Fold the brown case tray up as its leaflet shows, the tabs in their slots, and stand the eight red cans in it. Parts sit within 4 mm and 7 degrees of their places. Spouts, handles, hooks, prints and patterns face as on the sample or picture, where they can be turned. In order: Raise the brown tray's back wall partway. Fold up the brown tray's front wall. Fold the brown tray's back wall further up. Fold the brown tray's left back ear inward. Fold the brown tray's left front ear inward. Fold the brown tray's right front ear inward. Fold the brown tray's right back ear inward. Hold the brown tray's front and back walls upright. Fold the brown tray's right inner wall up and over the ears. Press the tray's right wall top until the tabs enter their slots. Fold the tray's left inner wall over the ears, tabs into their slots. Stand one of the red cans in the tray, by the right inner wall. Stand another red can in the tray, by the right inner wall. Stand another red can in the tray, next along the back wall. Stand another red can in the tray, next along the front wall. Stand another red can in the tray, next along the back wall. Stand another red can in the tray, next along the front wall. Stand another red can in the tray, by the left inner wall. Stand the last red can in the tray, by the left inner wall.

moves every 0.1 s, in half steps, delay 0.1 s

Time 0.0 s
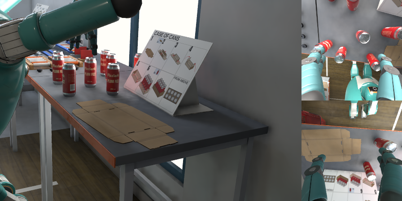C517 R444547563500600501439500579126t500425646i512574647m488574647e482504501 L424545643501600500562499421126t500575645i512426647m488426647e354499667

hold
B499499500
B497495499
B494490497
B492485496
B489481494
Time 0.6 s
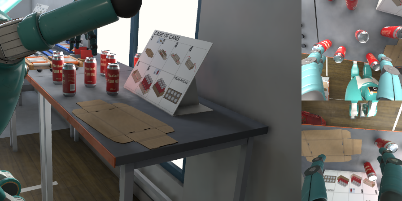C517 R444547561500600500439500579126t500425646i512574647m488574647e482504498 L424545641501600500561499421126t500575645i512426647m488426647e354499665

B486477493
B484474492
B482470492
B480467491
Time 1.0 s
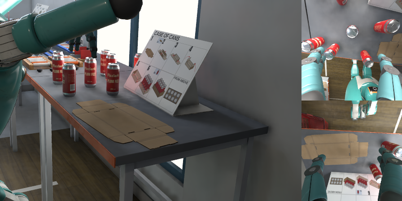C517 R446547546500600501441500581126t500425646i512574647m488574647e483504479 L428545626501600500559499420126t500575645i512426647m488426647e359499650

B479465490
B479464490
B478463490
B478464490
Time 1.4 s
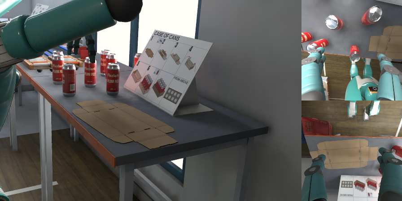C517 R449547525500600501443500582126t500425646i512574647m488574647e483504457 L433545606501600500557499418126t500575645i512426647m488426647e365499631

B478464489
B478464489
B479466490
B481468491
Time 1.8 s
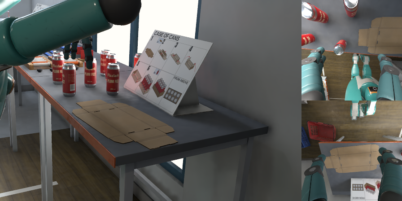C517 R450547506500600501446500584126t500425646i512574647m488574647e483504441 L437545587501600500555499416126t500575645i512426647m488426647e369499618

B483471492
B485474493
B487478494
B489482495
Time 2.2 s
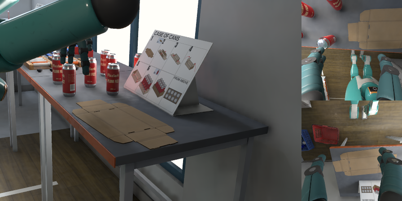C517 R451547487500600501448500585126t500425646i512574647m488574647e482504419 L440545569501600500552499415126t500575645i512426647m488426647e373499599

B492487496
B495492497
B498496499
hold
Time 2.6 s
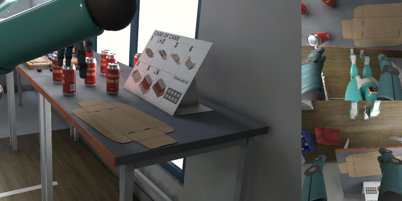C517 R451547480500600501449499586126t500425646i512574647m488574647e482504414 L441545562501600500551500414126t500575645i512426647m488426647e374499595

hold
hold
hold
hold
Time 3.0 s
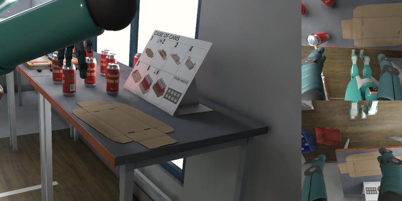C517 R451547480500600501449500586126t500425646i512574647m488574647e482504414 L441545562501600500552499414126t500575645i512426647m488426647e374499595

R510500514t500505500i500495500m500495500 L503506497499492498500t500493500i500507500m500507500
R523502531500498500500 L506514492499480496500t500488500i500512500m500512500
R544506557 L511526487496464493500t500488500i500512500m500512500
R560512579498496501500t500501500i500499500m500499500 L513534480495450489500t500491500i500511500m500511500
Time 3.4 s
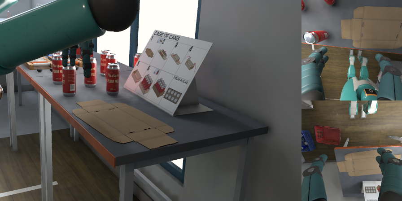C517 R456548487500600501448500586122t500430646i512569647m488569647e483505419 L443548560504600499563497423110t500564646i512437647m488437647e374500595

R567526592500494500500t500509503i500494502m500494502e510520572 L515540478495440487500t500493500i500511500m500511500
R570538595t500501500i500499500m500499500e508524570 L517542477492436486500t500495500i500511500m500511500
R570550593502496499500t500507502i500494502m500494502e505530575 L518542473492436486500t500495500i500511500m500511500
R570556593502496499500t500497498i500502499m500502499e503534574 L518544473494436485500t500494500i500511500m500511500
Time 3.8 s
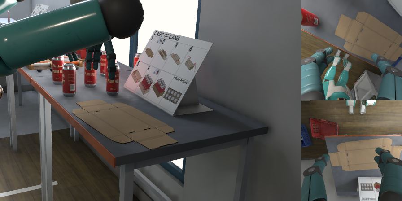C517 R469554504500600500446500584115t500434647i512566648m488566648e485509431 L446556556513599498588487454093t500558646i512448647m488448647e374501596

R570560593502496499500t500502500i500499500m500499500e498538579 L520544474494436485500t500492500i500511500m500511500
R567560592501494498500t500496498i500504498m500504498e492534579 L520544474492434486500t500491500i500511500m500511500
R563564585i500502499m500502499 L518544473492434486500t500491500i500512500m500512500
R558560578499496496500 L518542473494434485500t500491500i500506500m500506500
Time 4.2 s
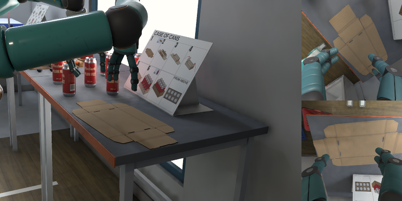C517 R486568526500600499443500582117t500433646i512567647m488567647e483518452 L451566549525597503596475507068t500548646i512462647m488462647e378502594

R548560564 L518544473494436485500t500491500i500505500m500505500e535500483
R536552551499496496500 L518542475492438486500t500491500i500504500m500504500e536498480
R523536531 L515534478493444487500t500497500i500501500m500501500
R511518518 L512526482496456491500t500494499i500507499m500507499
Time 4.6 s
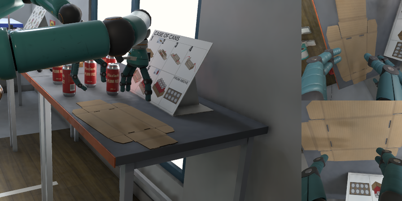C517 R494578536501600497441503580119t500432645i512567647m488567647e480524463 L455575544531594510583468545054t500539646i512467647m488467647e384502591

R506510507499500498500 L506516490498474494500t500496500i500502500m500502500
L501506498t500495500i500501500m500501500
Lt500493499i500504499m500504499
Lt500498500i500499500m500499500
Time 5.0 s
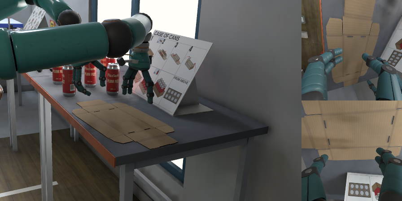C517 R495580537502600497441504580119t500432645i512567647m488567647e478526466 L456577543533593514574466558047t500534646i512470647m488470647e389503589

hold
hold
R505508505 L495504495
R510518508 L487506491
R518534512 L475512484
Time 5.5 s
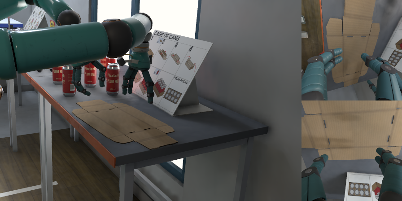C517 R495581537502600497441504580119t500432645i512567647m488567647e478526466 L455578542533594514574466558046t500532646i512469647m488469647e389503589

R525546516 L467516478
R527552518 L461520471
R525548516502500499500 L459520469
R516542512 L459520469e509496494
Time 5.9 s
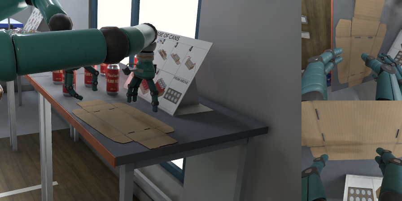C517 R500590540502600497441504580119t500432645i512567647m488567647e475531472 L449581538533593514574466558046t500532646i512469647m488469647e390503589

R508536506 L459520471
R502528501 L464522474
R502522499 L472526480
R498516499 L482528488
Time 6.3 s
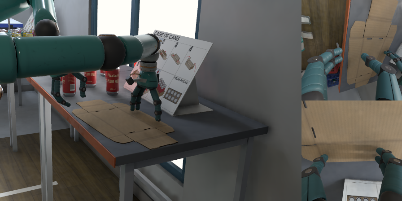C517 R502598542502600497441503580119t500432645i512567647m488567647e474536474 L440585531533593514574465558046t500532646i512469647m488469647e392504587

R493510496 L492528494
R485508489e512494484 L498522499
R477508483m500499500 L501514502
R472508478 L500508500
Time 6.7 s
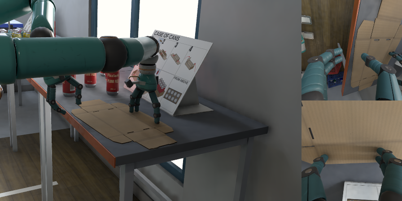C517 R501599541502600499441502581120t500432645i512569646m488569646e476536472 L438591530533593514574466558046t500532646i512469647m488469647e395507586

R471508477i500498500
R476510479i500497501m500497501
R481512484i500496501
R487514489m500496501
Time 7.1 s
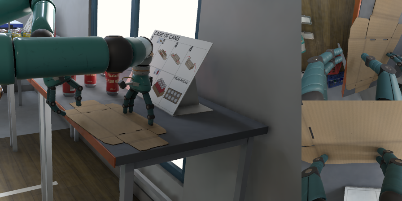C517 R496599537502600500441501581121t500431645i512570646m488569646e480535464 L438592530533594514574466558046t500532646i512469647m488469647e396508587

R494516493
R497516495i500495502m500495502
hold
Ri500494502m500495502
R497516495t500501501m500494502
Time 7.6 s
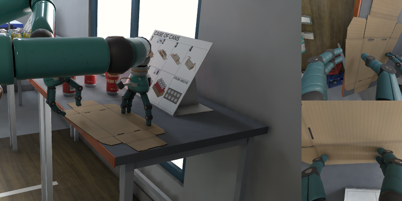C517 R495599537501600500441501581121t500431645i512569646m488569646e480535464 L438592530533594514574466558046t500532646i512469647m488469647e396508587

hold
Ri500493502 L503506503500502500500
Rm500494502 L503514505
Rt500502500 L504526507e504510501
Rm500493502 L504534507
Ri500493502 L504534507
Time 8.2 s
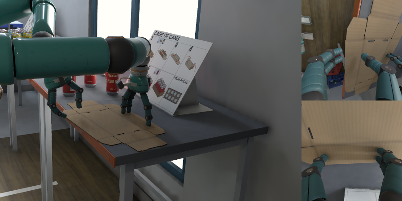C517 R495599537501600500441501581121t500431645i512569646m488569646e480535464 L438596531533594514574466557046t500532646i512469647m488469647e397511587

Ri500492503 L506528507
Rt500503501 L510514508
Rm500493502 L513502511
Ri500492502m500493502 L518492512
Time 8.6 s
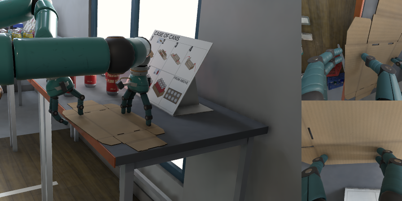C517 R495599537501600500441500581121t500431645i512569646m488568646e480535464 L440601532533594514574466557046t500532646i512469647m488469647e397514587

Ri500491502 L520484511
Rm500493502 L520472513
L518460514e482470503
Rt500503501m500493502 L518448512e478460502
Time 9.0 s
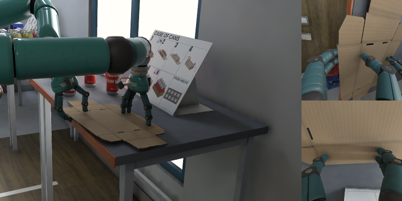C517 R495599537501600500441500581120t500431645i512568646m488568647e480535464 L443597535533594514574466557047t500532646i512469647m488467647e395512588

Ri500491502m500493502 L520438511m500503500
Rm500493502 L520434513
L525432518
Rt500503501 L530434521m500504499
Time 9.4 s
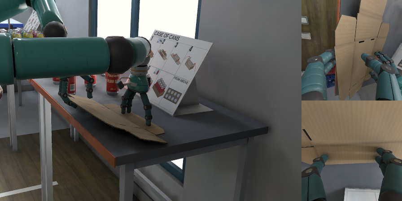C517 R494599537501600500441500581119t500431645i512568646m488567647e480535464 L447585537533593514574466557047t500532646i512468647m488467647e390504589

L535438524m500504499
Ri500491503 L540442527m500504499
L542448528i500502500m500504499e491482496
L538460527e497486495
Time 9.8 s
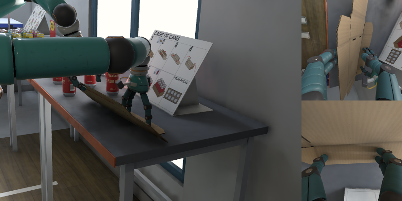C517 R494599537501600500441500581119t500431645i512568646m488567647e480535464 L454571542533594514574466557047t500532646i512468647m488468647e386500589

L531472523i500502499m500504499e499492496
Rt500503501 L513490509m500504499
Ri500490502 L495506495m500504499
L477524483
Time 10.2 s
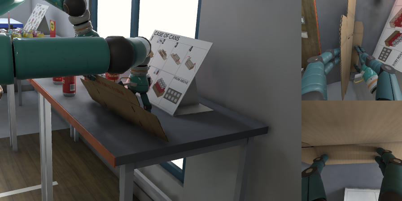C517 R494599537501600500441500581119t500431646i512568647m488567647e480535464 L459565547533594514574466557046t500532646i512469646m488469646e386498588

L464538474
Rm500494501 L459544471i500499501
L459546469m500502500
R498514494 L457538470
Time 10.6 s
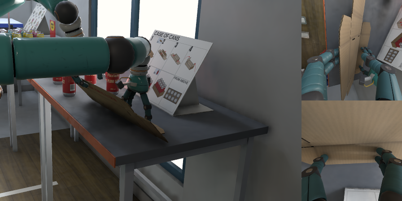C517 R494599537501600500441500581119t500431646i512567647m488567647e480535464 L452573541533593514574465557045t500532646i512469646m488470646e387500589

R500506494 L457528470m500501500
R500490494 L464516474e505494495
R498470494m500496501 L472508480m500499501e502490493
R492454494t500499500i500499501m500502500 L484504488m500498501
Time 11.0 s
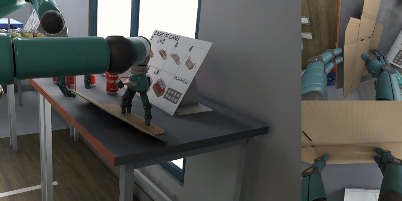C517 R494598536501600499441502581112t500434646i512562648m488563647e480535464 L444578535533593514574465557045t500532646i512469647m488471646e388500588

R485454489t500498499i500506499m500504499 L490506492
R467472478i500508498m500505499 L492512494
R452490467 L490520492
R447508464e514490467 L487526491
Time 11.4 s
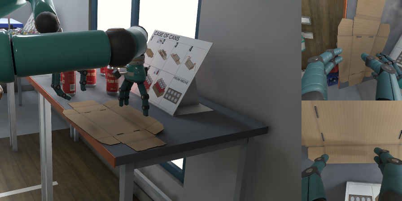C517 R489590533502600498441503580116t500432646i512565647m488566647e482530459 L441580533533593514574465557046t500532646i512469647m488470647e389500587

R455520468498502501500e511498470 L487530491
R470532479t500499500 L490532492
R485538491 L495530495
R495538497 L498528499
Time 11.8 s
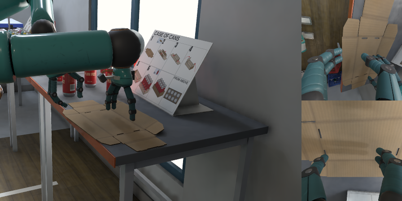C517 R481595527502600497441504581118t500432645i512567647m488567647e484531455 L438587531533593514574466557046t500532646i512469647m488470647e393504587

R498534501 L500526500
R500528500 L501520502
R501526498 L501514502
R500526500
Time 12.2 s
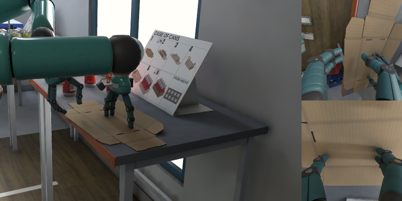C517 R480599527501600499441502581120t500431645i512568646m488568646e485534453 L438591531533593514574466557046t500532646i512469647m488470647e394507587

R500524500 L503504503
Rt500501500
Ri500500501m500499501
hold
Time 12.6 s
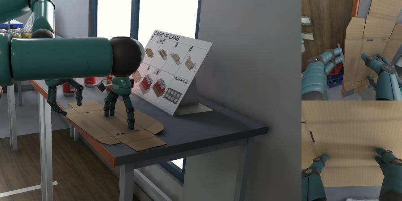C517 R481599527500600500441500581120t500430645i512567646m488568646e485534453 L438592531533594514574466557046t500532646i512469647m488470647e394507587

hold
Rt500502501 L503500503
hold
L503500503
hold
Rt500503501
hold
L501506504
L501512504
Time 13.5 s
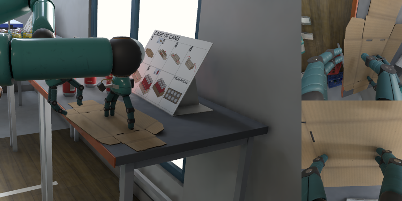C517 R481599527500600500441500581120t500431645i512567647m488568647e485534453 L438592531533593514574465557046t500532646i512469647m488470647e394507587

Rt500503501 L502522506498502501500e502510501
L503532505e506514500
L506534507500502500500
Rt500504501 L506532507
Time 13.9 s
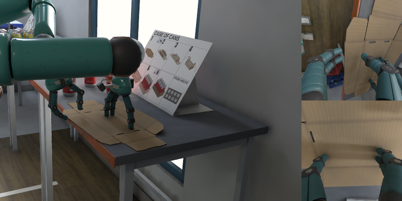C517 R481599527501600500441500581120t500431645i512567647m488568647e485534453 L439598532533594513575466556046t500532646i512469647m488470647e395511588

L508520508
Rm500498501 L513508509
L516498512
L518490514
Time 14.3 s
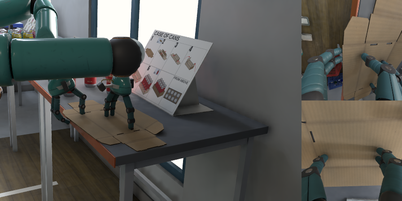C517 R481599527501600500441500581120t500431645i512568647m488568647e485534453 L441600534533594513575466556046t500532646i512469647m488469647e396513588

L521480515
L522470515
L527462518i500503499m500505499
Rm500497501 L532456521i500506499m500508499e482468501
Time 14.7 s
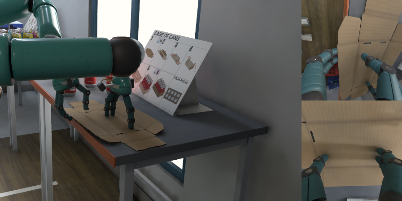C517 R481599528501600500442500582120t500432645i512568646m488568647e485534453 L444595537532594513576466556053t500532646i512463647m488462648e393510589

Ri500499501 L537458523m500510498
L542466528i500508499m500511498
Ri500498501m500496501 L547480531i500509499m500512498
L550492534i500510498m500513498
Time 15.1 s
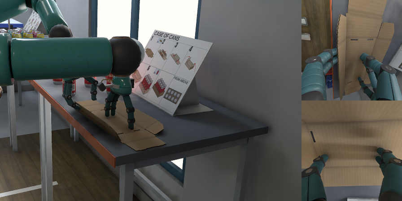C517 R481599528501600500442500582120t500432646i512568646m488569646e485534453 L450589541532594513576466556051t500532646i512465647m488464647e391506589

L550506534i500510498m500512498
L545516530
Rm500495501 L533516522i500508499m500509499
Ri500497501 L521508515
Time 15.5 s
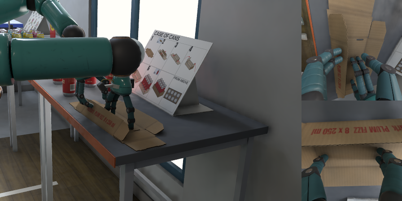C517 R481599528501600500442500582120t500432646i512568646m488569646e485534453 L459590546532594513576467556045t500532646i512468646m488471645e391508590

L508496506m500505500
R497524497493496498500 L498484499i500509499
L487470491m500504500e489474497
Rt500503501m500495502 L480458487500500500500m500502500
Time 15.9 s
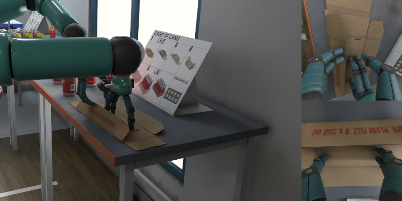C517 R481599528501600500442500582120t500432645i512568646m488568646e485534454 L458588546532594513575466556042t500532646i512472646m488474646e391508590

R497520497i500496502 L487458491497500503500i500503500m500501500
R497516497 L502464501494500508500i500501500m500499500
R495506495 L521476515488502516500i500496501m500495501
R489490490i500496501 L538490527481504523500i500494501
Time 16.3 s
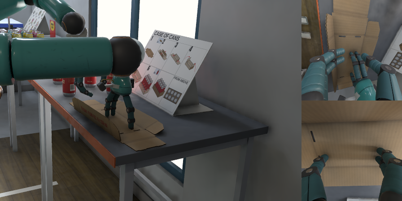C517 R481599528501600500442501581118t500432646i512568647m488568647e485534454 L457579545529595509577471557040t500532646i512475646m488474646e388503590

R479482485t500501500m500495501 L550504534478504528500m500495501
R467480478t500498500i500499500m500499500 L555508537477504529500
R464494474498502499500t500497499i500502499m500503499 L555512537478504526500i500498500
R470512479i500503499e503496489 L558520541481504522500
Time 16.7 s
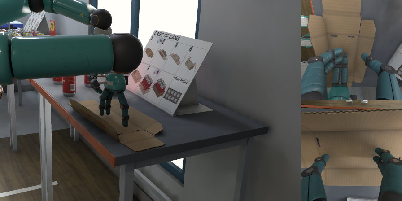C517 R474596523502600498442503581115t500432646i512565647m488564648e485532451 L469580553506599491582501557046t500532646i512470647m488469647e397512587

R480526489m500503499 L556528539487502514500
R493526496 L551532536494500508500
R498524499m500501500 L538528527499500502500
R498526499 L523520519
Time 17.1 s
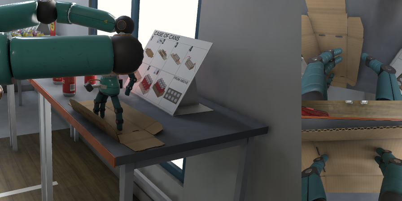C517 R472599522502600499442502582118t500431645i512567647m488566647e486532450 L478585560498599484582511556046t500532646i512469646m488469647e405519582

L513510511
Rm500501500 L506504507
Rm500502500
hold
hold
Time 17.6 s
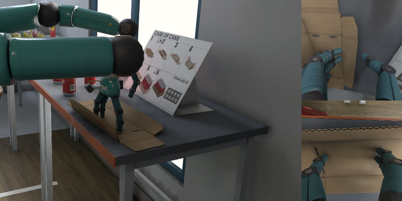C517 R472599522501600501442500582119t500431645i512567646m488566647e486533449 L480587561498599484582510556046t500532646i512469646m488469647e407522580

hold
Ri500501500 L501510502
Rt500501500m500503500 L500520500
L496536501500502500500
Rt500501501 L494544500
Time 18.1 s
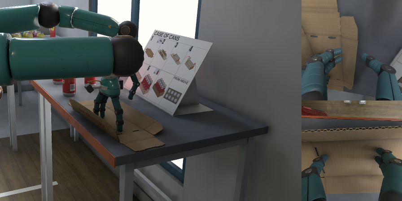C517 R472599522501600501442500582119t500431645i512567646m488567647e486533449 L480591561499599484583510556046t500532646i512469646m488469647e407523581

L488542495
Rm500503500 L483528490
L476508486
L471490485e483478515
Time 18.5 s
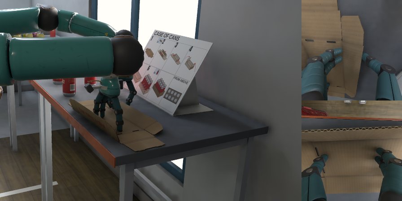C517 R472599522501600501442500582119t500431646i512567646m488567647e486533449 L477597559499599485583510555047t500533646i512469646m488469647e406525582

Rm500504500 L468476479
Rt500501500 L465472476t500495499
L460474473
R498524501t500501500 L457482470499502502500t500492499
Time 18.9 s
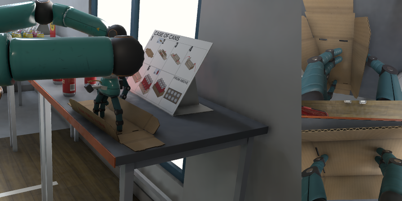C517 R472599522501600501442500581119t500432646i512568646m488567647e486533449 L470592555499599485583509556052t500538646i512469646m488469647e401520586

Rm500504499 L455494468t500491499
L455504468t500490499
L460516473t500489498
Ri500499500 L467520478t500489498
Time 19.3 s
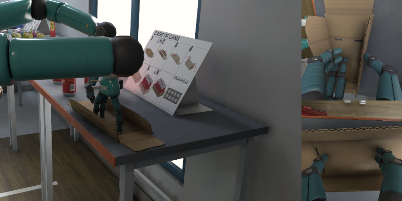C517 R472599522501600501442500581119t500432646i512568646m488567647e486533449 L461591549499599485583509555050t500536646i512469646m488469647e396517590

L480512487t500488498
L495500495t500488498
L507486504
Ri500499501 L518472512t500488498
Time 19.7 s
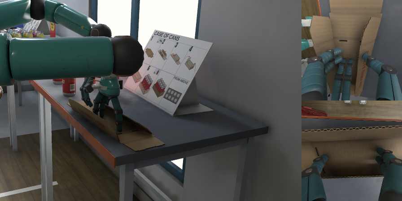C517 R472599522501600500442500581120t500431645i512568646m488568646e486533449 L459591548499599485583510555045t500531645i512469646m488469647e395516590

Rm500502500 L524462521
L527460530500500500500t500495499
Ri500498501 L521468548503500497500t500498500
Rm500501500 L513480565507498494500t500501500
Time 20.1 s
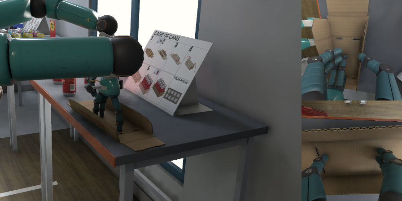C517 R472599522501600500442500581120t500432645i512568646m488569646e486533449 L464583554499599485583509555038t500524644i512469646m488469647e395514589

L507492575508498492500t500507501e473490515
L500500572508498492500t500508501e473490515
Ri500498501m500501500 L499502552507500494500e481500513
L499504529503500497500e486504510
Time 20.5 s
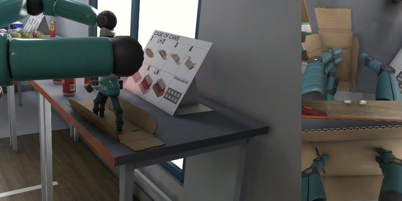C517 R472599522501600500442500581120t500431645i512568646m488568646e486533449 L464582568505599491583501556045t500531645i512469646m488469647e390513593

Ri500497501 L501504512e497502503
Rm500500501 Le500500500
Rm500500501 L502500501
Rm500500501
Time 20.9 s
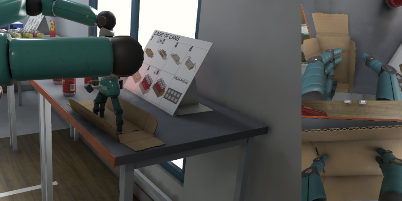C517 R472599522501600501442500581120t500431645i512568646m488568647e486533449 L464582570506599492583500556046t500532645i512469646m488469647e389513593

Ri500497502m500499500
hold
hold
hold
hold
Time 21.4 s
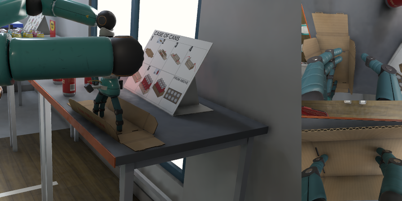C517 R472599522501600500442500581120t500431645i512568647m488568647e486533449 L464582570506599492583500556046t500532645i512469646m488469647e389513593

hold
Rt500502500
Ri500497501
hold
Rt500502501m500499500
L501504502
L500512500
Rt500503501 L498522501
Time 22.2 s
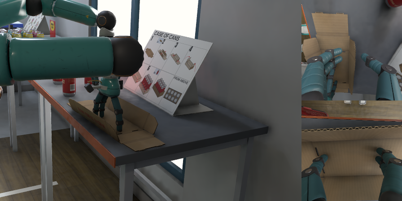C517 R472599522501600500442500581120t500431645i512568646m488568646e486533449 L464583569506599492583500556046t500532645i512469646m488469647e389514593

L496536499500498500500
L491548498
Rt500503501m500498501 L484550494
Ri500496502 L479542489
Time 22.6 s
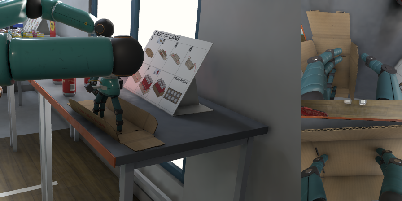C517 R472599522501600500442500581120t500431645i512568646m488568646e486533449 L462591568506599492582500557046t500532645i512469646m488469647e389517594

L470528481
L465514476
L469502467e485484504
L477494460
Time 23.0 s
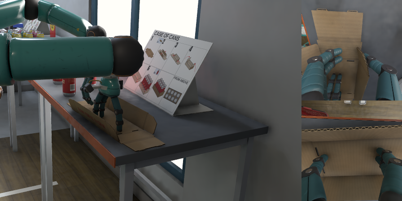C517 R472599522501600500442500581120t500431645i512568647m488568647e486533449 L455595563506599492582500557048t500534645i512469646m488469647e385516596

Rm500498501 L490494453t500498500
L504498451
Rt500504501i500496501 L519504454
L529508461t500497500
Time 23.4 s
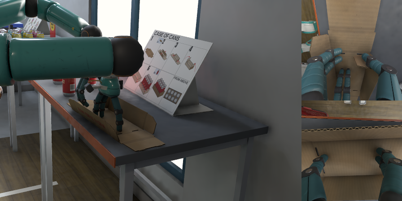C517 R472599522501600500442500581119t500431645i512567647m488568647e486533449 L454594554506599492582500557047t500533645i512469646m488469647e387515595

L539512473
L543512485t500499501
Rm500497501 L536506495
L523496502t500501501
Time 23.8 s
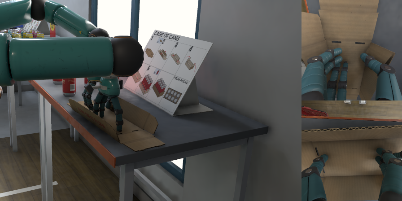C517 R472599522501600501442500581119t500431645i512568646m488568647e486533449 L462596548505599492582500557044t500530646i512469646m488469647e396517590

Rt500504502 L512476505t500502500
L502458508t500501500i500501500m500501500
L494446510t500501500
Rt500504501 L484446508t500498500i500503500m500504500
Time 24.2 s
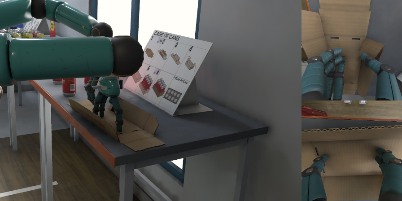C517 R472599522501600500442500581119t500431646i512567646m488568647e486533449 L463588550506599492582500557044t500531646i512469647m488469647e395514589

L463456508t500496499m500503499e464466513
Ri500496502 L440472507t500491498i500506499m500506499
Rm500497501 L421488508t500484495i500511497m500511497
L409502507t500499500i500501500m500501500
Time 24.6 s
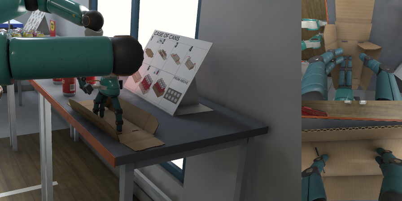C517 R472599522501600500442500581119t500431646i512568646m488568647e486533449 L454581550506599492582500557034t500525645i512473646m488474646e389509592

L409512507t500498500i500503500m500503500
Rm500496501 L421522506t500507503i500498502m500497502
L448536505m500499501
L475546507
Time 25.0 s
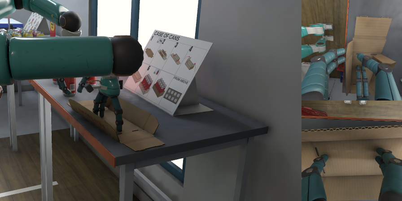C517 R472599522501600500442500581119t500431646i512567647m488568647e486533449 L435585552506599492582499557031t500524645i512476646m488476647e372509600

L499550511
L517546516
Rt500504500 L530532521e518510497
L538518525
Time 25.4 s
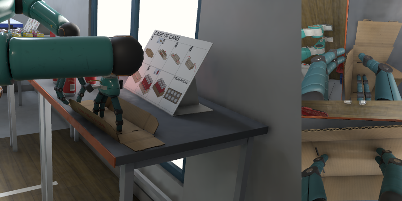C517 R472599522501600500442500581119t500431646i512567647m488568647e486533449 L436594554506599492582500557033t500525646i512476647m488476647e374513600

L545504521
L549496514
L551494499
Rt500503501 L550498485m500503499
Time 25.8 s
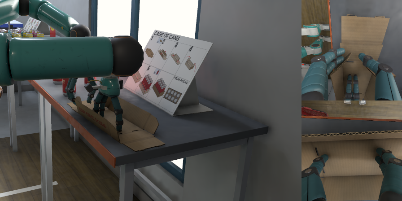C517 R472599522501600500442500581118t500432645i512567647m488567647e486533449 L445594558506599491582500557034t500525646i512476647m488473647e379514599

L542502472
L532506463m500504499
Ri500496501 L517510456
L507512455
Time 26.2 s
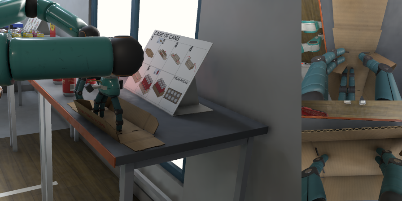C517 R472599522500600500442500581118t500432645i512567647m488567647e486533449 L453595550505599491582500557032t500526646i512476647m488477646e389515594

L497508466
L494500477m500499500e506488492
Rt500502502 L493482489
Rt500503502m500496501 L496464499t500501500i500499500m500497501
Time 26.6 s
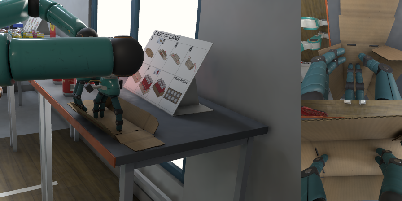C517 R472599522501600501442500581118t500432645i512567646m488567646e486533449 L452595544506599492582500557032t500526646i512476647m488478646e392515592

R501522498 L498450509
R501518496t500505501i500495501m500495501 L499444513t500503500i500497500m500494501
R501504496t500508502i500493502m500493502 L505450511t500503500i500497500m500493501
R501484498t500516503i500486503m500486503 L509464510t500503500i500497500m500495500
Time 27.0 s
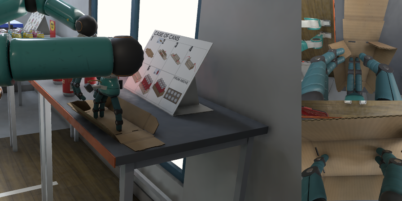C517 R472599522501600499442501581115t500435647i512567646m488567646e486533449 L452583546506599491582500557038t500528646i512473647m488473647e388509592

R500456500t500524502i500479503m500479503 L512482505502500501500t500504500i500496500m500496500
R500432500t500523501i500481502m500481502 L515494500
R501430496500496500500t500517499i500486500m500486500e497460497 L516502498502500501500t500505500i500495500m500496500
R503438495500492500500t500485496i500507497m500506497e497460490 L516504498502500501500t500503500
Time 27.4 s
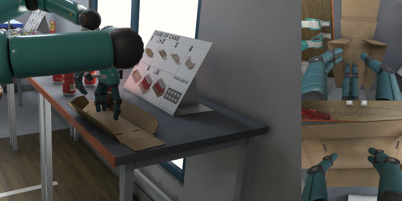C517 R472587521502600498441503581068t500460649i512545649m488545649e486527449 L455580546505600493582500557045t500532646i512469647m488469647e390508591

R505456486500484500500t500484496 L514504498502500501500t500506500i500494500m500494500
R505474480500474500500t500488497i500508498m500508498 L514504498502500501500t500503500i500497500m500497500
R507490473502466499500 L516504498502500501500t500506500i500494500m500494500
R508500469504462501500t500504500i500497500m500497500 L517504495502500501500t500503500i500497500m500497500
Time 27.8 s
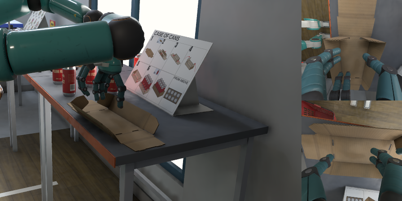C517 R473580517503600499428503569090t500446645i512553647m488553647e486523445 L458581546504600495582500557055t500537646i512465647m488464647e393508588

R510504466502460501500t500506500i500499500m500498500 L518508491503500503500t500505500i500495500m500495500
R510502468502460501500t500511500i500496500m500495500 L519512485505500503500
R508502469504460501500t500503500i500496500 L523518476505500503500i500497500
R508502469504460501500i500496500m500495500 L525524469505500503500
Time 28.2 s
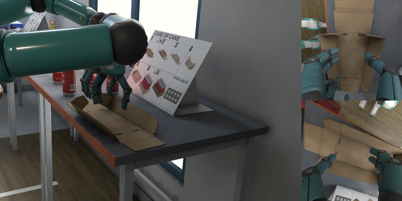C517 R475580510502600502410500544078t500454645i512550647m488549647e488524436 L462583543502600497582500557064t500541646i512460647m488460647e400510584

R510502468502460501500t500498500i500495500m500495500 L521534470505500503500
R510502468502460499500t500501500i500495500m500495500e502498460 L516542475
R508504469502460499500i500495500m500495500e501496463 L509548487
R508502469502460501500t500503500i500495500m500495500 L503550495500500500500
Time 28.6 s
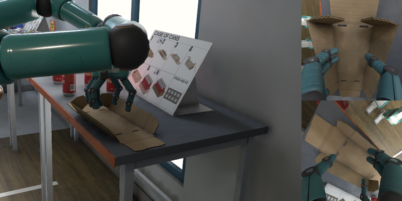C517 R477581504501600505402500519075t500453645i512545647m488544647e489525429 L466590537500600500582500557065t500541646i512460647m488460647e405512579

R508502469502460501500t500503500i500495500m500495500 L500550500
R510500468504460501500t500507500i500495500m500495500 L502540499
R508502469504460501500t500505500i500495500m500495500 L500532500
R508502469502460501500t500505500i500495500m500495500 L498526499m500499500
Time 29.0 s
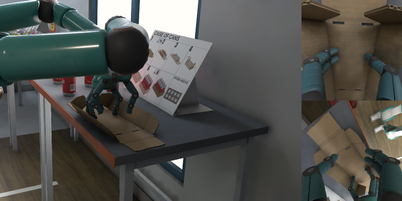C517 R479581497498600507401499486063t500459645i512539647m488538647e488526418 L466599537500600500582500557065t500541646i512459646m488459646e408518579

R510504468502460501500t500505500i500495500m500495500 L498528499t500501500
R511504472502462501500t500505500i500495500
R510502483502476499500t500505500 Lt500501500i500499501
Rt500505499i500495499m500495499
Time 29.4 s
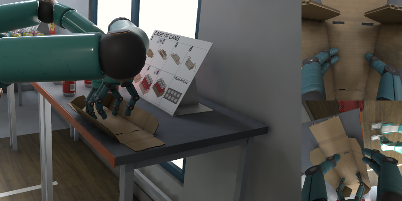C517 R480581491496600508408500461053t500464645i512534647m488534647e487526412 L466599537500600500582500557065t500542645i512460646m488460646e408518579

R502500501t500502500i500499500m500499500
hold
Lm500498501
hold
R505502503 Li500498502m500498502
hold
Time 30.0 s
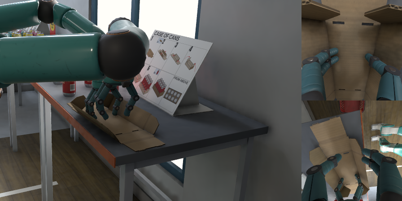C517 R480581491496600508408500461049t500466645i512533647m488532647e487526412 L466599537500600499582500557065t500542645i512460646m488460646e408518579

hold
L499526498502500499500t500502501
hold
Lm500497501
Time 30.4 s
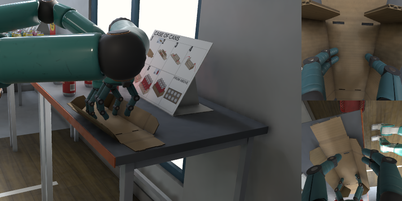C517 R480581491496600508408500461049t500466645i512533647m488532647e488527412 L466599537500600499582501557065t500542645i512459647m488460647e408518579

R507502494500492500500t500502500i500498500m500498500
R510502483502476501500t500506499i500495499m500495499
R510502477502470501500t500502500i500498500m500498500e493492475 Li500497501
R507502480502474501500m500501500e494494477
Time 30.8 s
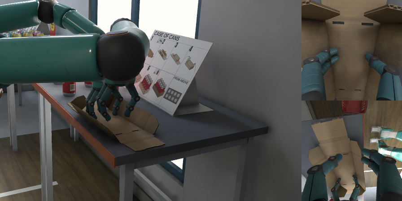C517 R481581489495600509413500451044t500469645i512530646m488530646e487527410 L466599537500600499582501557065t500541645i512459647m488459647e408518579

R505502488502484499500t500498500i500501500m500502500 Lm500497501e503502497
R505502495500494500500i500501500 L498528499t500503501
Rt500499500
hold
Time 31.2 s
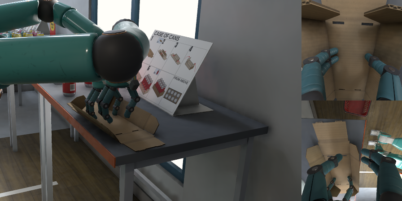C517 R482581486494599509418500443046t500468645i512531647m488531646e486526407 L466599537500600500582500557065t500541646i512459647m488459647e408517578

hold
R497510497 Lt500504500
R494518493 Lm500496501
R496532493
R501544496
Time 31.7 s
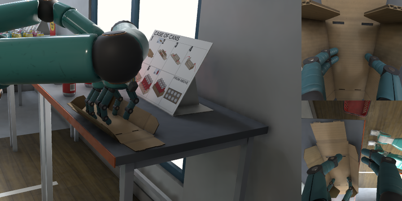C517 R481584485495599509418501443046t500468645i512531647m488531646e486527406 L466599537500600500582500557065t500541646i512459647m488459647e408517578

R509550504
R520546513500498500500
R532536519
R539522523
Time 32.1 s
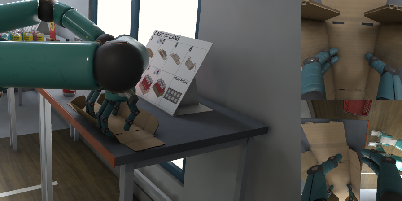C517 R483594487494599508419500442046t500468645i512531647m488531646e487532408 L466599537500600499582500557065t500542645i512459647m488459647e408517578

R539506531 Lt500505501i500496501
R534494537e507498533
R526488545m500498500e506496540
R517490549m500497500e506500546 Lt500505500m500495501
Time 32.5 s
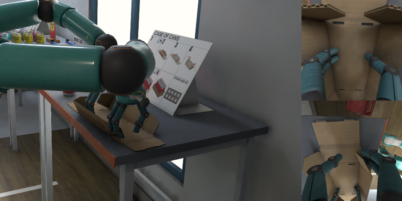C517 R490594492494599508419500442047t500468645i512531647m488533646e488533413 L466599537500600500582500557065t500542646i512459647m488459647e408517579

R503498551e504502548
R490504550m500496500
R476508543m500495500
R467514531
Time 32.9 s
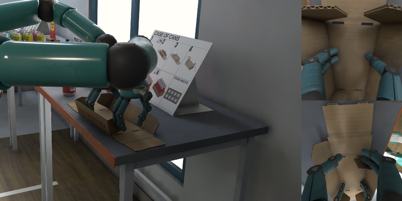C517 R490593504494599508419500442046t500468645i512531647m488532647e489534425 L466599537500600499582501557066t500543645i512459647m488459647e408517578

R463514518 Li500496500
R467510509
R478498502m500501500
R491482496 Li500496501m500495501
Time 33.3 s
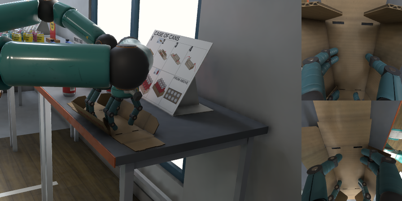C517 R483595507495599509419501442045t500468645i512531647m488528647e489535428 L466599537500600499582500557066t500543645i512459646m488459646e408517578

R501462496m500502500
R509448496m500501500
R522444496t500503500i500497500m500497500 Lt500503501
R537452499t500508499i500494499m500493499e498472501
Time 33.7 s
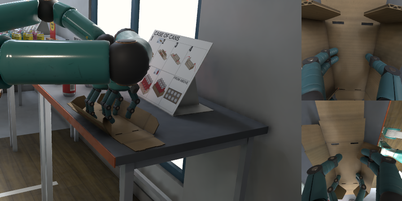C517 R482588506495599509419501442045t500468645i512531647m488529647e489532427 L466599537500600499582500557066t500543645i512459646m488459646e408517578

R558470508t500515496i500488497m500488497e499482511 Lm500494502
R580490512t500517495i500487497m500486496e500498515
R591504516t500499501i500499501m500502501e500506523
R591512516e499510527
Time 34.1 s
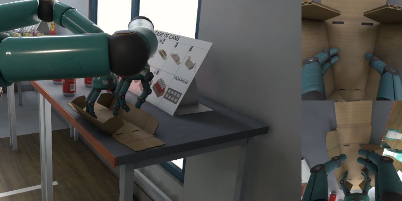C517 R493580507494599509419500442022t500481642i512521644m488518644e489528428 L466599537500600500582500557066t500542646i512459646m488459646e408517578

R574526514500500500500e498514525 Li500496501
R551542507e499516519
R525550500m500501500e501522504
R500552494e501524489
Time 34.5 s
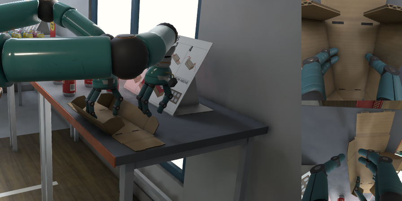C517 R510586509494599508419499442033t500475645i512524646m488524647e489532434 L466599537500600499582500557066t500542646i512459647m488459647e408517578

R483548484
R476528479 L498528499
R466516474
R461502477 Lt500504500
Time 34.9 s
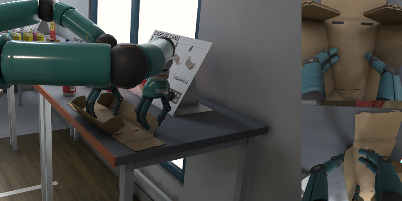C517 R506594506494599508419500442033t500474645i512524646m488524646e489535430 L466599537500600499582500557066t500542646i512459647m488459647e408517578

R455494487
R452494500t500502500
R454498514 Lm500494501
R457502526
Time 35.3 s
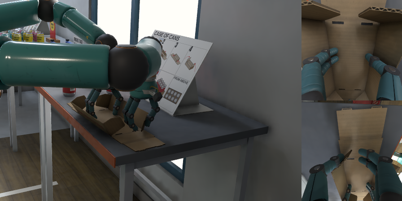C517 R496593504495599509418501442033t500473645i512524646m488522646e489535425 L466599537500600499582501557066t500542646i512459647m488459647e408517578

R466508536m500503501e501500535
R479510545t500502500e499500544 Li500497501
R494512547 Lt500503500
R505510542 Lt500503500m500494501
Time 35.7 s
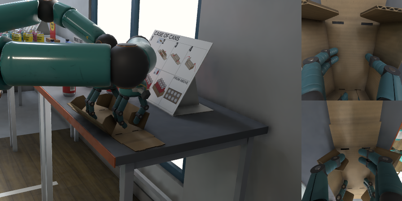C517 R489595512494599508418500442032t500476645i512524646m488525647e489535433 L466599537500600499582501557066t500542645i512459647m488459647e408517578

R509504527
R510486514t500499501
R509466504t500498501
R509452496t500496501i500502500m500502500 L498526499
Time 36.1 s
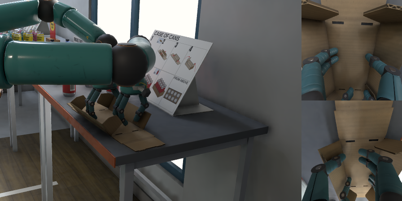C517 R490594516494599508418500442031t500476645i512524646m488525647e489535437 L466599537500600499582501557066t500542645i512459647m488459647e408517578

R508444490500502500500t500496500 L498522499
R506444484502504501500t500495500i500503500m500502500 L498514499
R509458479502510501500t500494500i500504500m500503500 L498492499
R514472474505516503500t500497500m500503500 L498468499497500497500
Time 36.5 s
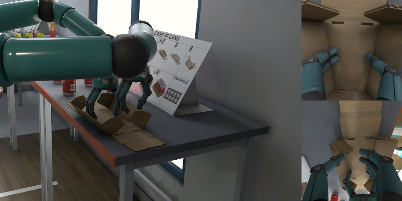C517 R492581514494599510417501444038t500472646i512526647m488527647e489529433 L466599537499600499582501557069t500544645i512458647m488458647e408517578

R515484471507522504500t500496500i500505500m500505500 L498442501487500489500t500499501i500500499m500500499
R515490471507524504500e500490452 L497432503479498483500t500497500i500502499m500504499
R517492471507524504500t500495500i500506500m500506500 L499438504474498480500m500505499
R519492470507524504500t500497500i500503500m500503500 L499452504475500482500i500502500
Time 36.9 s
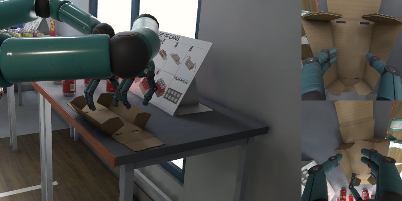C517 R495578508494599516409501458047t500467646i512531647m488531647e489528424 L466587537508599489582500557069t500543646i512458647m488456647e398513586

R519494470507524504500t500494500i500506500m500506500 L499474502483500490500i500501500
R517494471507524502500
R516496473507522502500
R511496480507518502500
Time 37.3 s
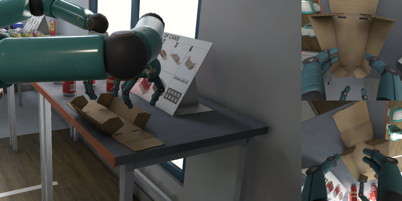C517 R498576502495597522404501473057t500462646i512536647m488536647e488527417 L466581538515597479582500557066t500542645i512459647m488459646e394513589

R507496488
R505500495501504502500
hold
R500502500
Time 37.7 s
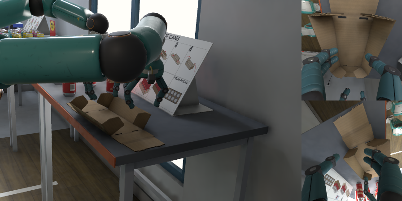C517 R500575499495597525402500482059t500461646i512538647m488538647e488527412 L466582538515597479582500557066t500542645i512459647m488459646e394513589

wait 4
R500500500
R498500499
L499500498
hold
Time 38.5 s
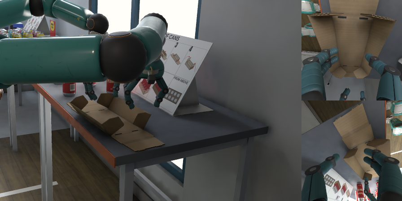C517 R500575499495597525402500482059t500461646i512538647m488538647e488527412 L466582538515597479582500557066t500542645i512459647m488459646e394513589

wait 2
Lt500503500i500497500m500497500
Lt500519500i500481500m500481500
Lt500540494i500459494m500464496
Lt500551484i500452487m500452487
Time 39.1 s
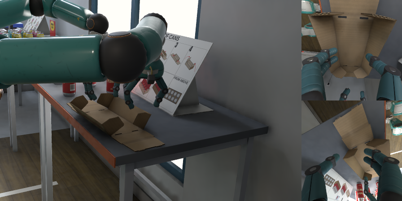C517 R500575499495597525402500482059t500461646i512538647m488538647e488527412 L466582537515597479582500557086t500552646i512449647m488449647e394513589

Lt500542480i500458482m500457482
Li500474485
Lm500485491
Lt500509493
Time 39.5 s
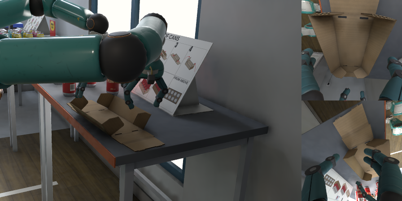C517 R500575499495597525402500482059t500461646i512538647m488538647e488527412 L466582537515597479582500557126t500593633i512401631m488403632e394513589

Lt500505495i500497498
Lt500503497
R501500498501506502500i500501500 L498504501
R502500493500514506500 L498512499
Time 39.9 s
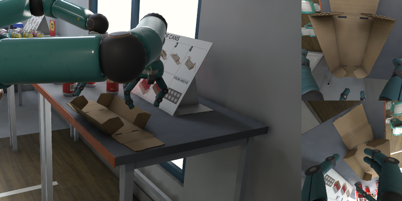C517 R500575499495597525402500482059t500461646i512538647m488538647e488527412 L466582537515597479582500557126t500601626i512398629m488397629e394513589

R505500486500524515500t500499500m500502500 L498524499
R508500477498538523500i500501500 L497538497
R511500470497550530500t500498500i500502500 L497546497t500499501i500501501m500501501
R510502468498556532500e492494471 L498546499t500496503i500503503m500503502
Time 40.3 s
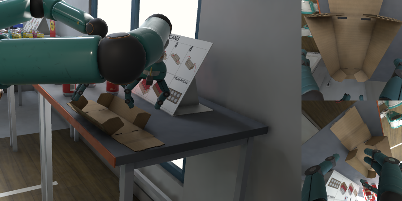C517 R501575496490596526401489500061t500461646i512538647m488539647e487528409 L465587537515597479582500557126t500602626i512397628m488397629e395515590

R510502468496558534500i500502500m500502500 L500536500t500495504i500506503m500506503
R510500468496556534500 L500520500t500495504i500505503
R510502468496556534500t500499500 L500510500t500501500i500498499m500504502
R510500468498556533500i500501500 L502504501t500498501i500499500m500499500
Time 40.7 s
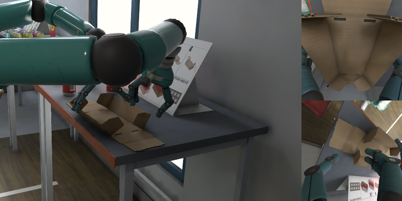C517 R503575489477592532418464545064t500459646i512540646m488540647e485528401 L465594537515597479582500557126t500600628i512401631m488403632e396518590

R509502471497550530500 L502502501t500495504i500504503m500500501
R508502477498540523500 L502498501t500492506i500509506m500504503
R504500484498528517500 L502496501t500495504i500507505
L502496501
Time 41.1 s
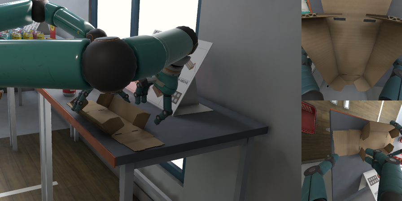C517 R504576484472588539445452568065t500459646i512541646m488541647e483528396 L465594537514597479582501557126t500598629i512400631m488402632e396519590

Li500505503m500503502
L502498501t500498502
L501496502
L500494500t500497502i500504503m500503502
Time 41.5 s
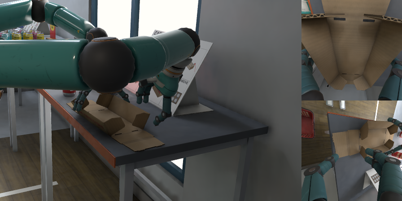C517 R505575483471587541450450571065t500459646i512541646m488541647e483528395 L465593537514597478582501557126t500595631i512403632m488405634e396518590

L500494500t500496502i500505503m500505502
L502494499t500496502i500505503m500505502
L500494500t500496503i500505503m500504503
L500494500t500496504i500505503m500505503
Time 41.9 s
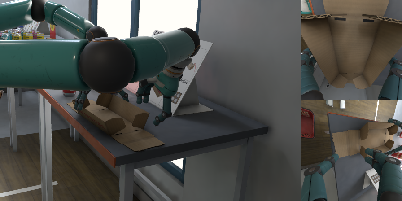C517 R505575483471587541450450571065t500459646i512541646m488541647e483528395 L465592537515597479582500557126t500592633i512408635m488410636e396518590

L500496500t500495504i500505503m500505503
L500496500t500494504i500507503m500506503
L500496500t500494503i500506503m500508504
L500496500m500508504
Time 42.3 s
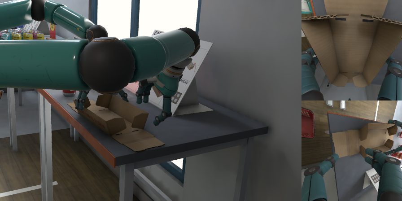C517 R505575483471587541450450571065t500459646i512541646m488541647e483528395 L465591537515597479582500557126t500588637i512412638m488414638e396517590

L500496500
Lt500499501i500503502
Lt500499501m500504502
Li500503501m500504502
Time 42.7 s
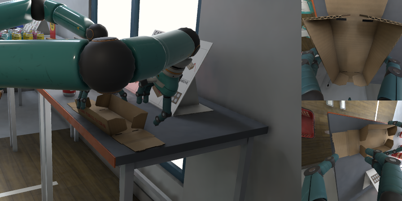C517 R505575483471587541450450571065t500459646i512541646m488541647e483528395 L465590537515597479582500557126t500585639i512417640m488419641e396517590

Lt500497502i500503502m500505503
L500502500m500506503
Li500503502m500504502
Lt500496502i500503502m500506503
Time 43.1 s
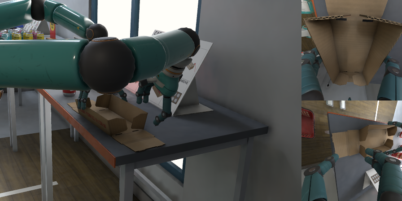C517 R504575483471587541450450571065t500459646i512541646m488541647e483528395 L465590537514597479582501557126t500584640i512419641m488421643e396517590

Lt500496502i500504502
Li500504502
Lt500493504i500506503m500509504
Lt500493504i500507503m500507503
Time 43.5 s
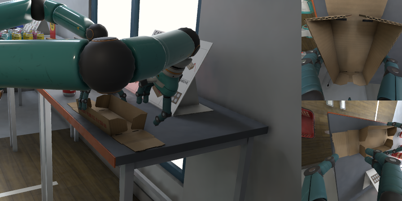C517 R504575483471587541450450571065t500459646i512541646m488541647e483528395 L465590537515597479582500557126t500582641i512422643m488423644e396517590

Lt500489506i500510505m500510505
Lt500490505i500509504m500509504
Lt500490505i500509504m500509504
Li500507503
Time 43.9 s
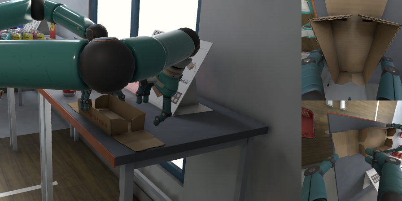C517 R504575483471587541450450571065t500459646i512541646m488541647e483528395 L465590537515597479582500557125t500573646i512431648m488431648e396517590

Lt500492502i500507502m500506501
hold
Li500505501m500503500
Lt500495501i500505501m500503500
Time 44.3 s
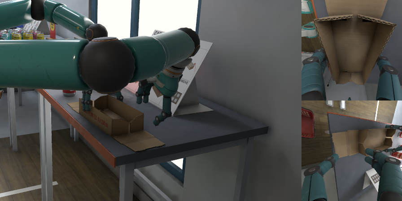C517 R504575483471587541450450571065t500459646i512541646m488541647e483528395 L465590537515597479582500557115t500568648i512436649m488436649e396517590

Lt500495501
Lt500494500i500505500m500503500
Li500506500m500504500
Lt500493500
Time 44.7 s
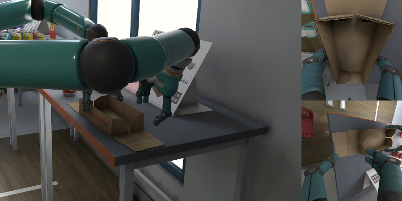C517 R505575483471587541450450571065t500459646i512541646m488541647e483528395 L465590537515597479582500557113t500567647i512437649m488437649e396517590

L501498502499502498500t500492501i500507501m500505500
R499504498 L501494502t500491501i500508501m500506500
R499512498 L499492502495500497500
R499524498 L499488502
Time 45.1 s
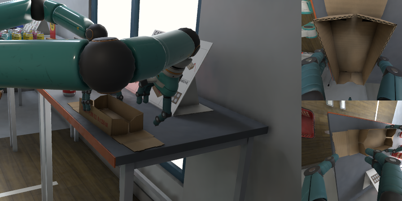C517 R504576483471587541450450571065t500459646i512541646m488541647e483528395 L465590537515596478582500557111t500566646i512437649m488437648e395517590

R500540500 L497488505495500495500
R498550501e502514501 L499488502495500495500
R499554502e499512498 L499490502493500496500
R497548505 L499490502
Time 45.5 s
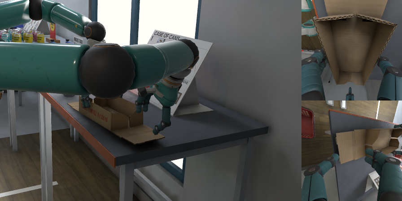C517 R504585483471587540450450571065t500459646i512541646m488541647e483531395 L465587538518595474582500557111t500566646i512438648m488438648e392517593

R494538508 L499492502497500497500
R489528513 L498498501498500499500
R483512523
R478504528
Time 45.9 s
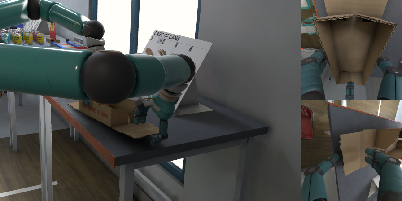C517 R503592484471587541450450571065t500459646i512541646m488541647e483533396 L465586538520594472582500557111t500566646i512438648m488438648e390517593

R480492528
R482482527 L500504500502500501500
R483474523 L501510498503500503500
R485468521i500499500m500499500 L503514497505500503500
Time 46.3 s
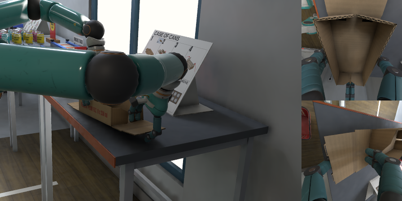C517 R499591490471587540450450571065t500458646i512541646m488541647e485534399 L464586538519594472582500557111t500566646i512438648m488438648e391517593

R485464521t500501499 L503516495507500504500
R482462525e504480514 L503516495507500504500
R480462528t500504500i500497500m500497500 L503516495505500505500
R479460530t500508499i500495499m500495499 L501514498505500503500e513496488
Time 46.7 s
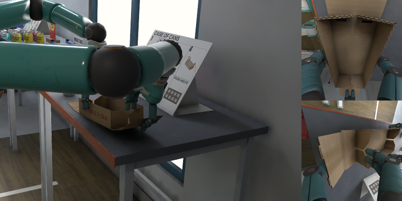C517 R495583496471587541450450571066t500457645i512540646m488540647e486530403 L465589537516596476582500557115t500567645i512436648m488436647e395518591

R478462533t500511499i500493499m500493499 L502512499t500489502i500511502m500510502
R476468533t500506500i500497500m500497500 L500510500502500501500
R473472538t500506499i500497500m500497500 Li500510501
R473478538i500498500m500498500 Lt500490502
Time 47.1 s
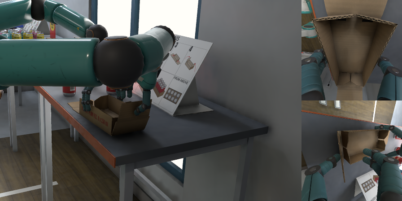C517 R490575503471587541450450571053t500464645i512535646m488535646e487528408 L465591537515597478582500557111t500566645i512438648m488438647e396517590

R475488538t500510498i500492499m500492499 Li500509501m500507501
R476496535t500505500i500496500m500496500
R477504531t500498502i500501501m500501501
R480510526t500495502m500504501
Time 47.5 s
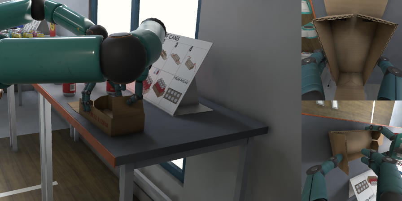C517 R484573511471587541450450571043t500469644i512530646m488530646e488528414 L465591537515597479582500557111t500566645i512438647m488438647e396517590

R485516522t500496501 L500500500
R488520516 L500498500
R494520510 L500496500
R499516502
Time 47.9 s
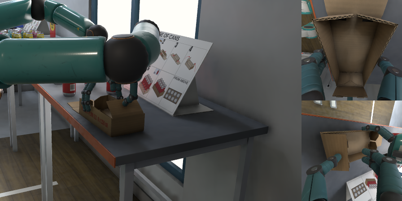C517 R481575515471587541450450571051t500465646i512533647m488533647e489530418 L465591537514597479582500557111t500566645i512438647m488438647e396517590

R500512500 L500496500
Re500498500 Lt500493501i500506501m500505501
Lt500498500i500501500m500501500
Lt500501500i500499500m500499500
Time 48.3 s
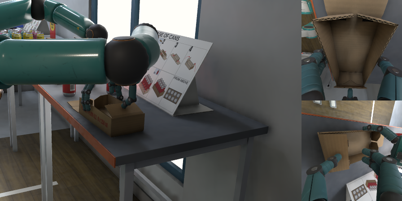C517 R481577516471587541450450570050t500466646i512533647m488533647e489530418 L465590537515597479582500557111t500566645i512438647m488438647e396517590

Lt500502500i500498500m500497500
Lt500504500i500497500m500496500
Lt500505500i500495500m500495500
Lt500504502i500490500m500491500
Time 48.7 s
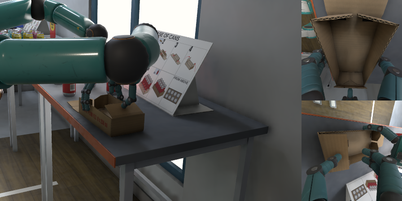C517 R481577516471587541450450570050t500466646i512533647m488533647e489529418 L465590537515597479582500557118t500570645i512435647m488434647e396517590

Li500491499m500493500
Lt500503501i500492499
Lt500502500i500497499
Li500500499
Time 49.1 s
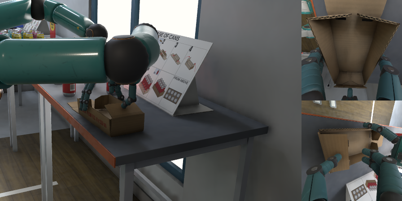C517 R481577516471587541450450570050t500466646i512533647m488533647e489529418 L465590537515597479582500557126t500576646i512423646m488425647e396517590

R502508499 Lt500499500i500503501m500501500
R500512500 Lt500498500i500503500
R501518502 Lt500497500
R499522502t500497500 Li500502500
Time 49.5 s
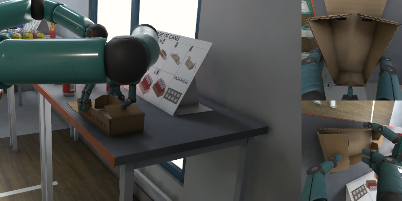C517 R481578516471587541450450570050t500466646i512533647m488533647e489530418 L465590537515597479582500557126t500577645i512424646m488425647e396517590

R499526502 Lt500498500
R499526502 Lt500498501m500501500
R501524502
R500520500 Li500500501
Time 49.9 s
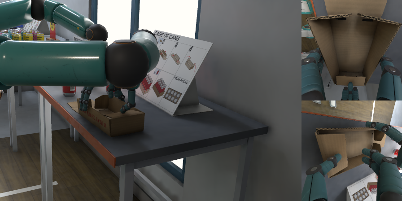C517 R480582517471587541450450570050t500466645i512533647m488533647e489532419 L465590537515597479582500557126t500576645i512425646m488426646e396517590

R503508495
R508494490t500499501i500499500m500499500 Li500501501
R512478482
R519464477t500500501 Lt500496502i500504502m500503501
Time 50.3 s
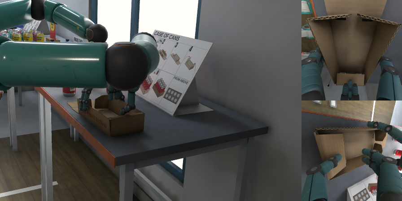C517 R481582516471587541450450571048t500467645i512533647m488533647e489532417 L465590537515597479582500557126t500575645i512424646m488426646e396517590

R524458467t500504499i500496499m500496499e494476470 Lt500492503i500507502m500506502
R531462459t500508498i500494499m500494499e492478463 Lt500489504i500510503m500509503
R538468449t500510498i500492499m500492499e489480459 Lt500489503m500508503
R544476439t500506499i500495499m500495499 Lm500507502
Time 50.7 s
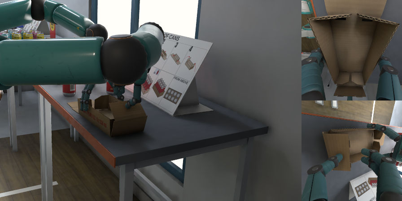C517 R486574508471587541450450571040t500472644i512528646m488529646e487527410 L465590537515597479582500557122t500569648i512430648m488431648e396516590

R549490434498500499500t500507499i500493499m500493499 Li500504501
R546506432t500503500i500496500m500496500 Li500504501m500505501
R545510441t500497501i500503501m500502501 Lt500496501
R537520451t500496502i500502501m500502501
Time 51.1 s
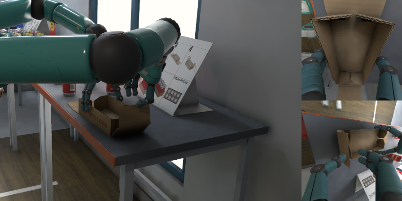C517 R497572493472587540450451571027t500478644i512522645m488522645e484527400 L465590537515597479582500557115t500566648i512434649m488434649e396516589

R526520464i500502501 Lt500495500i500503500m500504500
R515516479 Lt500495500
R506508492 Lt500495500i500503500m500505500
R501502498 Lt500494500i500505500m500506500
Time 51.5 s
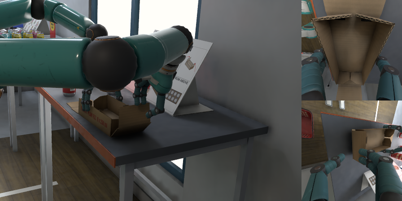C517 R501576487472587540450451571033t500474645i512525646m488525646e483528397 L465590537515597479582500557113t500565648i512434648m488435648e396516589

Lt500493501m500507501
Li500506501
Lt500492501i500506501m500507501
hold
Lm500508501
hold
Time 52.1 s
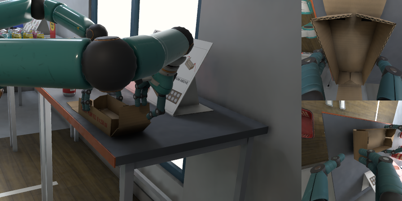C517 R502576486472587540450451571033t500474646i512525646m488525646e483528397 L465590537515597479582500557111t500564647i512436648m488436648e396516589

R500504500 Lt500486501i500510501m500511501
R498510501 Lt500477502i500517502m500518502
R495520503 Lt500474501i500519502m500520502
R492530508 Lt500473501i500520502m500522502
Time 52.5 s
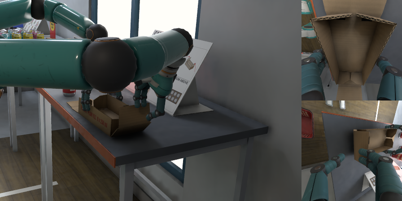C517 R501578487472587540449451571033t500474646i512525646m488525646e483529397 L465590537515597479582500557110t500563646i512436647m488437647e396516589

R487532512 Lt500474501
R483526521500502500500 Lt500475501i500519502m500521502
R478516528 Lt500476501i500518502m500520502
R476504533 Lt500477502i500517502m500519502
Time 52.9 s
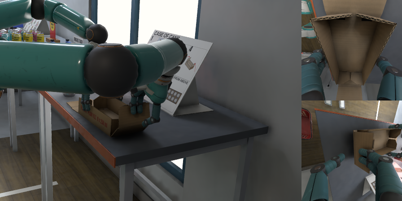C517 R498583490472587540450451572033t500474646i512525646m488525646e484531398 L465590537515597479582500557109t500563646i512436647m488437647e396516589

R474498536 Lt500478502i500516502m500518502
R474498536 Lt500479502i500515502m500517502
R472500536 Lt500480502
R474506536497500497500m500500501e508494531 Lt500481502i500514502
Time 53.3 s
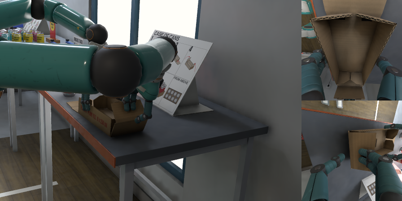C517 R492583499472587540450451572033t500474646i512524646m488524646e486532404 L465590537515597479582500557110t500563646i512436647m488437647e396516589

R476510533493500496500t500499500i500501500m500501501 Lm500516502
R480512528487500491500
R485516521482500488500i500502500m500503501
R488516516477498483500t500499500
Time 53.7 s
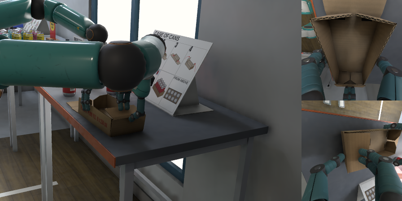C517 R488585504477591534448459575034t500474646i512525646m488524647e487531410 L465590537515597479582500557110t500563646i512436647m488437647e396516589

R491514513472498480500t500499500m500504500
R492514510470500479500
R494518508468500479500m500504501
R495516505467500478500m500503501
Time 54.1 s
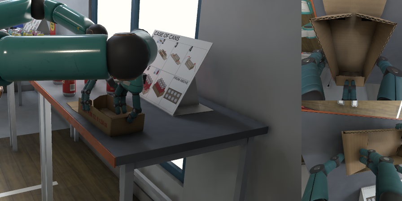C517 R486588507492599512443486581037t500472646i512526646m488528647e489528425 L465590537515597479582500557111t500564646i512436647m488436647e396516589

R497516505467500478500t500501500m500500499
R499520504469500477500t500506499i500496500m500495499
R499522502470500479500
R500520500472500480500e489490554
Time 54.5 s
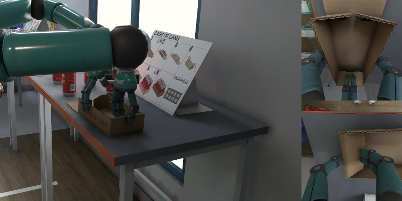C517 R486591507506599492443510581035t500474645i512526646m488526646e488526436 L465590537515597479582500557111t500564646i512435647m488436647e396516589

R501520496478500485500 Lt500479502i500516502m500518502
R503518495485500489500t500504499
R505512495492500494500t500505499i500497500m500497500
R504508493498500499500i500496500m500497500
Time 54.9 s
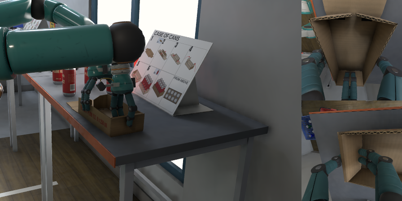C517 R486594507516596478445527579029t500477645i512523646m488523646e486525446 L465590537515597479582500557111t500564646i512435647m488436647e396516589

R506506492502500501500m500497499
R506504492505500505500i500496499m500496499
R506502492508500506500t500502500m500497500
R506502492510500508500
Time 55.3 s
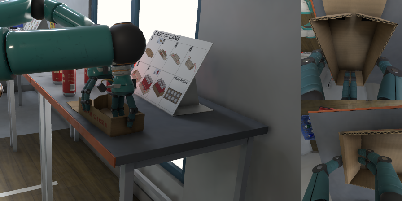C517 R487595506514597481444523580024t500481644i512522646m488522646e487526443 L465590537515597479582500557111t500564646i512435647m488436647e396516589

R506500492510500508500i500497500m500498500 Lt500481502i500514502m500517502
R504500493510500508500 Lt500483502i500513502m500516502
R504500493508502506500 Lt500489502i500508502m500510502
R504500493505502505500i500497499 Lt500497501i500502501m500502501
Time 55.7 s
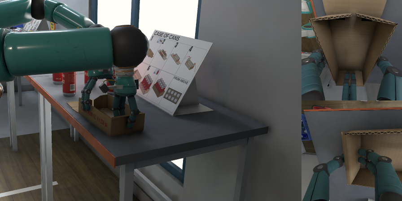C517 R488595505509599488443515581024t500482644i512523647m488522646e488526438 L465590537515597479582500557112t500564646i512435647m488436647e396516589

R503500495501500502500 Lt500501500i500499500m500499500
R501500498495500497500 Lt500502500i500498500m500498500
R502500499490500494500t500502499i500495499m500495499 Lt500503500i500497500m500497500
R500502500487500491500 Lt500505500i500495500m500495500
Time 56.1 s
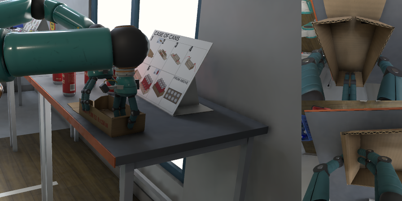C517 R488595504510599487444517581023t500482644i512522646m488522646e488526438 L465590537515597479582500557117t500567646i512433647m488433647e396516589

R500502500485500491500t500504499i500495499m500495499 Lt500507500i500494500m500494500
R500500500485500491500t500505499 Lm500494500
R501500502487500491500t500506498i500495499m500496499 Lt500505500i500498500m500497500
R499500502487500489500t500506498i500494499m500495499 Lt500502500m500500501
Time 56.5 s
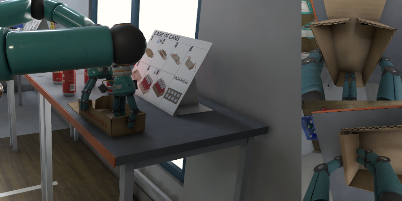C517 R488595504516596476445529579019t500483644i512519646m488519646e487526444 L465590537515597479582500557126t500575645i512426646m488426646e396516589

R499500502485500489500t500507498i500494499m500494499 Li500500501
R499500502487500491500t500508497i500494498m500494498 Lt500499500m500502500
R498500501490500492500t500510496i500493498m500493498 Lm500501500
R500500500492500494500t500511496i500493498 Lt500495502i500504501m500503501
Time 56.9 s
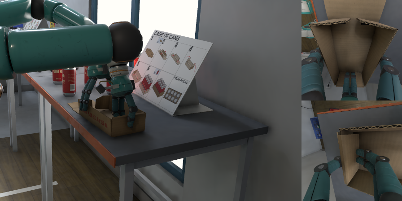C517 R488595504523592467448540575017t500483644i512517645m488517646e485526451 L465590537515597479582500557126t500577645i512424646m488426647e396516589

R500500500495500495500t500512495i500493498m500493498 Lt500491503i500508502m500505502
Rt500512495i500493498m500493498 Lt500490503m500506502
Rt500512495i500492498m500492498
R499500502t500512496i500492498m500492498 Lt500496501i500502501m500504501
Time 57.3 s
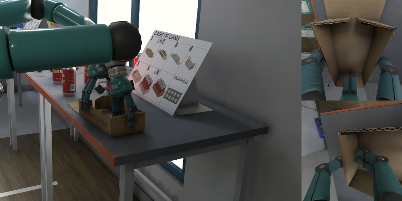C517 R488595504525590464449544574009t500488643i512514645m488514645e484526453 L465590537515597479582500557123t500570647i512429647m488430648e396516590

Rt500512495i500491497m500492497 Lt500499500m500501500
Rt500513494i500491497m500491497 Lt500501499i500501500
Rt500514494i500490497m500490497 Lt500501500i500500499
Ri500489496 Li500499500
Rt500512495i500491497m500491497 Lt500499500i500499500
Rt500510496i500493498m500493498 Lt500500501i500499500m500499500
Rt500508496i500494498m500495498 Lt500501500i500498499m500497499
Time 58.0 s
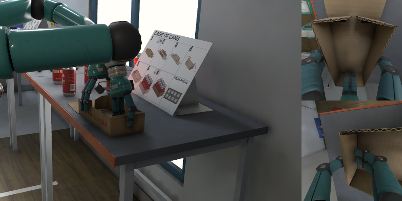C517 R488595504525590465449543574007t500488644i512513645m488513645e484526453 L465590537515597479582500557125t500571646i512428647m488430648e396516589

Rt500507497i500495499 Lt500503500i500497499m500496499
Rm500496498 Li500497499
Rt500507497i500496499m500496499
Rt500506497m500497499
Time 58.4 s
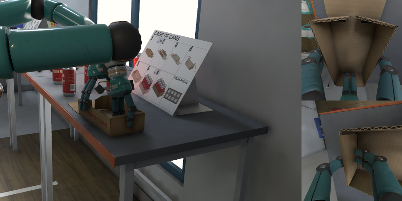C517 R488595504525590465449543574008t500488644i512513646m488513645e484526453 L465590537515597479582500557126t500575646i512425646m488426647e396516589

Lt500499500
Rt500506498 Lm500501500
Rm500496499
hold
hold
Rt500507497
Lt500499500
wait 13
Lt500499501
hold
Lt500498501
Lt500497501
hold
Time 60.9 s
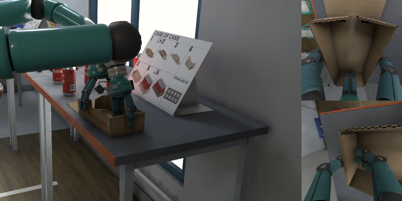C517 R488595504525590465449543574008t500488644i512513646m488514646e484526453 L465590537515597479582500557126t500573646i512424646m488426646e396516589

Lt500497501
hold
Lt500497501
hold
hold
Lt500497502
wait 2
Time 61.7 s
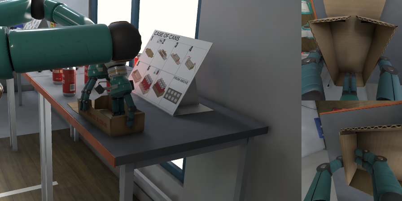C517 R488595504525590465449543574008t500488644i512513646m488514646e484526453 L465590537515597479582500557126t500572647i512424646m488426646e396516589

Lt500497501i500501500
L500502500m500501501
Lt500498500
Lt500499500
Lt500500499
hold
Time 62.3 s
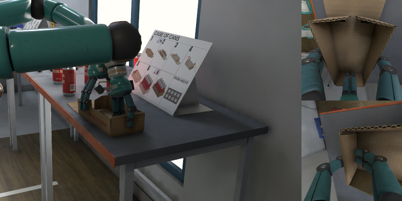C517 R488595504525590465449543574008t500488644i512513646m488514646e484526453 L465590537515597479582500557126t500571647i512425646m488426647e396516589

hold
hold
Lt500499501
L500498500i500499500m500501500
R500500500503500503500 L500492500
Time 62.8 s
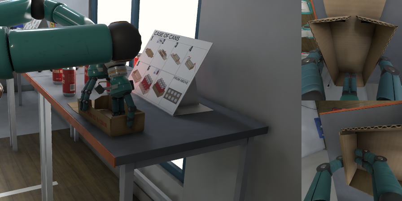C517 R488595504525590465449543574008t500488644i512513646m488514646e484526453 L465590537515597479582500557126t500572647i512425646m488426647e396516589

R500500500510500508500 L500484500t500495502i500502501m500504501
R501502498518500512500 L501470496i500503502m500504502
R501502498522500515500e514496449 L504464493497502497500t500502499i500505501m500501500
R501502496525500518500 L511468485494504493500t500501500i500502501m500502501
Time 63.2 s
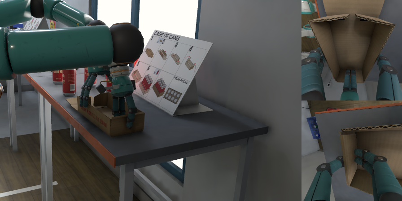C517 R488595504519595473446533578008t500488644i512513646m488514646e486526449 L465586537515596478582500557126t500569648i512425646m488427647e395514589

R501504498526500520500 L513480480492504492500t500497501i500503501m500505501
R503504497526500520500 L518490475489504490500t500492502i500505502m500506502
R503504497528500520500i500494498 L520498472487504489500i500506502m500506502
R501506498528500520500 L522498472487504489500t500506497i500499499m500497498
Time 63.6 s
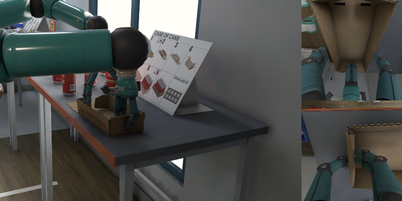C517 R488596504505600493443509582006t500490643i512514646m488513646e488527436 L469582532520594471584498554118t500566648i512430648m488432648e395514589

R501504498525500518500 L520498472487504489500t500500497i500505499m500504498
R501504498522500515500 L520498472487504489500t500495497i500508498m500506498
R501504498518500512500t500503499m500496499 L519498470489504488500t500490499i500510499m500509499
R500504500510500508500 L521500470489504488500m500504500
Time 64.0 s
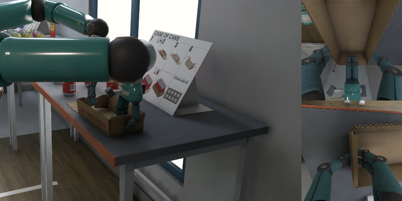C517 R488596504492599512443485581005t500491643i512513646m488513646e489531423 L474581525528588461586496552105t500562646i512439647m488439647e397519590

R500504500505500505500 L521500470486506487500t500499500i500500501
L520498472486506487500i500504500m500504500
L520498472487504489500t500493500i500511500m500510500
L522498472487504489500t500490499i500510499m500510499
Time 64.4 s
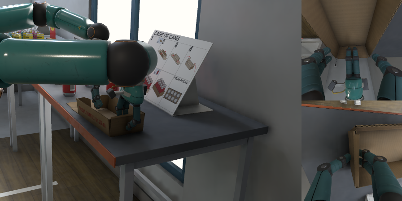C517 R488596504490598515444482581005t500491643i512513646m488513646e489532421 L478580518534581452587493549098t500559646i512444647m488444647e398523589

L522500472489504490500t500490500i500511500m500511500
L520502472492502492500t500493500i500505500m500504500
L519506470494502493500t500495500i500505500m500505500
L520510472495502495500t500494500i500505500m500505500e517504485
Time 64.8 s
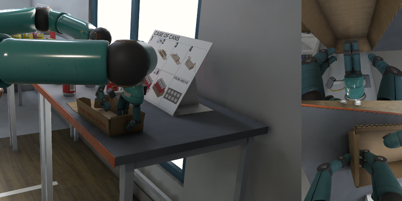C517 R488596504490598515444482581005t500491643i512513646m488513646e489532421 L483581511537575446588491547078t500548646i512454647m488453647e401527587

L518512475t500494500i500505500e520506482
Rt500502500i500493497m500495498 L514510482t500499500m500504500
L509508487t500499500
L507502494m500501500
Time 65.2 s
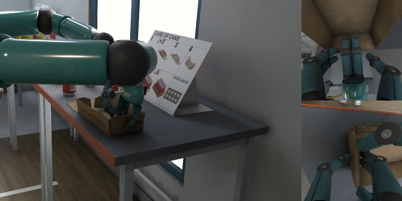C517 R488596504490598515444482581005t500491643i512513646m488513646e489532421 L486583507538574444588491547070t500545646i512458647m488458647e405528584

Lt500495500i500503500m500503500
Lt500500499i500501500m500501500
Lt500499500
hold
hold
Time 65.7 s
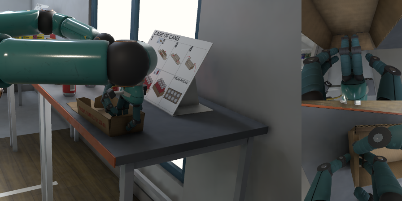C517 R488596504490598515444482581005t500490643i512513646m488513646e489532421 L486583507538574444588491547066t500543645i512459647m488459647e405528584

L501506502
L501514504
L502518506
L499518504
L499516502
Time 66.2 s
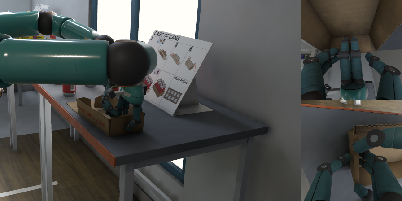C517 R488596504490598515444482581005t500490643i512513646m488513646e489532421 L486585507538574444588491547066t500543646i512459647m488459647e405530584

L499518502
hold
Lm500499501
hold
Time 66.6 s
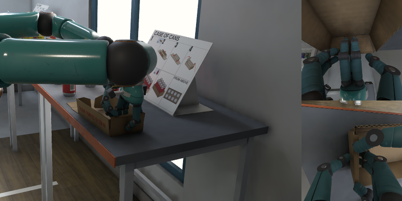C517 R488596504490598515444482581005t500490643i512513646m488513646e489532421 L486585507538573443588491547066t500543646i512459647m488459646e405531584

hold
L499520504t500499500
R500504500 L499524504
R500506500 L499530504
L497538505m500498502
R502508499 L498546507
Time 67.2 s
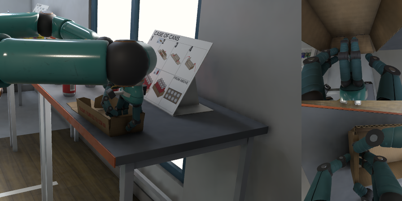C517 R488596504490598515444482581005t500490643i512513646m488513646e489532421 L486585507538572443588491547066t500543646i512459647m488459646e405531584

R502510499 L496548509507500502500
L494550510
R502510499 L494552510
R502512499 Li500499500m500497501
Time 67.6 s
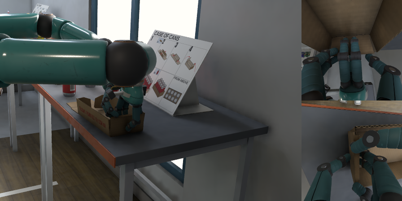C517 R488597504491598515444482581005t500490643i512512645m488513646e489532421 L487586507539571442587491548066t500543645i512459646m488460646e405532585

R502512499 L495548512
R502512499 L494540510m500496501
R502512499 L496528509
L496512507
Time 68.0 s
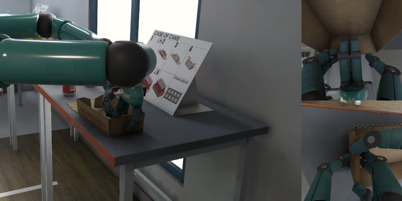C517 R488597504490598515444482581005t500490643i512512645m488513646e489532422 L487586507539572442587491548066t500543645i512459646m488460646e405532585

L498498507t500499500m500495501
L498488507m500495501
L499484504
L500488500m500498500
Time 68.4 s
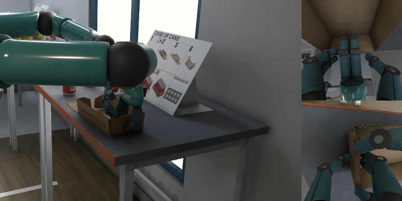C517 R488598504490598515444482581005t500490643i512512645m488513646e489533422 L486584508538574445588491548067t500542645i512459646m488456648e405530584

Lm500502499
L502500499m500503499
L502500499t500501500
hold
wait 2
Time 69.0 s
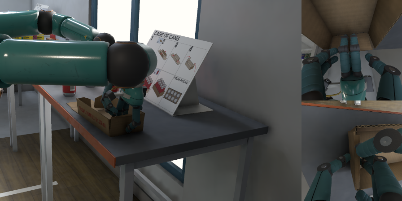C517 R488598504490598515444482581005t500490643i512512645m488513646e489532421 L486583507538574445588491547067t500543645i512459646m488458647e405529584

L502508499
L502514499
L500520500
L498522501
L499524502
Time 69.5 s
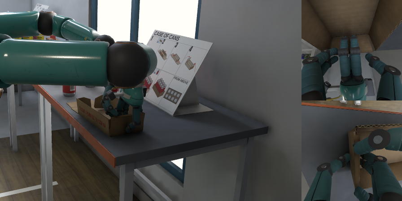C517 R488598504490598515444482581005t500490643i512512645m488513646e489532421 L486585507538574444588491547067t500543645i512459646m488459647e405530584

L498530507
L498536509t500499500
L496544509
L496552509
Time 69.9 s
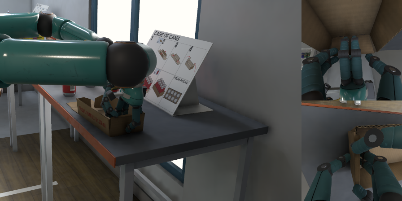C517 R488598504490598515444482581005t500490643i512512645m488513646e489533422 L487586507539573443587491548067t500543645i512459646m488459646e405532584

L494560510
L495562512m500499502
L495564512i500500501
R504504501 L504504501500500500500m500498503
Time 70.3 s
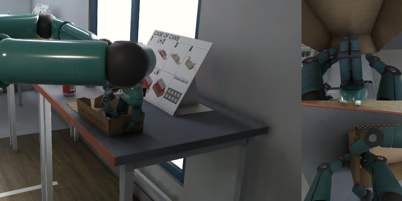C517 R488598504491598515444482581005t500490643i512512645m488513646e489533422 L487586507539571441587491548067t500543645i512459646m488459645e404533585

Lt500498501
R504502501500500500500
Lm500501500
Li500501500m500501499
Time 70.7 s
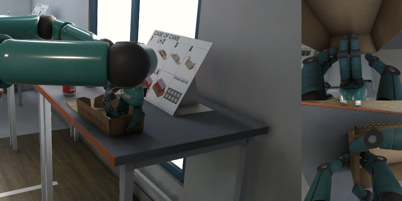C517 R488598504490598515444482581006t500490644i512512645m488513646e489533422 L487586507539570441587491548067t500542646i512458647m488458648e404533585

R502504501 Li500501500
L499500502505498503500
L497494503510498506500
L497498505509498504500
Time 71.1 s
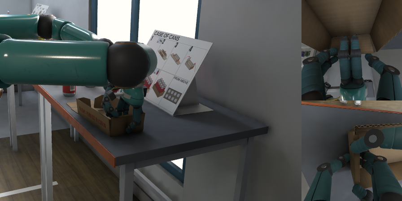C517 R488598504490598515444482581005t500490644i512512645m488513646e489533422 L487586507539572442587491548066t500542646i512458647m488458647e404532585

L497508505
L498516507t500501500
L496524507
L496524507502500501500t500501499
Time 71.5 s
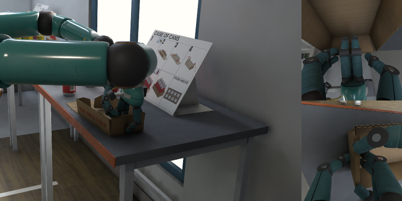C517 R488598504490598515444482581006t500490644i512512645m488513646e489533422 L486585507539574445587491549065t500541646i512459647m488459646e405530584

L498524507
hold
L498524509
hold
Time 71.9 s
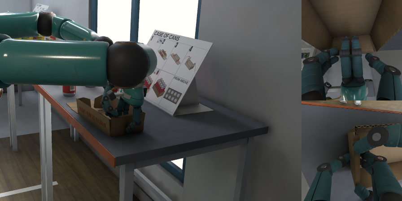C517 R488598504490598515444482581006t500490644i512512645m488513646e489533422 L486585507539573444587491549066t500542645i512459647m488459646e405531585

L498528509m500499501
R500506500 L496534509
R502508499 L495540512
R502508499 L495550512t500500501
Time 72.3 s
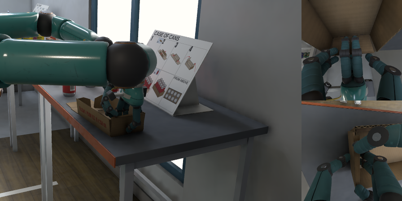C517 R488598504491598515444482581005t500490644i512512645m488513646e489533422 L486585507539572444587491549066t500543645i512459647m488460646e404531585

R500510500 L495556514m500498502
R502512501 L494560516t500499501
R502514501 L494562516
Lm500497503
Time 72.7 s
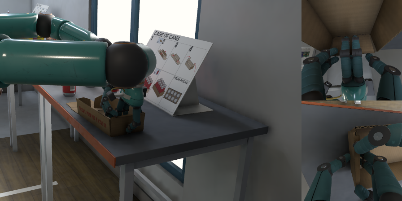C517 R488598504491598516444482581005t500490643i512512645m488513646e489533422 L486586507541571442587490549067t500543646i512459647m488460645e404532585

R505504503 L505504503500500500500
Lm500496503
R505502503500500500500 Lt500498500m500495502
hold
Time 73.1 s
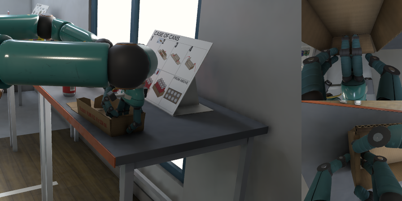C517 R489598505490598515444482581005t500490644i512512645m488513646e489533422 L487585507541570441587491549067t500542646i512459647m488458648e403533586

Ri500495499m500495499
Lm500498500
L499510502t500500499
Rm500495498 L499516502t500501500
Rt500502499i500498499m500498499 L499520502m500498499
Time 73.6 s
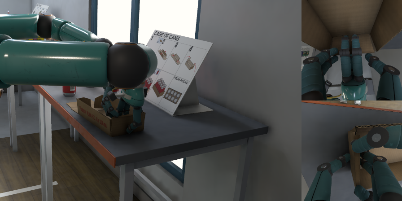C517 R489598505490598515444482581006t500490644i512512646m488512646e489533422 L487585507541570442586490549066t500542645i512459647m488458648e403533586

R502504499t500499500i500500499m500501500 L499520504
Rt500498500i500502500m500502500 L499520504m500498499
Rt500497500i500502500m500502500
hold
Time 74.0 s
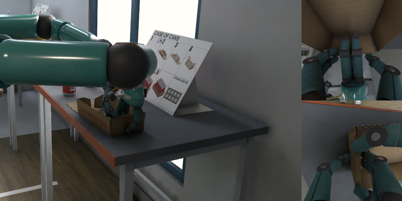C517 R489598505490598515444482581009t500488644i512514646m488514646e489533422 L487586507541570441586491550067t500543646i512459647m488458647e404533586

Ri500501500m500501500
Lm500499500
hold
Rt500498501
Rt500497501i500501500m500501500
Rt500496501i500502501m500502500
R501500502t500494501i500504501m500504500
Rt500497501i500502501m500502501 Lt500500499
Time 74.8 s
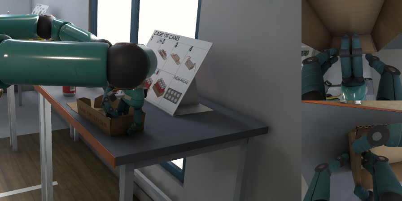C517 R489598505490598515444482581016t500483645i512516646m488517646e489533422 L487586507541570441586491550067t500543646i512459646m488458647e404533586

R501490502t500496500i500504500m500503500
R501474502t500499500i500502500m500501500 Lm500500499
R501460502t500497500i500503500m500503500
R500452500498500501500t500499500i500501500m500502500
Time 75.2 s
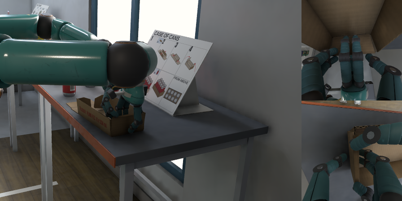C517 R489596505490598515444482581023t500480645i512519646m488519646e489532422 L487586507541570441586491549067t500543645i512459646m488458647e404533586

R501450498496500499500t500497500i500503500m500503500 Lt500499501i500500501
R507458494491500496500t500499500i500501500m500501500 Lm500500501
R510472489485500491500t500496500i500504500m500503500
R512484484482500486500m500503500
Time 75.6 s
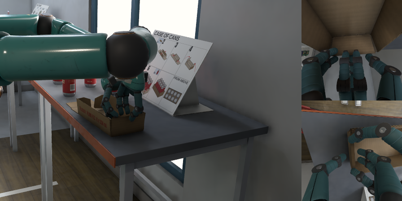C517 R489585504492599512443485581027t500477645i512522647m488522647e489527423 L487586507541570441586491550067t500543645i512459646m488458646e404533586

R512492484482500488500
R510500491488500493500
R505508497
R502512499
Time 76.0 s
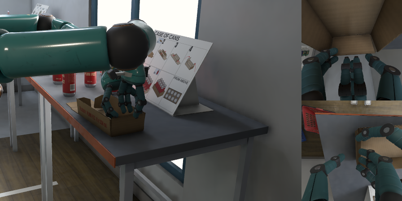C517 R491583501499600501443499582033t500475645i512524647m488524647e488524426 L487586507541570441586491550067t500542645i512459647m488458647e404533586

R502514499e500500500 Lm500501500
R502516499e500500500
hold
R503516497 Li500499500
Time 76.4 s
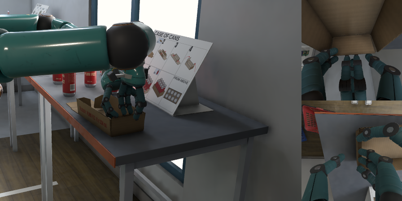C517 R491584501500600501443499582032t500474645i512524646m488523646e488524426 L487586507541570441586491550067t500543646i512459647m488459647e404533586

Ri500501501
Rm500502501
R504516499496500499500i500501502m500502502
R503518497
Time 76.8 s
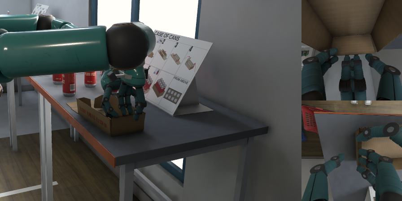C517 R491584501500600501443499582032t500474645i512524646m488524646e488524426 L487586507541570441586491550067t500543646i512459646m488459647e404533586

R503522497i500502502
R505528497
R505534495m500503502
R505538495i500503502
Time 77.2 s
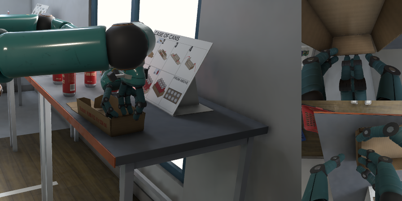C517 R491584501500600502443498582032t500474645i512523646m488523646e488524425 L487586507541570441586490550067t500543646i512459646m488459647e404533586

R507538494m500504502 Li500498501
R507538494i500504503
Rm500505503
Ri500505503
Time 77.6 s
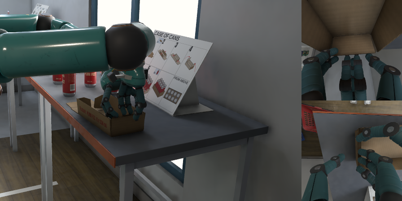C517 R491584501499600503443497582031t500474645i512523645m488523645e488525425 L486586507541570441586490550067t500543646i512459647m488459647e404533586

R507538494m500506503
Ri500505504 Lt500498500
Ri500506504m500507504 Li500497500m500499500
hold
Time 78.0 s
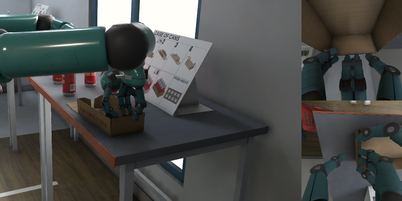C517 R491585501499600503443497582032t500474645i512523645m488523646e488525425 L486586507541570441586490550067t500543646i512459647m488459647e404534586

R507540494 L500522506
R507544494m500507503 L500524506
R507546494 L500528506
R506548492i500506503m500507503 L500530506
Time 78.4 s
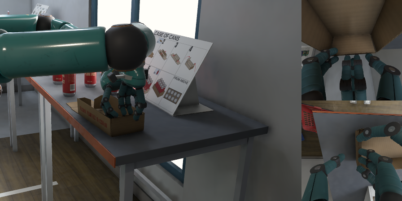C517 R491585501499600504443497582032t500474645i512524646m488524646e488525425 L486586507541569441586490550067t500543646i512458646m488459646e403534586

R506550492
Ri500506504 Li500498501
hold
hold
Lm500498501
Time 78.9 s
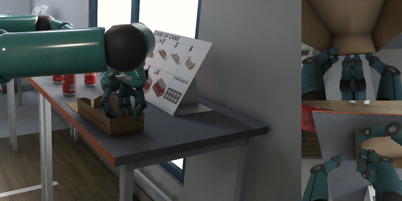C517 R491585501499600504443496582033t500474645i512525646m488524646e489525424 L486586507541569441586491549067t500543646i512458646m488459646e403534586

Rm500507504
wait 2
Lt500498499m500497500
Rm500507503
hold
Rm500507503
Lt500497500m500496500
hold
Li500499501m500496501
Lt500498501
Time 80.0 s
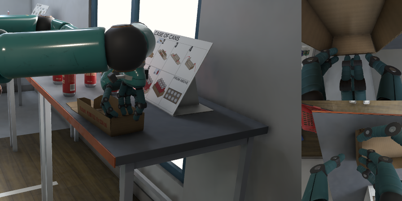C517 R491585501499600504443496582033t500474645i512525647m488525647e489525424 L486586507541569441586491549066t500542646i512458647m488459647e403534586

hold
hold
hold
Lm500495500
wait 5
Li500500501
Lt500499499m500494500
hold
hold
hold
Lt500499500
hold
hold
Lm500493501
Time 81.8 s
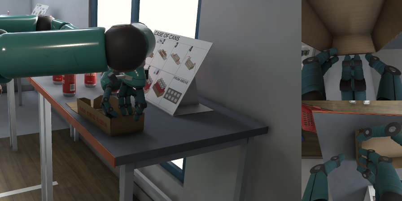C517 R491585501499600504443496582033t500474645i512525647m488525647e489525424 L486586507541569441586491549066t500542645i512458647m488459646e403534586

Rm500507502
hold
Lt500499501
R505546495 L501526504i500501500
R505536495m500506503 L501518504509500504500m500492501
R505524495 L499508504512500505500
R503504497 L497494505512500505500
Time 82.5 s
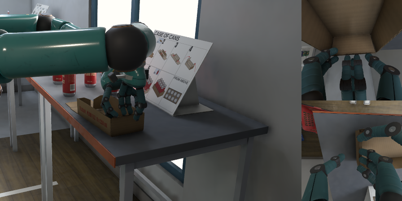C517 R491584501499600503443497582035t500474645i512526647m488526647e489525424 L486586507540571443586491549066t500542646i512459647m488459647e404533585

R502490499i500503502 L495484505509502504500i500500499
R500480500i500501501m500501500 L497482505t500501500
R498476501i500497498m500496498 L499488502m500502499
Ri500495497m500495497 Lm500506499
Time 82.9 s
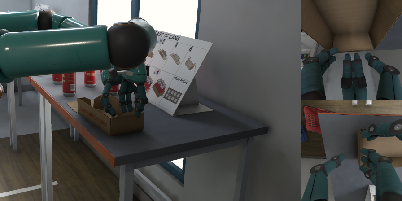C517 R492580500500600500443500582038t500474645i512529649m488529648e488523426 L486583508538575446587490548069t500542646i512459646m488453647e404529585

Rm500495498
hold
R500502500m500499500 Lm500502500
hold
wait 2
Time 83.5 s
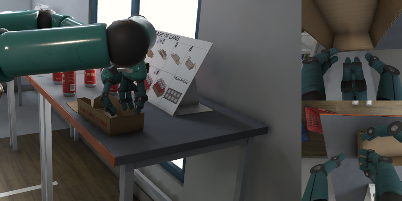C517 R492580500500600500443500582033t500474645i512525647m488525647e488523426 L486583508538575446587490548067t500542646i512459646m488458647e404528585

hold
hold
R499504498
L500504500
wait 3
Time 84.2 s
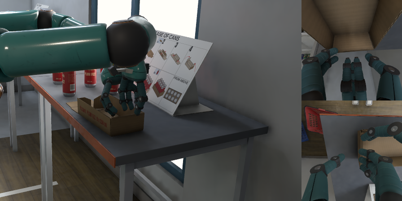C517 R492580500500600500443500582033t500474645i512525647m488525647e488523425 L486583508538575446587490548067t500542646i512459646m488458647e404529585

L491498513503498503500
R500502500t500499500i500501500m500501500 L480496528509496510500
R498502501502496499500 L466490550517494516500
R497502503502492499500t500496500i500504500m500503500 L452488568524492523500
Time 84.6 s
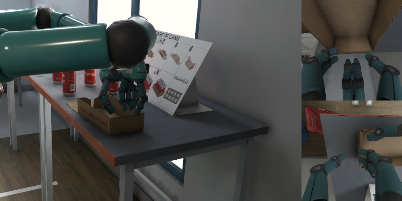C517 R492580500500600500442500582034t500474645i512525647m488525647e488523425 L481582514534581452586493550067t500542646i512459646m488458647e402524587

R494500508503478497500i500503500m500503500 L443484583527490526500e469442514
R491498515507464496500t500496500i500504500m500504500 L440484586527490526500
R487498520511450495500t500497500i500504500m500504500e499496498 L443486583526498522500
R483500523513440495500t500496500i500504500m500504500 L447490576524508514500
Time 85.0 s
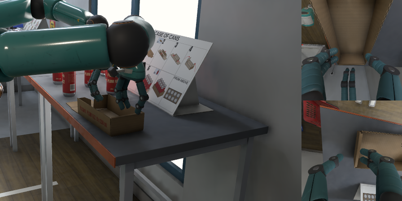C517 R490580502502600504427498569041t500470645i512529647m488528647e488523425 L470579531523592469584497554067t500542646i512459646m488458647e396516589

R483498523513436495500t500496500i500504500m500504500 L453490566519526501500
R483498523513436495500t500496500i500504500m500504500 L457494559513542488500
R483498523513440493500 L462498553511552480500
R485498522513444495500 L466498550508558475500
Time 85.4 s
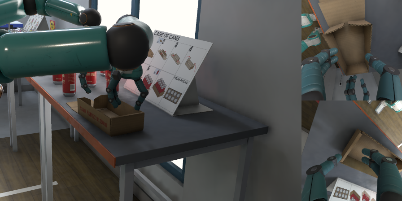C517 R486579508502599516403498522051t500465645i512533647m488533647e488524424 L459577546521595477595486528067t500542646i512459646m488458647e382513597

R489498515509456496500 L465498548506562476500e430512533
R494500510505474497500 L467498548506562476500e434508525
R495500505502488499500 L467498548507562473500
L465498548507562473500
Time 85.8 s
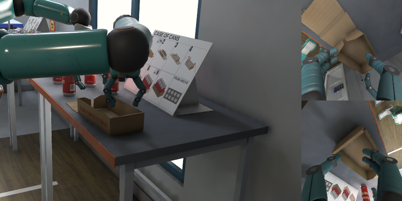C517 R485579511500598521400500500052t500465645i512534647m488534647e489526424 L453577555526592472595470489067t500542646i512459646m488458647e371515602

R500500500500500500500 L465496548508562475500
L467498548508560475500
L468498545506558476500
L472498542505554478500
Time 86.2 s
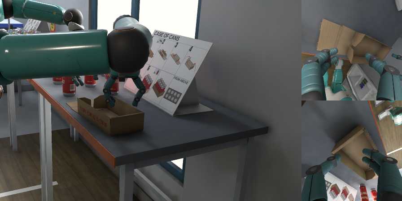C517 R484579511500598521400500499052t500465645i512534647m488534647e489526424 L446576566529589464573455448067t500542646i512459646m488458647e357519606

L478498533504542482500
L487500520503528489500
L494500510503514495500
hold
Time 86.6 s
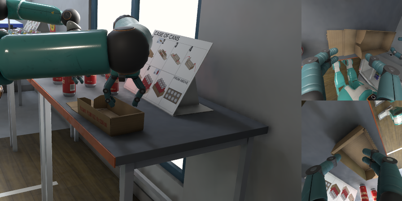C517 R484579511500598521400500500052t500465645i512534647m488534647e489526424 L441576572529587459550450429067t500542646i512459646m488458647e350521606

hold
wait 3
R500498500 L500498500
hold
hold
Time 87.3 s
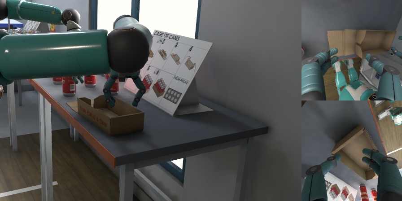C517 R484579511500598521400500500052t500465645i512534647m488534647e489526424 L441575572529587459550450429067t500542646i512459646m488458647e350521606

hold
Rt500496501i500504501m500504501
Rt500478501i500521501m500521501
Rt500456495i500546495m500546495
Rt500445485i500550490m500550490
Rt500453480i500545483m500544484
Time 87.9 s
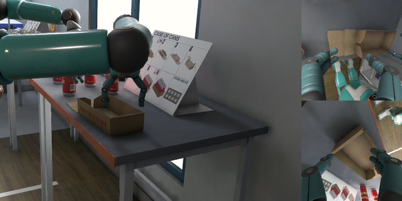C517 R484579511500598521400500500111t500436645i512563647m488563647e489526424 L441575572529587459550450429067t500542646i512459646m488458647e350521606

Ri500528485m500528485
Rt500488490i500517488m500517488
Rt500494495m500509493
Ri500504497
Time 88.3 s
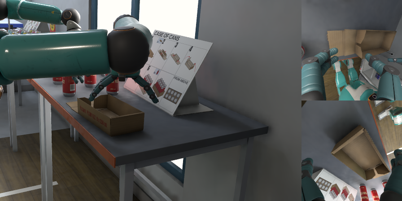C517 R484579511500598521400500500126t500401629i512600630m488599631e489526424 L441575572529587459550450429067t500542646i512459646m488458647e350521606

Rt500498497
R499500502500496500500t500501500i500499501m500499501
R497502505502490499500t500503502i500495503m500497502e499494504
R494502510502482501500t500505504i500494503m500494503
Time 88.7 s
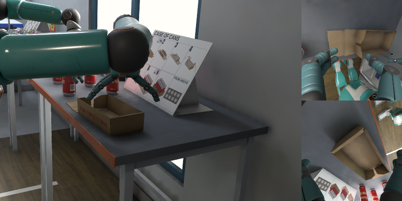C517 R484579511500598521400500497126t500399626i512601629m488601630e489526425 L441575572529587459550450429067t500542646i512459646m488458647e350521606

R489502515502472501500t500505504i500495503m500495503
R485506521502464501500t500504504i500494503m500494503
R485506522504460501500t500504503i500495503m500495503
R485506522504458501500t500510508i500495503m500495503
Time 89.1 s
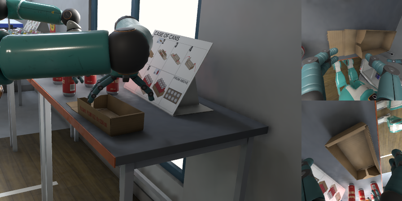C517 R481580515493597522404500471126t500404631i512593634m488593634e489527428 L441575572529587459550450429067t500542646i512459646m488458647e350520606

R485506522504460501500t500504504i500495504m500495504
R485510522504464501500t500510508i500495504m500495504
R490516517502470501500t500504503i500495504m500495504
R492524510502478501500t500508505i500489507m500489507
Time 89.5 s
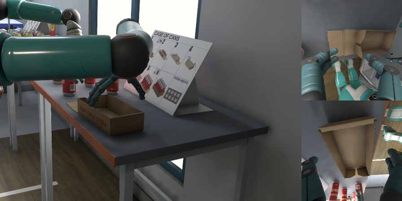C517 R478582520486597521416500446126t500413639i512587638m488587639e489531433 L441575572529587459550450429067t500542646i512459646m488458647e350520606

R495532505t500503502i500496502m500496502
R499534502500496500500i500497502m500497502e500510500
R500530500t500509505i500495503m500496503
R500520500t500511505i500489505m500489505
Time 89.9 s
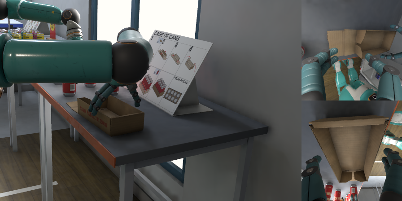C517 R478589521485597521419500442126t500418641i512582642m488582642e489534434 L441575572529587459550450429067t500542646i512459646m488458647e350520606

R500514500t500511504i500489504m500488504
Rt500508502i500489503m500488503
Ri500493501m500493501
R500500500
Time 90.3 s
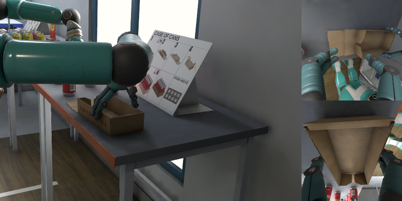C517 R478591521485597521419500442122t500429646i512569646m488569647e489535434 L441575572529587459550450429067t500542646i512459646m488458647e350520606

Rt500493498i500498501
Rt500497500i500497502m500496502
Rt500502501i500493502m500493502
Rt500511504i500488501m500488501
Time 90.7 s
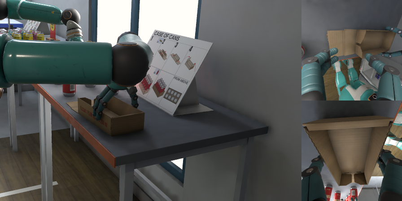C517 R478591521485597521419500442124t500425645i512566648m488566647e489535434 L441575572529587459550450429067t500542646i512459646m488458647e350520606

hold
hold
R500502500t500509503i500493501m500493501
Ri500493501m500492501
R500502500500500500500
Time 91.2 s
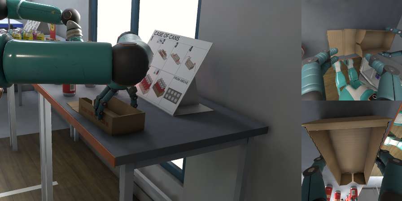C517 R478591521485597521419500442115t500429646i512561647m488561647e489535434 L441575572529587459550450429067t500542646i512459646m488458647e350520606

hold
hold
R505500497501502502500 L507500504500502500500
R511500493502504501500 L517500508500504500500
R522498488505508503500 L530502513500508500500
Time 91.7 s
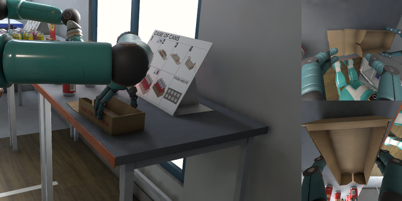C517 R478591521485596522418500442115t500429646i512561647m488561647e489535433 L442575572528587459550450429067t500542646i512459646m488458647e351520606

R529496486505510505500 L539506517500510500500
R529494486508510506500 L536516518500508500500
R524492488508508506500 L526530512500506500500
R514494490505504505500 L514544507e518514499
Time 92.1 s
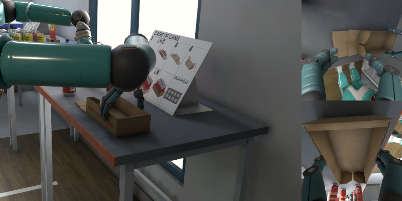C517 R483590518484595527415500448115t500429646i512561647m488561647e489535428 L449577576526587457545450426067t500542646i512459646m488458647e359523606

R507496494505502503500 L506554500e508512500
R503496497505502503500 L503552497
R501496498505500503500 L502544493
Rt500508502i500491501 L507532488
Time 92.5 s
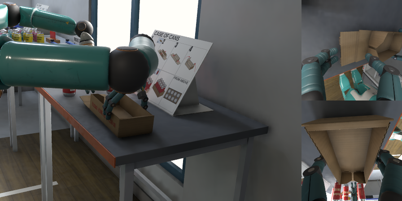C517 R485589516482593531413500450115t500429646i512561647m488561647e489536423 L451589576525587457544450426067t500542646i512459646m488458647e363528606

L511522480
L516510473
L517500471
L517488471
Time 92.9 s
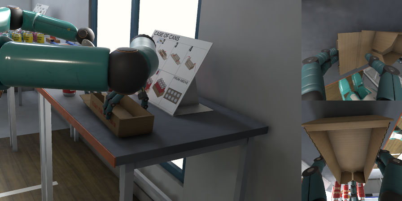C517 R485589516481593532414500450114t500429646i512561647m488561647e489536423 L454592571525587457544450426067t500542646i512459646m488458647e366529605

R501502502498500499500 L516478473
R499506504495500495500 L515470478
R495510505492500494500 L513466478
R495510505490500494500 L514462476t500496499i500503500m500503500
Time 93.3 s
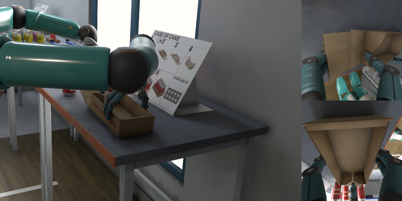C517 R486589516483594530414500450114t500429646i512561647m488561647e489536424 L457588566525587457544450426067t500542646i512458646m488458647e369528605

R497510505490500494500 L516462473t500493499i500506500m500506500
R495512505491500496500 L519462468t500490499i500509500m500509500
R497512505 L520462466t500495500i500506500m500506500
R499508502498500499500t500510502i500490501m500490501 L522464465t500496499i500505499m500505499
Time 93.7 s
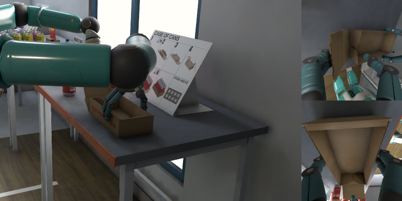C517 R485591517487596524414500450115t500429646i512560647m488560647e489535429 L460580561525587457544450426058t500536645i512461646m488461647e373525603

L523468463t500501500i500501500m500501500e529480486
L525476460t500499500i500503500m500503500
L525482460t500498500i500503500m500503500
L523492463t500493499i500508499m500508499
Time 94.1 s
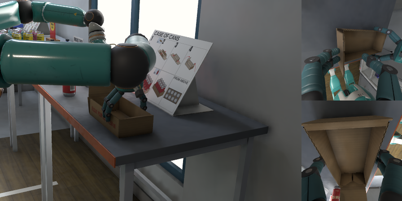C517 R485591518487597523414500450114t500429645i512560647m488560647e489535430 L465573551525587457544450426052t500534645i512464646m488464647e381521600

L522498465t500496500i500506500m500506500
L519506468t500503501i500501501m500501500
L516512473
R500504500 L513518478
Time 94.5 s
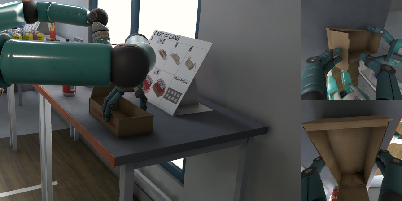C517 R485591518487597523414500450114t500429645i512560647m488560647e489535430 L470573544525587457544450425047t500531645i512466647m488467647e386522597

R500502500 L509520485
R500500500 L504518493
R500498500 L501512498i500503500
L500508500
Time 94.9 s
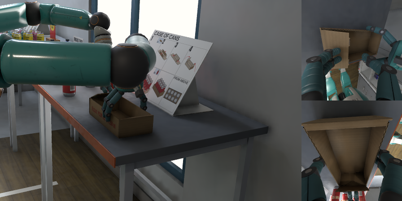C517 R485591518487597523414500450114t500429645i512560647m488560647e489535430 L471576542525587457544450425051t500534646i512466647m488467647e388523596

R501500502500500500500t500507502i500493501m500493501 Li500502500
R501500502t500502501i500498501m500498501
Rt500499500i500501500m500501500
Rt500498500i500502500m500502500
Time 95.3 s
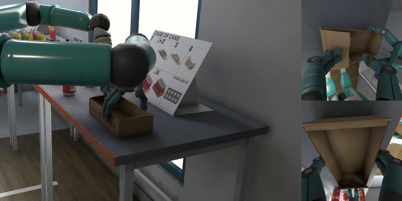C517 R485591518487597522414500450116t500428645i512561647m488561647e489535430 L471577542525587457544450426050t500534646i512468647m488467647e388523596

Rt500497500i500503500m500503500
R500500500t500496500i500504500m500504500
Rt500495499i500511500m500512500
Ri500509500 Li500499500
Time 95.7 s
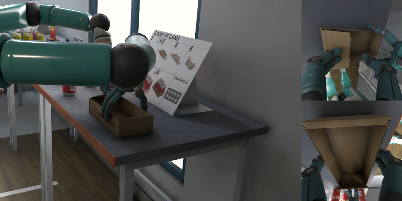C517 R485591518487597523414500450124t500424645i512565647m488565647e489535430 L471577542525587457544450426049t500534646i512469647m488467646e388523596

Rt500500501i500507500
Rt500503502 Li500498500
Ri500501500
L501504498i500497500
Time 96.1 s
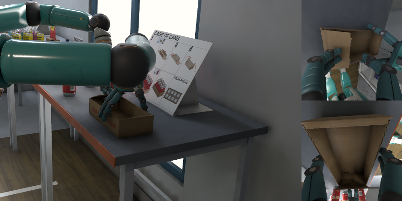C517 R485591518487597523414500450126t500423645i512574647m488574647e489535430 L471577542525587457544450426049t500534646i512469646m488467646e388523596

L501508498
L503514497i500497500
Rt500501500 L503520495
Rt500502500 L503524495
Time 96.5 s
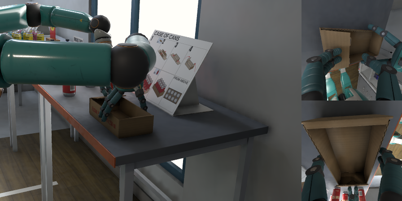C517 R485591518487597523414500450126t500424646i512574647m488574647e489535430 L472579541525587457544450426050t500534646i512468646m488467646e388524596

L503524495
L501522496
Rt500499500 L501518498m500500501
Rt500499500 L499506502i500498501
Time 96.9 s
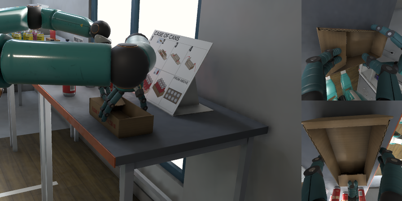C517 R485591518487597523414500450126t500425645i512574647m488574647e489535430 L472583540525587457544450425050t500534646i512467646m488467646e389526596

L496496507t500499500i500498501
L491480515i500499501
Rt500504500i500496500m500495500 L489464521m500501500
Rt500505500i500495500 L481458532t500496499i500503500m500504499e474474511
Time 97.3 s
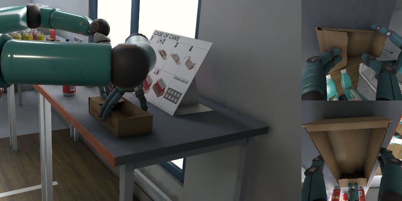C517 R485591518487597523414500450126t500426646i512573647m488573647e489535430 L470579543525587457544450426049t500533646i512467647m488468647e387525597

Rt500509500i500492500m500492500 L476458541t500493499i500506499m500507499
Rt500506501i500501500m500501500 L469466554t500490498i500508498m500508498
Ri500498501m500497501 L463474563t500494499i500506499m500506499
Rt500507502i500495501m500494501 L459490571502502501500t500493499i500507499m500507499
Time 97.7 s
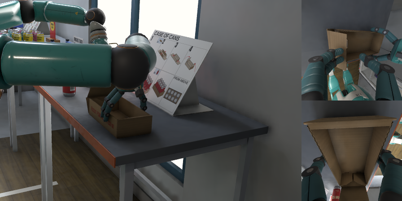C517 R485591518487597523414500450119t500433646i512569647m488569647e489535430 L465572553525587457544450426035t500526644i512473646m488474646e380521600

Rt500509502i500491502m500491502 L459500571t500496500i500504500m500504500
L461512566t500502501i500500501m500499501
Rt500508501i500494501m500494501 L467520556
L477520539
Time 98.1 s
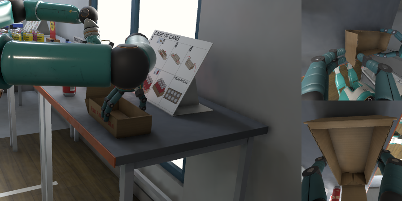C517 R485591518487597523414500450113t500435647i512566648m488565648e489535430 L455574569525587458544451425030t500524645i512476646m488477646e367522605

Rt500508501i500493501m500493501 L486518524
Rt500509501
L499504502
hold
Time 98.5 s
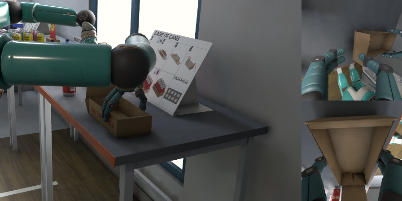C517 R485591518487597523414500450113t500435646i512566647m488565647e489535430 L453576572525587458544451425033t500526645i512476646m488476646e364523605

hold
L500500500
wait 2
Rt500516502i500487502m500487502 L501508498
Rt500525502i500480502m500480502 L503518495
Rt500526502m500480502 L504528491e512504499
Rt500527502i500479502m500479502e500492500 L507532486500502500500
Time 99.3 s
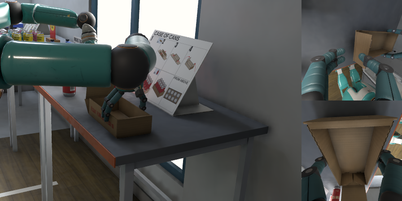C517 R485591518487597523414500450111t500436646i512564647m488564647e489535430 L454580571524587458544451425033t500526645i512476646m488476646e365524605

L513528478
L517518471
L520508464
L521500463
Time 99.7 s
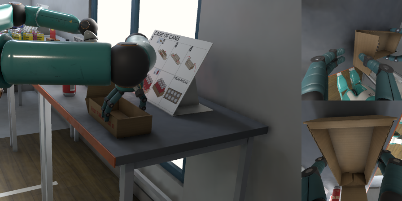C517 R485591518487597523414500450111t500436646i512564647m488564647e489534430 L457584566524587458543451424033t500526645i512476646m488476646e369525605

L523498461t500500501
L523500461
L521504463502500501500
Rt500526502i500481503m500481503 L520510466507500504500m500499500
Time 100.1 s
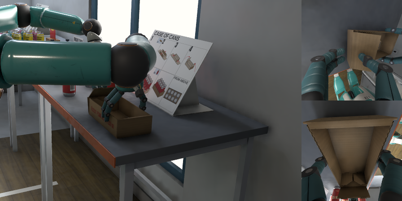C517 R485591518487597523414500450111t500436646i512564647m488564647e489534430 L462584558524587458543451424032t500525646i512476646m488476646e375526603

L517512471512500507500t500501500
L514514476517500510500t500503500i500498500m500498500
L511514480524500512500
Ri500479502m500479502 L509514485529500515500t500504500
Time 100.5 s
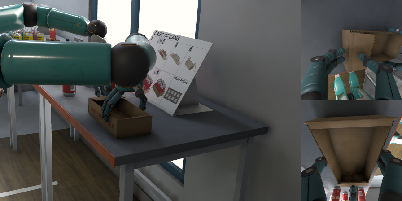C517 R485591518487597523414500450111t500436646i512565647m488564647e489534430 L465586552518593467546462420034t500526645i512475646m488475646e383525599

L505512488532500519500e556472461
L504512491534500518500e557472456
L505512495534500518500e558476452
L503516495534500520500t500498500i500502500m500502500e555488450
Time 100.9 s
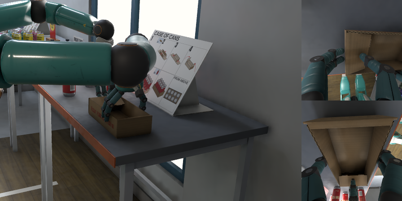C517 R485591518487597523414500450111t500436646i512564647m488564647e489534430 L466589550506599490549488414037t500528645i512474646m488474646e395519591

Rt500525502i500481503m500481503 L503516495534500518500t500496499i500503499m500503499e555494448
L503520497534500518500t500490498i500507499m500507499e554496445
L500522500529500517500t500488497i500510498m500510498e545502451
L499518502524500514500t500495499i500505499m500505499e533502460
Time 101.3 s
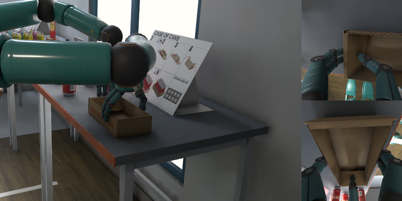C517 R485591518487597523414500450111t500436646i512565647m488564647e489534430 L466592550491598517549519415026t500521644i512478646m488478646e409517577

L498516507515500509500t500497500i500506499m500506499
L498512507507500504500t500497500i500506499m500506499
L496508507498500501500t500496500i500506499m500506499
L494504508491500496500t500495499i500505499m500505499
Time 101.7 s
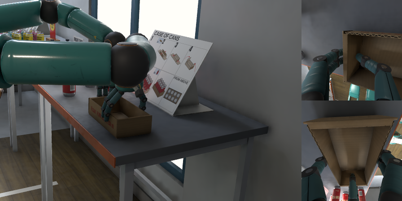C517 R485591518487597523414500450111t500436646i512565647m488564647e489534430 L465594551487596523548526416019t500518643i512482645m488482645e411518574

L494506510486500493500t500494499i500506499m500506499
Rt500519502i500485502m500485502 L494506510486500493500t500492498
Rt500506501i500495501m500495501 L496504509488500493500t500490497i500505499m500505499
Rt500499500i500501500m500501500 L496504507491500496500t500489497i500505499m500505499
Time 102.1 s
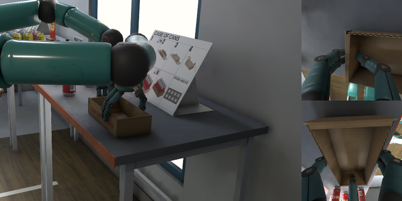C517 R484591518487596523414500450112t500436646i512565647m488565647e489534430 L465594551492599514549516414017t500519644i512485645m488485645e407518580

Rt500498500i500502500m500502500 L495504505498500501500t500487496i500506499m500506499
Rt500497500i500503500m500503500 L497504505505500503500t500486495i500507498m500507498
Rt500497500i500504500m500504500 L499504502510500506500t500486494i500509497m500509497
Rt500493500i500505500m500506500 L501504502513500509500t500486495i500510497m500510497
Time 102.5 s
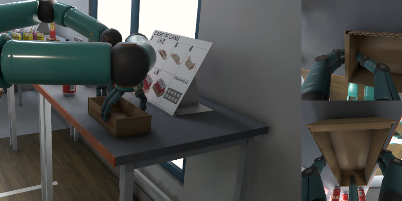C517 R485591518487597523414500450120t500432646i512569647m488568647e489534430 L465594552491598517548519415016t500517644i512484645m488484645e407518579

Ri500504500m500504500 L500504500515500509500t500485494i500511496m500511496
L500504500515500509500t500485494i500512496m500512496
L500504500515500509500t500485494i500514495m500514495
L500504500515500509500
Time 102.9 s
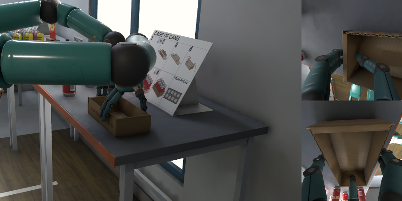C517 R485591518487597523414500450126t500426646i512573647m488572647e489534430 L465594552485595527547531417016t500516643i512483646m488483647e412518573

L500504500515500509500t500484493i500516493m500516493
Rm500501500 L500504500515500509500
L500504500512500507500t500484494i500519492m500519492
L500502500510500506500
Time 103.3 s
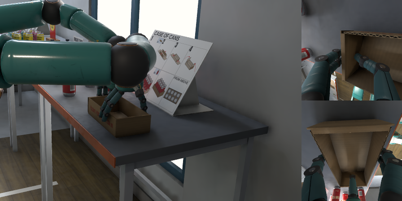C517 R485591518487597523414500450126t500426646i512573647m488573647e489534430 L465594552480592535545540420014t500514642i512483647m488483647e415518569

hold
Lt500486495i500516493m500516493
Lt500486494
hold
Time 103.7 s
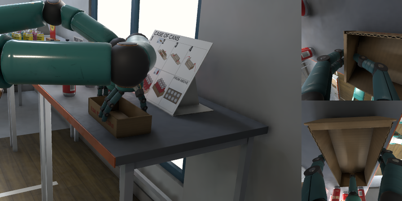C517 R485591518487597523414500450126t500426646i512573647m488573647e489534430 L465594552479590538545543422005t500511642i512489645m488489645e416518567

Li500514494m500514494
Lt500486494
Rt500496498i500505498m500504498 Lt500488495i500513495m500513495
R500494500 Lt500491497i500510496m500510496
R500488500t500498499i500502499m500501499 L500502500498500499500t500494498i500509497m500509497
R500476500500502500500 L498502501491500496500t500495499i500507497m500507497
R499466502t500505501i500496501m500496501 L499504502483500492500t500496499
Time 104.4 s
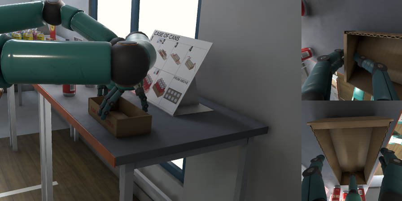C517 R485588518487597523413500450126t500423644i512576645m488575645e489533430 L465594552480592535545540420006t500511643i512488645m488488645e415518569

R494468510505500503500m500497501 L499506502476500488500t500497499i500506498m500506498
R490476517509498504500t500507501i500494501m500493501 L497506503471500485500i500505498m500505498
R486488524514498505500t500503501i500496501m500496501 L497508503471500485500t500497499
R483494529516496506500t500506502i500494502m500494502 L499508502471500485500
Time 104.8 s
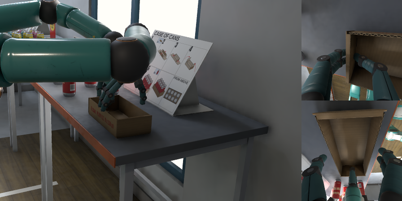C517 R483583521485595529414501450123t500430646i512570646m488569647e489532430 L465595552490598518548520415006t500512643i512489645m488489645e408519579

R483498531516496506500t500504500i500495500m500495500 L498508501469500483500i500505499m500505499
R483498531516496506500t500507500m500496500 L497510503469500483500e454514547
R483498531516496506500t500501499i500497499 L497510503471500485500e457510540
R485498531516494506500t500505499i500496499m500494499 L498510501474500486500i500504499m500504499e456518538
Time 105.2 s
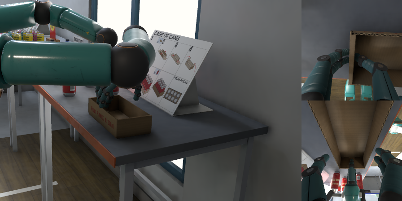C517 R479582527480590538415503447112t500435646i512565647m488565647e489535431 L465595552501600499549498413005t500512643i512489645m488489645e401520587

R485498531516494506500t500507499i500495500m500497499 L498510501479500489500e466520529
R483498531516496506500t500509500i500492500m500493500 L498510501486500493500e476510519
R483500531516496506500t500507500m500495500 L500508500493500496500
R485498531516496506500t500507500i500491500m500491500
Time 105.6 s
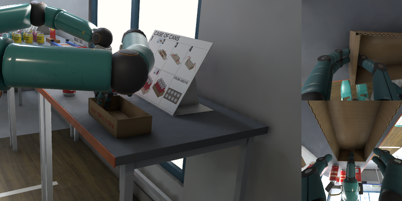C517 R475581535474584548417506444097t500444646i512557646m488558647e489540433 L465595553509599485549483414006t500513644i512490645m488490645e393523593

R483500529516496506500t500506500i500495500m500495500
R483498531516496506500t500506500i500492500m500492500
R483500531514496507500t500505500m500495500
R485504531510498506500t500506500i500491500m500492500e498510515
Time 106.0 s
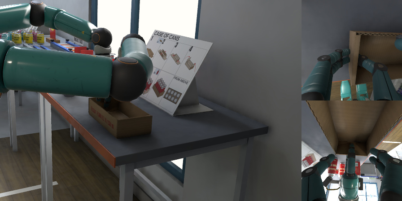C517 R471581542469576556419509443082t500451646i512549646m488550647e488544435 L465595553509598485549483414006t500513644i512490645m488490645e393523593

R485508529505498503500t500506500i500495500m500495500
R484512527t500506500i500495500m500495500
R486512524502500499500t500499500i500496500m500495500
R490508519t500499500
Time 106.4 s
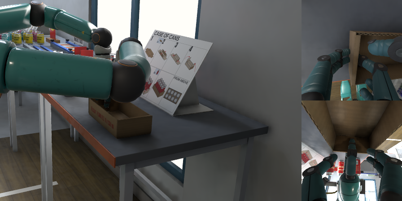C517 R468583547467575558419509442071t500456646i512544646m488545647e488545439 L465595553509598485549483414006t500513644i512490645m488490645e393523593

R496506509t500501500
Rt500504500i500498500
Rt500503500i500499500
Rt500502500i500497500m500497500
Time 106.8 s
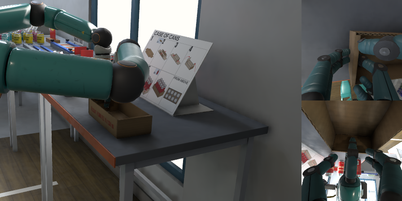C517 R467584549468574558419510442065t500458646i512540646m488541647e487546441 L465595553509598485549483414006t500513644i512490645m488490645e393523593

Rt500500499i500500501m500499500
Rt500499500i500501500
Rt500499500i500501500m500501500
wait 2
R501506502
R501514502
R502518499
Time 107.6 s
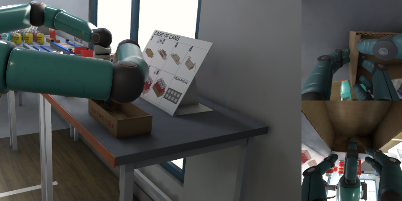C517 R467585549468574558419510442067t500457645i512541647m488541647e487546441 L465595553509598485549483414006t500513644i512490645m488490645e393523593

R502518499
R502518499
R502520499
Rt500501500
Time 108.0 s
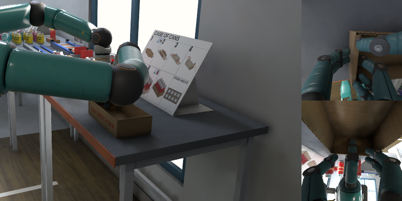C517 R467586549467574559419510442067t500457645i512541647m488541646e487548440 L465595552509598485549483414006t500513644i512490645m488490645e393523593

hold
hold
R501522498m500500501 L499508498
R501528498 L499510498
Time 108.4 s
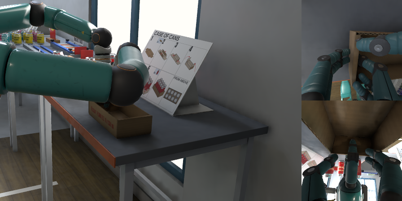C517 R467586549467573559419510442067t500457645i512541647m488541646e487548440 L465595552509598485549483414006t500513644i512490645m488490645e393523593

R503536497 L499512498
R503542497m500500502 L500512500
R503548497m500500502 L502514499
R503554495 L502516499
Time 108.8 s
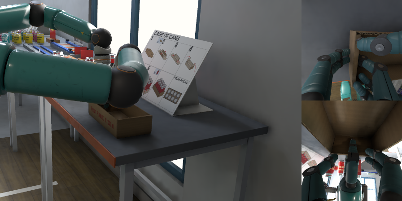C517 R467586549466572561419510443067t500457645i512541647m488541646e487549440 L464596552509598485549483414006t500513644i512490645m488490645e393523593

hold
R503556497t500502501 L502514499
Rm500501503 L502514499
R505504503500500500500 L505502503
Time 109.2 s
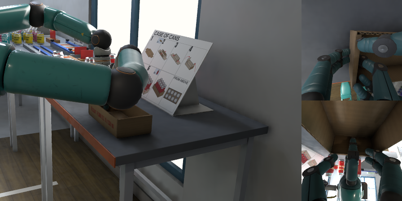C517 R467586549466571561419510443067t500457645i512541647m488541646e487550440 L464597552509598485549483414006t500513644i512490645m488490645e393524593

Ri500501500
Rt500502500 Lt500494498i500503499m500503499
R498506501
Rt500499500
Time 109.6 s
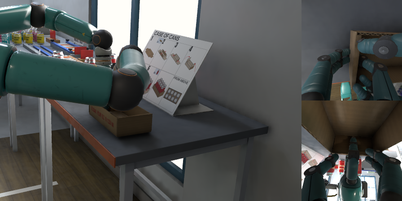C517 R467586550465571561419509443066t500459646i512541647m488542648e487550439 L465597553509598485549483414006t500513644i512490645m488489645e393524593

R500506500
R506504490495502497500m500500499
R514500474488502495500
R527492452477504490500 L499502502
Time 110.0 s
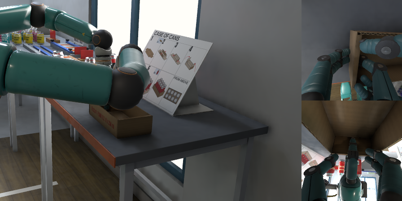C517 R469586547467574559418509443066t500458646i512541647m488541647e487549438 L465597553509598485549483414006t500513644i512489645m488489645e394524593

R540480432467508486500e510438475 L497502505
R547476418462510483500e508430469 L491502515
R547476411461510483500e504438476 L482502527
R545478418463508485500e501448481 L471502547
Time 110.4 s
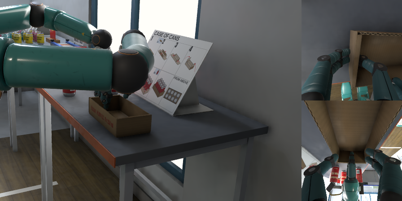C517 R478581530480590539415504447066t500458646i512541647m488541647e489535432 L463597556509599485549483414006t500513644i512489645m488489645e391524594

R540482430467508486500e499456490 L463502563
R529488451475506490500 L455502574
R516494473486502495500 L454502576
R505500488494500500500 L457502573
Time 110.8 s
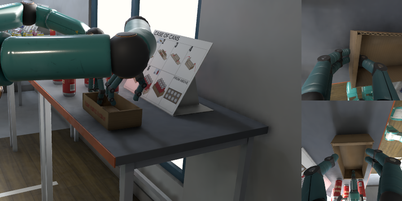C517 R485579518488596524413501451066t500458646i512541647m488541647e489529430 L455597569509598485549483414006t500513644i512489645m488489645e382523599

L461502566
L471502549
R501500502 L480502534
L490502517
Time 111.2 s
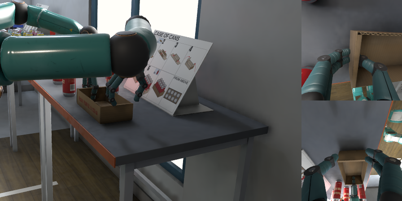C517 R485579517488597522413500451066t500458646i512541647m488541647e489529430 L447597582509598485549483414006t500513644i512489645m488489645e370523604

hold
L500502500
hold
Lt500495498i500502500m500503500
Lt500498499i500501500m500501500
Lt500501500i500499500m500499500
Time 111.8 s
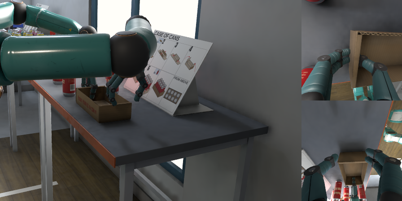C517 R485579518488597522413500451066t500458646i512541647m488541647e489529430 L447597583509599485549483414006t500513644i512489645m488489645e370523604

Lt500502500i500498500m500498500
Lt500503500i500497500m500497500
Lt500504500i500496500m500495500
Lt500506500i500493500m500493500
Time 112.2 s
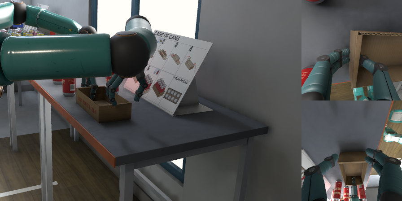C517 R485579518488597522413500451066t500458646i512541647m488541647e489529430 L447597583509599485549483414010t500515644i512488645m488488645e370523604

Lt500505501i500493501m500494501
Lt500504501m500495501
Li500497501
hold
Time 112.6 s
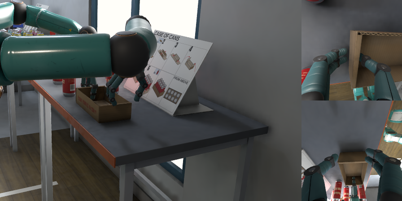C517 R485579518488597522413500451066t500458646i512541647m488541647e489529430 L447597583509599485549483414025t500522645i512480646m488480646e370523604

hold
Lm500499500
Li500499500
hold
L500492500
L500480500
L500466500
L500458500
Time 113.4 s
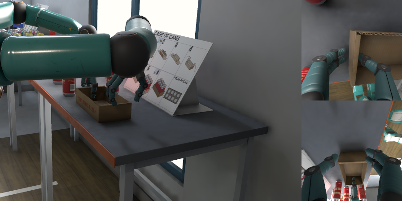C517 R485579518488597522413500451066t500458646i512541647m488541647e489529430 L447595583509599485549483414025t500522645i512479646m488479646e369523604

L500464500e495480497
L501476502
L501488502
hold
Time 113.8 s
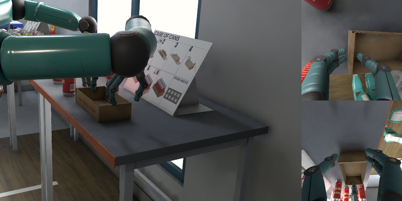C517 R485578518488597522413500451066t500458646i512541647m488541647e489529430 L447588583509599485548483414025t500522645i512479646m488479646e369519604

hold
hold
R500496500e500508500 L500496500
R500480500501500498500e499522504 L500480500501500498500e495514503
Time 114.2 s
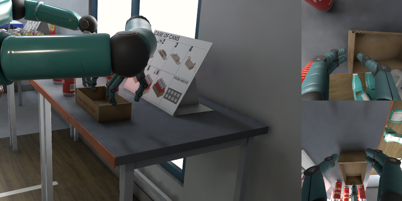C517 R485578518488597522413500451066t500458646i512541647m488541647e489529430 L447587583509599485549483414025t500522645i512479646m488479646e369519604

R500460500e494524508 L502460499e493518504
R500450500e488512511 L500450500e494508500
R502452499e485502512 L500452500e497498495
R500468500e483502513 L500470500e500502492
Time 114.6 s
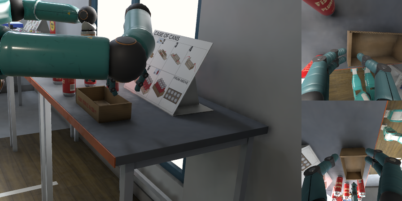C517 R485568517489597523413501451066t500458646i512541647m488541647e487532433 L447577583510598486548483414025t500522645i512479646m488479646e367521604

Re483512513 Le502512493
R500506500498500501500 L500506500499500502500
Le502518499
L499500498
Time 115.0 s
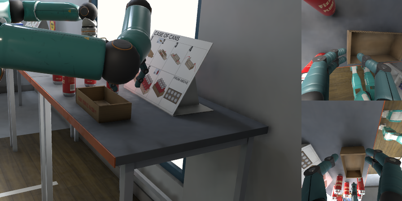C517 R485568517488597522413500451066t500458646i512541647m488541647e484534434 L447576583509598485549482414025t500522645i512479646m488479646e368523603

hold
hold
R499484490493502498500 L497480503504498501500t500508500i500492500m500492500
R498466478486504493500 L489458507510496506500t500505500i500496500m500496500
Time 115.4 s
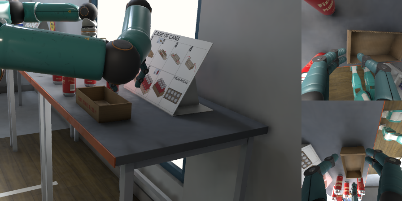C517 R485566517489597520413500451066t500458646i512541647m488541647e485533434 L447575583509599486549484414028t500523645i512478646m488478646e368523603

R493444456478504487500e505436497 L478432512515494509500t500512500i500489500m500488500
R491436434471506485500e505404480 L468418519518490512500t500517500i500483500m500483500
R491446409476510488500e502396444 L448426532515484511500t500518500i500482500m500482500
R490468391486514493500e497420408 L429452543510480508500
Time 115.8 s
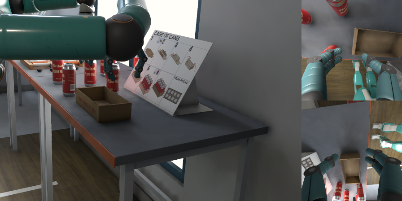C517 R484554503499600503410501456066t500458646i512541647m488541647e485516429 L439559588502600498557497418061t500540646i512462647m488462647e366514603

R487486379493514498500e491456387 L422486549505478505500
R488496373496514501500e483480380 L425512546502478501500
R489500373499514502500 L447522535500484500500
R488500375501514502500 L470518520500490500500
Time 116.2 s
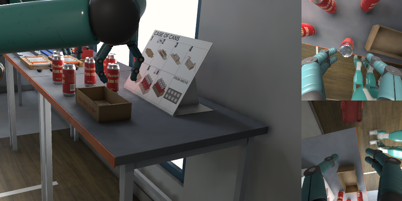C517 R481552476500600501406501466066t500458646i512541647m488541647e482509402 L424560597501600500568500427073t500546645i512456646m488456646e350512605

R490500381498514501500 L486512508
R491500393498512501500
R493500419498510501500
R495500450
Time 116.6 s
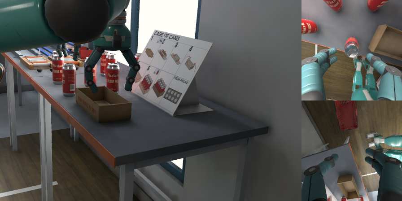C517 R479552453501600500403501475066t500458646i512541647m488541647e470505379 L422561598501600501570500428073t500546645i512456646m488456646e348512605

R498500478501502502500
R500500494
hold
R500500500
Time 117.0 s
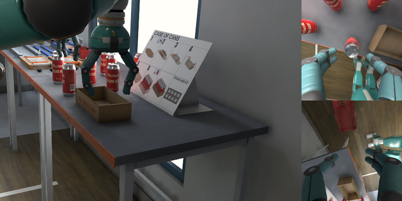C517 R479552450500600501403500476066t500458646i512541647m488541647e468504376 L422561598501600501570500428073t500546645i512456646m488456646e348512605

hold
R500500500
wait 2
L500506500t500498500i500502500m500502500
L500514500t500493500i500505500m500505500
L499526498t500495500
L499534498t500496500
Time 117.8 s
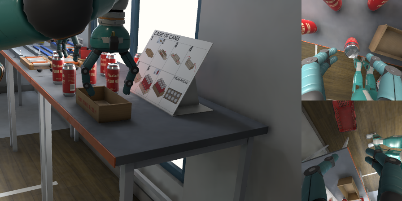C517 R479552450500600501403500475066t500458646i512541647m488541647e468504376 L423563598501600501570500428070t500544646i512457646m488457646e348512605

L499536498t500488498i500510499m500510499
L500532500t500493500i500507500m500507500
L500522500
L500514500t500497501i500504501m500504501
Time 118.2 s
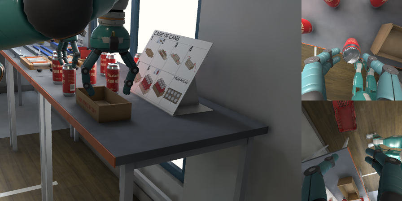C517 R479552450500600501403500475066t500458646i512541647m488541647e468504376 L423570598501600501570500428050t500533645i512466646m488466646e348515606

Lt500496500i500503500m500503500
Lt500488498i500508499m500508499
Lt500481495i500513497m500513497
Lt500477493i500517496m500517496
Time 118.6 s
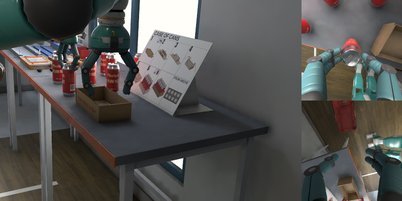C517 R479552450500600501403500475066t500458646i512541647m488541647e468504376 L423572598501600501570500428047t500532646i512468647m488468647e348515606

Li500518495m500518495
Lt500476492i500520495m500520495
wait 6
L498498501
hold
hold
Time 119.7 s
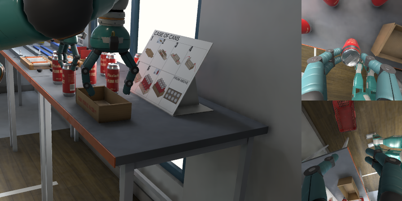C517 R479552450500600501403500475066t500458646i512541647m488541647e468504376 L422572598501600501570500428044t500530645i512469646m488469646e347515606

hold
L501488498
L505476495
L518458481
L533442467
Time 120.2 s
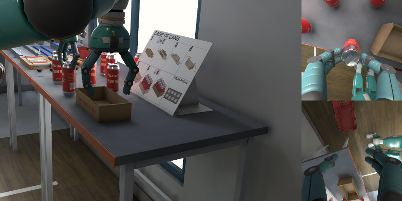C517 R479552450500600501403500475066t500458646i512541647m488541647e468504376 L423569598501600501570500428044t500530645i512469646m488469646e348515606

L549426452
L559420441e575474485
L565430431
L569446424
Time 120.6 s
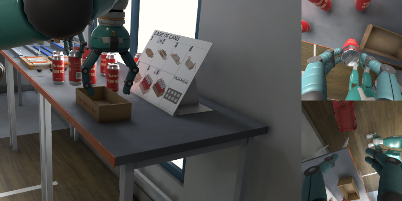C517 R479552450500600501403500475066t500458646i512541647m488541647e468503376 L434553586501600501570500428044t500530645i512469646m488469646e365510602

L578472418e596476463
L587490413e598478454
L590496408e601488445
L587500407e599496437
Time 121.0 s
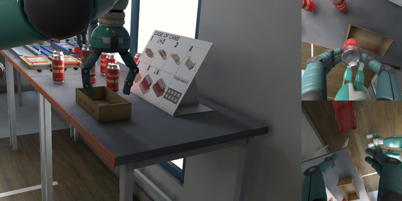C517 R479553450500600500403500475066t500458646i512541647m488541647e468504376 L451548568500600500570500428044t500530645i512469646m488469646e386506593

L584504412e590498433
L576510420
L562514436
L547516451
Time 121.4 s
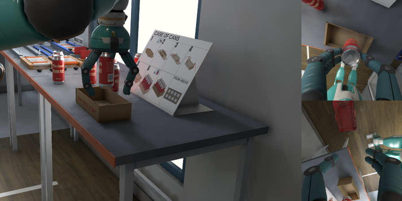C517 R479553450500600500403500475066t500458646i512541647m488541647e468504376 L467549551500600500570500428044t500530645i512469646m488469646e400506581

L528512472
L513506488
L503500497
hold
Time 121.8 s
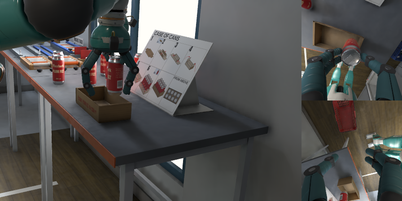C517 R479552450500600501403500475066t500458646i512541647m488541647e468504376 L474552544500600500570500428044t500530645i512469646m488469646e407507574

hold
hold
hold
L504502499
L505506497
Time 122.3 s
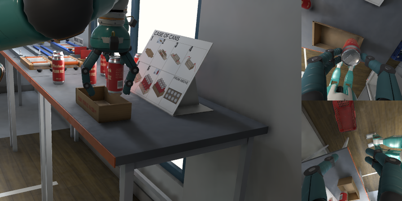C517 R479552450500600501403500475066t500458646i512541647m488541647e468504376 L475552544501600500570500428044t500530645i512469646m488469646e407507574

L509514494
L510522491
L509530494
L507536496
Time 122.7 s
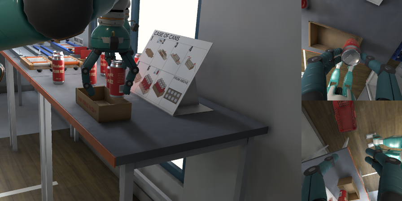C517 R479552450500600501403500475066t500458646i512541647m488541647e468504376 L476556543500600500570500428044t500530645i512469646m488469646e408509573

L505542497
L506542498
L502538499
L500534500
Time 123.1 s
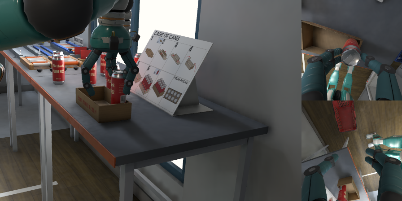C517 R479552450500600501403500475066t500458646i512541647m488541647e468504376 L478566542500600500570500428044t500530645i512469646m488469646e409515573

L500526500
L500522500
hold
hold
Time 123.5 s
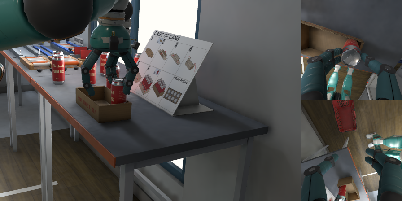C517 R479552450500600501403500475066t500458646i512541647m488541647e468504376 L478571542501600500570500428044t500530645i512469646m488469646e409517573

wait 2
L500500500t500482495i500515497m500515497
Lt500494499i500505499m500505499
Lt500501500i500499500m500499500
L500498500t500502500i500498500m500498500
Lt500503500i500497500m500497500
Lt500503500i500496500m500496500
Lt500505500i500495500m500495500
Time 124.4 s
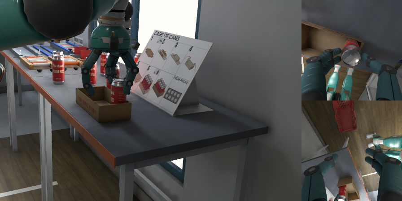C517 R479552450500600501403500475066t500458646i512541647m488541647e468504376 L478571542500600500570500428050t500534645i512466646m488466646e409517573

Li500497500m500497500
hold
hold
L500498500
L500490500
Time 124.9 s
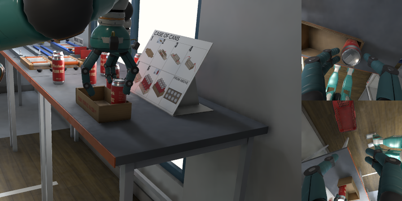C517 R479552450500600501403500475066t500458646i512541647m488541647e468504376 L478571542501600500570500428058t500538645i512463646m488463646e409517573

L500478500
L500460500
L500448500
L500450500
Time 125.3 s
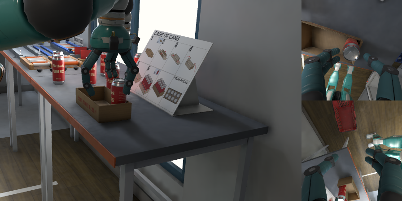C517 R479552450500600501403500475066t500458646i512541647m488541647e468504376 L478564542501600500570500428058t500538645i512463646m488463646e409515573

L500460500
L500476500
hold
hold
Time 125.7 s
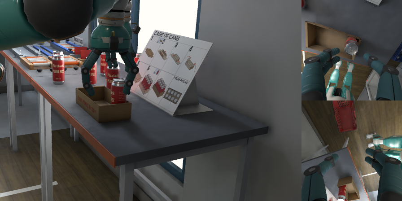C517 R479552450500600501403500475066t500458646i512541647m488541647e468504376 L478557542501600500570500428058t500538645i512463646m488463646e410510572

hold
hold
hold
L500502500
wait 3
B501502500
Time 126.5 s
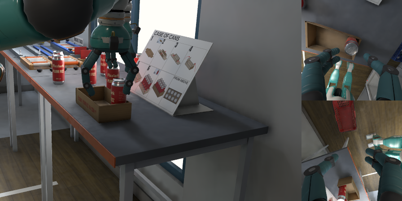C517 R479552450500600501403500475066t500458646i512541647m488541647e468504376 L478558542500600500570500428058t500538645i512463646m488463646e410510572

B504507500
B509513499
B513520499
B517526498
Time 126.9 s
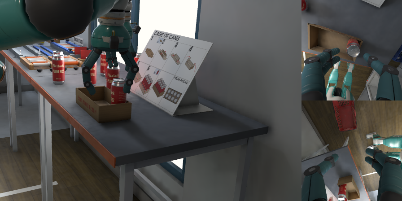C517 R479552454500600501403500476066t500458646i512541647m488541647e468504380 L478557546501600501569500428058t500538645i512463646m488463646e410510575

B520531498
B522533498
B522534498
B521532498
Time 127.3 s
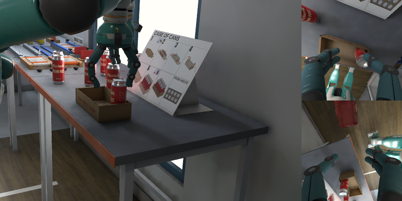C517 R480552472500600501403500476066t500458646i512541647m488541647e468504398 L479558564500600500569500428058t500538645i512463646m488463646e411510594

B519529498
B516525498
B513520499
B509514500
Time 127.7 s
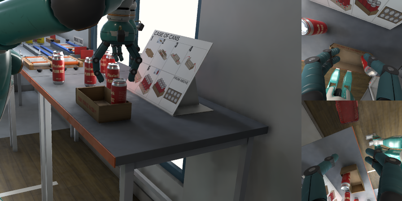C517 R480552485500600500403500477066t500458646i512541647m488541647e468504411 L480558577501600500569500427058t500538645i512463646m488463646e412510607

B504507500
hold
hold
hold
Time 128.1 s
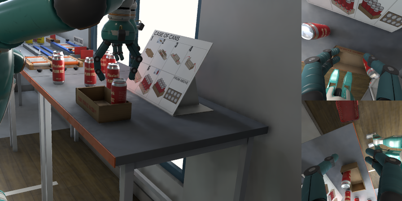C517 R480552487500600500403500477066t500458646i512541647m488541647e468504413 L480558579501600500569500427058t500538645i512463646m488463646e412510610

hold
hold
hold
hold
L492498517t500506500i500494500m500494500
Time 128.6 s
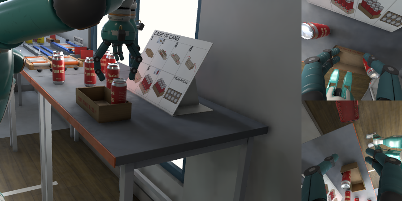C517 R480552486500600501403500477066t500458646i512541647m488541647e468504413 L480558579500600500569500427058t500538645i512463646m488463646e412510609

L483496539t500508500i500492500m500492500
L471494570i500493500
L460494593499498502500
L454504603
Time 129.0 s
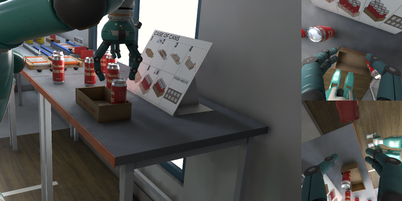C517 R480552486500600501403500477066t500458646i512541647m488541647e468504413 L476557589501600500569500427072t500545645i512456646m488456646e405510618

L456514600
L467522579
L477524554
L487518528
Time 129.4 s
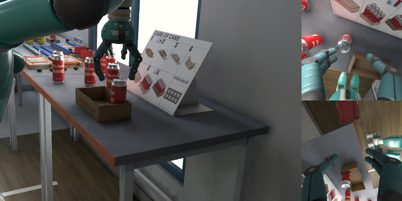C517 R480552487500600501403500477066t500458646i512541647m488541647e468504413 L468559607500600500569500428073t500546645i512455646m488455646e396512627

L495508512
hold
hold
hold
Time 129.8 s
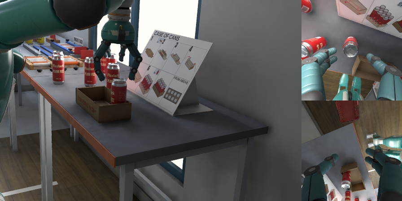C517 R480552486500600501403500477066t500458646i512541647m488541647e468504413 L466562611500600500569500428073t500546645i512455646m488455646e394513629

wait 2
L501506502t500498500i500502500m500502500
L499516502t500493500i500505500m500505500
L497526503t500495500
L497532503t500495500i500504500m500504500
L499534502t500487498i500510499m500511499
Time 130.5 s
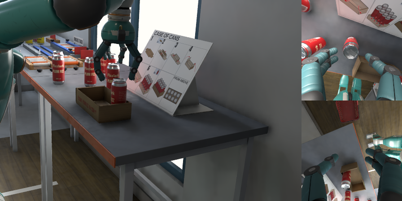C517 R480552486500600501403500477066t500458646i512541647m488541647e468504413 L466565612500600500569500428065t500541645i512459646m488459646e394515629

L498534501t500493500i500507500m500507500
L500524500
L500514500t500501501i500504501m500504501
Lt500497500i500502500m500502500
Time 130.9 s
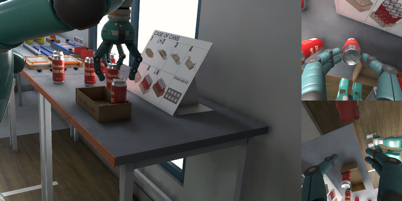C517 R480552486500600501403500477066t500458646i512541647m488541647e468504413 L466572612500600500569500428050t500534645i512466646m488466646e393518630

Lt500489498i500507499m500507499
L500500500t500480495i500513497m500513497
Lt500476493i500517496m500518496
Li500518496
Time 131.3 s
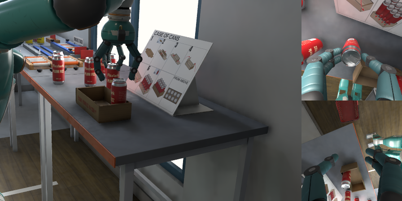C517 R480552486500600501403500477066t500458646i512541647m488541647e468504413 L465572612500600500569500428045t500531645i512469646m488469646e393518630

Lt500476492i500520495m500520495
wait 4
L499490498
L494478493
L484460477
L471446460
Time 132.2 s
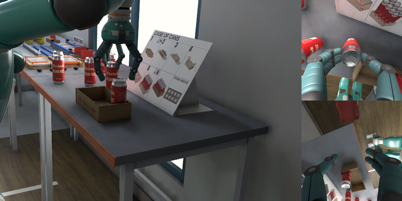C517 R480552487500600501403500477066t500458646i512541647m488541647e468504413 L464568610500600500569500428045t500531645i512469646m488469646e392516630

L458432441
L452424426
L461428415500498500500
L476442409
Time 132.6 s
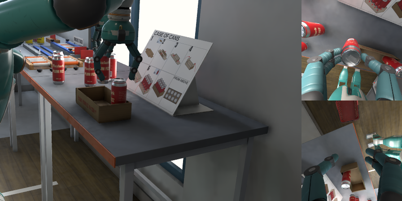C517 R480552487500600501403500477066t500458646i512541647m488541647e468504413 L456555597500600500569500428044t500531645i512469646m488469646e390511631

L496464396
L510484382e559482449
L519494373e568486437
L523498374e568488428
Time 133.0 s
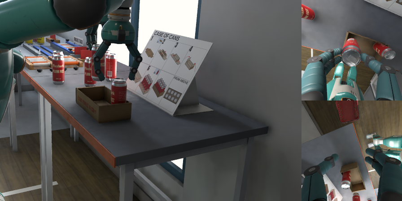C517 R480552486500600500403500477066t500458646i512541647m488541647e468504413 L456548570500600500570500429044t500531645i512469646m488469646e402505620

L522502377e565490423
L521504383
L518512396
L515516414
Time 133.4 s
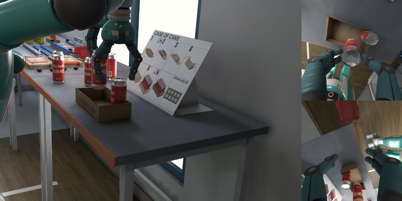C517 R480552486500600500403500477066t500458646i512541647m488541647e468504413 L460549547499600500570501429044t500531645i512469646m488469646e413504607

L510516442
L506512467
L503506487
hold
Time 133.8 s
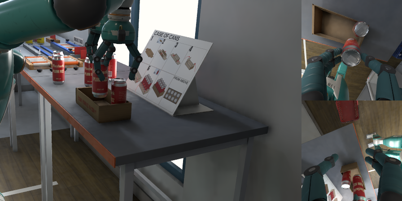C517 R480552487500600501403500477066t500458646i512541647m488541647e468504413 L462553536500600500570500429044t500531645i512469646m488469646e419505596

hold
hold
hold
L504500499
L508504500
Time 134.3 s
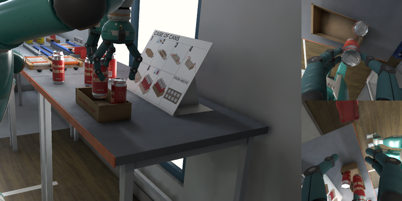C517 R480552486500600501403500477066t500458646i512541647m488541647e468504413 L462553536500600500570500429044t500531645i512469646m488469646e419505596

L512512499
L515518500
L512526499
L510534497
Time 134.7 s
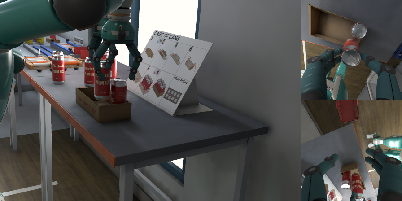C517 R480552486500600501403500477066t500458646i512541647m488541647e468504413 L464555536500600500570500429044t500531645i512469646m488469646e420506595

L505540497
L501542498
L499540496
L499536498
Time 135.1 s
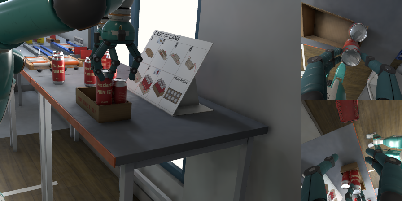C517 R480552486500600501403500477066t500458646i512541647m488541647e468504413 L466564535500600500570500429044t500531645i512469646m488469646e421511595

L499530498
L500524500
L500514500
hold
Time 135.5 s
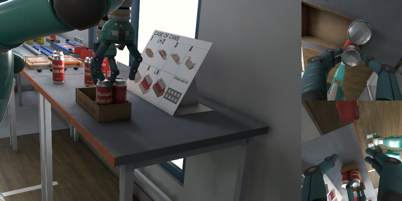C517 R480552486500600501403500477066t500458646i512541647m488541647e468504413 L466571535500600500570500429044t500531645i512469646m488469646e421515595

hold
L498504501t500482495i500515497m500515497
L498502501t500494499i500505499m500505499
Lt500501500i500499500m500499500
Lt500502500i500498500m500498500
L501500502t500503500i500497500m500497500
Lt500503500i500496500m500496500
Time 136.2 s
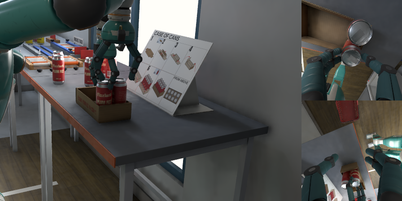C517 R480553486500600501403500477066t500458646i512541647m488541647e468504413 L465572535500600500570500429049t500533645i512467646m488467646e421515595

Lt500505500i500495500m500496500
Li500497500
L500498500
L499490498t500501500
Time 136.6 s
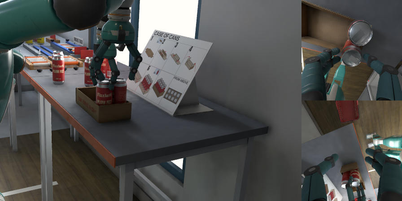C517 R480552486500600501403500477066t500458646i512541647m488541647e468504413 L466571535500600500570500429057t500538645i512463646m488464646e421515595

L500480500t500504500i500496500m500495500
L498462507t500506500i500494500m500493500
L494448518t500504500i500496500m500496500
L489448544500498500500t500505500i500495500m500495500
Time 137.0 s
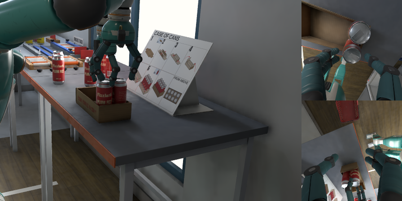C517 R480552486500600501403500477066t500458646i512541647m488541647e468504413 L465565536500600500570500429066t500542645i512459646m488459646e420511597

L480454573500494500500
L474468598500492500500
L468482614500492500500
L466492623500492500500
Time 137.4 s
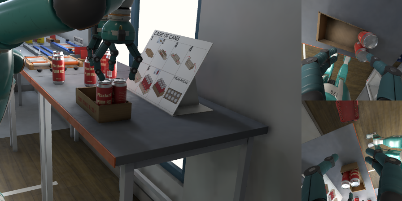C517 R480552486500600501403500477066t500458646i512541647m488541647e468504413 L462557550500600500572500431072t500546645i512456646m488456646e414508607

L466498625501492502500
L466502625501490502500
L466500623501490502500
L466500625500492500500
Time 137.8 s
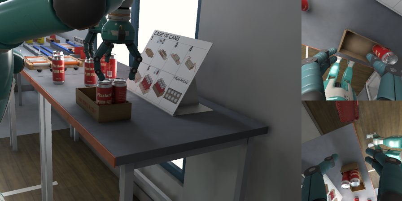C517 R480552486500600501403500477066t500458646i512541647m488541647e468504413 L453556580500600500578500437073t500546645i512456646m488456646e393509629

L466500623500492500500e419496548
L466500623502490501500e423494539
L468500622502490501500e428496531
L469502620500492500500
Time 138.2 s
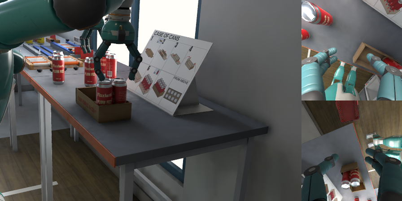C517 R480552487500600501403500477066t500458646i512541647m488541647e468504413 L447556604500600500581500441073t500546645i512456646m488456646e380509636

L469506618500492500500
L472514607500492500500
L476520589502494499500
L483520562502496499500
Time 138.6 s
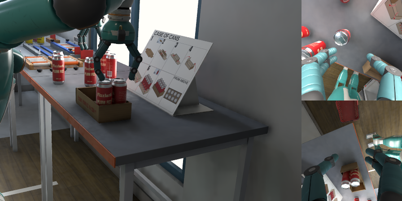C517 R480552487500600501403500477066t500458646i512541647m488541647e468504413 L439558632500600499585500447073t500546645i512456646m488455646e365510641

L489518538500496500500
L496510518
hold
hold
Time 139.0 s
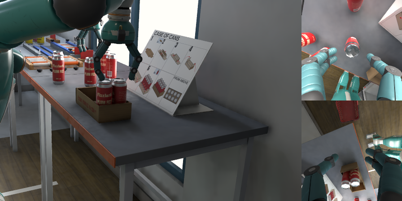C517 R480552486500600501403500477066t500458646i512541647m488541647e468504413 L437561639500600499586500449073t500546645i512456646m488455646e363511642

hold
L500500500
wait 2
L501506498t500497500i500502500m500502500
L501514496t500493500i500505500m500506500
L501526496t500498500i500501500m500502500
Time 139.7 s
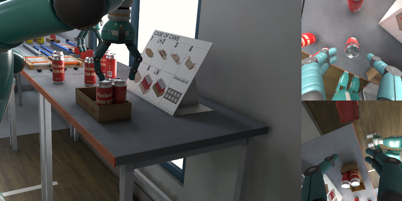C517 R480552486500600501403500477066t500458646i512541647m488541647e468504413 L437562639500600500586500449071t500545645i512456646m488456646e363512642

L501534496t500491500i500507500m500507500
L501536496t500497500i500503500m500503500
L499532498t500492500i500509500m500509500
L500524500i500505500m500505500
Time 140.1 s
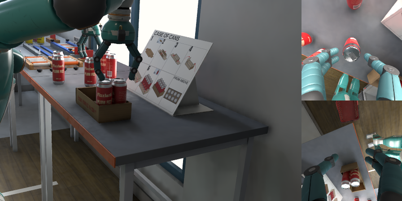C517 R480552486500600501403500477066t500458646i512541647m488541647e468504413 L438568638500600500586500449060t500538645i512461646m488461646e363514642

L500516500t500495500i500505500m500505500
Lt500496500i500505500m500505500
Li500502500m500502500
Lt500489498i500508499m500508499
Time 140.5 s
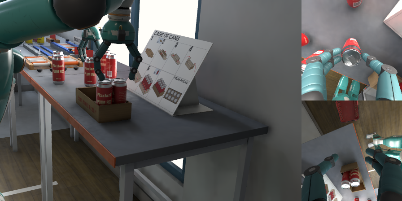C517 R480552486500600501403500477066t500458646i512541647m488541647e468504413 L438572638500600500586500449048t500533646i512467647m488468647e363515642

Lt500481494i500514497m500514497
Lt500477492i500518495m500518495
hold
Lt500476492i500520495m500520495
hold
Lm500519495
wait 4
L500498500
hold
hold
L501488498
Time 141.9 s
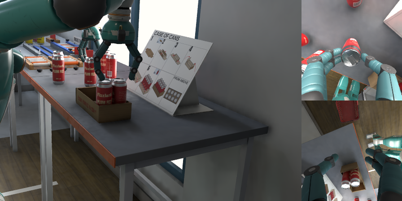C517 R480552487500600501403500477066t500458646i512541647m488541647e468504413 L438572638500600500586500449044t500530645i512468646m488469646e363515642

L502476491
L509460473500496500500
L518450450501490502500
L529448422502486499500e544478486
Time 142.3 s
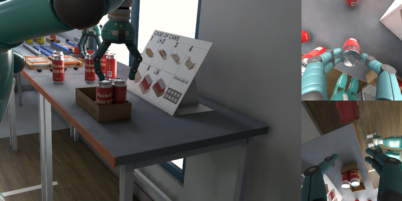C517 R480552487500600501403500477066t500458646i512541647m488541647e468504413 L440565632500600500588500452044t500530645i512468646m488469646e366513642

L538454399502482499500e555478481
L541462388500480500500e568482474
L542466386500478500500e572486469
L542468384500478500500e575482462
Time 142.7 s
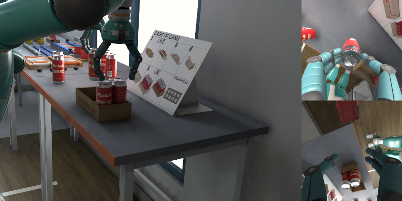C517 R480552486500600501403500477066t500458646i512541647m488541647e468504413 L447556612500600501593500463044t500530645i512468646m488469646e375510638

L543474381498478501500e581486454
L546468383500478500500e579480446
L544472383500478500500e579480438
L542480384500478500500e574482433
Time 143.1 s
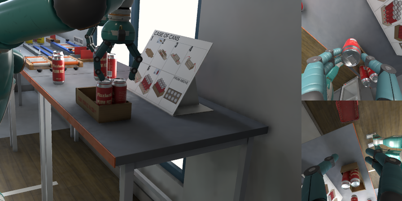C517 R480553487500600500403500477066t500458646i512541647m488541647e468504413 L457551586500600501598501479044t500530645i512468646m488469646e393506628

L543488387499480498500
L538504399499482498500
L533512413500484500500
L525516436500488500500
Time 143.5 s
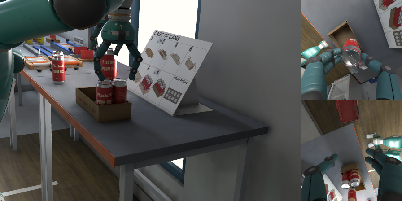C517 R480552486500600500403500477066t500458646i512541647m488541647e468504413 L465550563500600501600500493044t500530645i512468646m488469646e408503613

L514512459499492498500
L506506482
hold
hold
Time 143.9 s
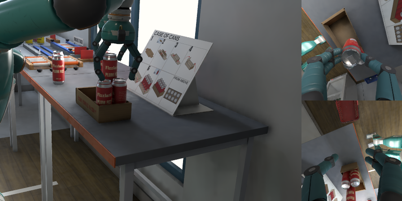C517 R480552486500600501403500477066t500458646i512541647m488541647e468504413 L468552555500600501600500499044t500530645i512468646m488469646e414504606

hold
hold
L501502498
L505508497
L507518496
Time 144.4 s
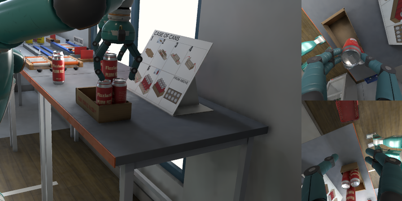C517 R480552487500600501403500477066t500458646i512541647m488541647e468504413 L468553555500600500600500498044t500530645i512468646m488469646e414505605

L507524496
L507532496
L507540496
L505542497
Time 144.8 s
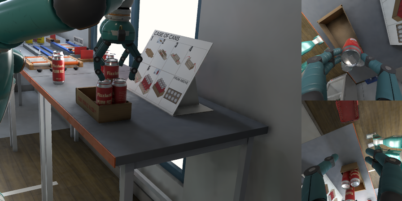C517 R480552486500600501403500477066t500458646i512541647m488541647e468504413 L470559554500600500600500498044t500530645i512468646m488469646e415508605

L504540499
L502538499
L500534500
L500526500
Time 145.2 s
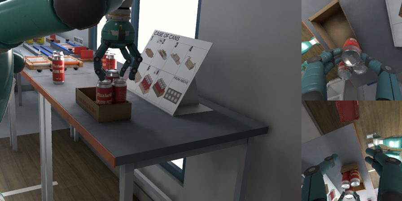C517 R480552487500600501403500477066t500458646i512541647m488541647e468504413 L471568554500600500600500498044t500530645i512468646m488469646e416513605

L500518500
hold
hold
L498500499t500482496i500515497m500515497
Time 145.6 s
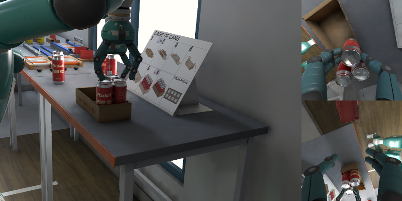C517 R480552486500600501403500477066t500458646i512541647m488541647e468504413 L471571554500600500600500498044t500530645i512468646m488469646e416514605

Lt500494499i500505499m500505499
Lt500501500i500499500m500499500
L500498500t500502500i500498500m500498500
Lt500502500i500497500m500497500
Lt500503500i500496500m500496500
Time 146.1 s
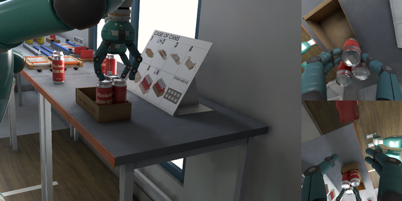C517 R480552486500600501403500477066t500458646i512541647m488541647e468504413 L471571554500600500600500498049t500533645i512467646m488467646e416514605

Lt500505500i500496500m500496500
Lt500505500i500498500
L500498500t500503500
L500490500
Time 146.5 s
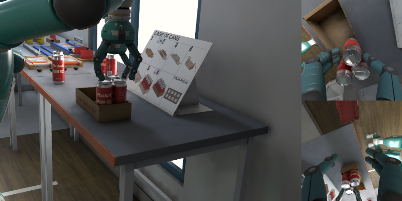C517 R480552486500600501403500477066t500458646i512541647m488541647e468504413 L471571554500600500600500498057t500537645i512463646m488464646e416514605

L499480502t500504500i500496500m500495500
L496462507t500506500i500493500m500493500
L489450515t500504500i500496500m500496500
L472448536500502500500t500505500i500495500m500495500
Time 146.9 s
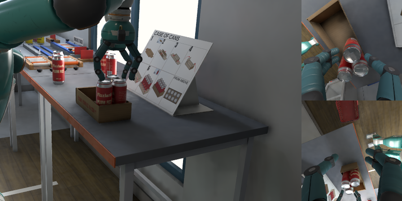C517 R480552486500600501403500477066t500458646i512541647m488541647e468504413 L470565555500600500600500498066t500542645i512459646m488459646e415510606

L454454560500506500500
L437468583500508500500
L425484594499508502500t500501500
L421494599499508502500
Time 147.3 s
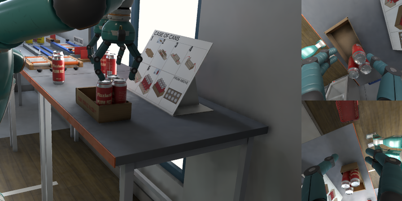C517 R480552486500600501403500477066t500458646i512541647m488541647e468504413 L459556569501600500600499494073t500546645i512456646m488456646e401507622

L421498599501508502500
L419500602501508502500e393494567
L421500601501508502500
L421500601501508502500
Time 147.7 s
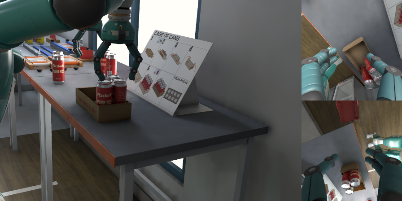C517 R480552486500600501403500477066t500458646i512541647m488541647e468504413 L444556588500600500599500489073t500546645i512456646m488455646e385507633

L421498599500510500500
L421500599500510500500
L421500601501508502500
L421500601501508502500
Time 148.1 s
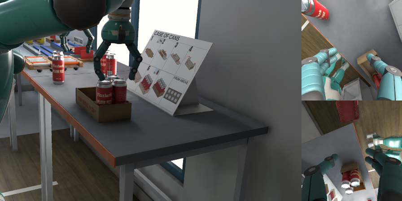C517 R480552486500600501403500477066t500458646i512541647m488541647e468504413 L424556613501600500598499481073t500546645i512456646m488455646e352506642

L424502598501508502500
L427508591500508500500
L435516583500508500500
L447520567
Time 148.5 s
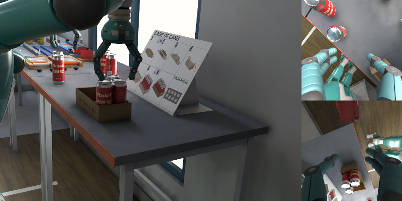C517 R480552486500600501403500477066t500458646i512541647m488541647e468504413 L410557632500600500597500476073t500546645i512456646m488455646e336504641

L463522547501504502500
L480516526
L491508513
hold
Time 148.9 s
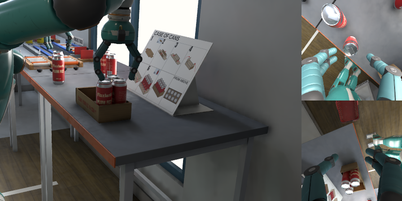C517 R480552486500600501403500477066t500458646i512541647m488541647e468504413 L401561643500600500596500473073t500546645i512456646m488455646e326503639

hold
hold
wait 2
L500506500t500497500i500502500m500502500
L499516498t500493500i500505500m500506500
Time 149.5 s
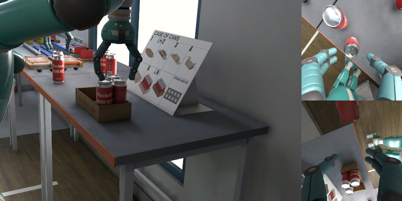C517 R480552486500600501403500477066t500458646i512541647m488541647e468504413 L401561643500600500596500473073t500546645i512456646m488455646e326503639

L499526498t500498500i500501500m500502500
L499532498t500491500i500507500m500507500
L499534498t500497500i500503500m500503500
L499532498t500492500i500509500m500509500
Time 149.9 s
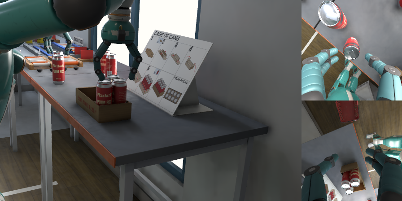C517 R480552486500600501403500477066t500458646i512541647m488541647e468504413 L401567643499600500596501473062t500539645i512460646m488460646e326504639

L500524500i500505500m500505500
L500514500t500495500i500505500m500505500
L500506500t500496500i500505500m500505500
Lt500496500i500503500m500504500
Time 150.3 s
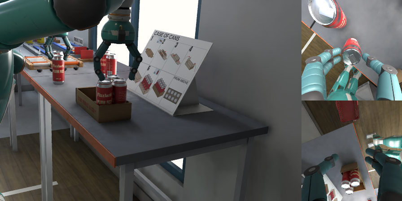C517 R480552486500600501403500477066t500458646i512541647m488541647e468504413 L401571643500600500596500473050t500534645i512466646m488466646e326505640

Lt500489498i500508499m500508499
Lt500481495i500514497m500513497
Lt500477492i500518496m500517496
L500500500
Lt500476492i500520495m500519495
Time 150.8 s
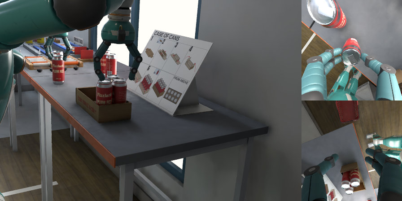C517 R480552486500600501403500477066t500458646i512541647m488541647e468504413 L401572643500600500596500473044t500530645i512468646m488469646e326505640

hold
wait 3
L501490498
L504478493
L514462476e508488500
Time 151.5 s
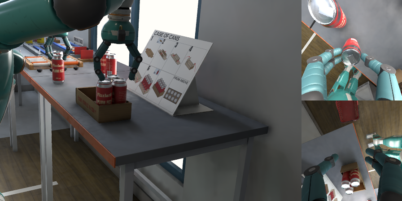C517 R480552487500600501403500477066t500458646i512541647m488541647e468504413 L401570642499600500596501473044t500530645i512468646m488469646e327505640

L525450454
L543450427
L554460407
L560466398
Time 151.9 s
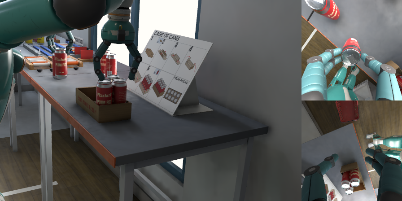C517 R480552486500600501403500477066t500458646i512541647m488541647e468504413 L408561630500600500596500473044t500530645i512468646m488469646e332504641

L563472393
L564476390e610502500
L564476390e615494489
L562476391
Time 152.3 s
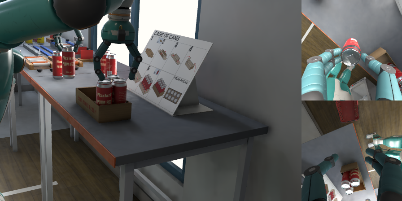C517 R480552487500600500403500477066t500458646i512541647m488541647e468504413 L423555604500600500596500473044t500530645i512468646m488469646e359505641

L562476391
L564476390499500498500
L562478391
L562482391
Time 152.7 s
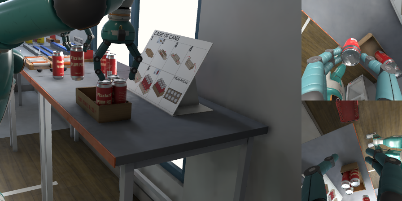C517 R480552487500600500403500477066t500458646i512541647m488541647e468504413 L435550583500600500596500473044t500530645i512468646m488469646e379504635

L563486393e599482427
L561498395
L555508403
L546514422
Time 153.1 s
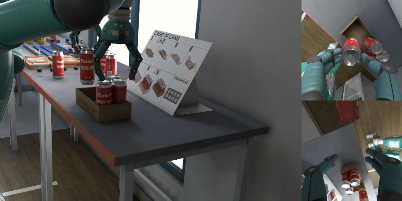C517 R480552486500600500403500477066t500458646i512541647m488541647e468504413 L450549557499600500596501473044t500530645i512468646m488469646e405501616

L533516444
L520512466
L508506483
hold
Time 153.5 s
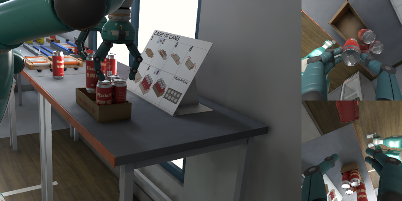C517 R480552486500600501403500477066t500458646i512541647m488541647e468504413 L455552548500600500596500473044t500530645i512468646m488469646e411503609

hold
hold
L500498500
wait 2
L504500499
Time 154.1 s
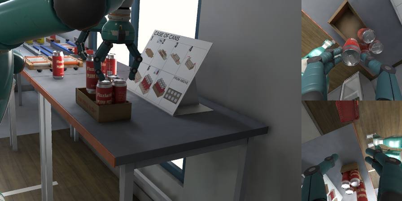C517 R480552486500600501403500477066t500458646i512541647m488541647e468504413 L455552548500600500596500473044t500530645i512468646m488469646e411503609

L508504500
L514512498
L516518498
L512528497
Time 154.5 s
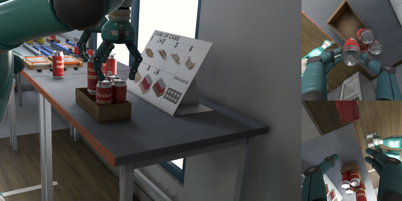C517 R480552486500600501403500477066t500458646i512541647m488541647e468504413 L457554548500600500596500473044t500530645i512468646m488469646e412504608

L508534498
L505538497
L501540496
L499542496
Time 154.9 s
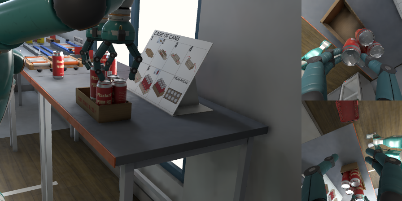C517 R480552486500600501403500477066t500458646i512541647m488541647e468504413 L459562547500600500596500473044t500530645i512468646m488469646e414509607

L499538498
L500528500
L500522500
L500514500
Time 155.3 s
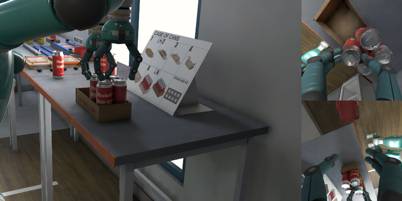C517 R480552487500600501403500477066t500458646i512541647m488541647e468504413 L459570547500600500596500473044t500530645i512468646m488469646e414513607

hold
L500502500
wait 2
L498502501t500482495i500516496m500515496
L498500501t500494499i500505499m500505499
Lt500501500i500499500m500499500
Lt500502500i500498500m500498500
Lt500502500i500497500m500497500
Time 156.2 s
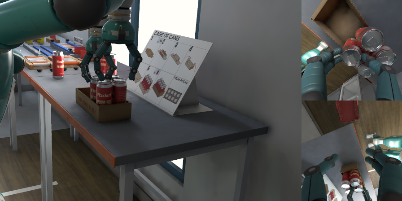C517 R480552486500600501403500477066t500458646i512541647m488541647e468504413 L459571547500600500596500473047t500532645i512467646m488468646e414513608

Lt500503500i500496500m500496500
Lt500505500i500496500m500496500
Lt500506500
L500496500t500504500i500499500
L500488500t500501500
L501478502t500504500i500496500m500495500
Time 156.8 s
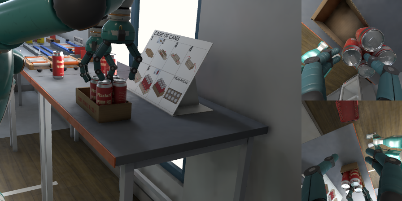C517 R480552486500600501403500477066t500458646i512541647m488541647e468504413 L458570547500600500596500473059t500539645i512463646m488464646e414513608

L498464507t500505500i500494500m500493500
L492452517t500504500i500496500m500496500
L478448541t500504500i500495500m500495500
L464452567t500503500
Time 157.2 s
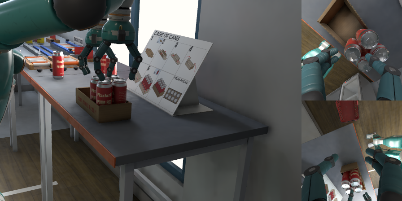C517 R480552486500600501403500477066t500458646i512541647m488541647e468504413 L458563549500600500596500473067t500543645i512459646m488458646e413509609

L451470591
L443484606e415490580
L439494613e406494576
L438498611e398496570
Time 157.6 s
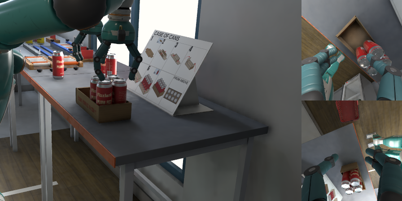C517 R480552486500600501403500477066t500458646i512541647m488541647e468504413 L448556567500600500596500473072t500545645i512456646m488456646e399506623

L440502611
L441500613
L439500613
L439500613
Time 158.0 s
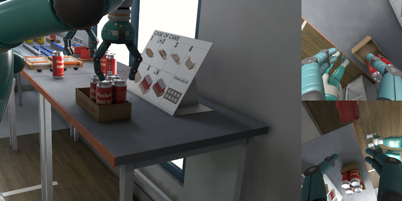C517 R480552486500600501403500477066t500458646i512541647m488541647e468504413 L433556595501600500596499473073t500545645i512456646m488456646e369506639

L441500613
L441500613
L441500613
L441498613
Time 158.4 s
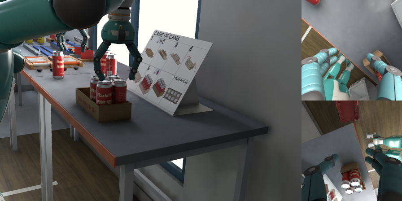C517 R480552486500600501403500477066t500458646i512541647m488541647e468504413 L420556620500600500596500473073t500545645i512456646m488456646e346505643

L441498613
L440500611
L442502610
L443506608
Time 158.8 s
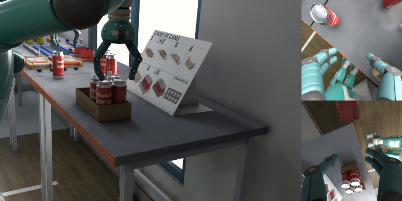C517 R480552486500600501403500477066t500458646i512541647m488541647e468504413 L407556644500600500596500473073t500545645i512456646m488456646e331503640

L449514596
L455520582
L468520558
L480516536
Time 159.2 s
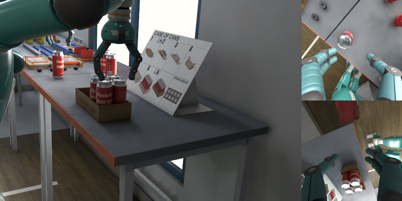C517 R480552486500600501403500477066t500458646i512541647m488541647e468504413 L396559664500600500596500473073t500545645i512456646m488456646e325503639

L492510517
hold
L500500500500500500500
L502500499
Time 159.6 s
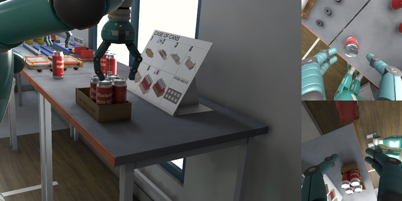C517 R480552486500600501403500477066t500458646i512541647m488541647e468504413 L394561667500600500596500473073t500545645i512456646m488456646e325503639

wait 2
L500500500
hold
Lt500499500i500501500m500501500
L500506500t500495500i500504500m500504500
L499516498t500496500
L498526499t500495500i500504500m500504500
L498532499t500488499i500509500m500509500
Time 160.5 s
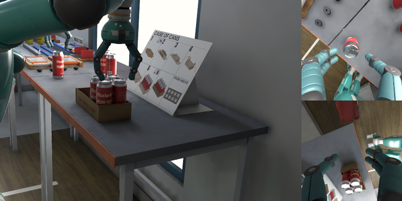C517 R480552486500600501403500477066t500458646i512541647m488541647e468504413 L394564667500600500596500473065t500541645i512459646m488459646e325504639

L500534500t500495500i500505500m500505500
L500532500t500495500i500505500m500505500
L500524500t500496500i500505500m500505500
L500514500t500496500
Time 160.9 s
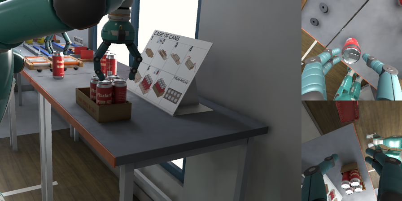C517 R480552487500600501403500477066t500458646i512541647m488541647e468504413 L394571667500600500596500473051t500534645i512466646m488465646e325505639

L500506500i500505500m500505500
Lt500496500
Lt500487497i500509498m500509498
L500502500t500479494i500516497m500515497
Lt500477493i500518496m500518496
Lt500477492i500520495m500520495
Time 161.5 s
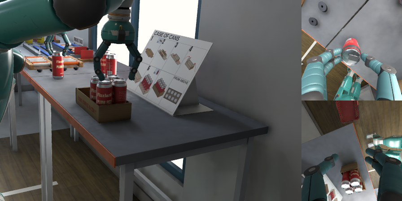C517 R480552486500600501403500477066t500458646i512541647m488541647e468504413 L394571667500600500596500473044t500530645i512469646m488469646e325505639

hold
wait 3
L502492499
L505480495
L515462478500498500500
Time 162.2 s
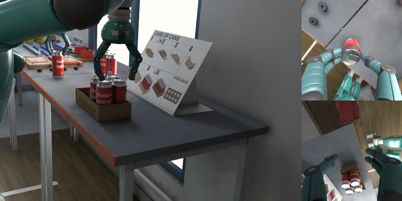C517 R480552487500600501403500477066t500458646i512541647m488541647e468504413 L395570667500600500596500473044t500530645i512469646m488469646e325505639

L530450455500496500500e515488500
L548452430500496500500
L562458412500494500500
L567468400500492500500
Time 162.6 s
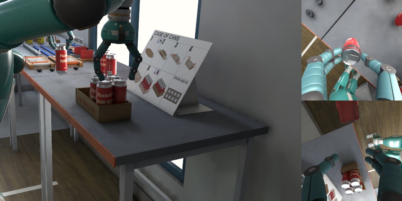C517 R480552486500600501403500477066t500458646i512541647m488541647e468504413 L404560653500600500597500476044t500530645i512469646m488469646e330503640

L570474395500492500500
L570478395500492500500
L572478394500492500500e584500505
L572478396500492500500
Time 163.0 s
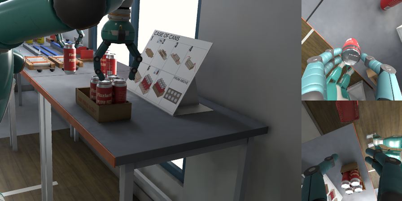C517 R480552487500600500403500477066t500458646i512541647m488541647e468504413 L419555630500600501598500482044t500530645i512469646m488469646e346505642

L570478397498492501500
L570480395498492501500
L572478394499492498500
L572480394499492498500
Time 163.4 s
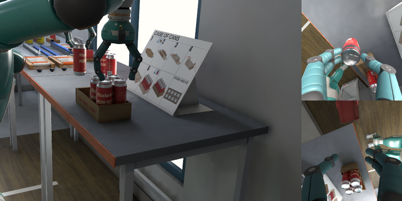C517 R480552487500600500403500477066t500458646i512541647m488541647e468504413 L435551607500600500599500488044t500530645i512469646m488469646e369505639

L570482397500492500500e604486456
L570488395500492500500e604484446
L570494397499492498500
L565504402499492498500
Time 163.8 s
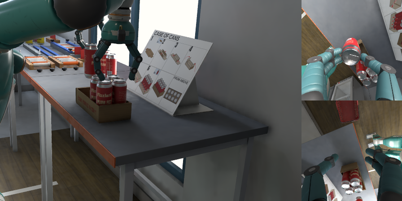C517 R480553487500600500403500477066t500458646i512541647m488541647e468504413 L448548587499600500600501493044t500530645i512469646m488469646e386503631

L560510412499492498500
L546516432
L533516452500496500500
L516510475
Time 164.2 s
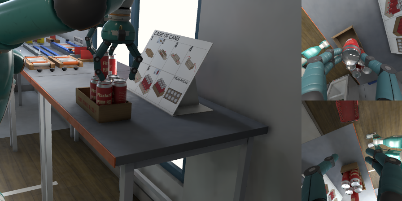C517 R480552486500600501403500477066t500458646i512541647m488541647e468504413 L461552568499600500600501499044t500530645i512469646m488469646e405504617

hold
L500498500
hold
hold
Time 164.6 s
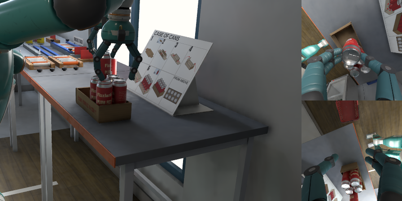C517 R480552487500600501403500477066t500458646i512541647m488541647e468504413 L461552567500600500600500499044t500530645i512469646m488469646e406504616

L504502499
L506508498
L507516496
L509524496
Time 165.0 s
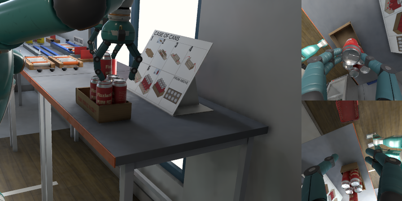C517 R480552486500600501403500477066t500458646i512541647m488541647e468504413 L462554567499600500600501499044t500530645i512469646m488469646e407505615

L507532496
L506538498
L504542499
L504542499
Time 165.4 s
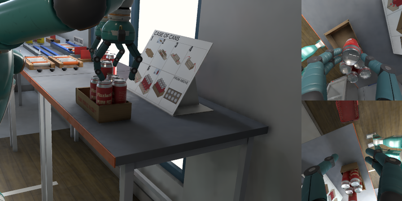C517 R480552486500600501403500477066t500458646i512541647m488541647e468504413 L464561566499600500600501499044t500530645i512469646m488469646e408508615

L501538498
L502532499499500498500
L500524500
L500516500
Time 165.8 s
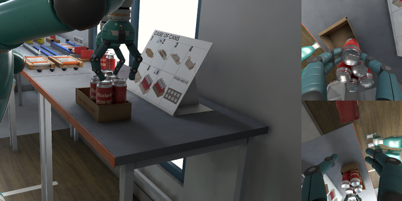C517 R480552486500600501403500477066t500458646i512541647m488541647e468504413 L464570566500600500600500499044t500530645i512469646m488469646e408513616

L500506500
L500504500
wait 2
Lt500483495i500515497m500514497
Lt500494499i500505499m500505499
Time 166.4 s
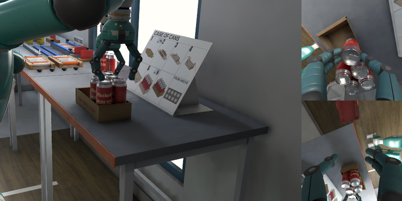C517 R480552486500600501403500477066t500458646i512541647m488541647e468504413 L464570566500600500600500499044t500530645i512469646m488469646e408514616

Lt500501500i500499500m500499500
Lt500502500i500498500m500498500
L498502501t500502500i500497500m500497500
Lt500503500i500496500m500496500
Lt500505500i500495500m500495500
Lt500506500i500497500m500497500
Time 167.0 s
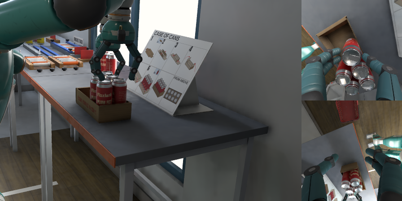C517 R480552486500600501403500477066t500458646i512541647m488541647e468504413 L464571566500600500600500499053t500535645i512464646m488464646e408514616

Lt500504500
hold
L500498500
L500490500
L500478500
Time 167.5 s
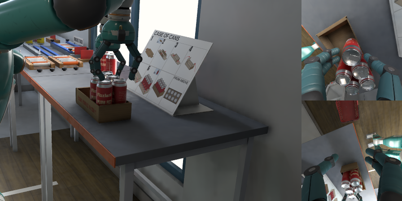C517 R480552486500600501403500477066t500458646i512541647m488541647e468504413 L464571566500600500600500499058t500539645i512463646m488463646e408514616

L502460499
L502448499
L500450500
L500460500
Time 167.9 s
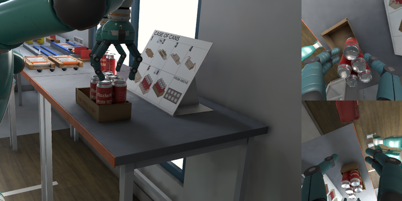C517 R480552486500600501403500477066t500458646i512541647m488541647e468504413 L464561566500600500600500499058t500539645i512463646m488463646e408508615

L500476500
hold
hold
hold
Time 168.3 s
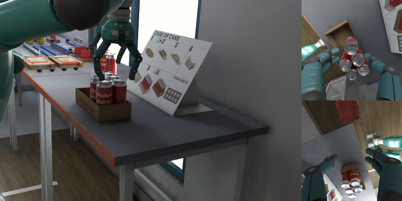C517 R480552486500600501403500477066t500458646i512541647m488541647e468504413 L464557566500600500600500499058t500539645i512463646m488463646e408507615

hold
hold
L500502500
hold
L500502500
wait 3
B502503497
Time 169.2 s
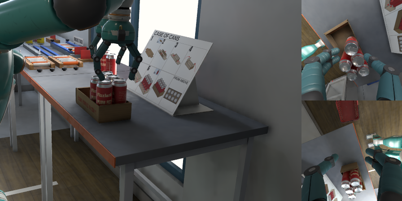C517 R480552486500600501403500477066t500458646i512541647m488541647e468504413 L464558566500600500600500499058t500539645i512463646m488463646e408507615

B505509491
B510516484
B514521479
B517526474
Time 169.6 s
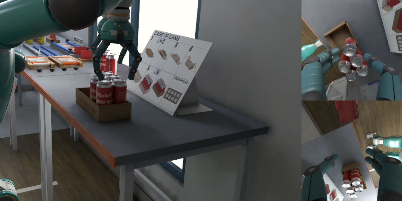C517 R479552488500600501402500481066t500458646i512541647m488541647e464504416 L467557569500600500600500494058t500539645i512463646m488463646e413507620

B519530470
B521533467
B522534466
B522534466
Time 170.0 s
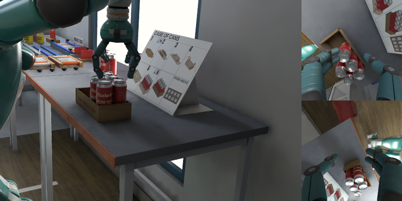C517 R479552493500600501401500489066t500458646i512541647m488541647e458504421 L473557574500600500599500486058t500539645i512463646m488463646e421507628

B521533467
B520530469
B518527472
B514523477
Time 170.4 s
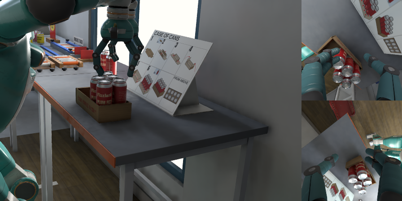C517 R478552498500600501400500499066t500458646i512541647m488541647e451504428 L480557579500600500597500477058t500539645i512463646m488463646e435507638

B511518482
B507512488
hold
hold
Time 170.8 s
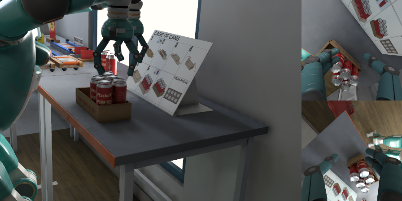C517 R478552501500600500400500504066t500458646i512541647m488541647e447504433 L484558582500600500596500472058t500539645i512463646m488463646e443507643

hold
hold
hold
L495498520t500503500i500497500m500497500
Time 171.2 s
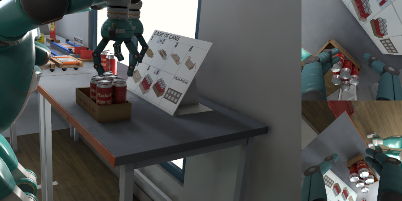C517 R478552500500600501400500504066t500458646i512541647m488541647e447504433 L484558581500600500596500472058t500539645i512463646m488463646e443507643

L488496540t500507500i500492500m500492500
L477494572
L470496599
L466498614
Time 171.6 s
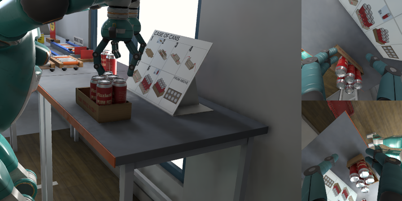C517 R478552500500600501400500504066t500458646i512541647m488541647e447504433 L480557596501600500596499472072t500545645i512456646m488456646e435507656

L463500621
L461500622501500502500
L461500622
L463500621501498502500
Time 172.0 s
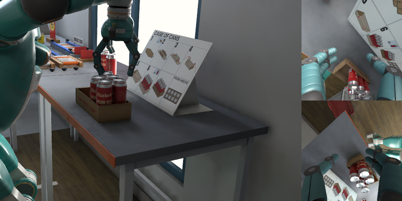C517 R478552500500600501400500504066t500458646i512541647m488541647e447504433 L473557619500600500596500472073t500545645i512455646m488455646e423508670

L464500623e411494554
L464500623e407488547
L463500621
L466506614
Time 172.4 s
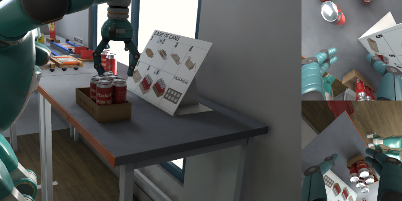C517 R478552500500600501400500504066t500458646i512541647m488541647e447504433 L464556649500600500596500473073t500545645i512455646m488455646e398506684

L468512606
L474520590500500500500
L480522567
L488518540
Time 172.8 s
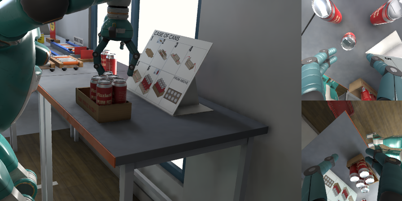C517 R478552500500600501400500504066t500458646i512541647m488541647e447504433 L458560667500600500596500473073t500545645i512455646m488455646e387506687

L495510520
hold
hold
hold
hold
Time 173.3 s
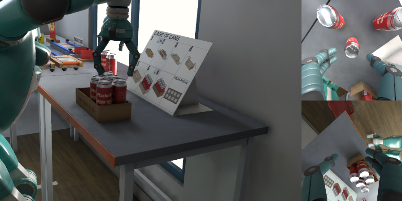C517 R478552500500600501400500504066t500458646i512541647m488541647e447504433 L457562671500600500596500473073t500545645i512455646m488455646e384506688

L500500500
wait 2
L500506500t500497500i500502500m500502500
L502516499t500492500i500506500m500506500
L501526498t500498500i500502500m500502500
L503532497t500491500i500507500m500507500
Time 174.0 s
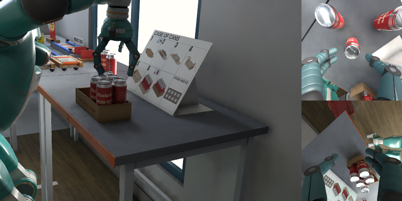C517 R478552500500600501400500504066t500458646i512541647m488541647e447504433 L457564671500600500596500473066t500541645i512458646m488458646e384507688

L502534499t500497500i500503500m500503500
L500532500t500495500i500509500m500509500
L500524500t500495500i500505500m500505500
L500514500i500505500m500505500
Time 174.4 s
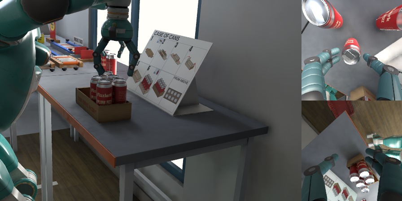C517 R478552500500600501400500504066t500458646i512541647m488541647e447504433 L458571671500600500596500473053t500536645i512465646m488465646e385509689

L500506500t500496500i500505500m500505500
Lt500497500i500503500m500503500
Lt500488498i500509499m500509499
Lt500480495i500515497m500515497
Lt500477493i500517496m500517496
Lt500475492i500519495m500519495
Lm500520495
Li500519495
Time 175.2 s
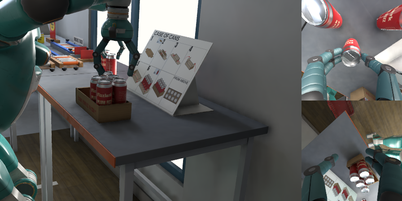C517 R478552500500600501400500504066t500458646i512541647m488541647e447504433 L458572671500600500596500473044t500531645i512469646m488469646e385509689

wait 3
L499490498
L498480492
L491462473
L485450450
L475444422e503480495
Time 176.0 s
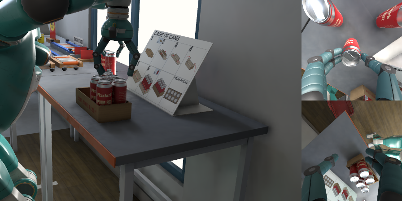C517 R478552500500600501400500504066t500458646i512541647m488541647e447504433 L457568668500600500596500473044t500531645i512469646m488469646e385508688

L469450398e511478493
L464458385e521484493
L461464382e534488489
L463462383e547486484
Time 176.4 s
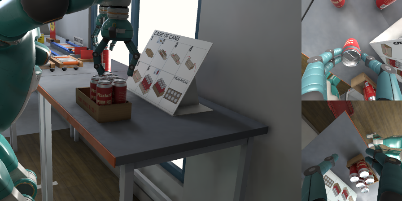C517 R478552500500600501400500504066t500458646i512541647m488541647e447504433 L450558648500600500596500473044t500531645i512469646m488469646e387504687

L465464383e560486478
L471470381e575486470
L481476379e590484458
L494484375e608484437
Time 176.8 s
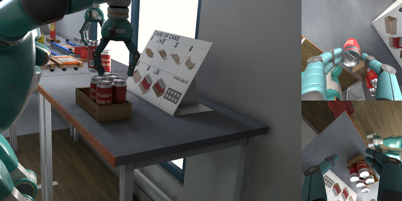C517 R478552500500600501400500504066t500458646i512541647m488541647e447504433 L442550619500600500596500473044t500531645i512469646m488469646e405500680

L509492376e612486423
L514496372e609484410
L517498374
L517500376
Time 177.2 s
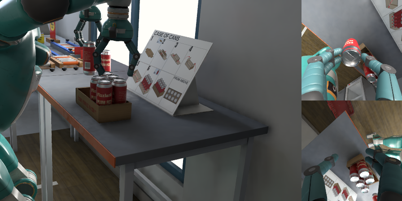C517 R478552500500600500400500504066t500458646i512541647m488541647e447504433 L444548595500600500596500473044t500531645i512469646m488469646e423498667

L517502382
L514512397
L513518414
L510514442499500498500
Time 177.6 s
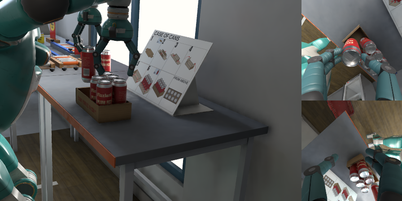C517 R478552500500600501400500504066t500458646i512541647m488541647e447504433 L447550570499600500596501473044t500531645i512469646m488469646e439496644

L504510466
L502504485
hold
hold
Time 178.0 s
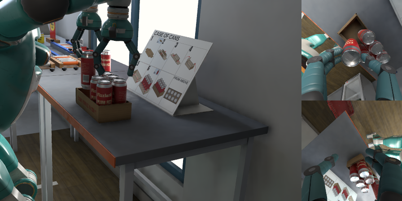C517 R478552500500600501400500504066t500458646i512541647m488541647e447504433 L448552561500600500596500473044t500531645i512469646m488469646e443497635

hold
hold
L504502499
L508506500
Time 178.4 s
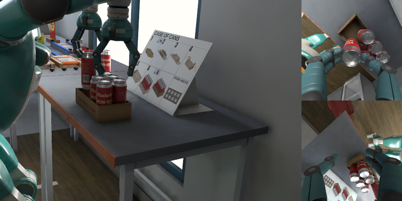C517 R478552500500600501400500504066t500458646i512541647m488541647e447504433 L449553561500600500596500473044t500531645i512469646m488469646e443497635

L512510499
L516516498
L514526496
L510532497
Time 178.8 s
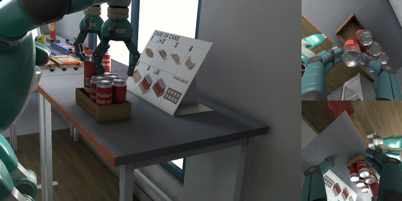C517 R478552500500600501400500504066t500458646i512541647m488541647e447504433 L451556560500600500596500473044t500531645i512469646m488469646e444499635

L505538497
L501542496
L499540496
L499536498
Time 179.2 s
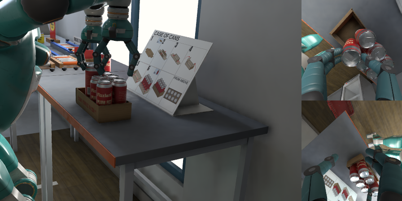C517 R478552500500600501400500504066t500458646i512541647m488541647e447504433 L452565559500600500596500473044t500531645i512469646m488469646e445504634

L500532500
L500524500
L500516500
hold
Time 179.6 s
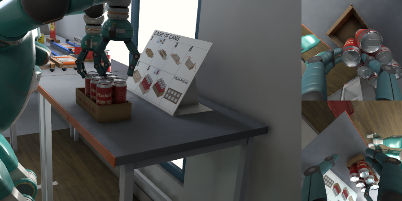C517 R478552500500600501400500504066t500458646i512541647m488541647e447504433 L452571559500600500596500473044t500531645i512469646m488469646e446509634

L500502500
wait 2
L498502501t500488497i500510498m500510498
Lt500501500i500501500m500501500
Lt500501500i500499500m500499500
L500500500t500502500i500497500m500497500
Lt500502500i500496500m500496500
Lt500505500i500495500m500495500
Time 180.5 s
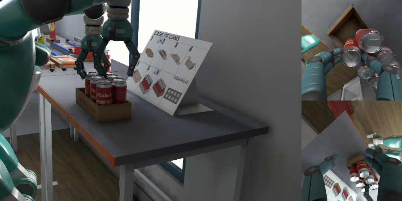C517 R478552500500600501400500504066t500458646i512541647m488541647e447504433 L452571559500600500596500473050t500534645i512467646m488466646e447509634

Lt500505500
Lt500503500m500498500
L500498500
L500490500
L501478502t500504500i500496500m500496500
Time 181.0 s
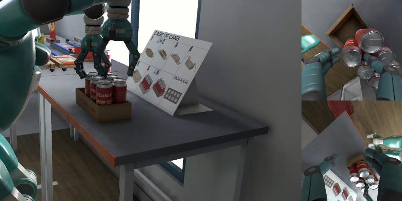C517 R478552500500600501400500504066t500458646i512541647m488541647e447504433 L452571559500600500596500473058t500538645i512463646m488463646e446508634

L502462508t500506500i500494500m500494500e491470506
L503452518t500504500i500496500m500496500
L506448546t500505500i500495500m500495500
L510456576
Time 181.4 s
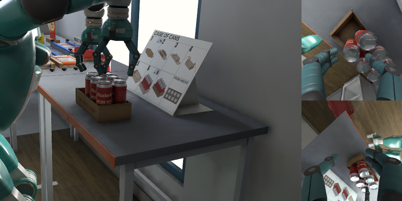C517 R478552500500600501400500504066t500458646i512541647m488541647e447504433 L453562562500600500596500473067t500543645i512459646m488459646e443502639

L512470602
L512484619
L514492626
L514498626
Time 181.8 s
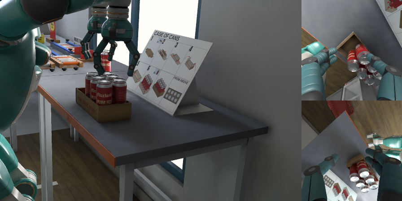C517 R478552500500600501400500504066t500458646i512541647m488541647e447504433 L455556585500600499596500473072t500546645i512456646m488456646e431502660

L514500626
L514500626
L520500625e423504559
L526502623e428498548
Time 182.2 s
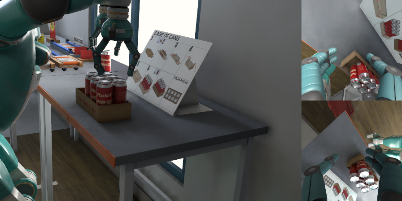C517 R478552500500600501400500504066t500458646i512541647m488541647e447504433 L458556609500600499596500473073t500546645i512456646m488456646e418504673

L536500621501500502500
L547500616
L556500613
L560500612
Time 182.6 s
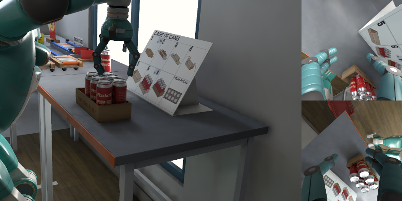C517 R478552500500600501400500504066t500458646i512541647m488541647e447504433 L466556636499600499596500473073t500546645i512456646m488456646e406505681

L562500612
L562502610
L561504608
L558508603
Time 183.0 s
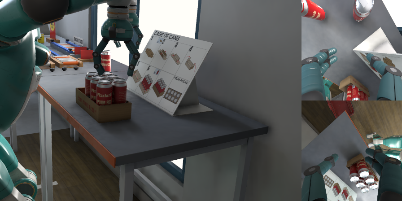C517 R478552500500600501400500504066t500458646i512541647m488541647e447504433 L479556661499600499596501473073t500546645i512456646m488456646e407507680

L552516590
L544522573501500498500
L532522550
L518516528
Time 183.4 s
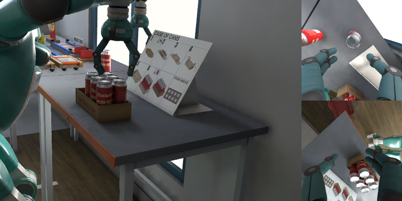C517 R478552500500600501400500504066t500458646i512541647m488541647e447504433 L490560682499600499596500473073t500546645i512456646m488456646e417511675

L509508512
hold
hold
hold
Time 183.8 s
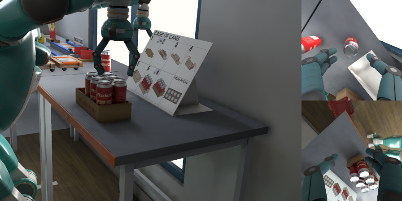C517 R478552500500600501400500504066t500458646i512541647m488541647e447504433 L492562685500600500596500473073t500546645i512456646m488456646e418512674

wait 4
L501498498
hold
L500500500
hold
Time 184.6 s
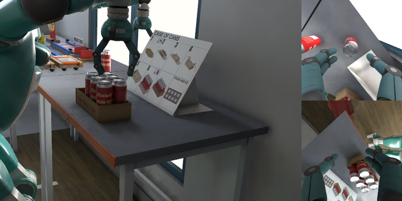C517 R478552500500600501400500504066t500458646i512541647m488541647e447504433 L492561685500600500596500473073t500546645i512456646m488456646e418512674

Lt500499500i500501500m500501500
L500506500t500495500i500504500m500503500
L498514501t500496500
L498526501t500495500i500504500m500504500
L496534501t500488499i500509500m500510500
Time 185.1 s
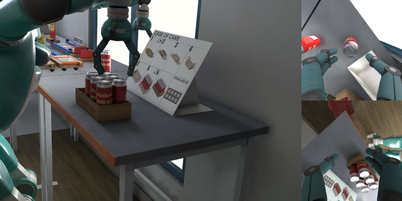C517 R478552500500600501400500504066t500458646i512541647m488541647e447504433 L492563685500600500596500473067t500542645i512458646m488458646e418512675

L498536501t500495500i500505500m500505500
L500532500t500495500i500505500m500505500
L500524500t500496501i500505500m500505500
L500514500
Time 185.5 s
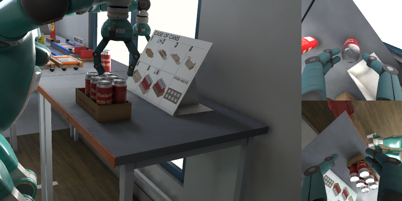C517 R478552500500600501400500504066t500458646i512541647m488541647e447504433 L491571685500600500596500473053t500535645i512465646m488465646e417516676

L500506500i500505500m500505500
Lt500495499
Lt500488496i500509498m500508498
Lt500479493i500515496m500514496
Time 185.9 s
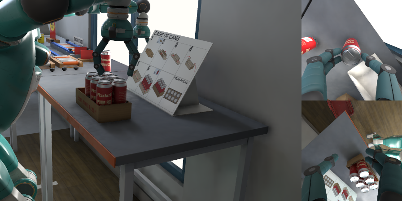C517 R478552500500600501400500504066t500458646i512541647m488541647e447504433 L491572685500600500596500473047t500532646i512467647m488468647e417516676

Lt500477493i500518496m500517496
Lt500476492i500519495m500519495
Lm500518496
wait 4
L499490498
L496478493
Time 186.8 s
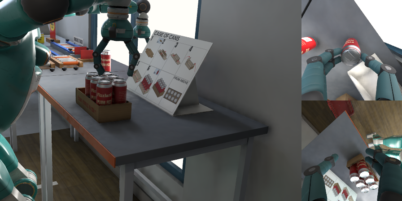C517 R478552500500600501400500504066t500458646i512541647m488541647e447504433 L491572685500600500596500473044t500530645i512468646m488469646e417516676

L486460477500498500500
L472450456500496500500e471464514
L457446429500494500500e456462520
L443450409500494500500
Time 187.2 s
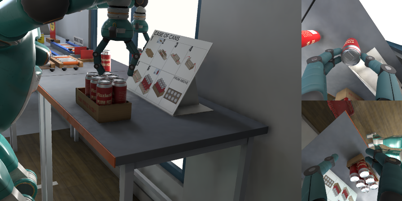C517 R478552500500600501400500504066t500458646i512541647m488541647e447504433 L486562675500600500597500476044t500530645i512468646m488469646e411510679

L436458399500492500500
L435460395498492501500
L435464393499492502500
L435464393499492502500
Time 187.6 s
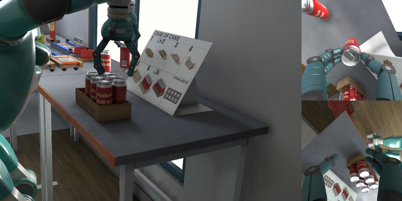C517 R478552500500600501400500504066t500458646i512541647m488541647e447504433 L474555656500600500598500481044t500530645i512468646m488469646e404506682

L441468391498492501500
L450474387498492501500
L464482379501492502500e543482476
L476490376501490502500e561482463
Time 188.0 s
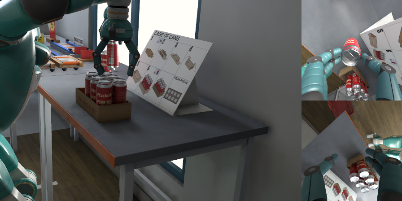C517 R478552500500600501400500504066t500458646i512541647m488541647e447504433 L461549629500600501599500487044t500530645i512468646m488469646e407502679

L484496374498490501500e570488453
L486500374498492501500e574486443
L488498373498492501500
L487502379498492501500
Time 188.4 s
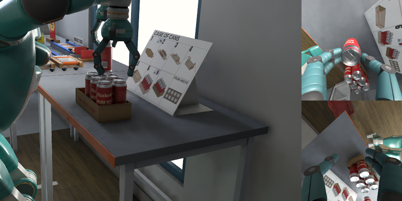C517 R478552500500600501400500504066t500458646i512541647m488541647e447504433 L457548601500600500600500494044t500530645i512468646m488469646e423498667

L488510391500492500500
L489516410500494500500
L492514438498496501500
L496510462
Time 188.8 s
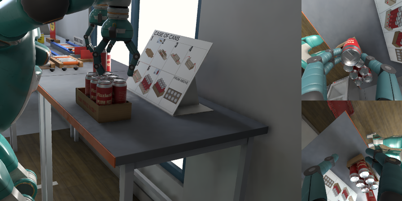C517 R478552500500600501400500504066t500458646i512541647m488541647e447504433 L455551581499600500600501499044t500530645i512468646m488469646e434498653

L499506482
L499502496499500498500
L501498502
hold
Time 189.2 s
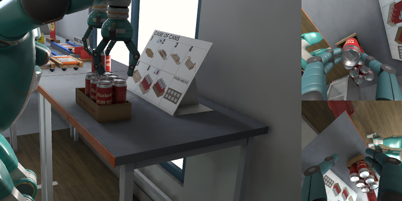C517 R478552500500600501400500504066t500458646i512541647m488541647e447504433 L455552579500600500600500499044t500530645i512468646m488469646e436498651

hold
hold
L501502498
L505506495
L508514492
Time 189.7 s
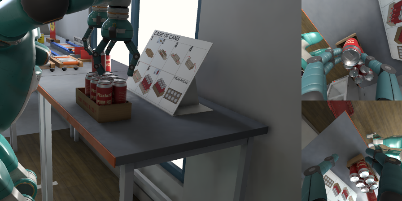C517 R478552500500600501400500504066t500458646i512541647m488541647e447504433 L455553579500600500600500499044t500530645i512468646m488469646e436498651

L510520491
L509530494
L506536498
L502540501
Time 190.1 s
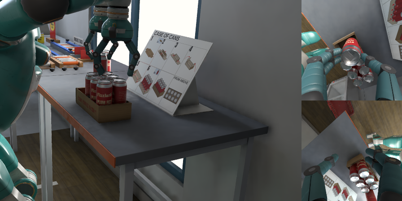C517 R478552500500600501400500504066t500458646i512541647m488541647e447504433 L457557577500600500600500499044t500530645i512468646m488469646e438501650

L502540501
L502540501
L500536500
L498530501
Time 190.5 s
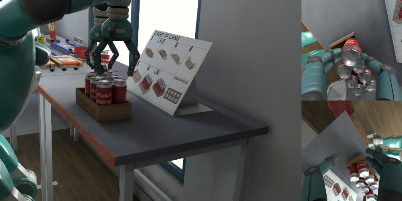C517 R478552500500600501400500504066t500458646i512541647m488541647e447504433 L458567578500600500600500499044t500530645i512468646m488469646e439507650

L498522501e501506502
L500512500
hold
hold
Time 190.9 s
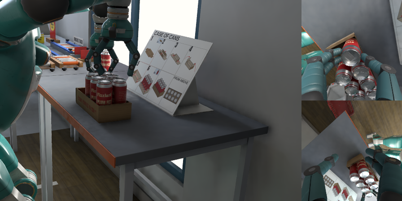C517 R478552500500600501400500504066t500458646i512541647m488541647e447504433 L458571578500600500600500499044t500530645i512468646m488469646e439508650

Lt500488497i500510498m500510498
Lt500501500i500501500m500501500
L498500501t500501500i500499500m500499500
Lt500502500i500497500m500497500
Lt500502500i500496500m500496500
Lt500505500i500495500m500495500
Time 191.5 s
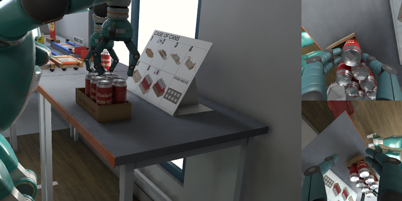C517 R478552500500600501400500504066t500458646i512541647m488541647e447504433 L457571578500600500600500499050t500533645i512466646m488466646e439508650

Lt500506500i500497500
Lt500504500
L500498500
L500490500
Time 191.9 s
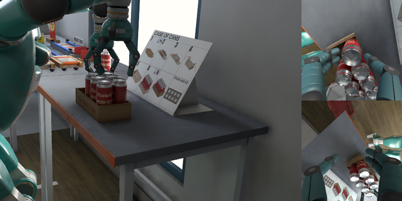C517 R478552500500600501400500504066t500458646i512541647m488541647e447504433 L457571578500600500600500499058t500538645i512463646m488463646e439508650

L501478502t500504500i500495500m500495500
L500462508t500506500i500494500m500494500
L501450518t500504500i500496500m500496500
L498448546500502500500t500505500i500495500m500495500
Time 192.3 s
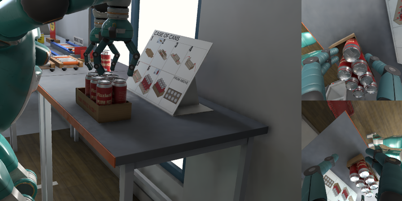C517 R478552500500600501400500504066t500458646i512541647m488541647e447504433 L457565579500600500600500499066t500542645i512459646m488459646e438506651

L495454576501506502500
L491468601501508502500
L490484618500508500500
L487496625500508500500e406498582
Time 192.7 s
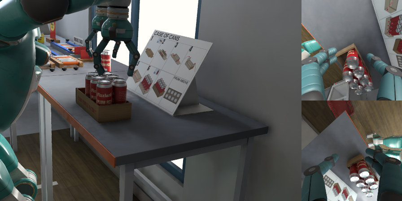C517 R478552500500600501400500504066t500458646i512541647m488541647e447504433 L456557597500600500600500495073t500546645i512456646m488455646e428502663

L488498627500508500500
L490500627501508502500
L490502627501508502500
L490500629502508499500
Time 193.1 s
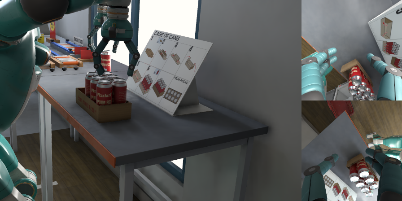C517 R478552500500600501400500504066t500458646i512541647m488541647e447504433 L454556625499600499599500489074t500546645i512455646m488455646e407503679

L490498629502508499500
L488500627500508500500
L490502627500508500500
L490500627502508499500
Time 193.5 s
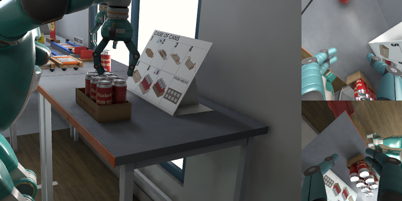C517 R478552500500600501400500504066t500458646i512541647m488541647e447504433 L451556656500600499598500482074t500546645i512455646m488455646e383503688

L490500627502508499500
L491504622500510500500
L491508616500508500500
L491516601502506499500
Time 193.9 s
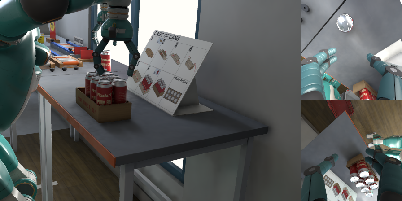C517 R478552500500600501400500504066t500458646i512541647m488541647e447504433 L449557680500600499597500477074t500546645i512455646m488455646e375503688

L493522583502506499500
L496520557
L498514532502502499500
hold
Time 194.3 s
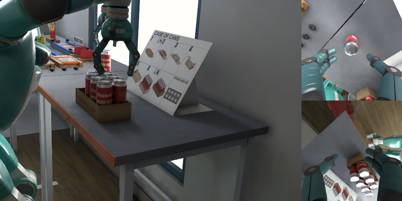C517 R478552500500600501400500504066t500458646i512541647m488541647e447504433 L448561696500600500596500474074t500546645i512455646m488455646e373504689

hold
L502500499
hold
L500500500
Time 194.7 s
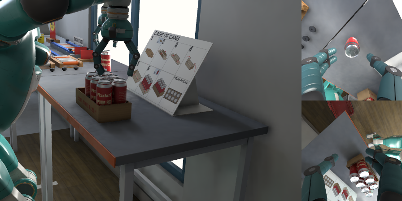C517 R478552500500600501400500504066t500458646i512541647m488541647e447504433 L448561697500600500596500474074t500546645i512455646m488455646e373504689

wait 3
L500506500t500497500i500502500m500502500
L501514498t500493500i500506500m500505500
L501526498t500498500i500502500m500502500e502498499
L501534498t500491500i500507500m500507500
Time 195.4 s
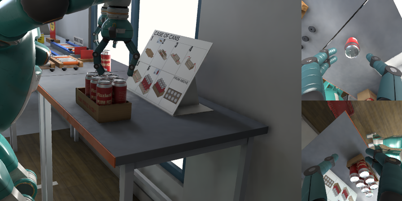C517 R478552500500600501400500504066t500458646i512541647m488541647e447504433 L448563696500600500596500474067t500542645i512458646m488458646e373504689

L499534498t500497500i500503500m500503500
L499534498t500491500i500509500m500509500
L500524500t500495500i500505500m500505500
L500514500i500505500m500505500
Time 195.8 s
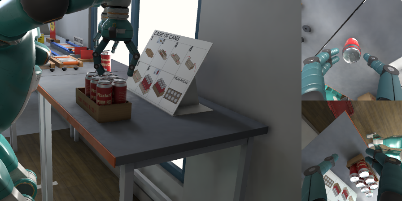C517 R478552500500600501400500504066t500458646i512541647m488541647e447504433 L448570696500600500596500473058t500537645i512462646m488462646e373505689

Lt500496500i500505500m500505500
Lt500501500m500505500
Lt500493499i500504500
Lt500484496i500510498m500510498
Lt500475492i500517496m500516496
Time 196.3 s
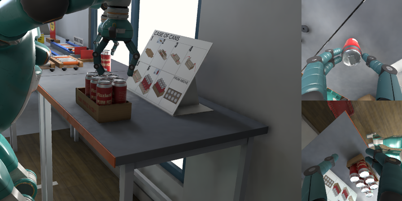C517 R478552500500600501400500504066t500458646i512541647m488541647e447504433 L448572696500600500596500473048t500534645i512468646m488468646e373505689

Lt500477493m500517496
Lt500476493i500520495m500519495
hold
Lt500477493
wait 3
L499490498
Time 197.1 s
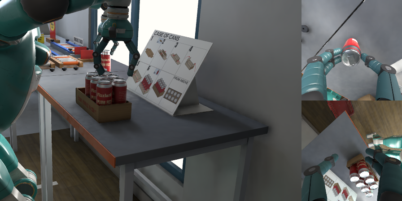C517 R478552500500600501400500504066t500458646i512541647m488541647e447504433 L448572696500600500596500473045t500530645i512469646m488469646e373505689

L498480492
L493462473
L487450450
L481446418
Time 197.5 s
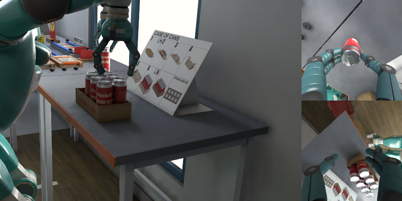C517 R478552500500600501400500504066t500458646i512541647m488541647e447504433 L447566692500600500596500474045t500530645i512469646m488469646e372504689

L475452395
L472460383
L469466382
L468468378
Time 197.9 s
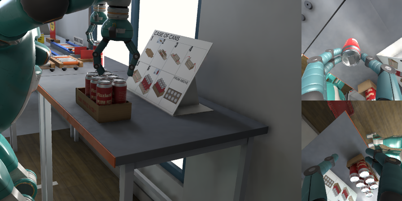C517 R478552500500600501400500504066t500458646i512541647m488541647e447504433 L441557670501600501596500473045t500530645i512469646m488469646e368501688

L470470378
L473470379e540490496
L476472376
L488478375
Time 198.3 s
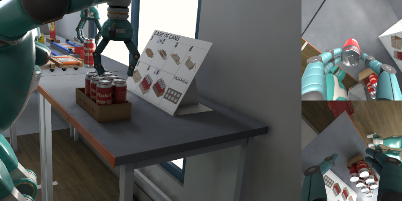C517 R478552500500600501400500504066t500458646i512541647m488541647e447504433 L434550640501600501596499474045t500530645i512469646m488469646e376499687

L500486374
L512494373
L519498373e636488444
L520498371e634484428
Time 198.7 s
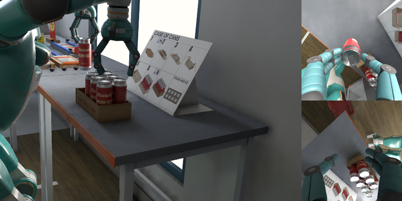C517 R478552500500600500400500504066t500458646i512541647m488541647e447504433 L435548616500600500596500473045t500530645i512469646m488469646e396498683

L521498373500500500500e626484413
L520502377e612484405
L519506381e593486405
L515510399
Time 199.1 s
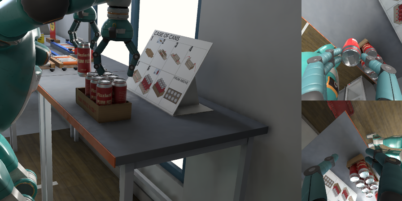C517 R478552500500600500400500504066t500458646i512541647m488541647e447504433 L439549589500600501596501473045t500530645i512469646m488469646e423495665

L512516418
L509514446
L505510472
L501504489
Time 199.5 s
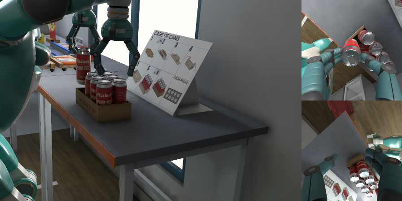C517 R478552500500600501400500504066t500458646i512541647m488541647e447504433 L442552573500600500596501473045t500530645i512469646m488469646e437494647

L499500496
hold
L500498500
hold
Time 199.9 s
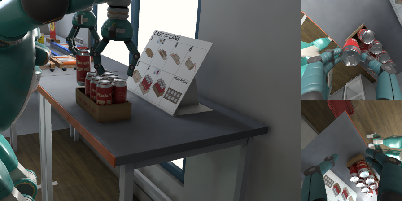C517 R478552500500600501400500504066t500458646i512541647m488541647e447504433 L442552572500600500596500473045t500530645i512469646m488469646e437494647

hold
L504500499
L509504496
L513510495
L517516494
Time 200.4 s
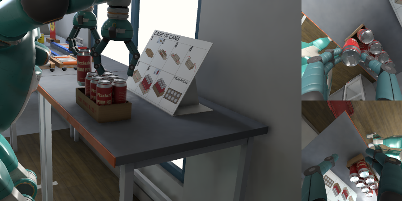C517 R478552500500600501400500504066t500458646i512541647m488541647e447504433 L443553572500600500596500473045t500530645i512469646m488469646e437495647

L513524495
L507532496
L502538499
L500542500
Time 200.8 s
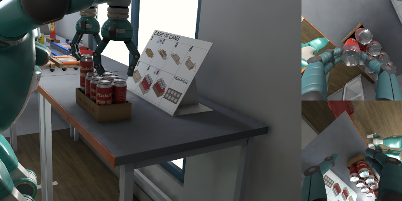C517 R478552500500600501400500504066t500458646i512541647m488541647e447504433 L445558571500600500596500473045t500530645i512469646m488469646e439498645

L498540501
L498536501
L498532501
L500526500
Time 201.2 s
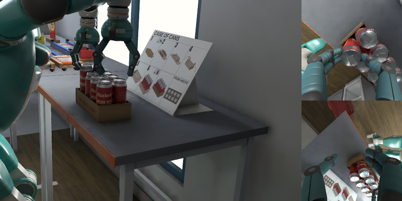C517 R478552500500600501400500504066t500458646i512541647m488541647e447504433 L445568571500600500596500473045t500530645i512469646m488469646e441505645

L500514500
L500506500
hold
hold
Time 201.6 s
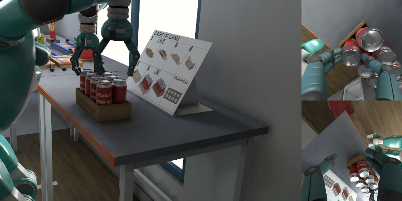C517 R478552500500600501400500504066t500458646i512541647m488541647e447504433 L445571571500600500596500473045t500530645i512469646m488469646e441506645

L500502500t500488497i500510498m500510498
Lt500499500i500501500m500501500
Lt500501500i500499500m500499500
L498500501t500502500i500497500m500497500
Lt500503500i500496500m500496500
Lt500505500i500495500m500495500
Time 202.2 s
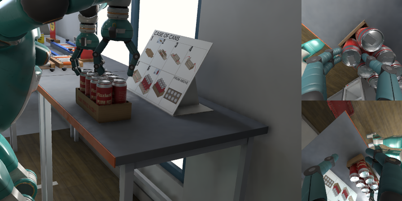C517 R478552500500600501400500504066t500458646i512541647m488541647e447504433 L445571571500600500596500473050t500533645i512466646m488467646e441506645

Lt500505500i500497500m500497500
hold
L500494500t500501500
L500484500e496484501
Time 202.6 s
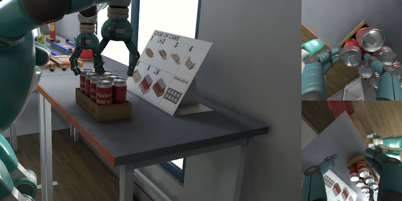C517 R478552500500600501400500504066t500458646i512541647m488541647e447504433 L445571571500600500596500473058t500538645i512463646m488463646e441506645

L502468499t500508500i500491500m500491500e494474500
L501450498t500511500i500488500m500488500
L504430493t500507500i500493500m500493500
L505416486t500511500i500489500m500489500
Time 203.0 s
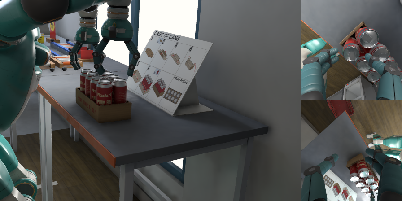C517 R478552500500600501400500504066t500458646i512541647m488541647e447504433 L445563571500600500596500473074t500546645i512455647m488455647e440499645

L508408481t500506500i500495500m500494500
L507408480t500513500i500487500m500487500
L506424482t500517500i500482500m500482500
L503450489t500515501i500485500m500485500
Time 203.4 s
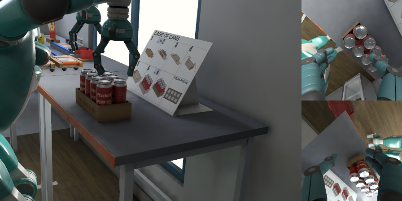C517 R478552500500600501400500504066t500458646i512541647m488541647e447504433 L447545567500600500596500473089t500554645i512448647m488447647e438491642

L502474493t500510501i500488500m500488500
L501490498t500506500
Lt500505499i500497500m500497500
L500500500
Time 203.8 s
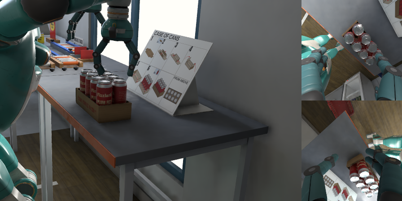C517 R478552500500600501400500504066t500458646i512541647m488541647e447504433 L447538565500600500596500473124t500570646i512429647m488429647e438488639

Lt500501500
hold
Lt500499500
hold
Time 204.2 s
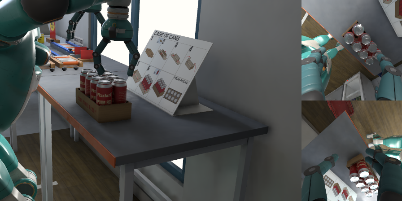C517 R478552500500600501400500504066t500458646i512541647m488541647e447504433 L447538565500600500596500473126t500572646i512429647m488429647e438488639

hold
hold
hold
hold
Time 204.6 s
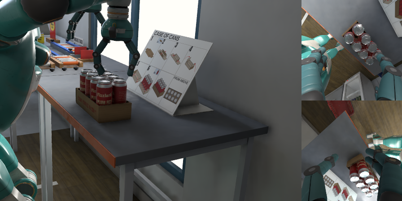C517 R478552500500600501400500504066t500458646i512541647m488541647e447504433 L447538565500600500596500473125t500572645i512429647m488429647e438488639

hold
hold
hold
hold
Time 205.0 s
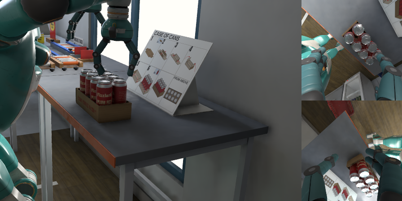C517 R478552500500600501400500504066t500458646i512541647m488541647e447504433 L447538565500600500596500473125t500572645i512429647m488429647e438488639

done
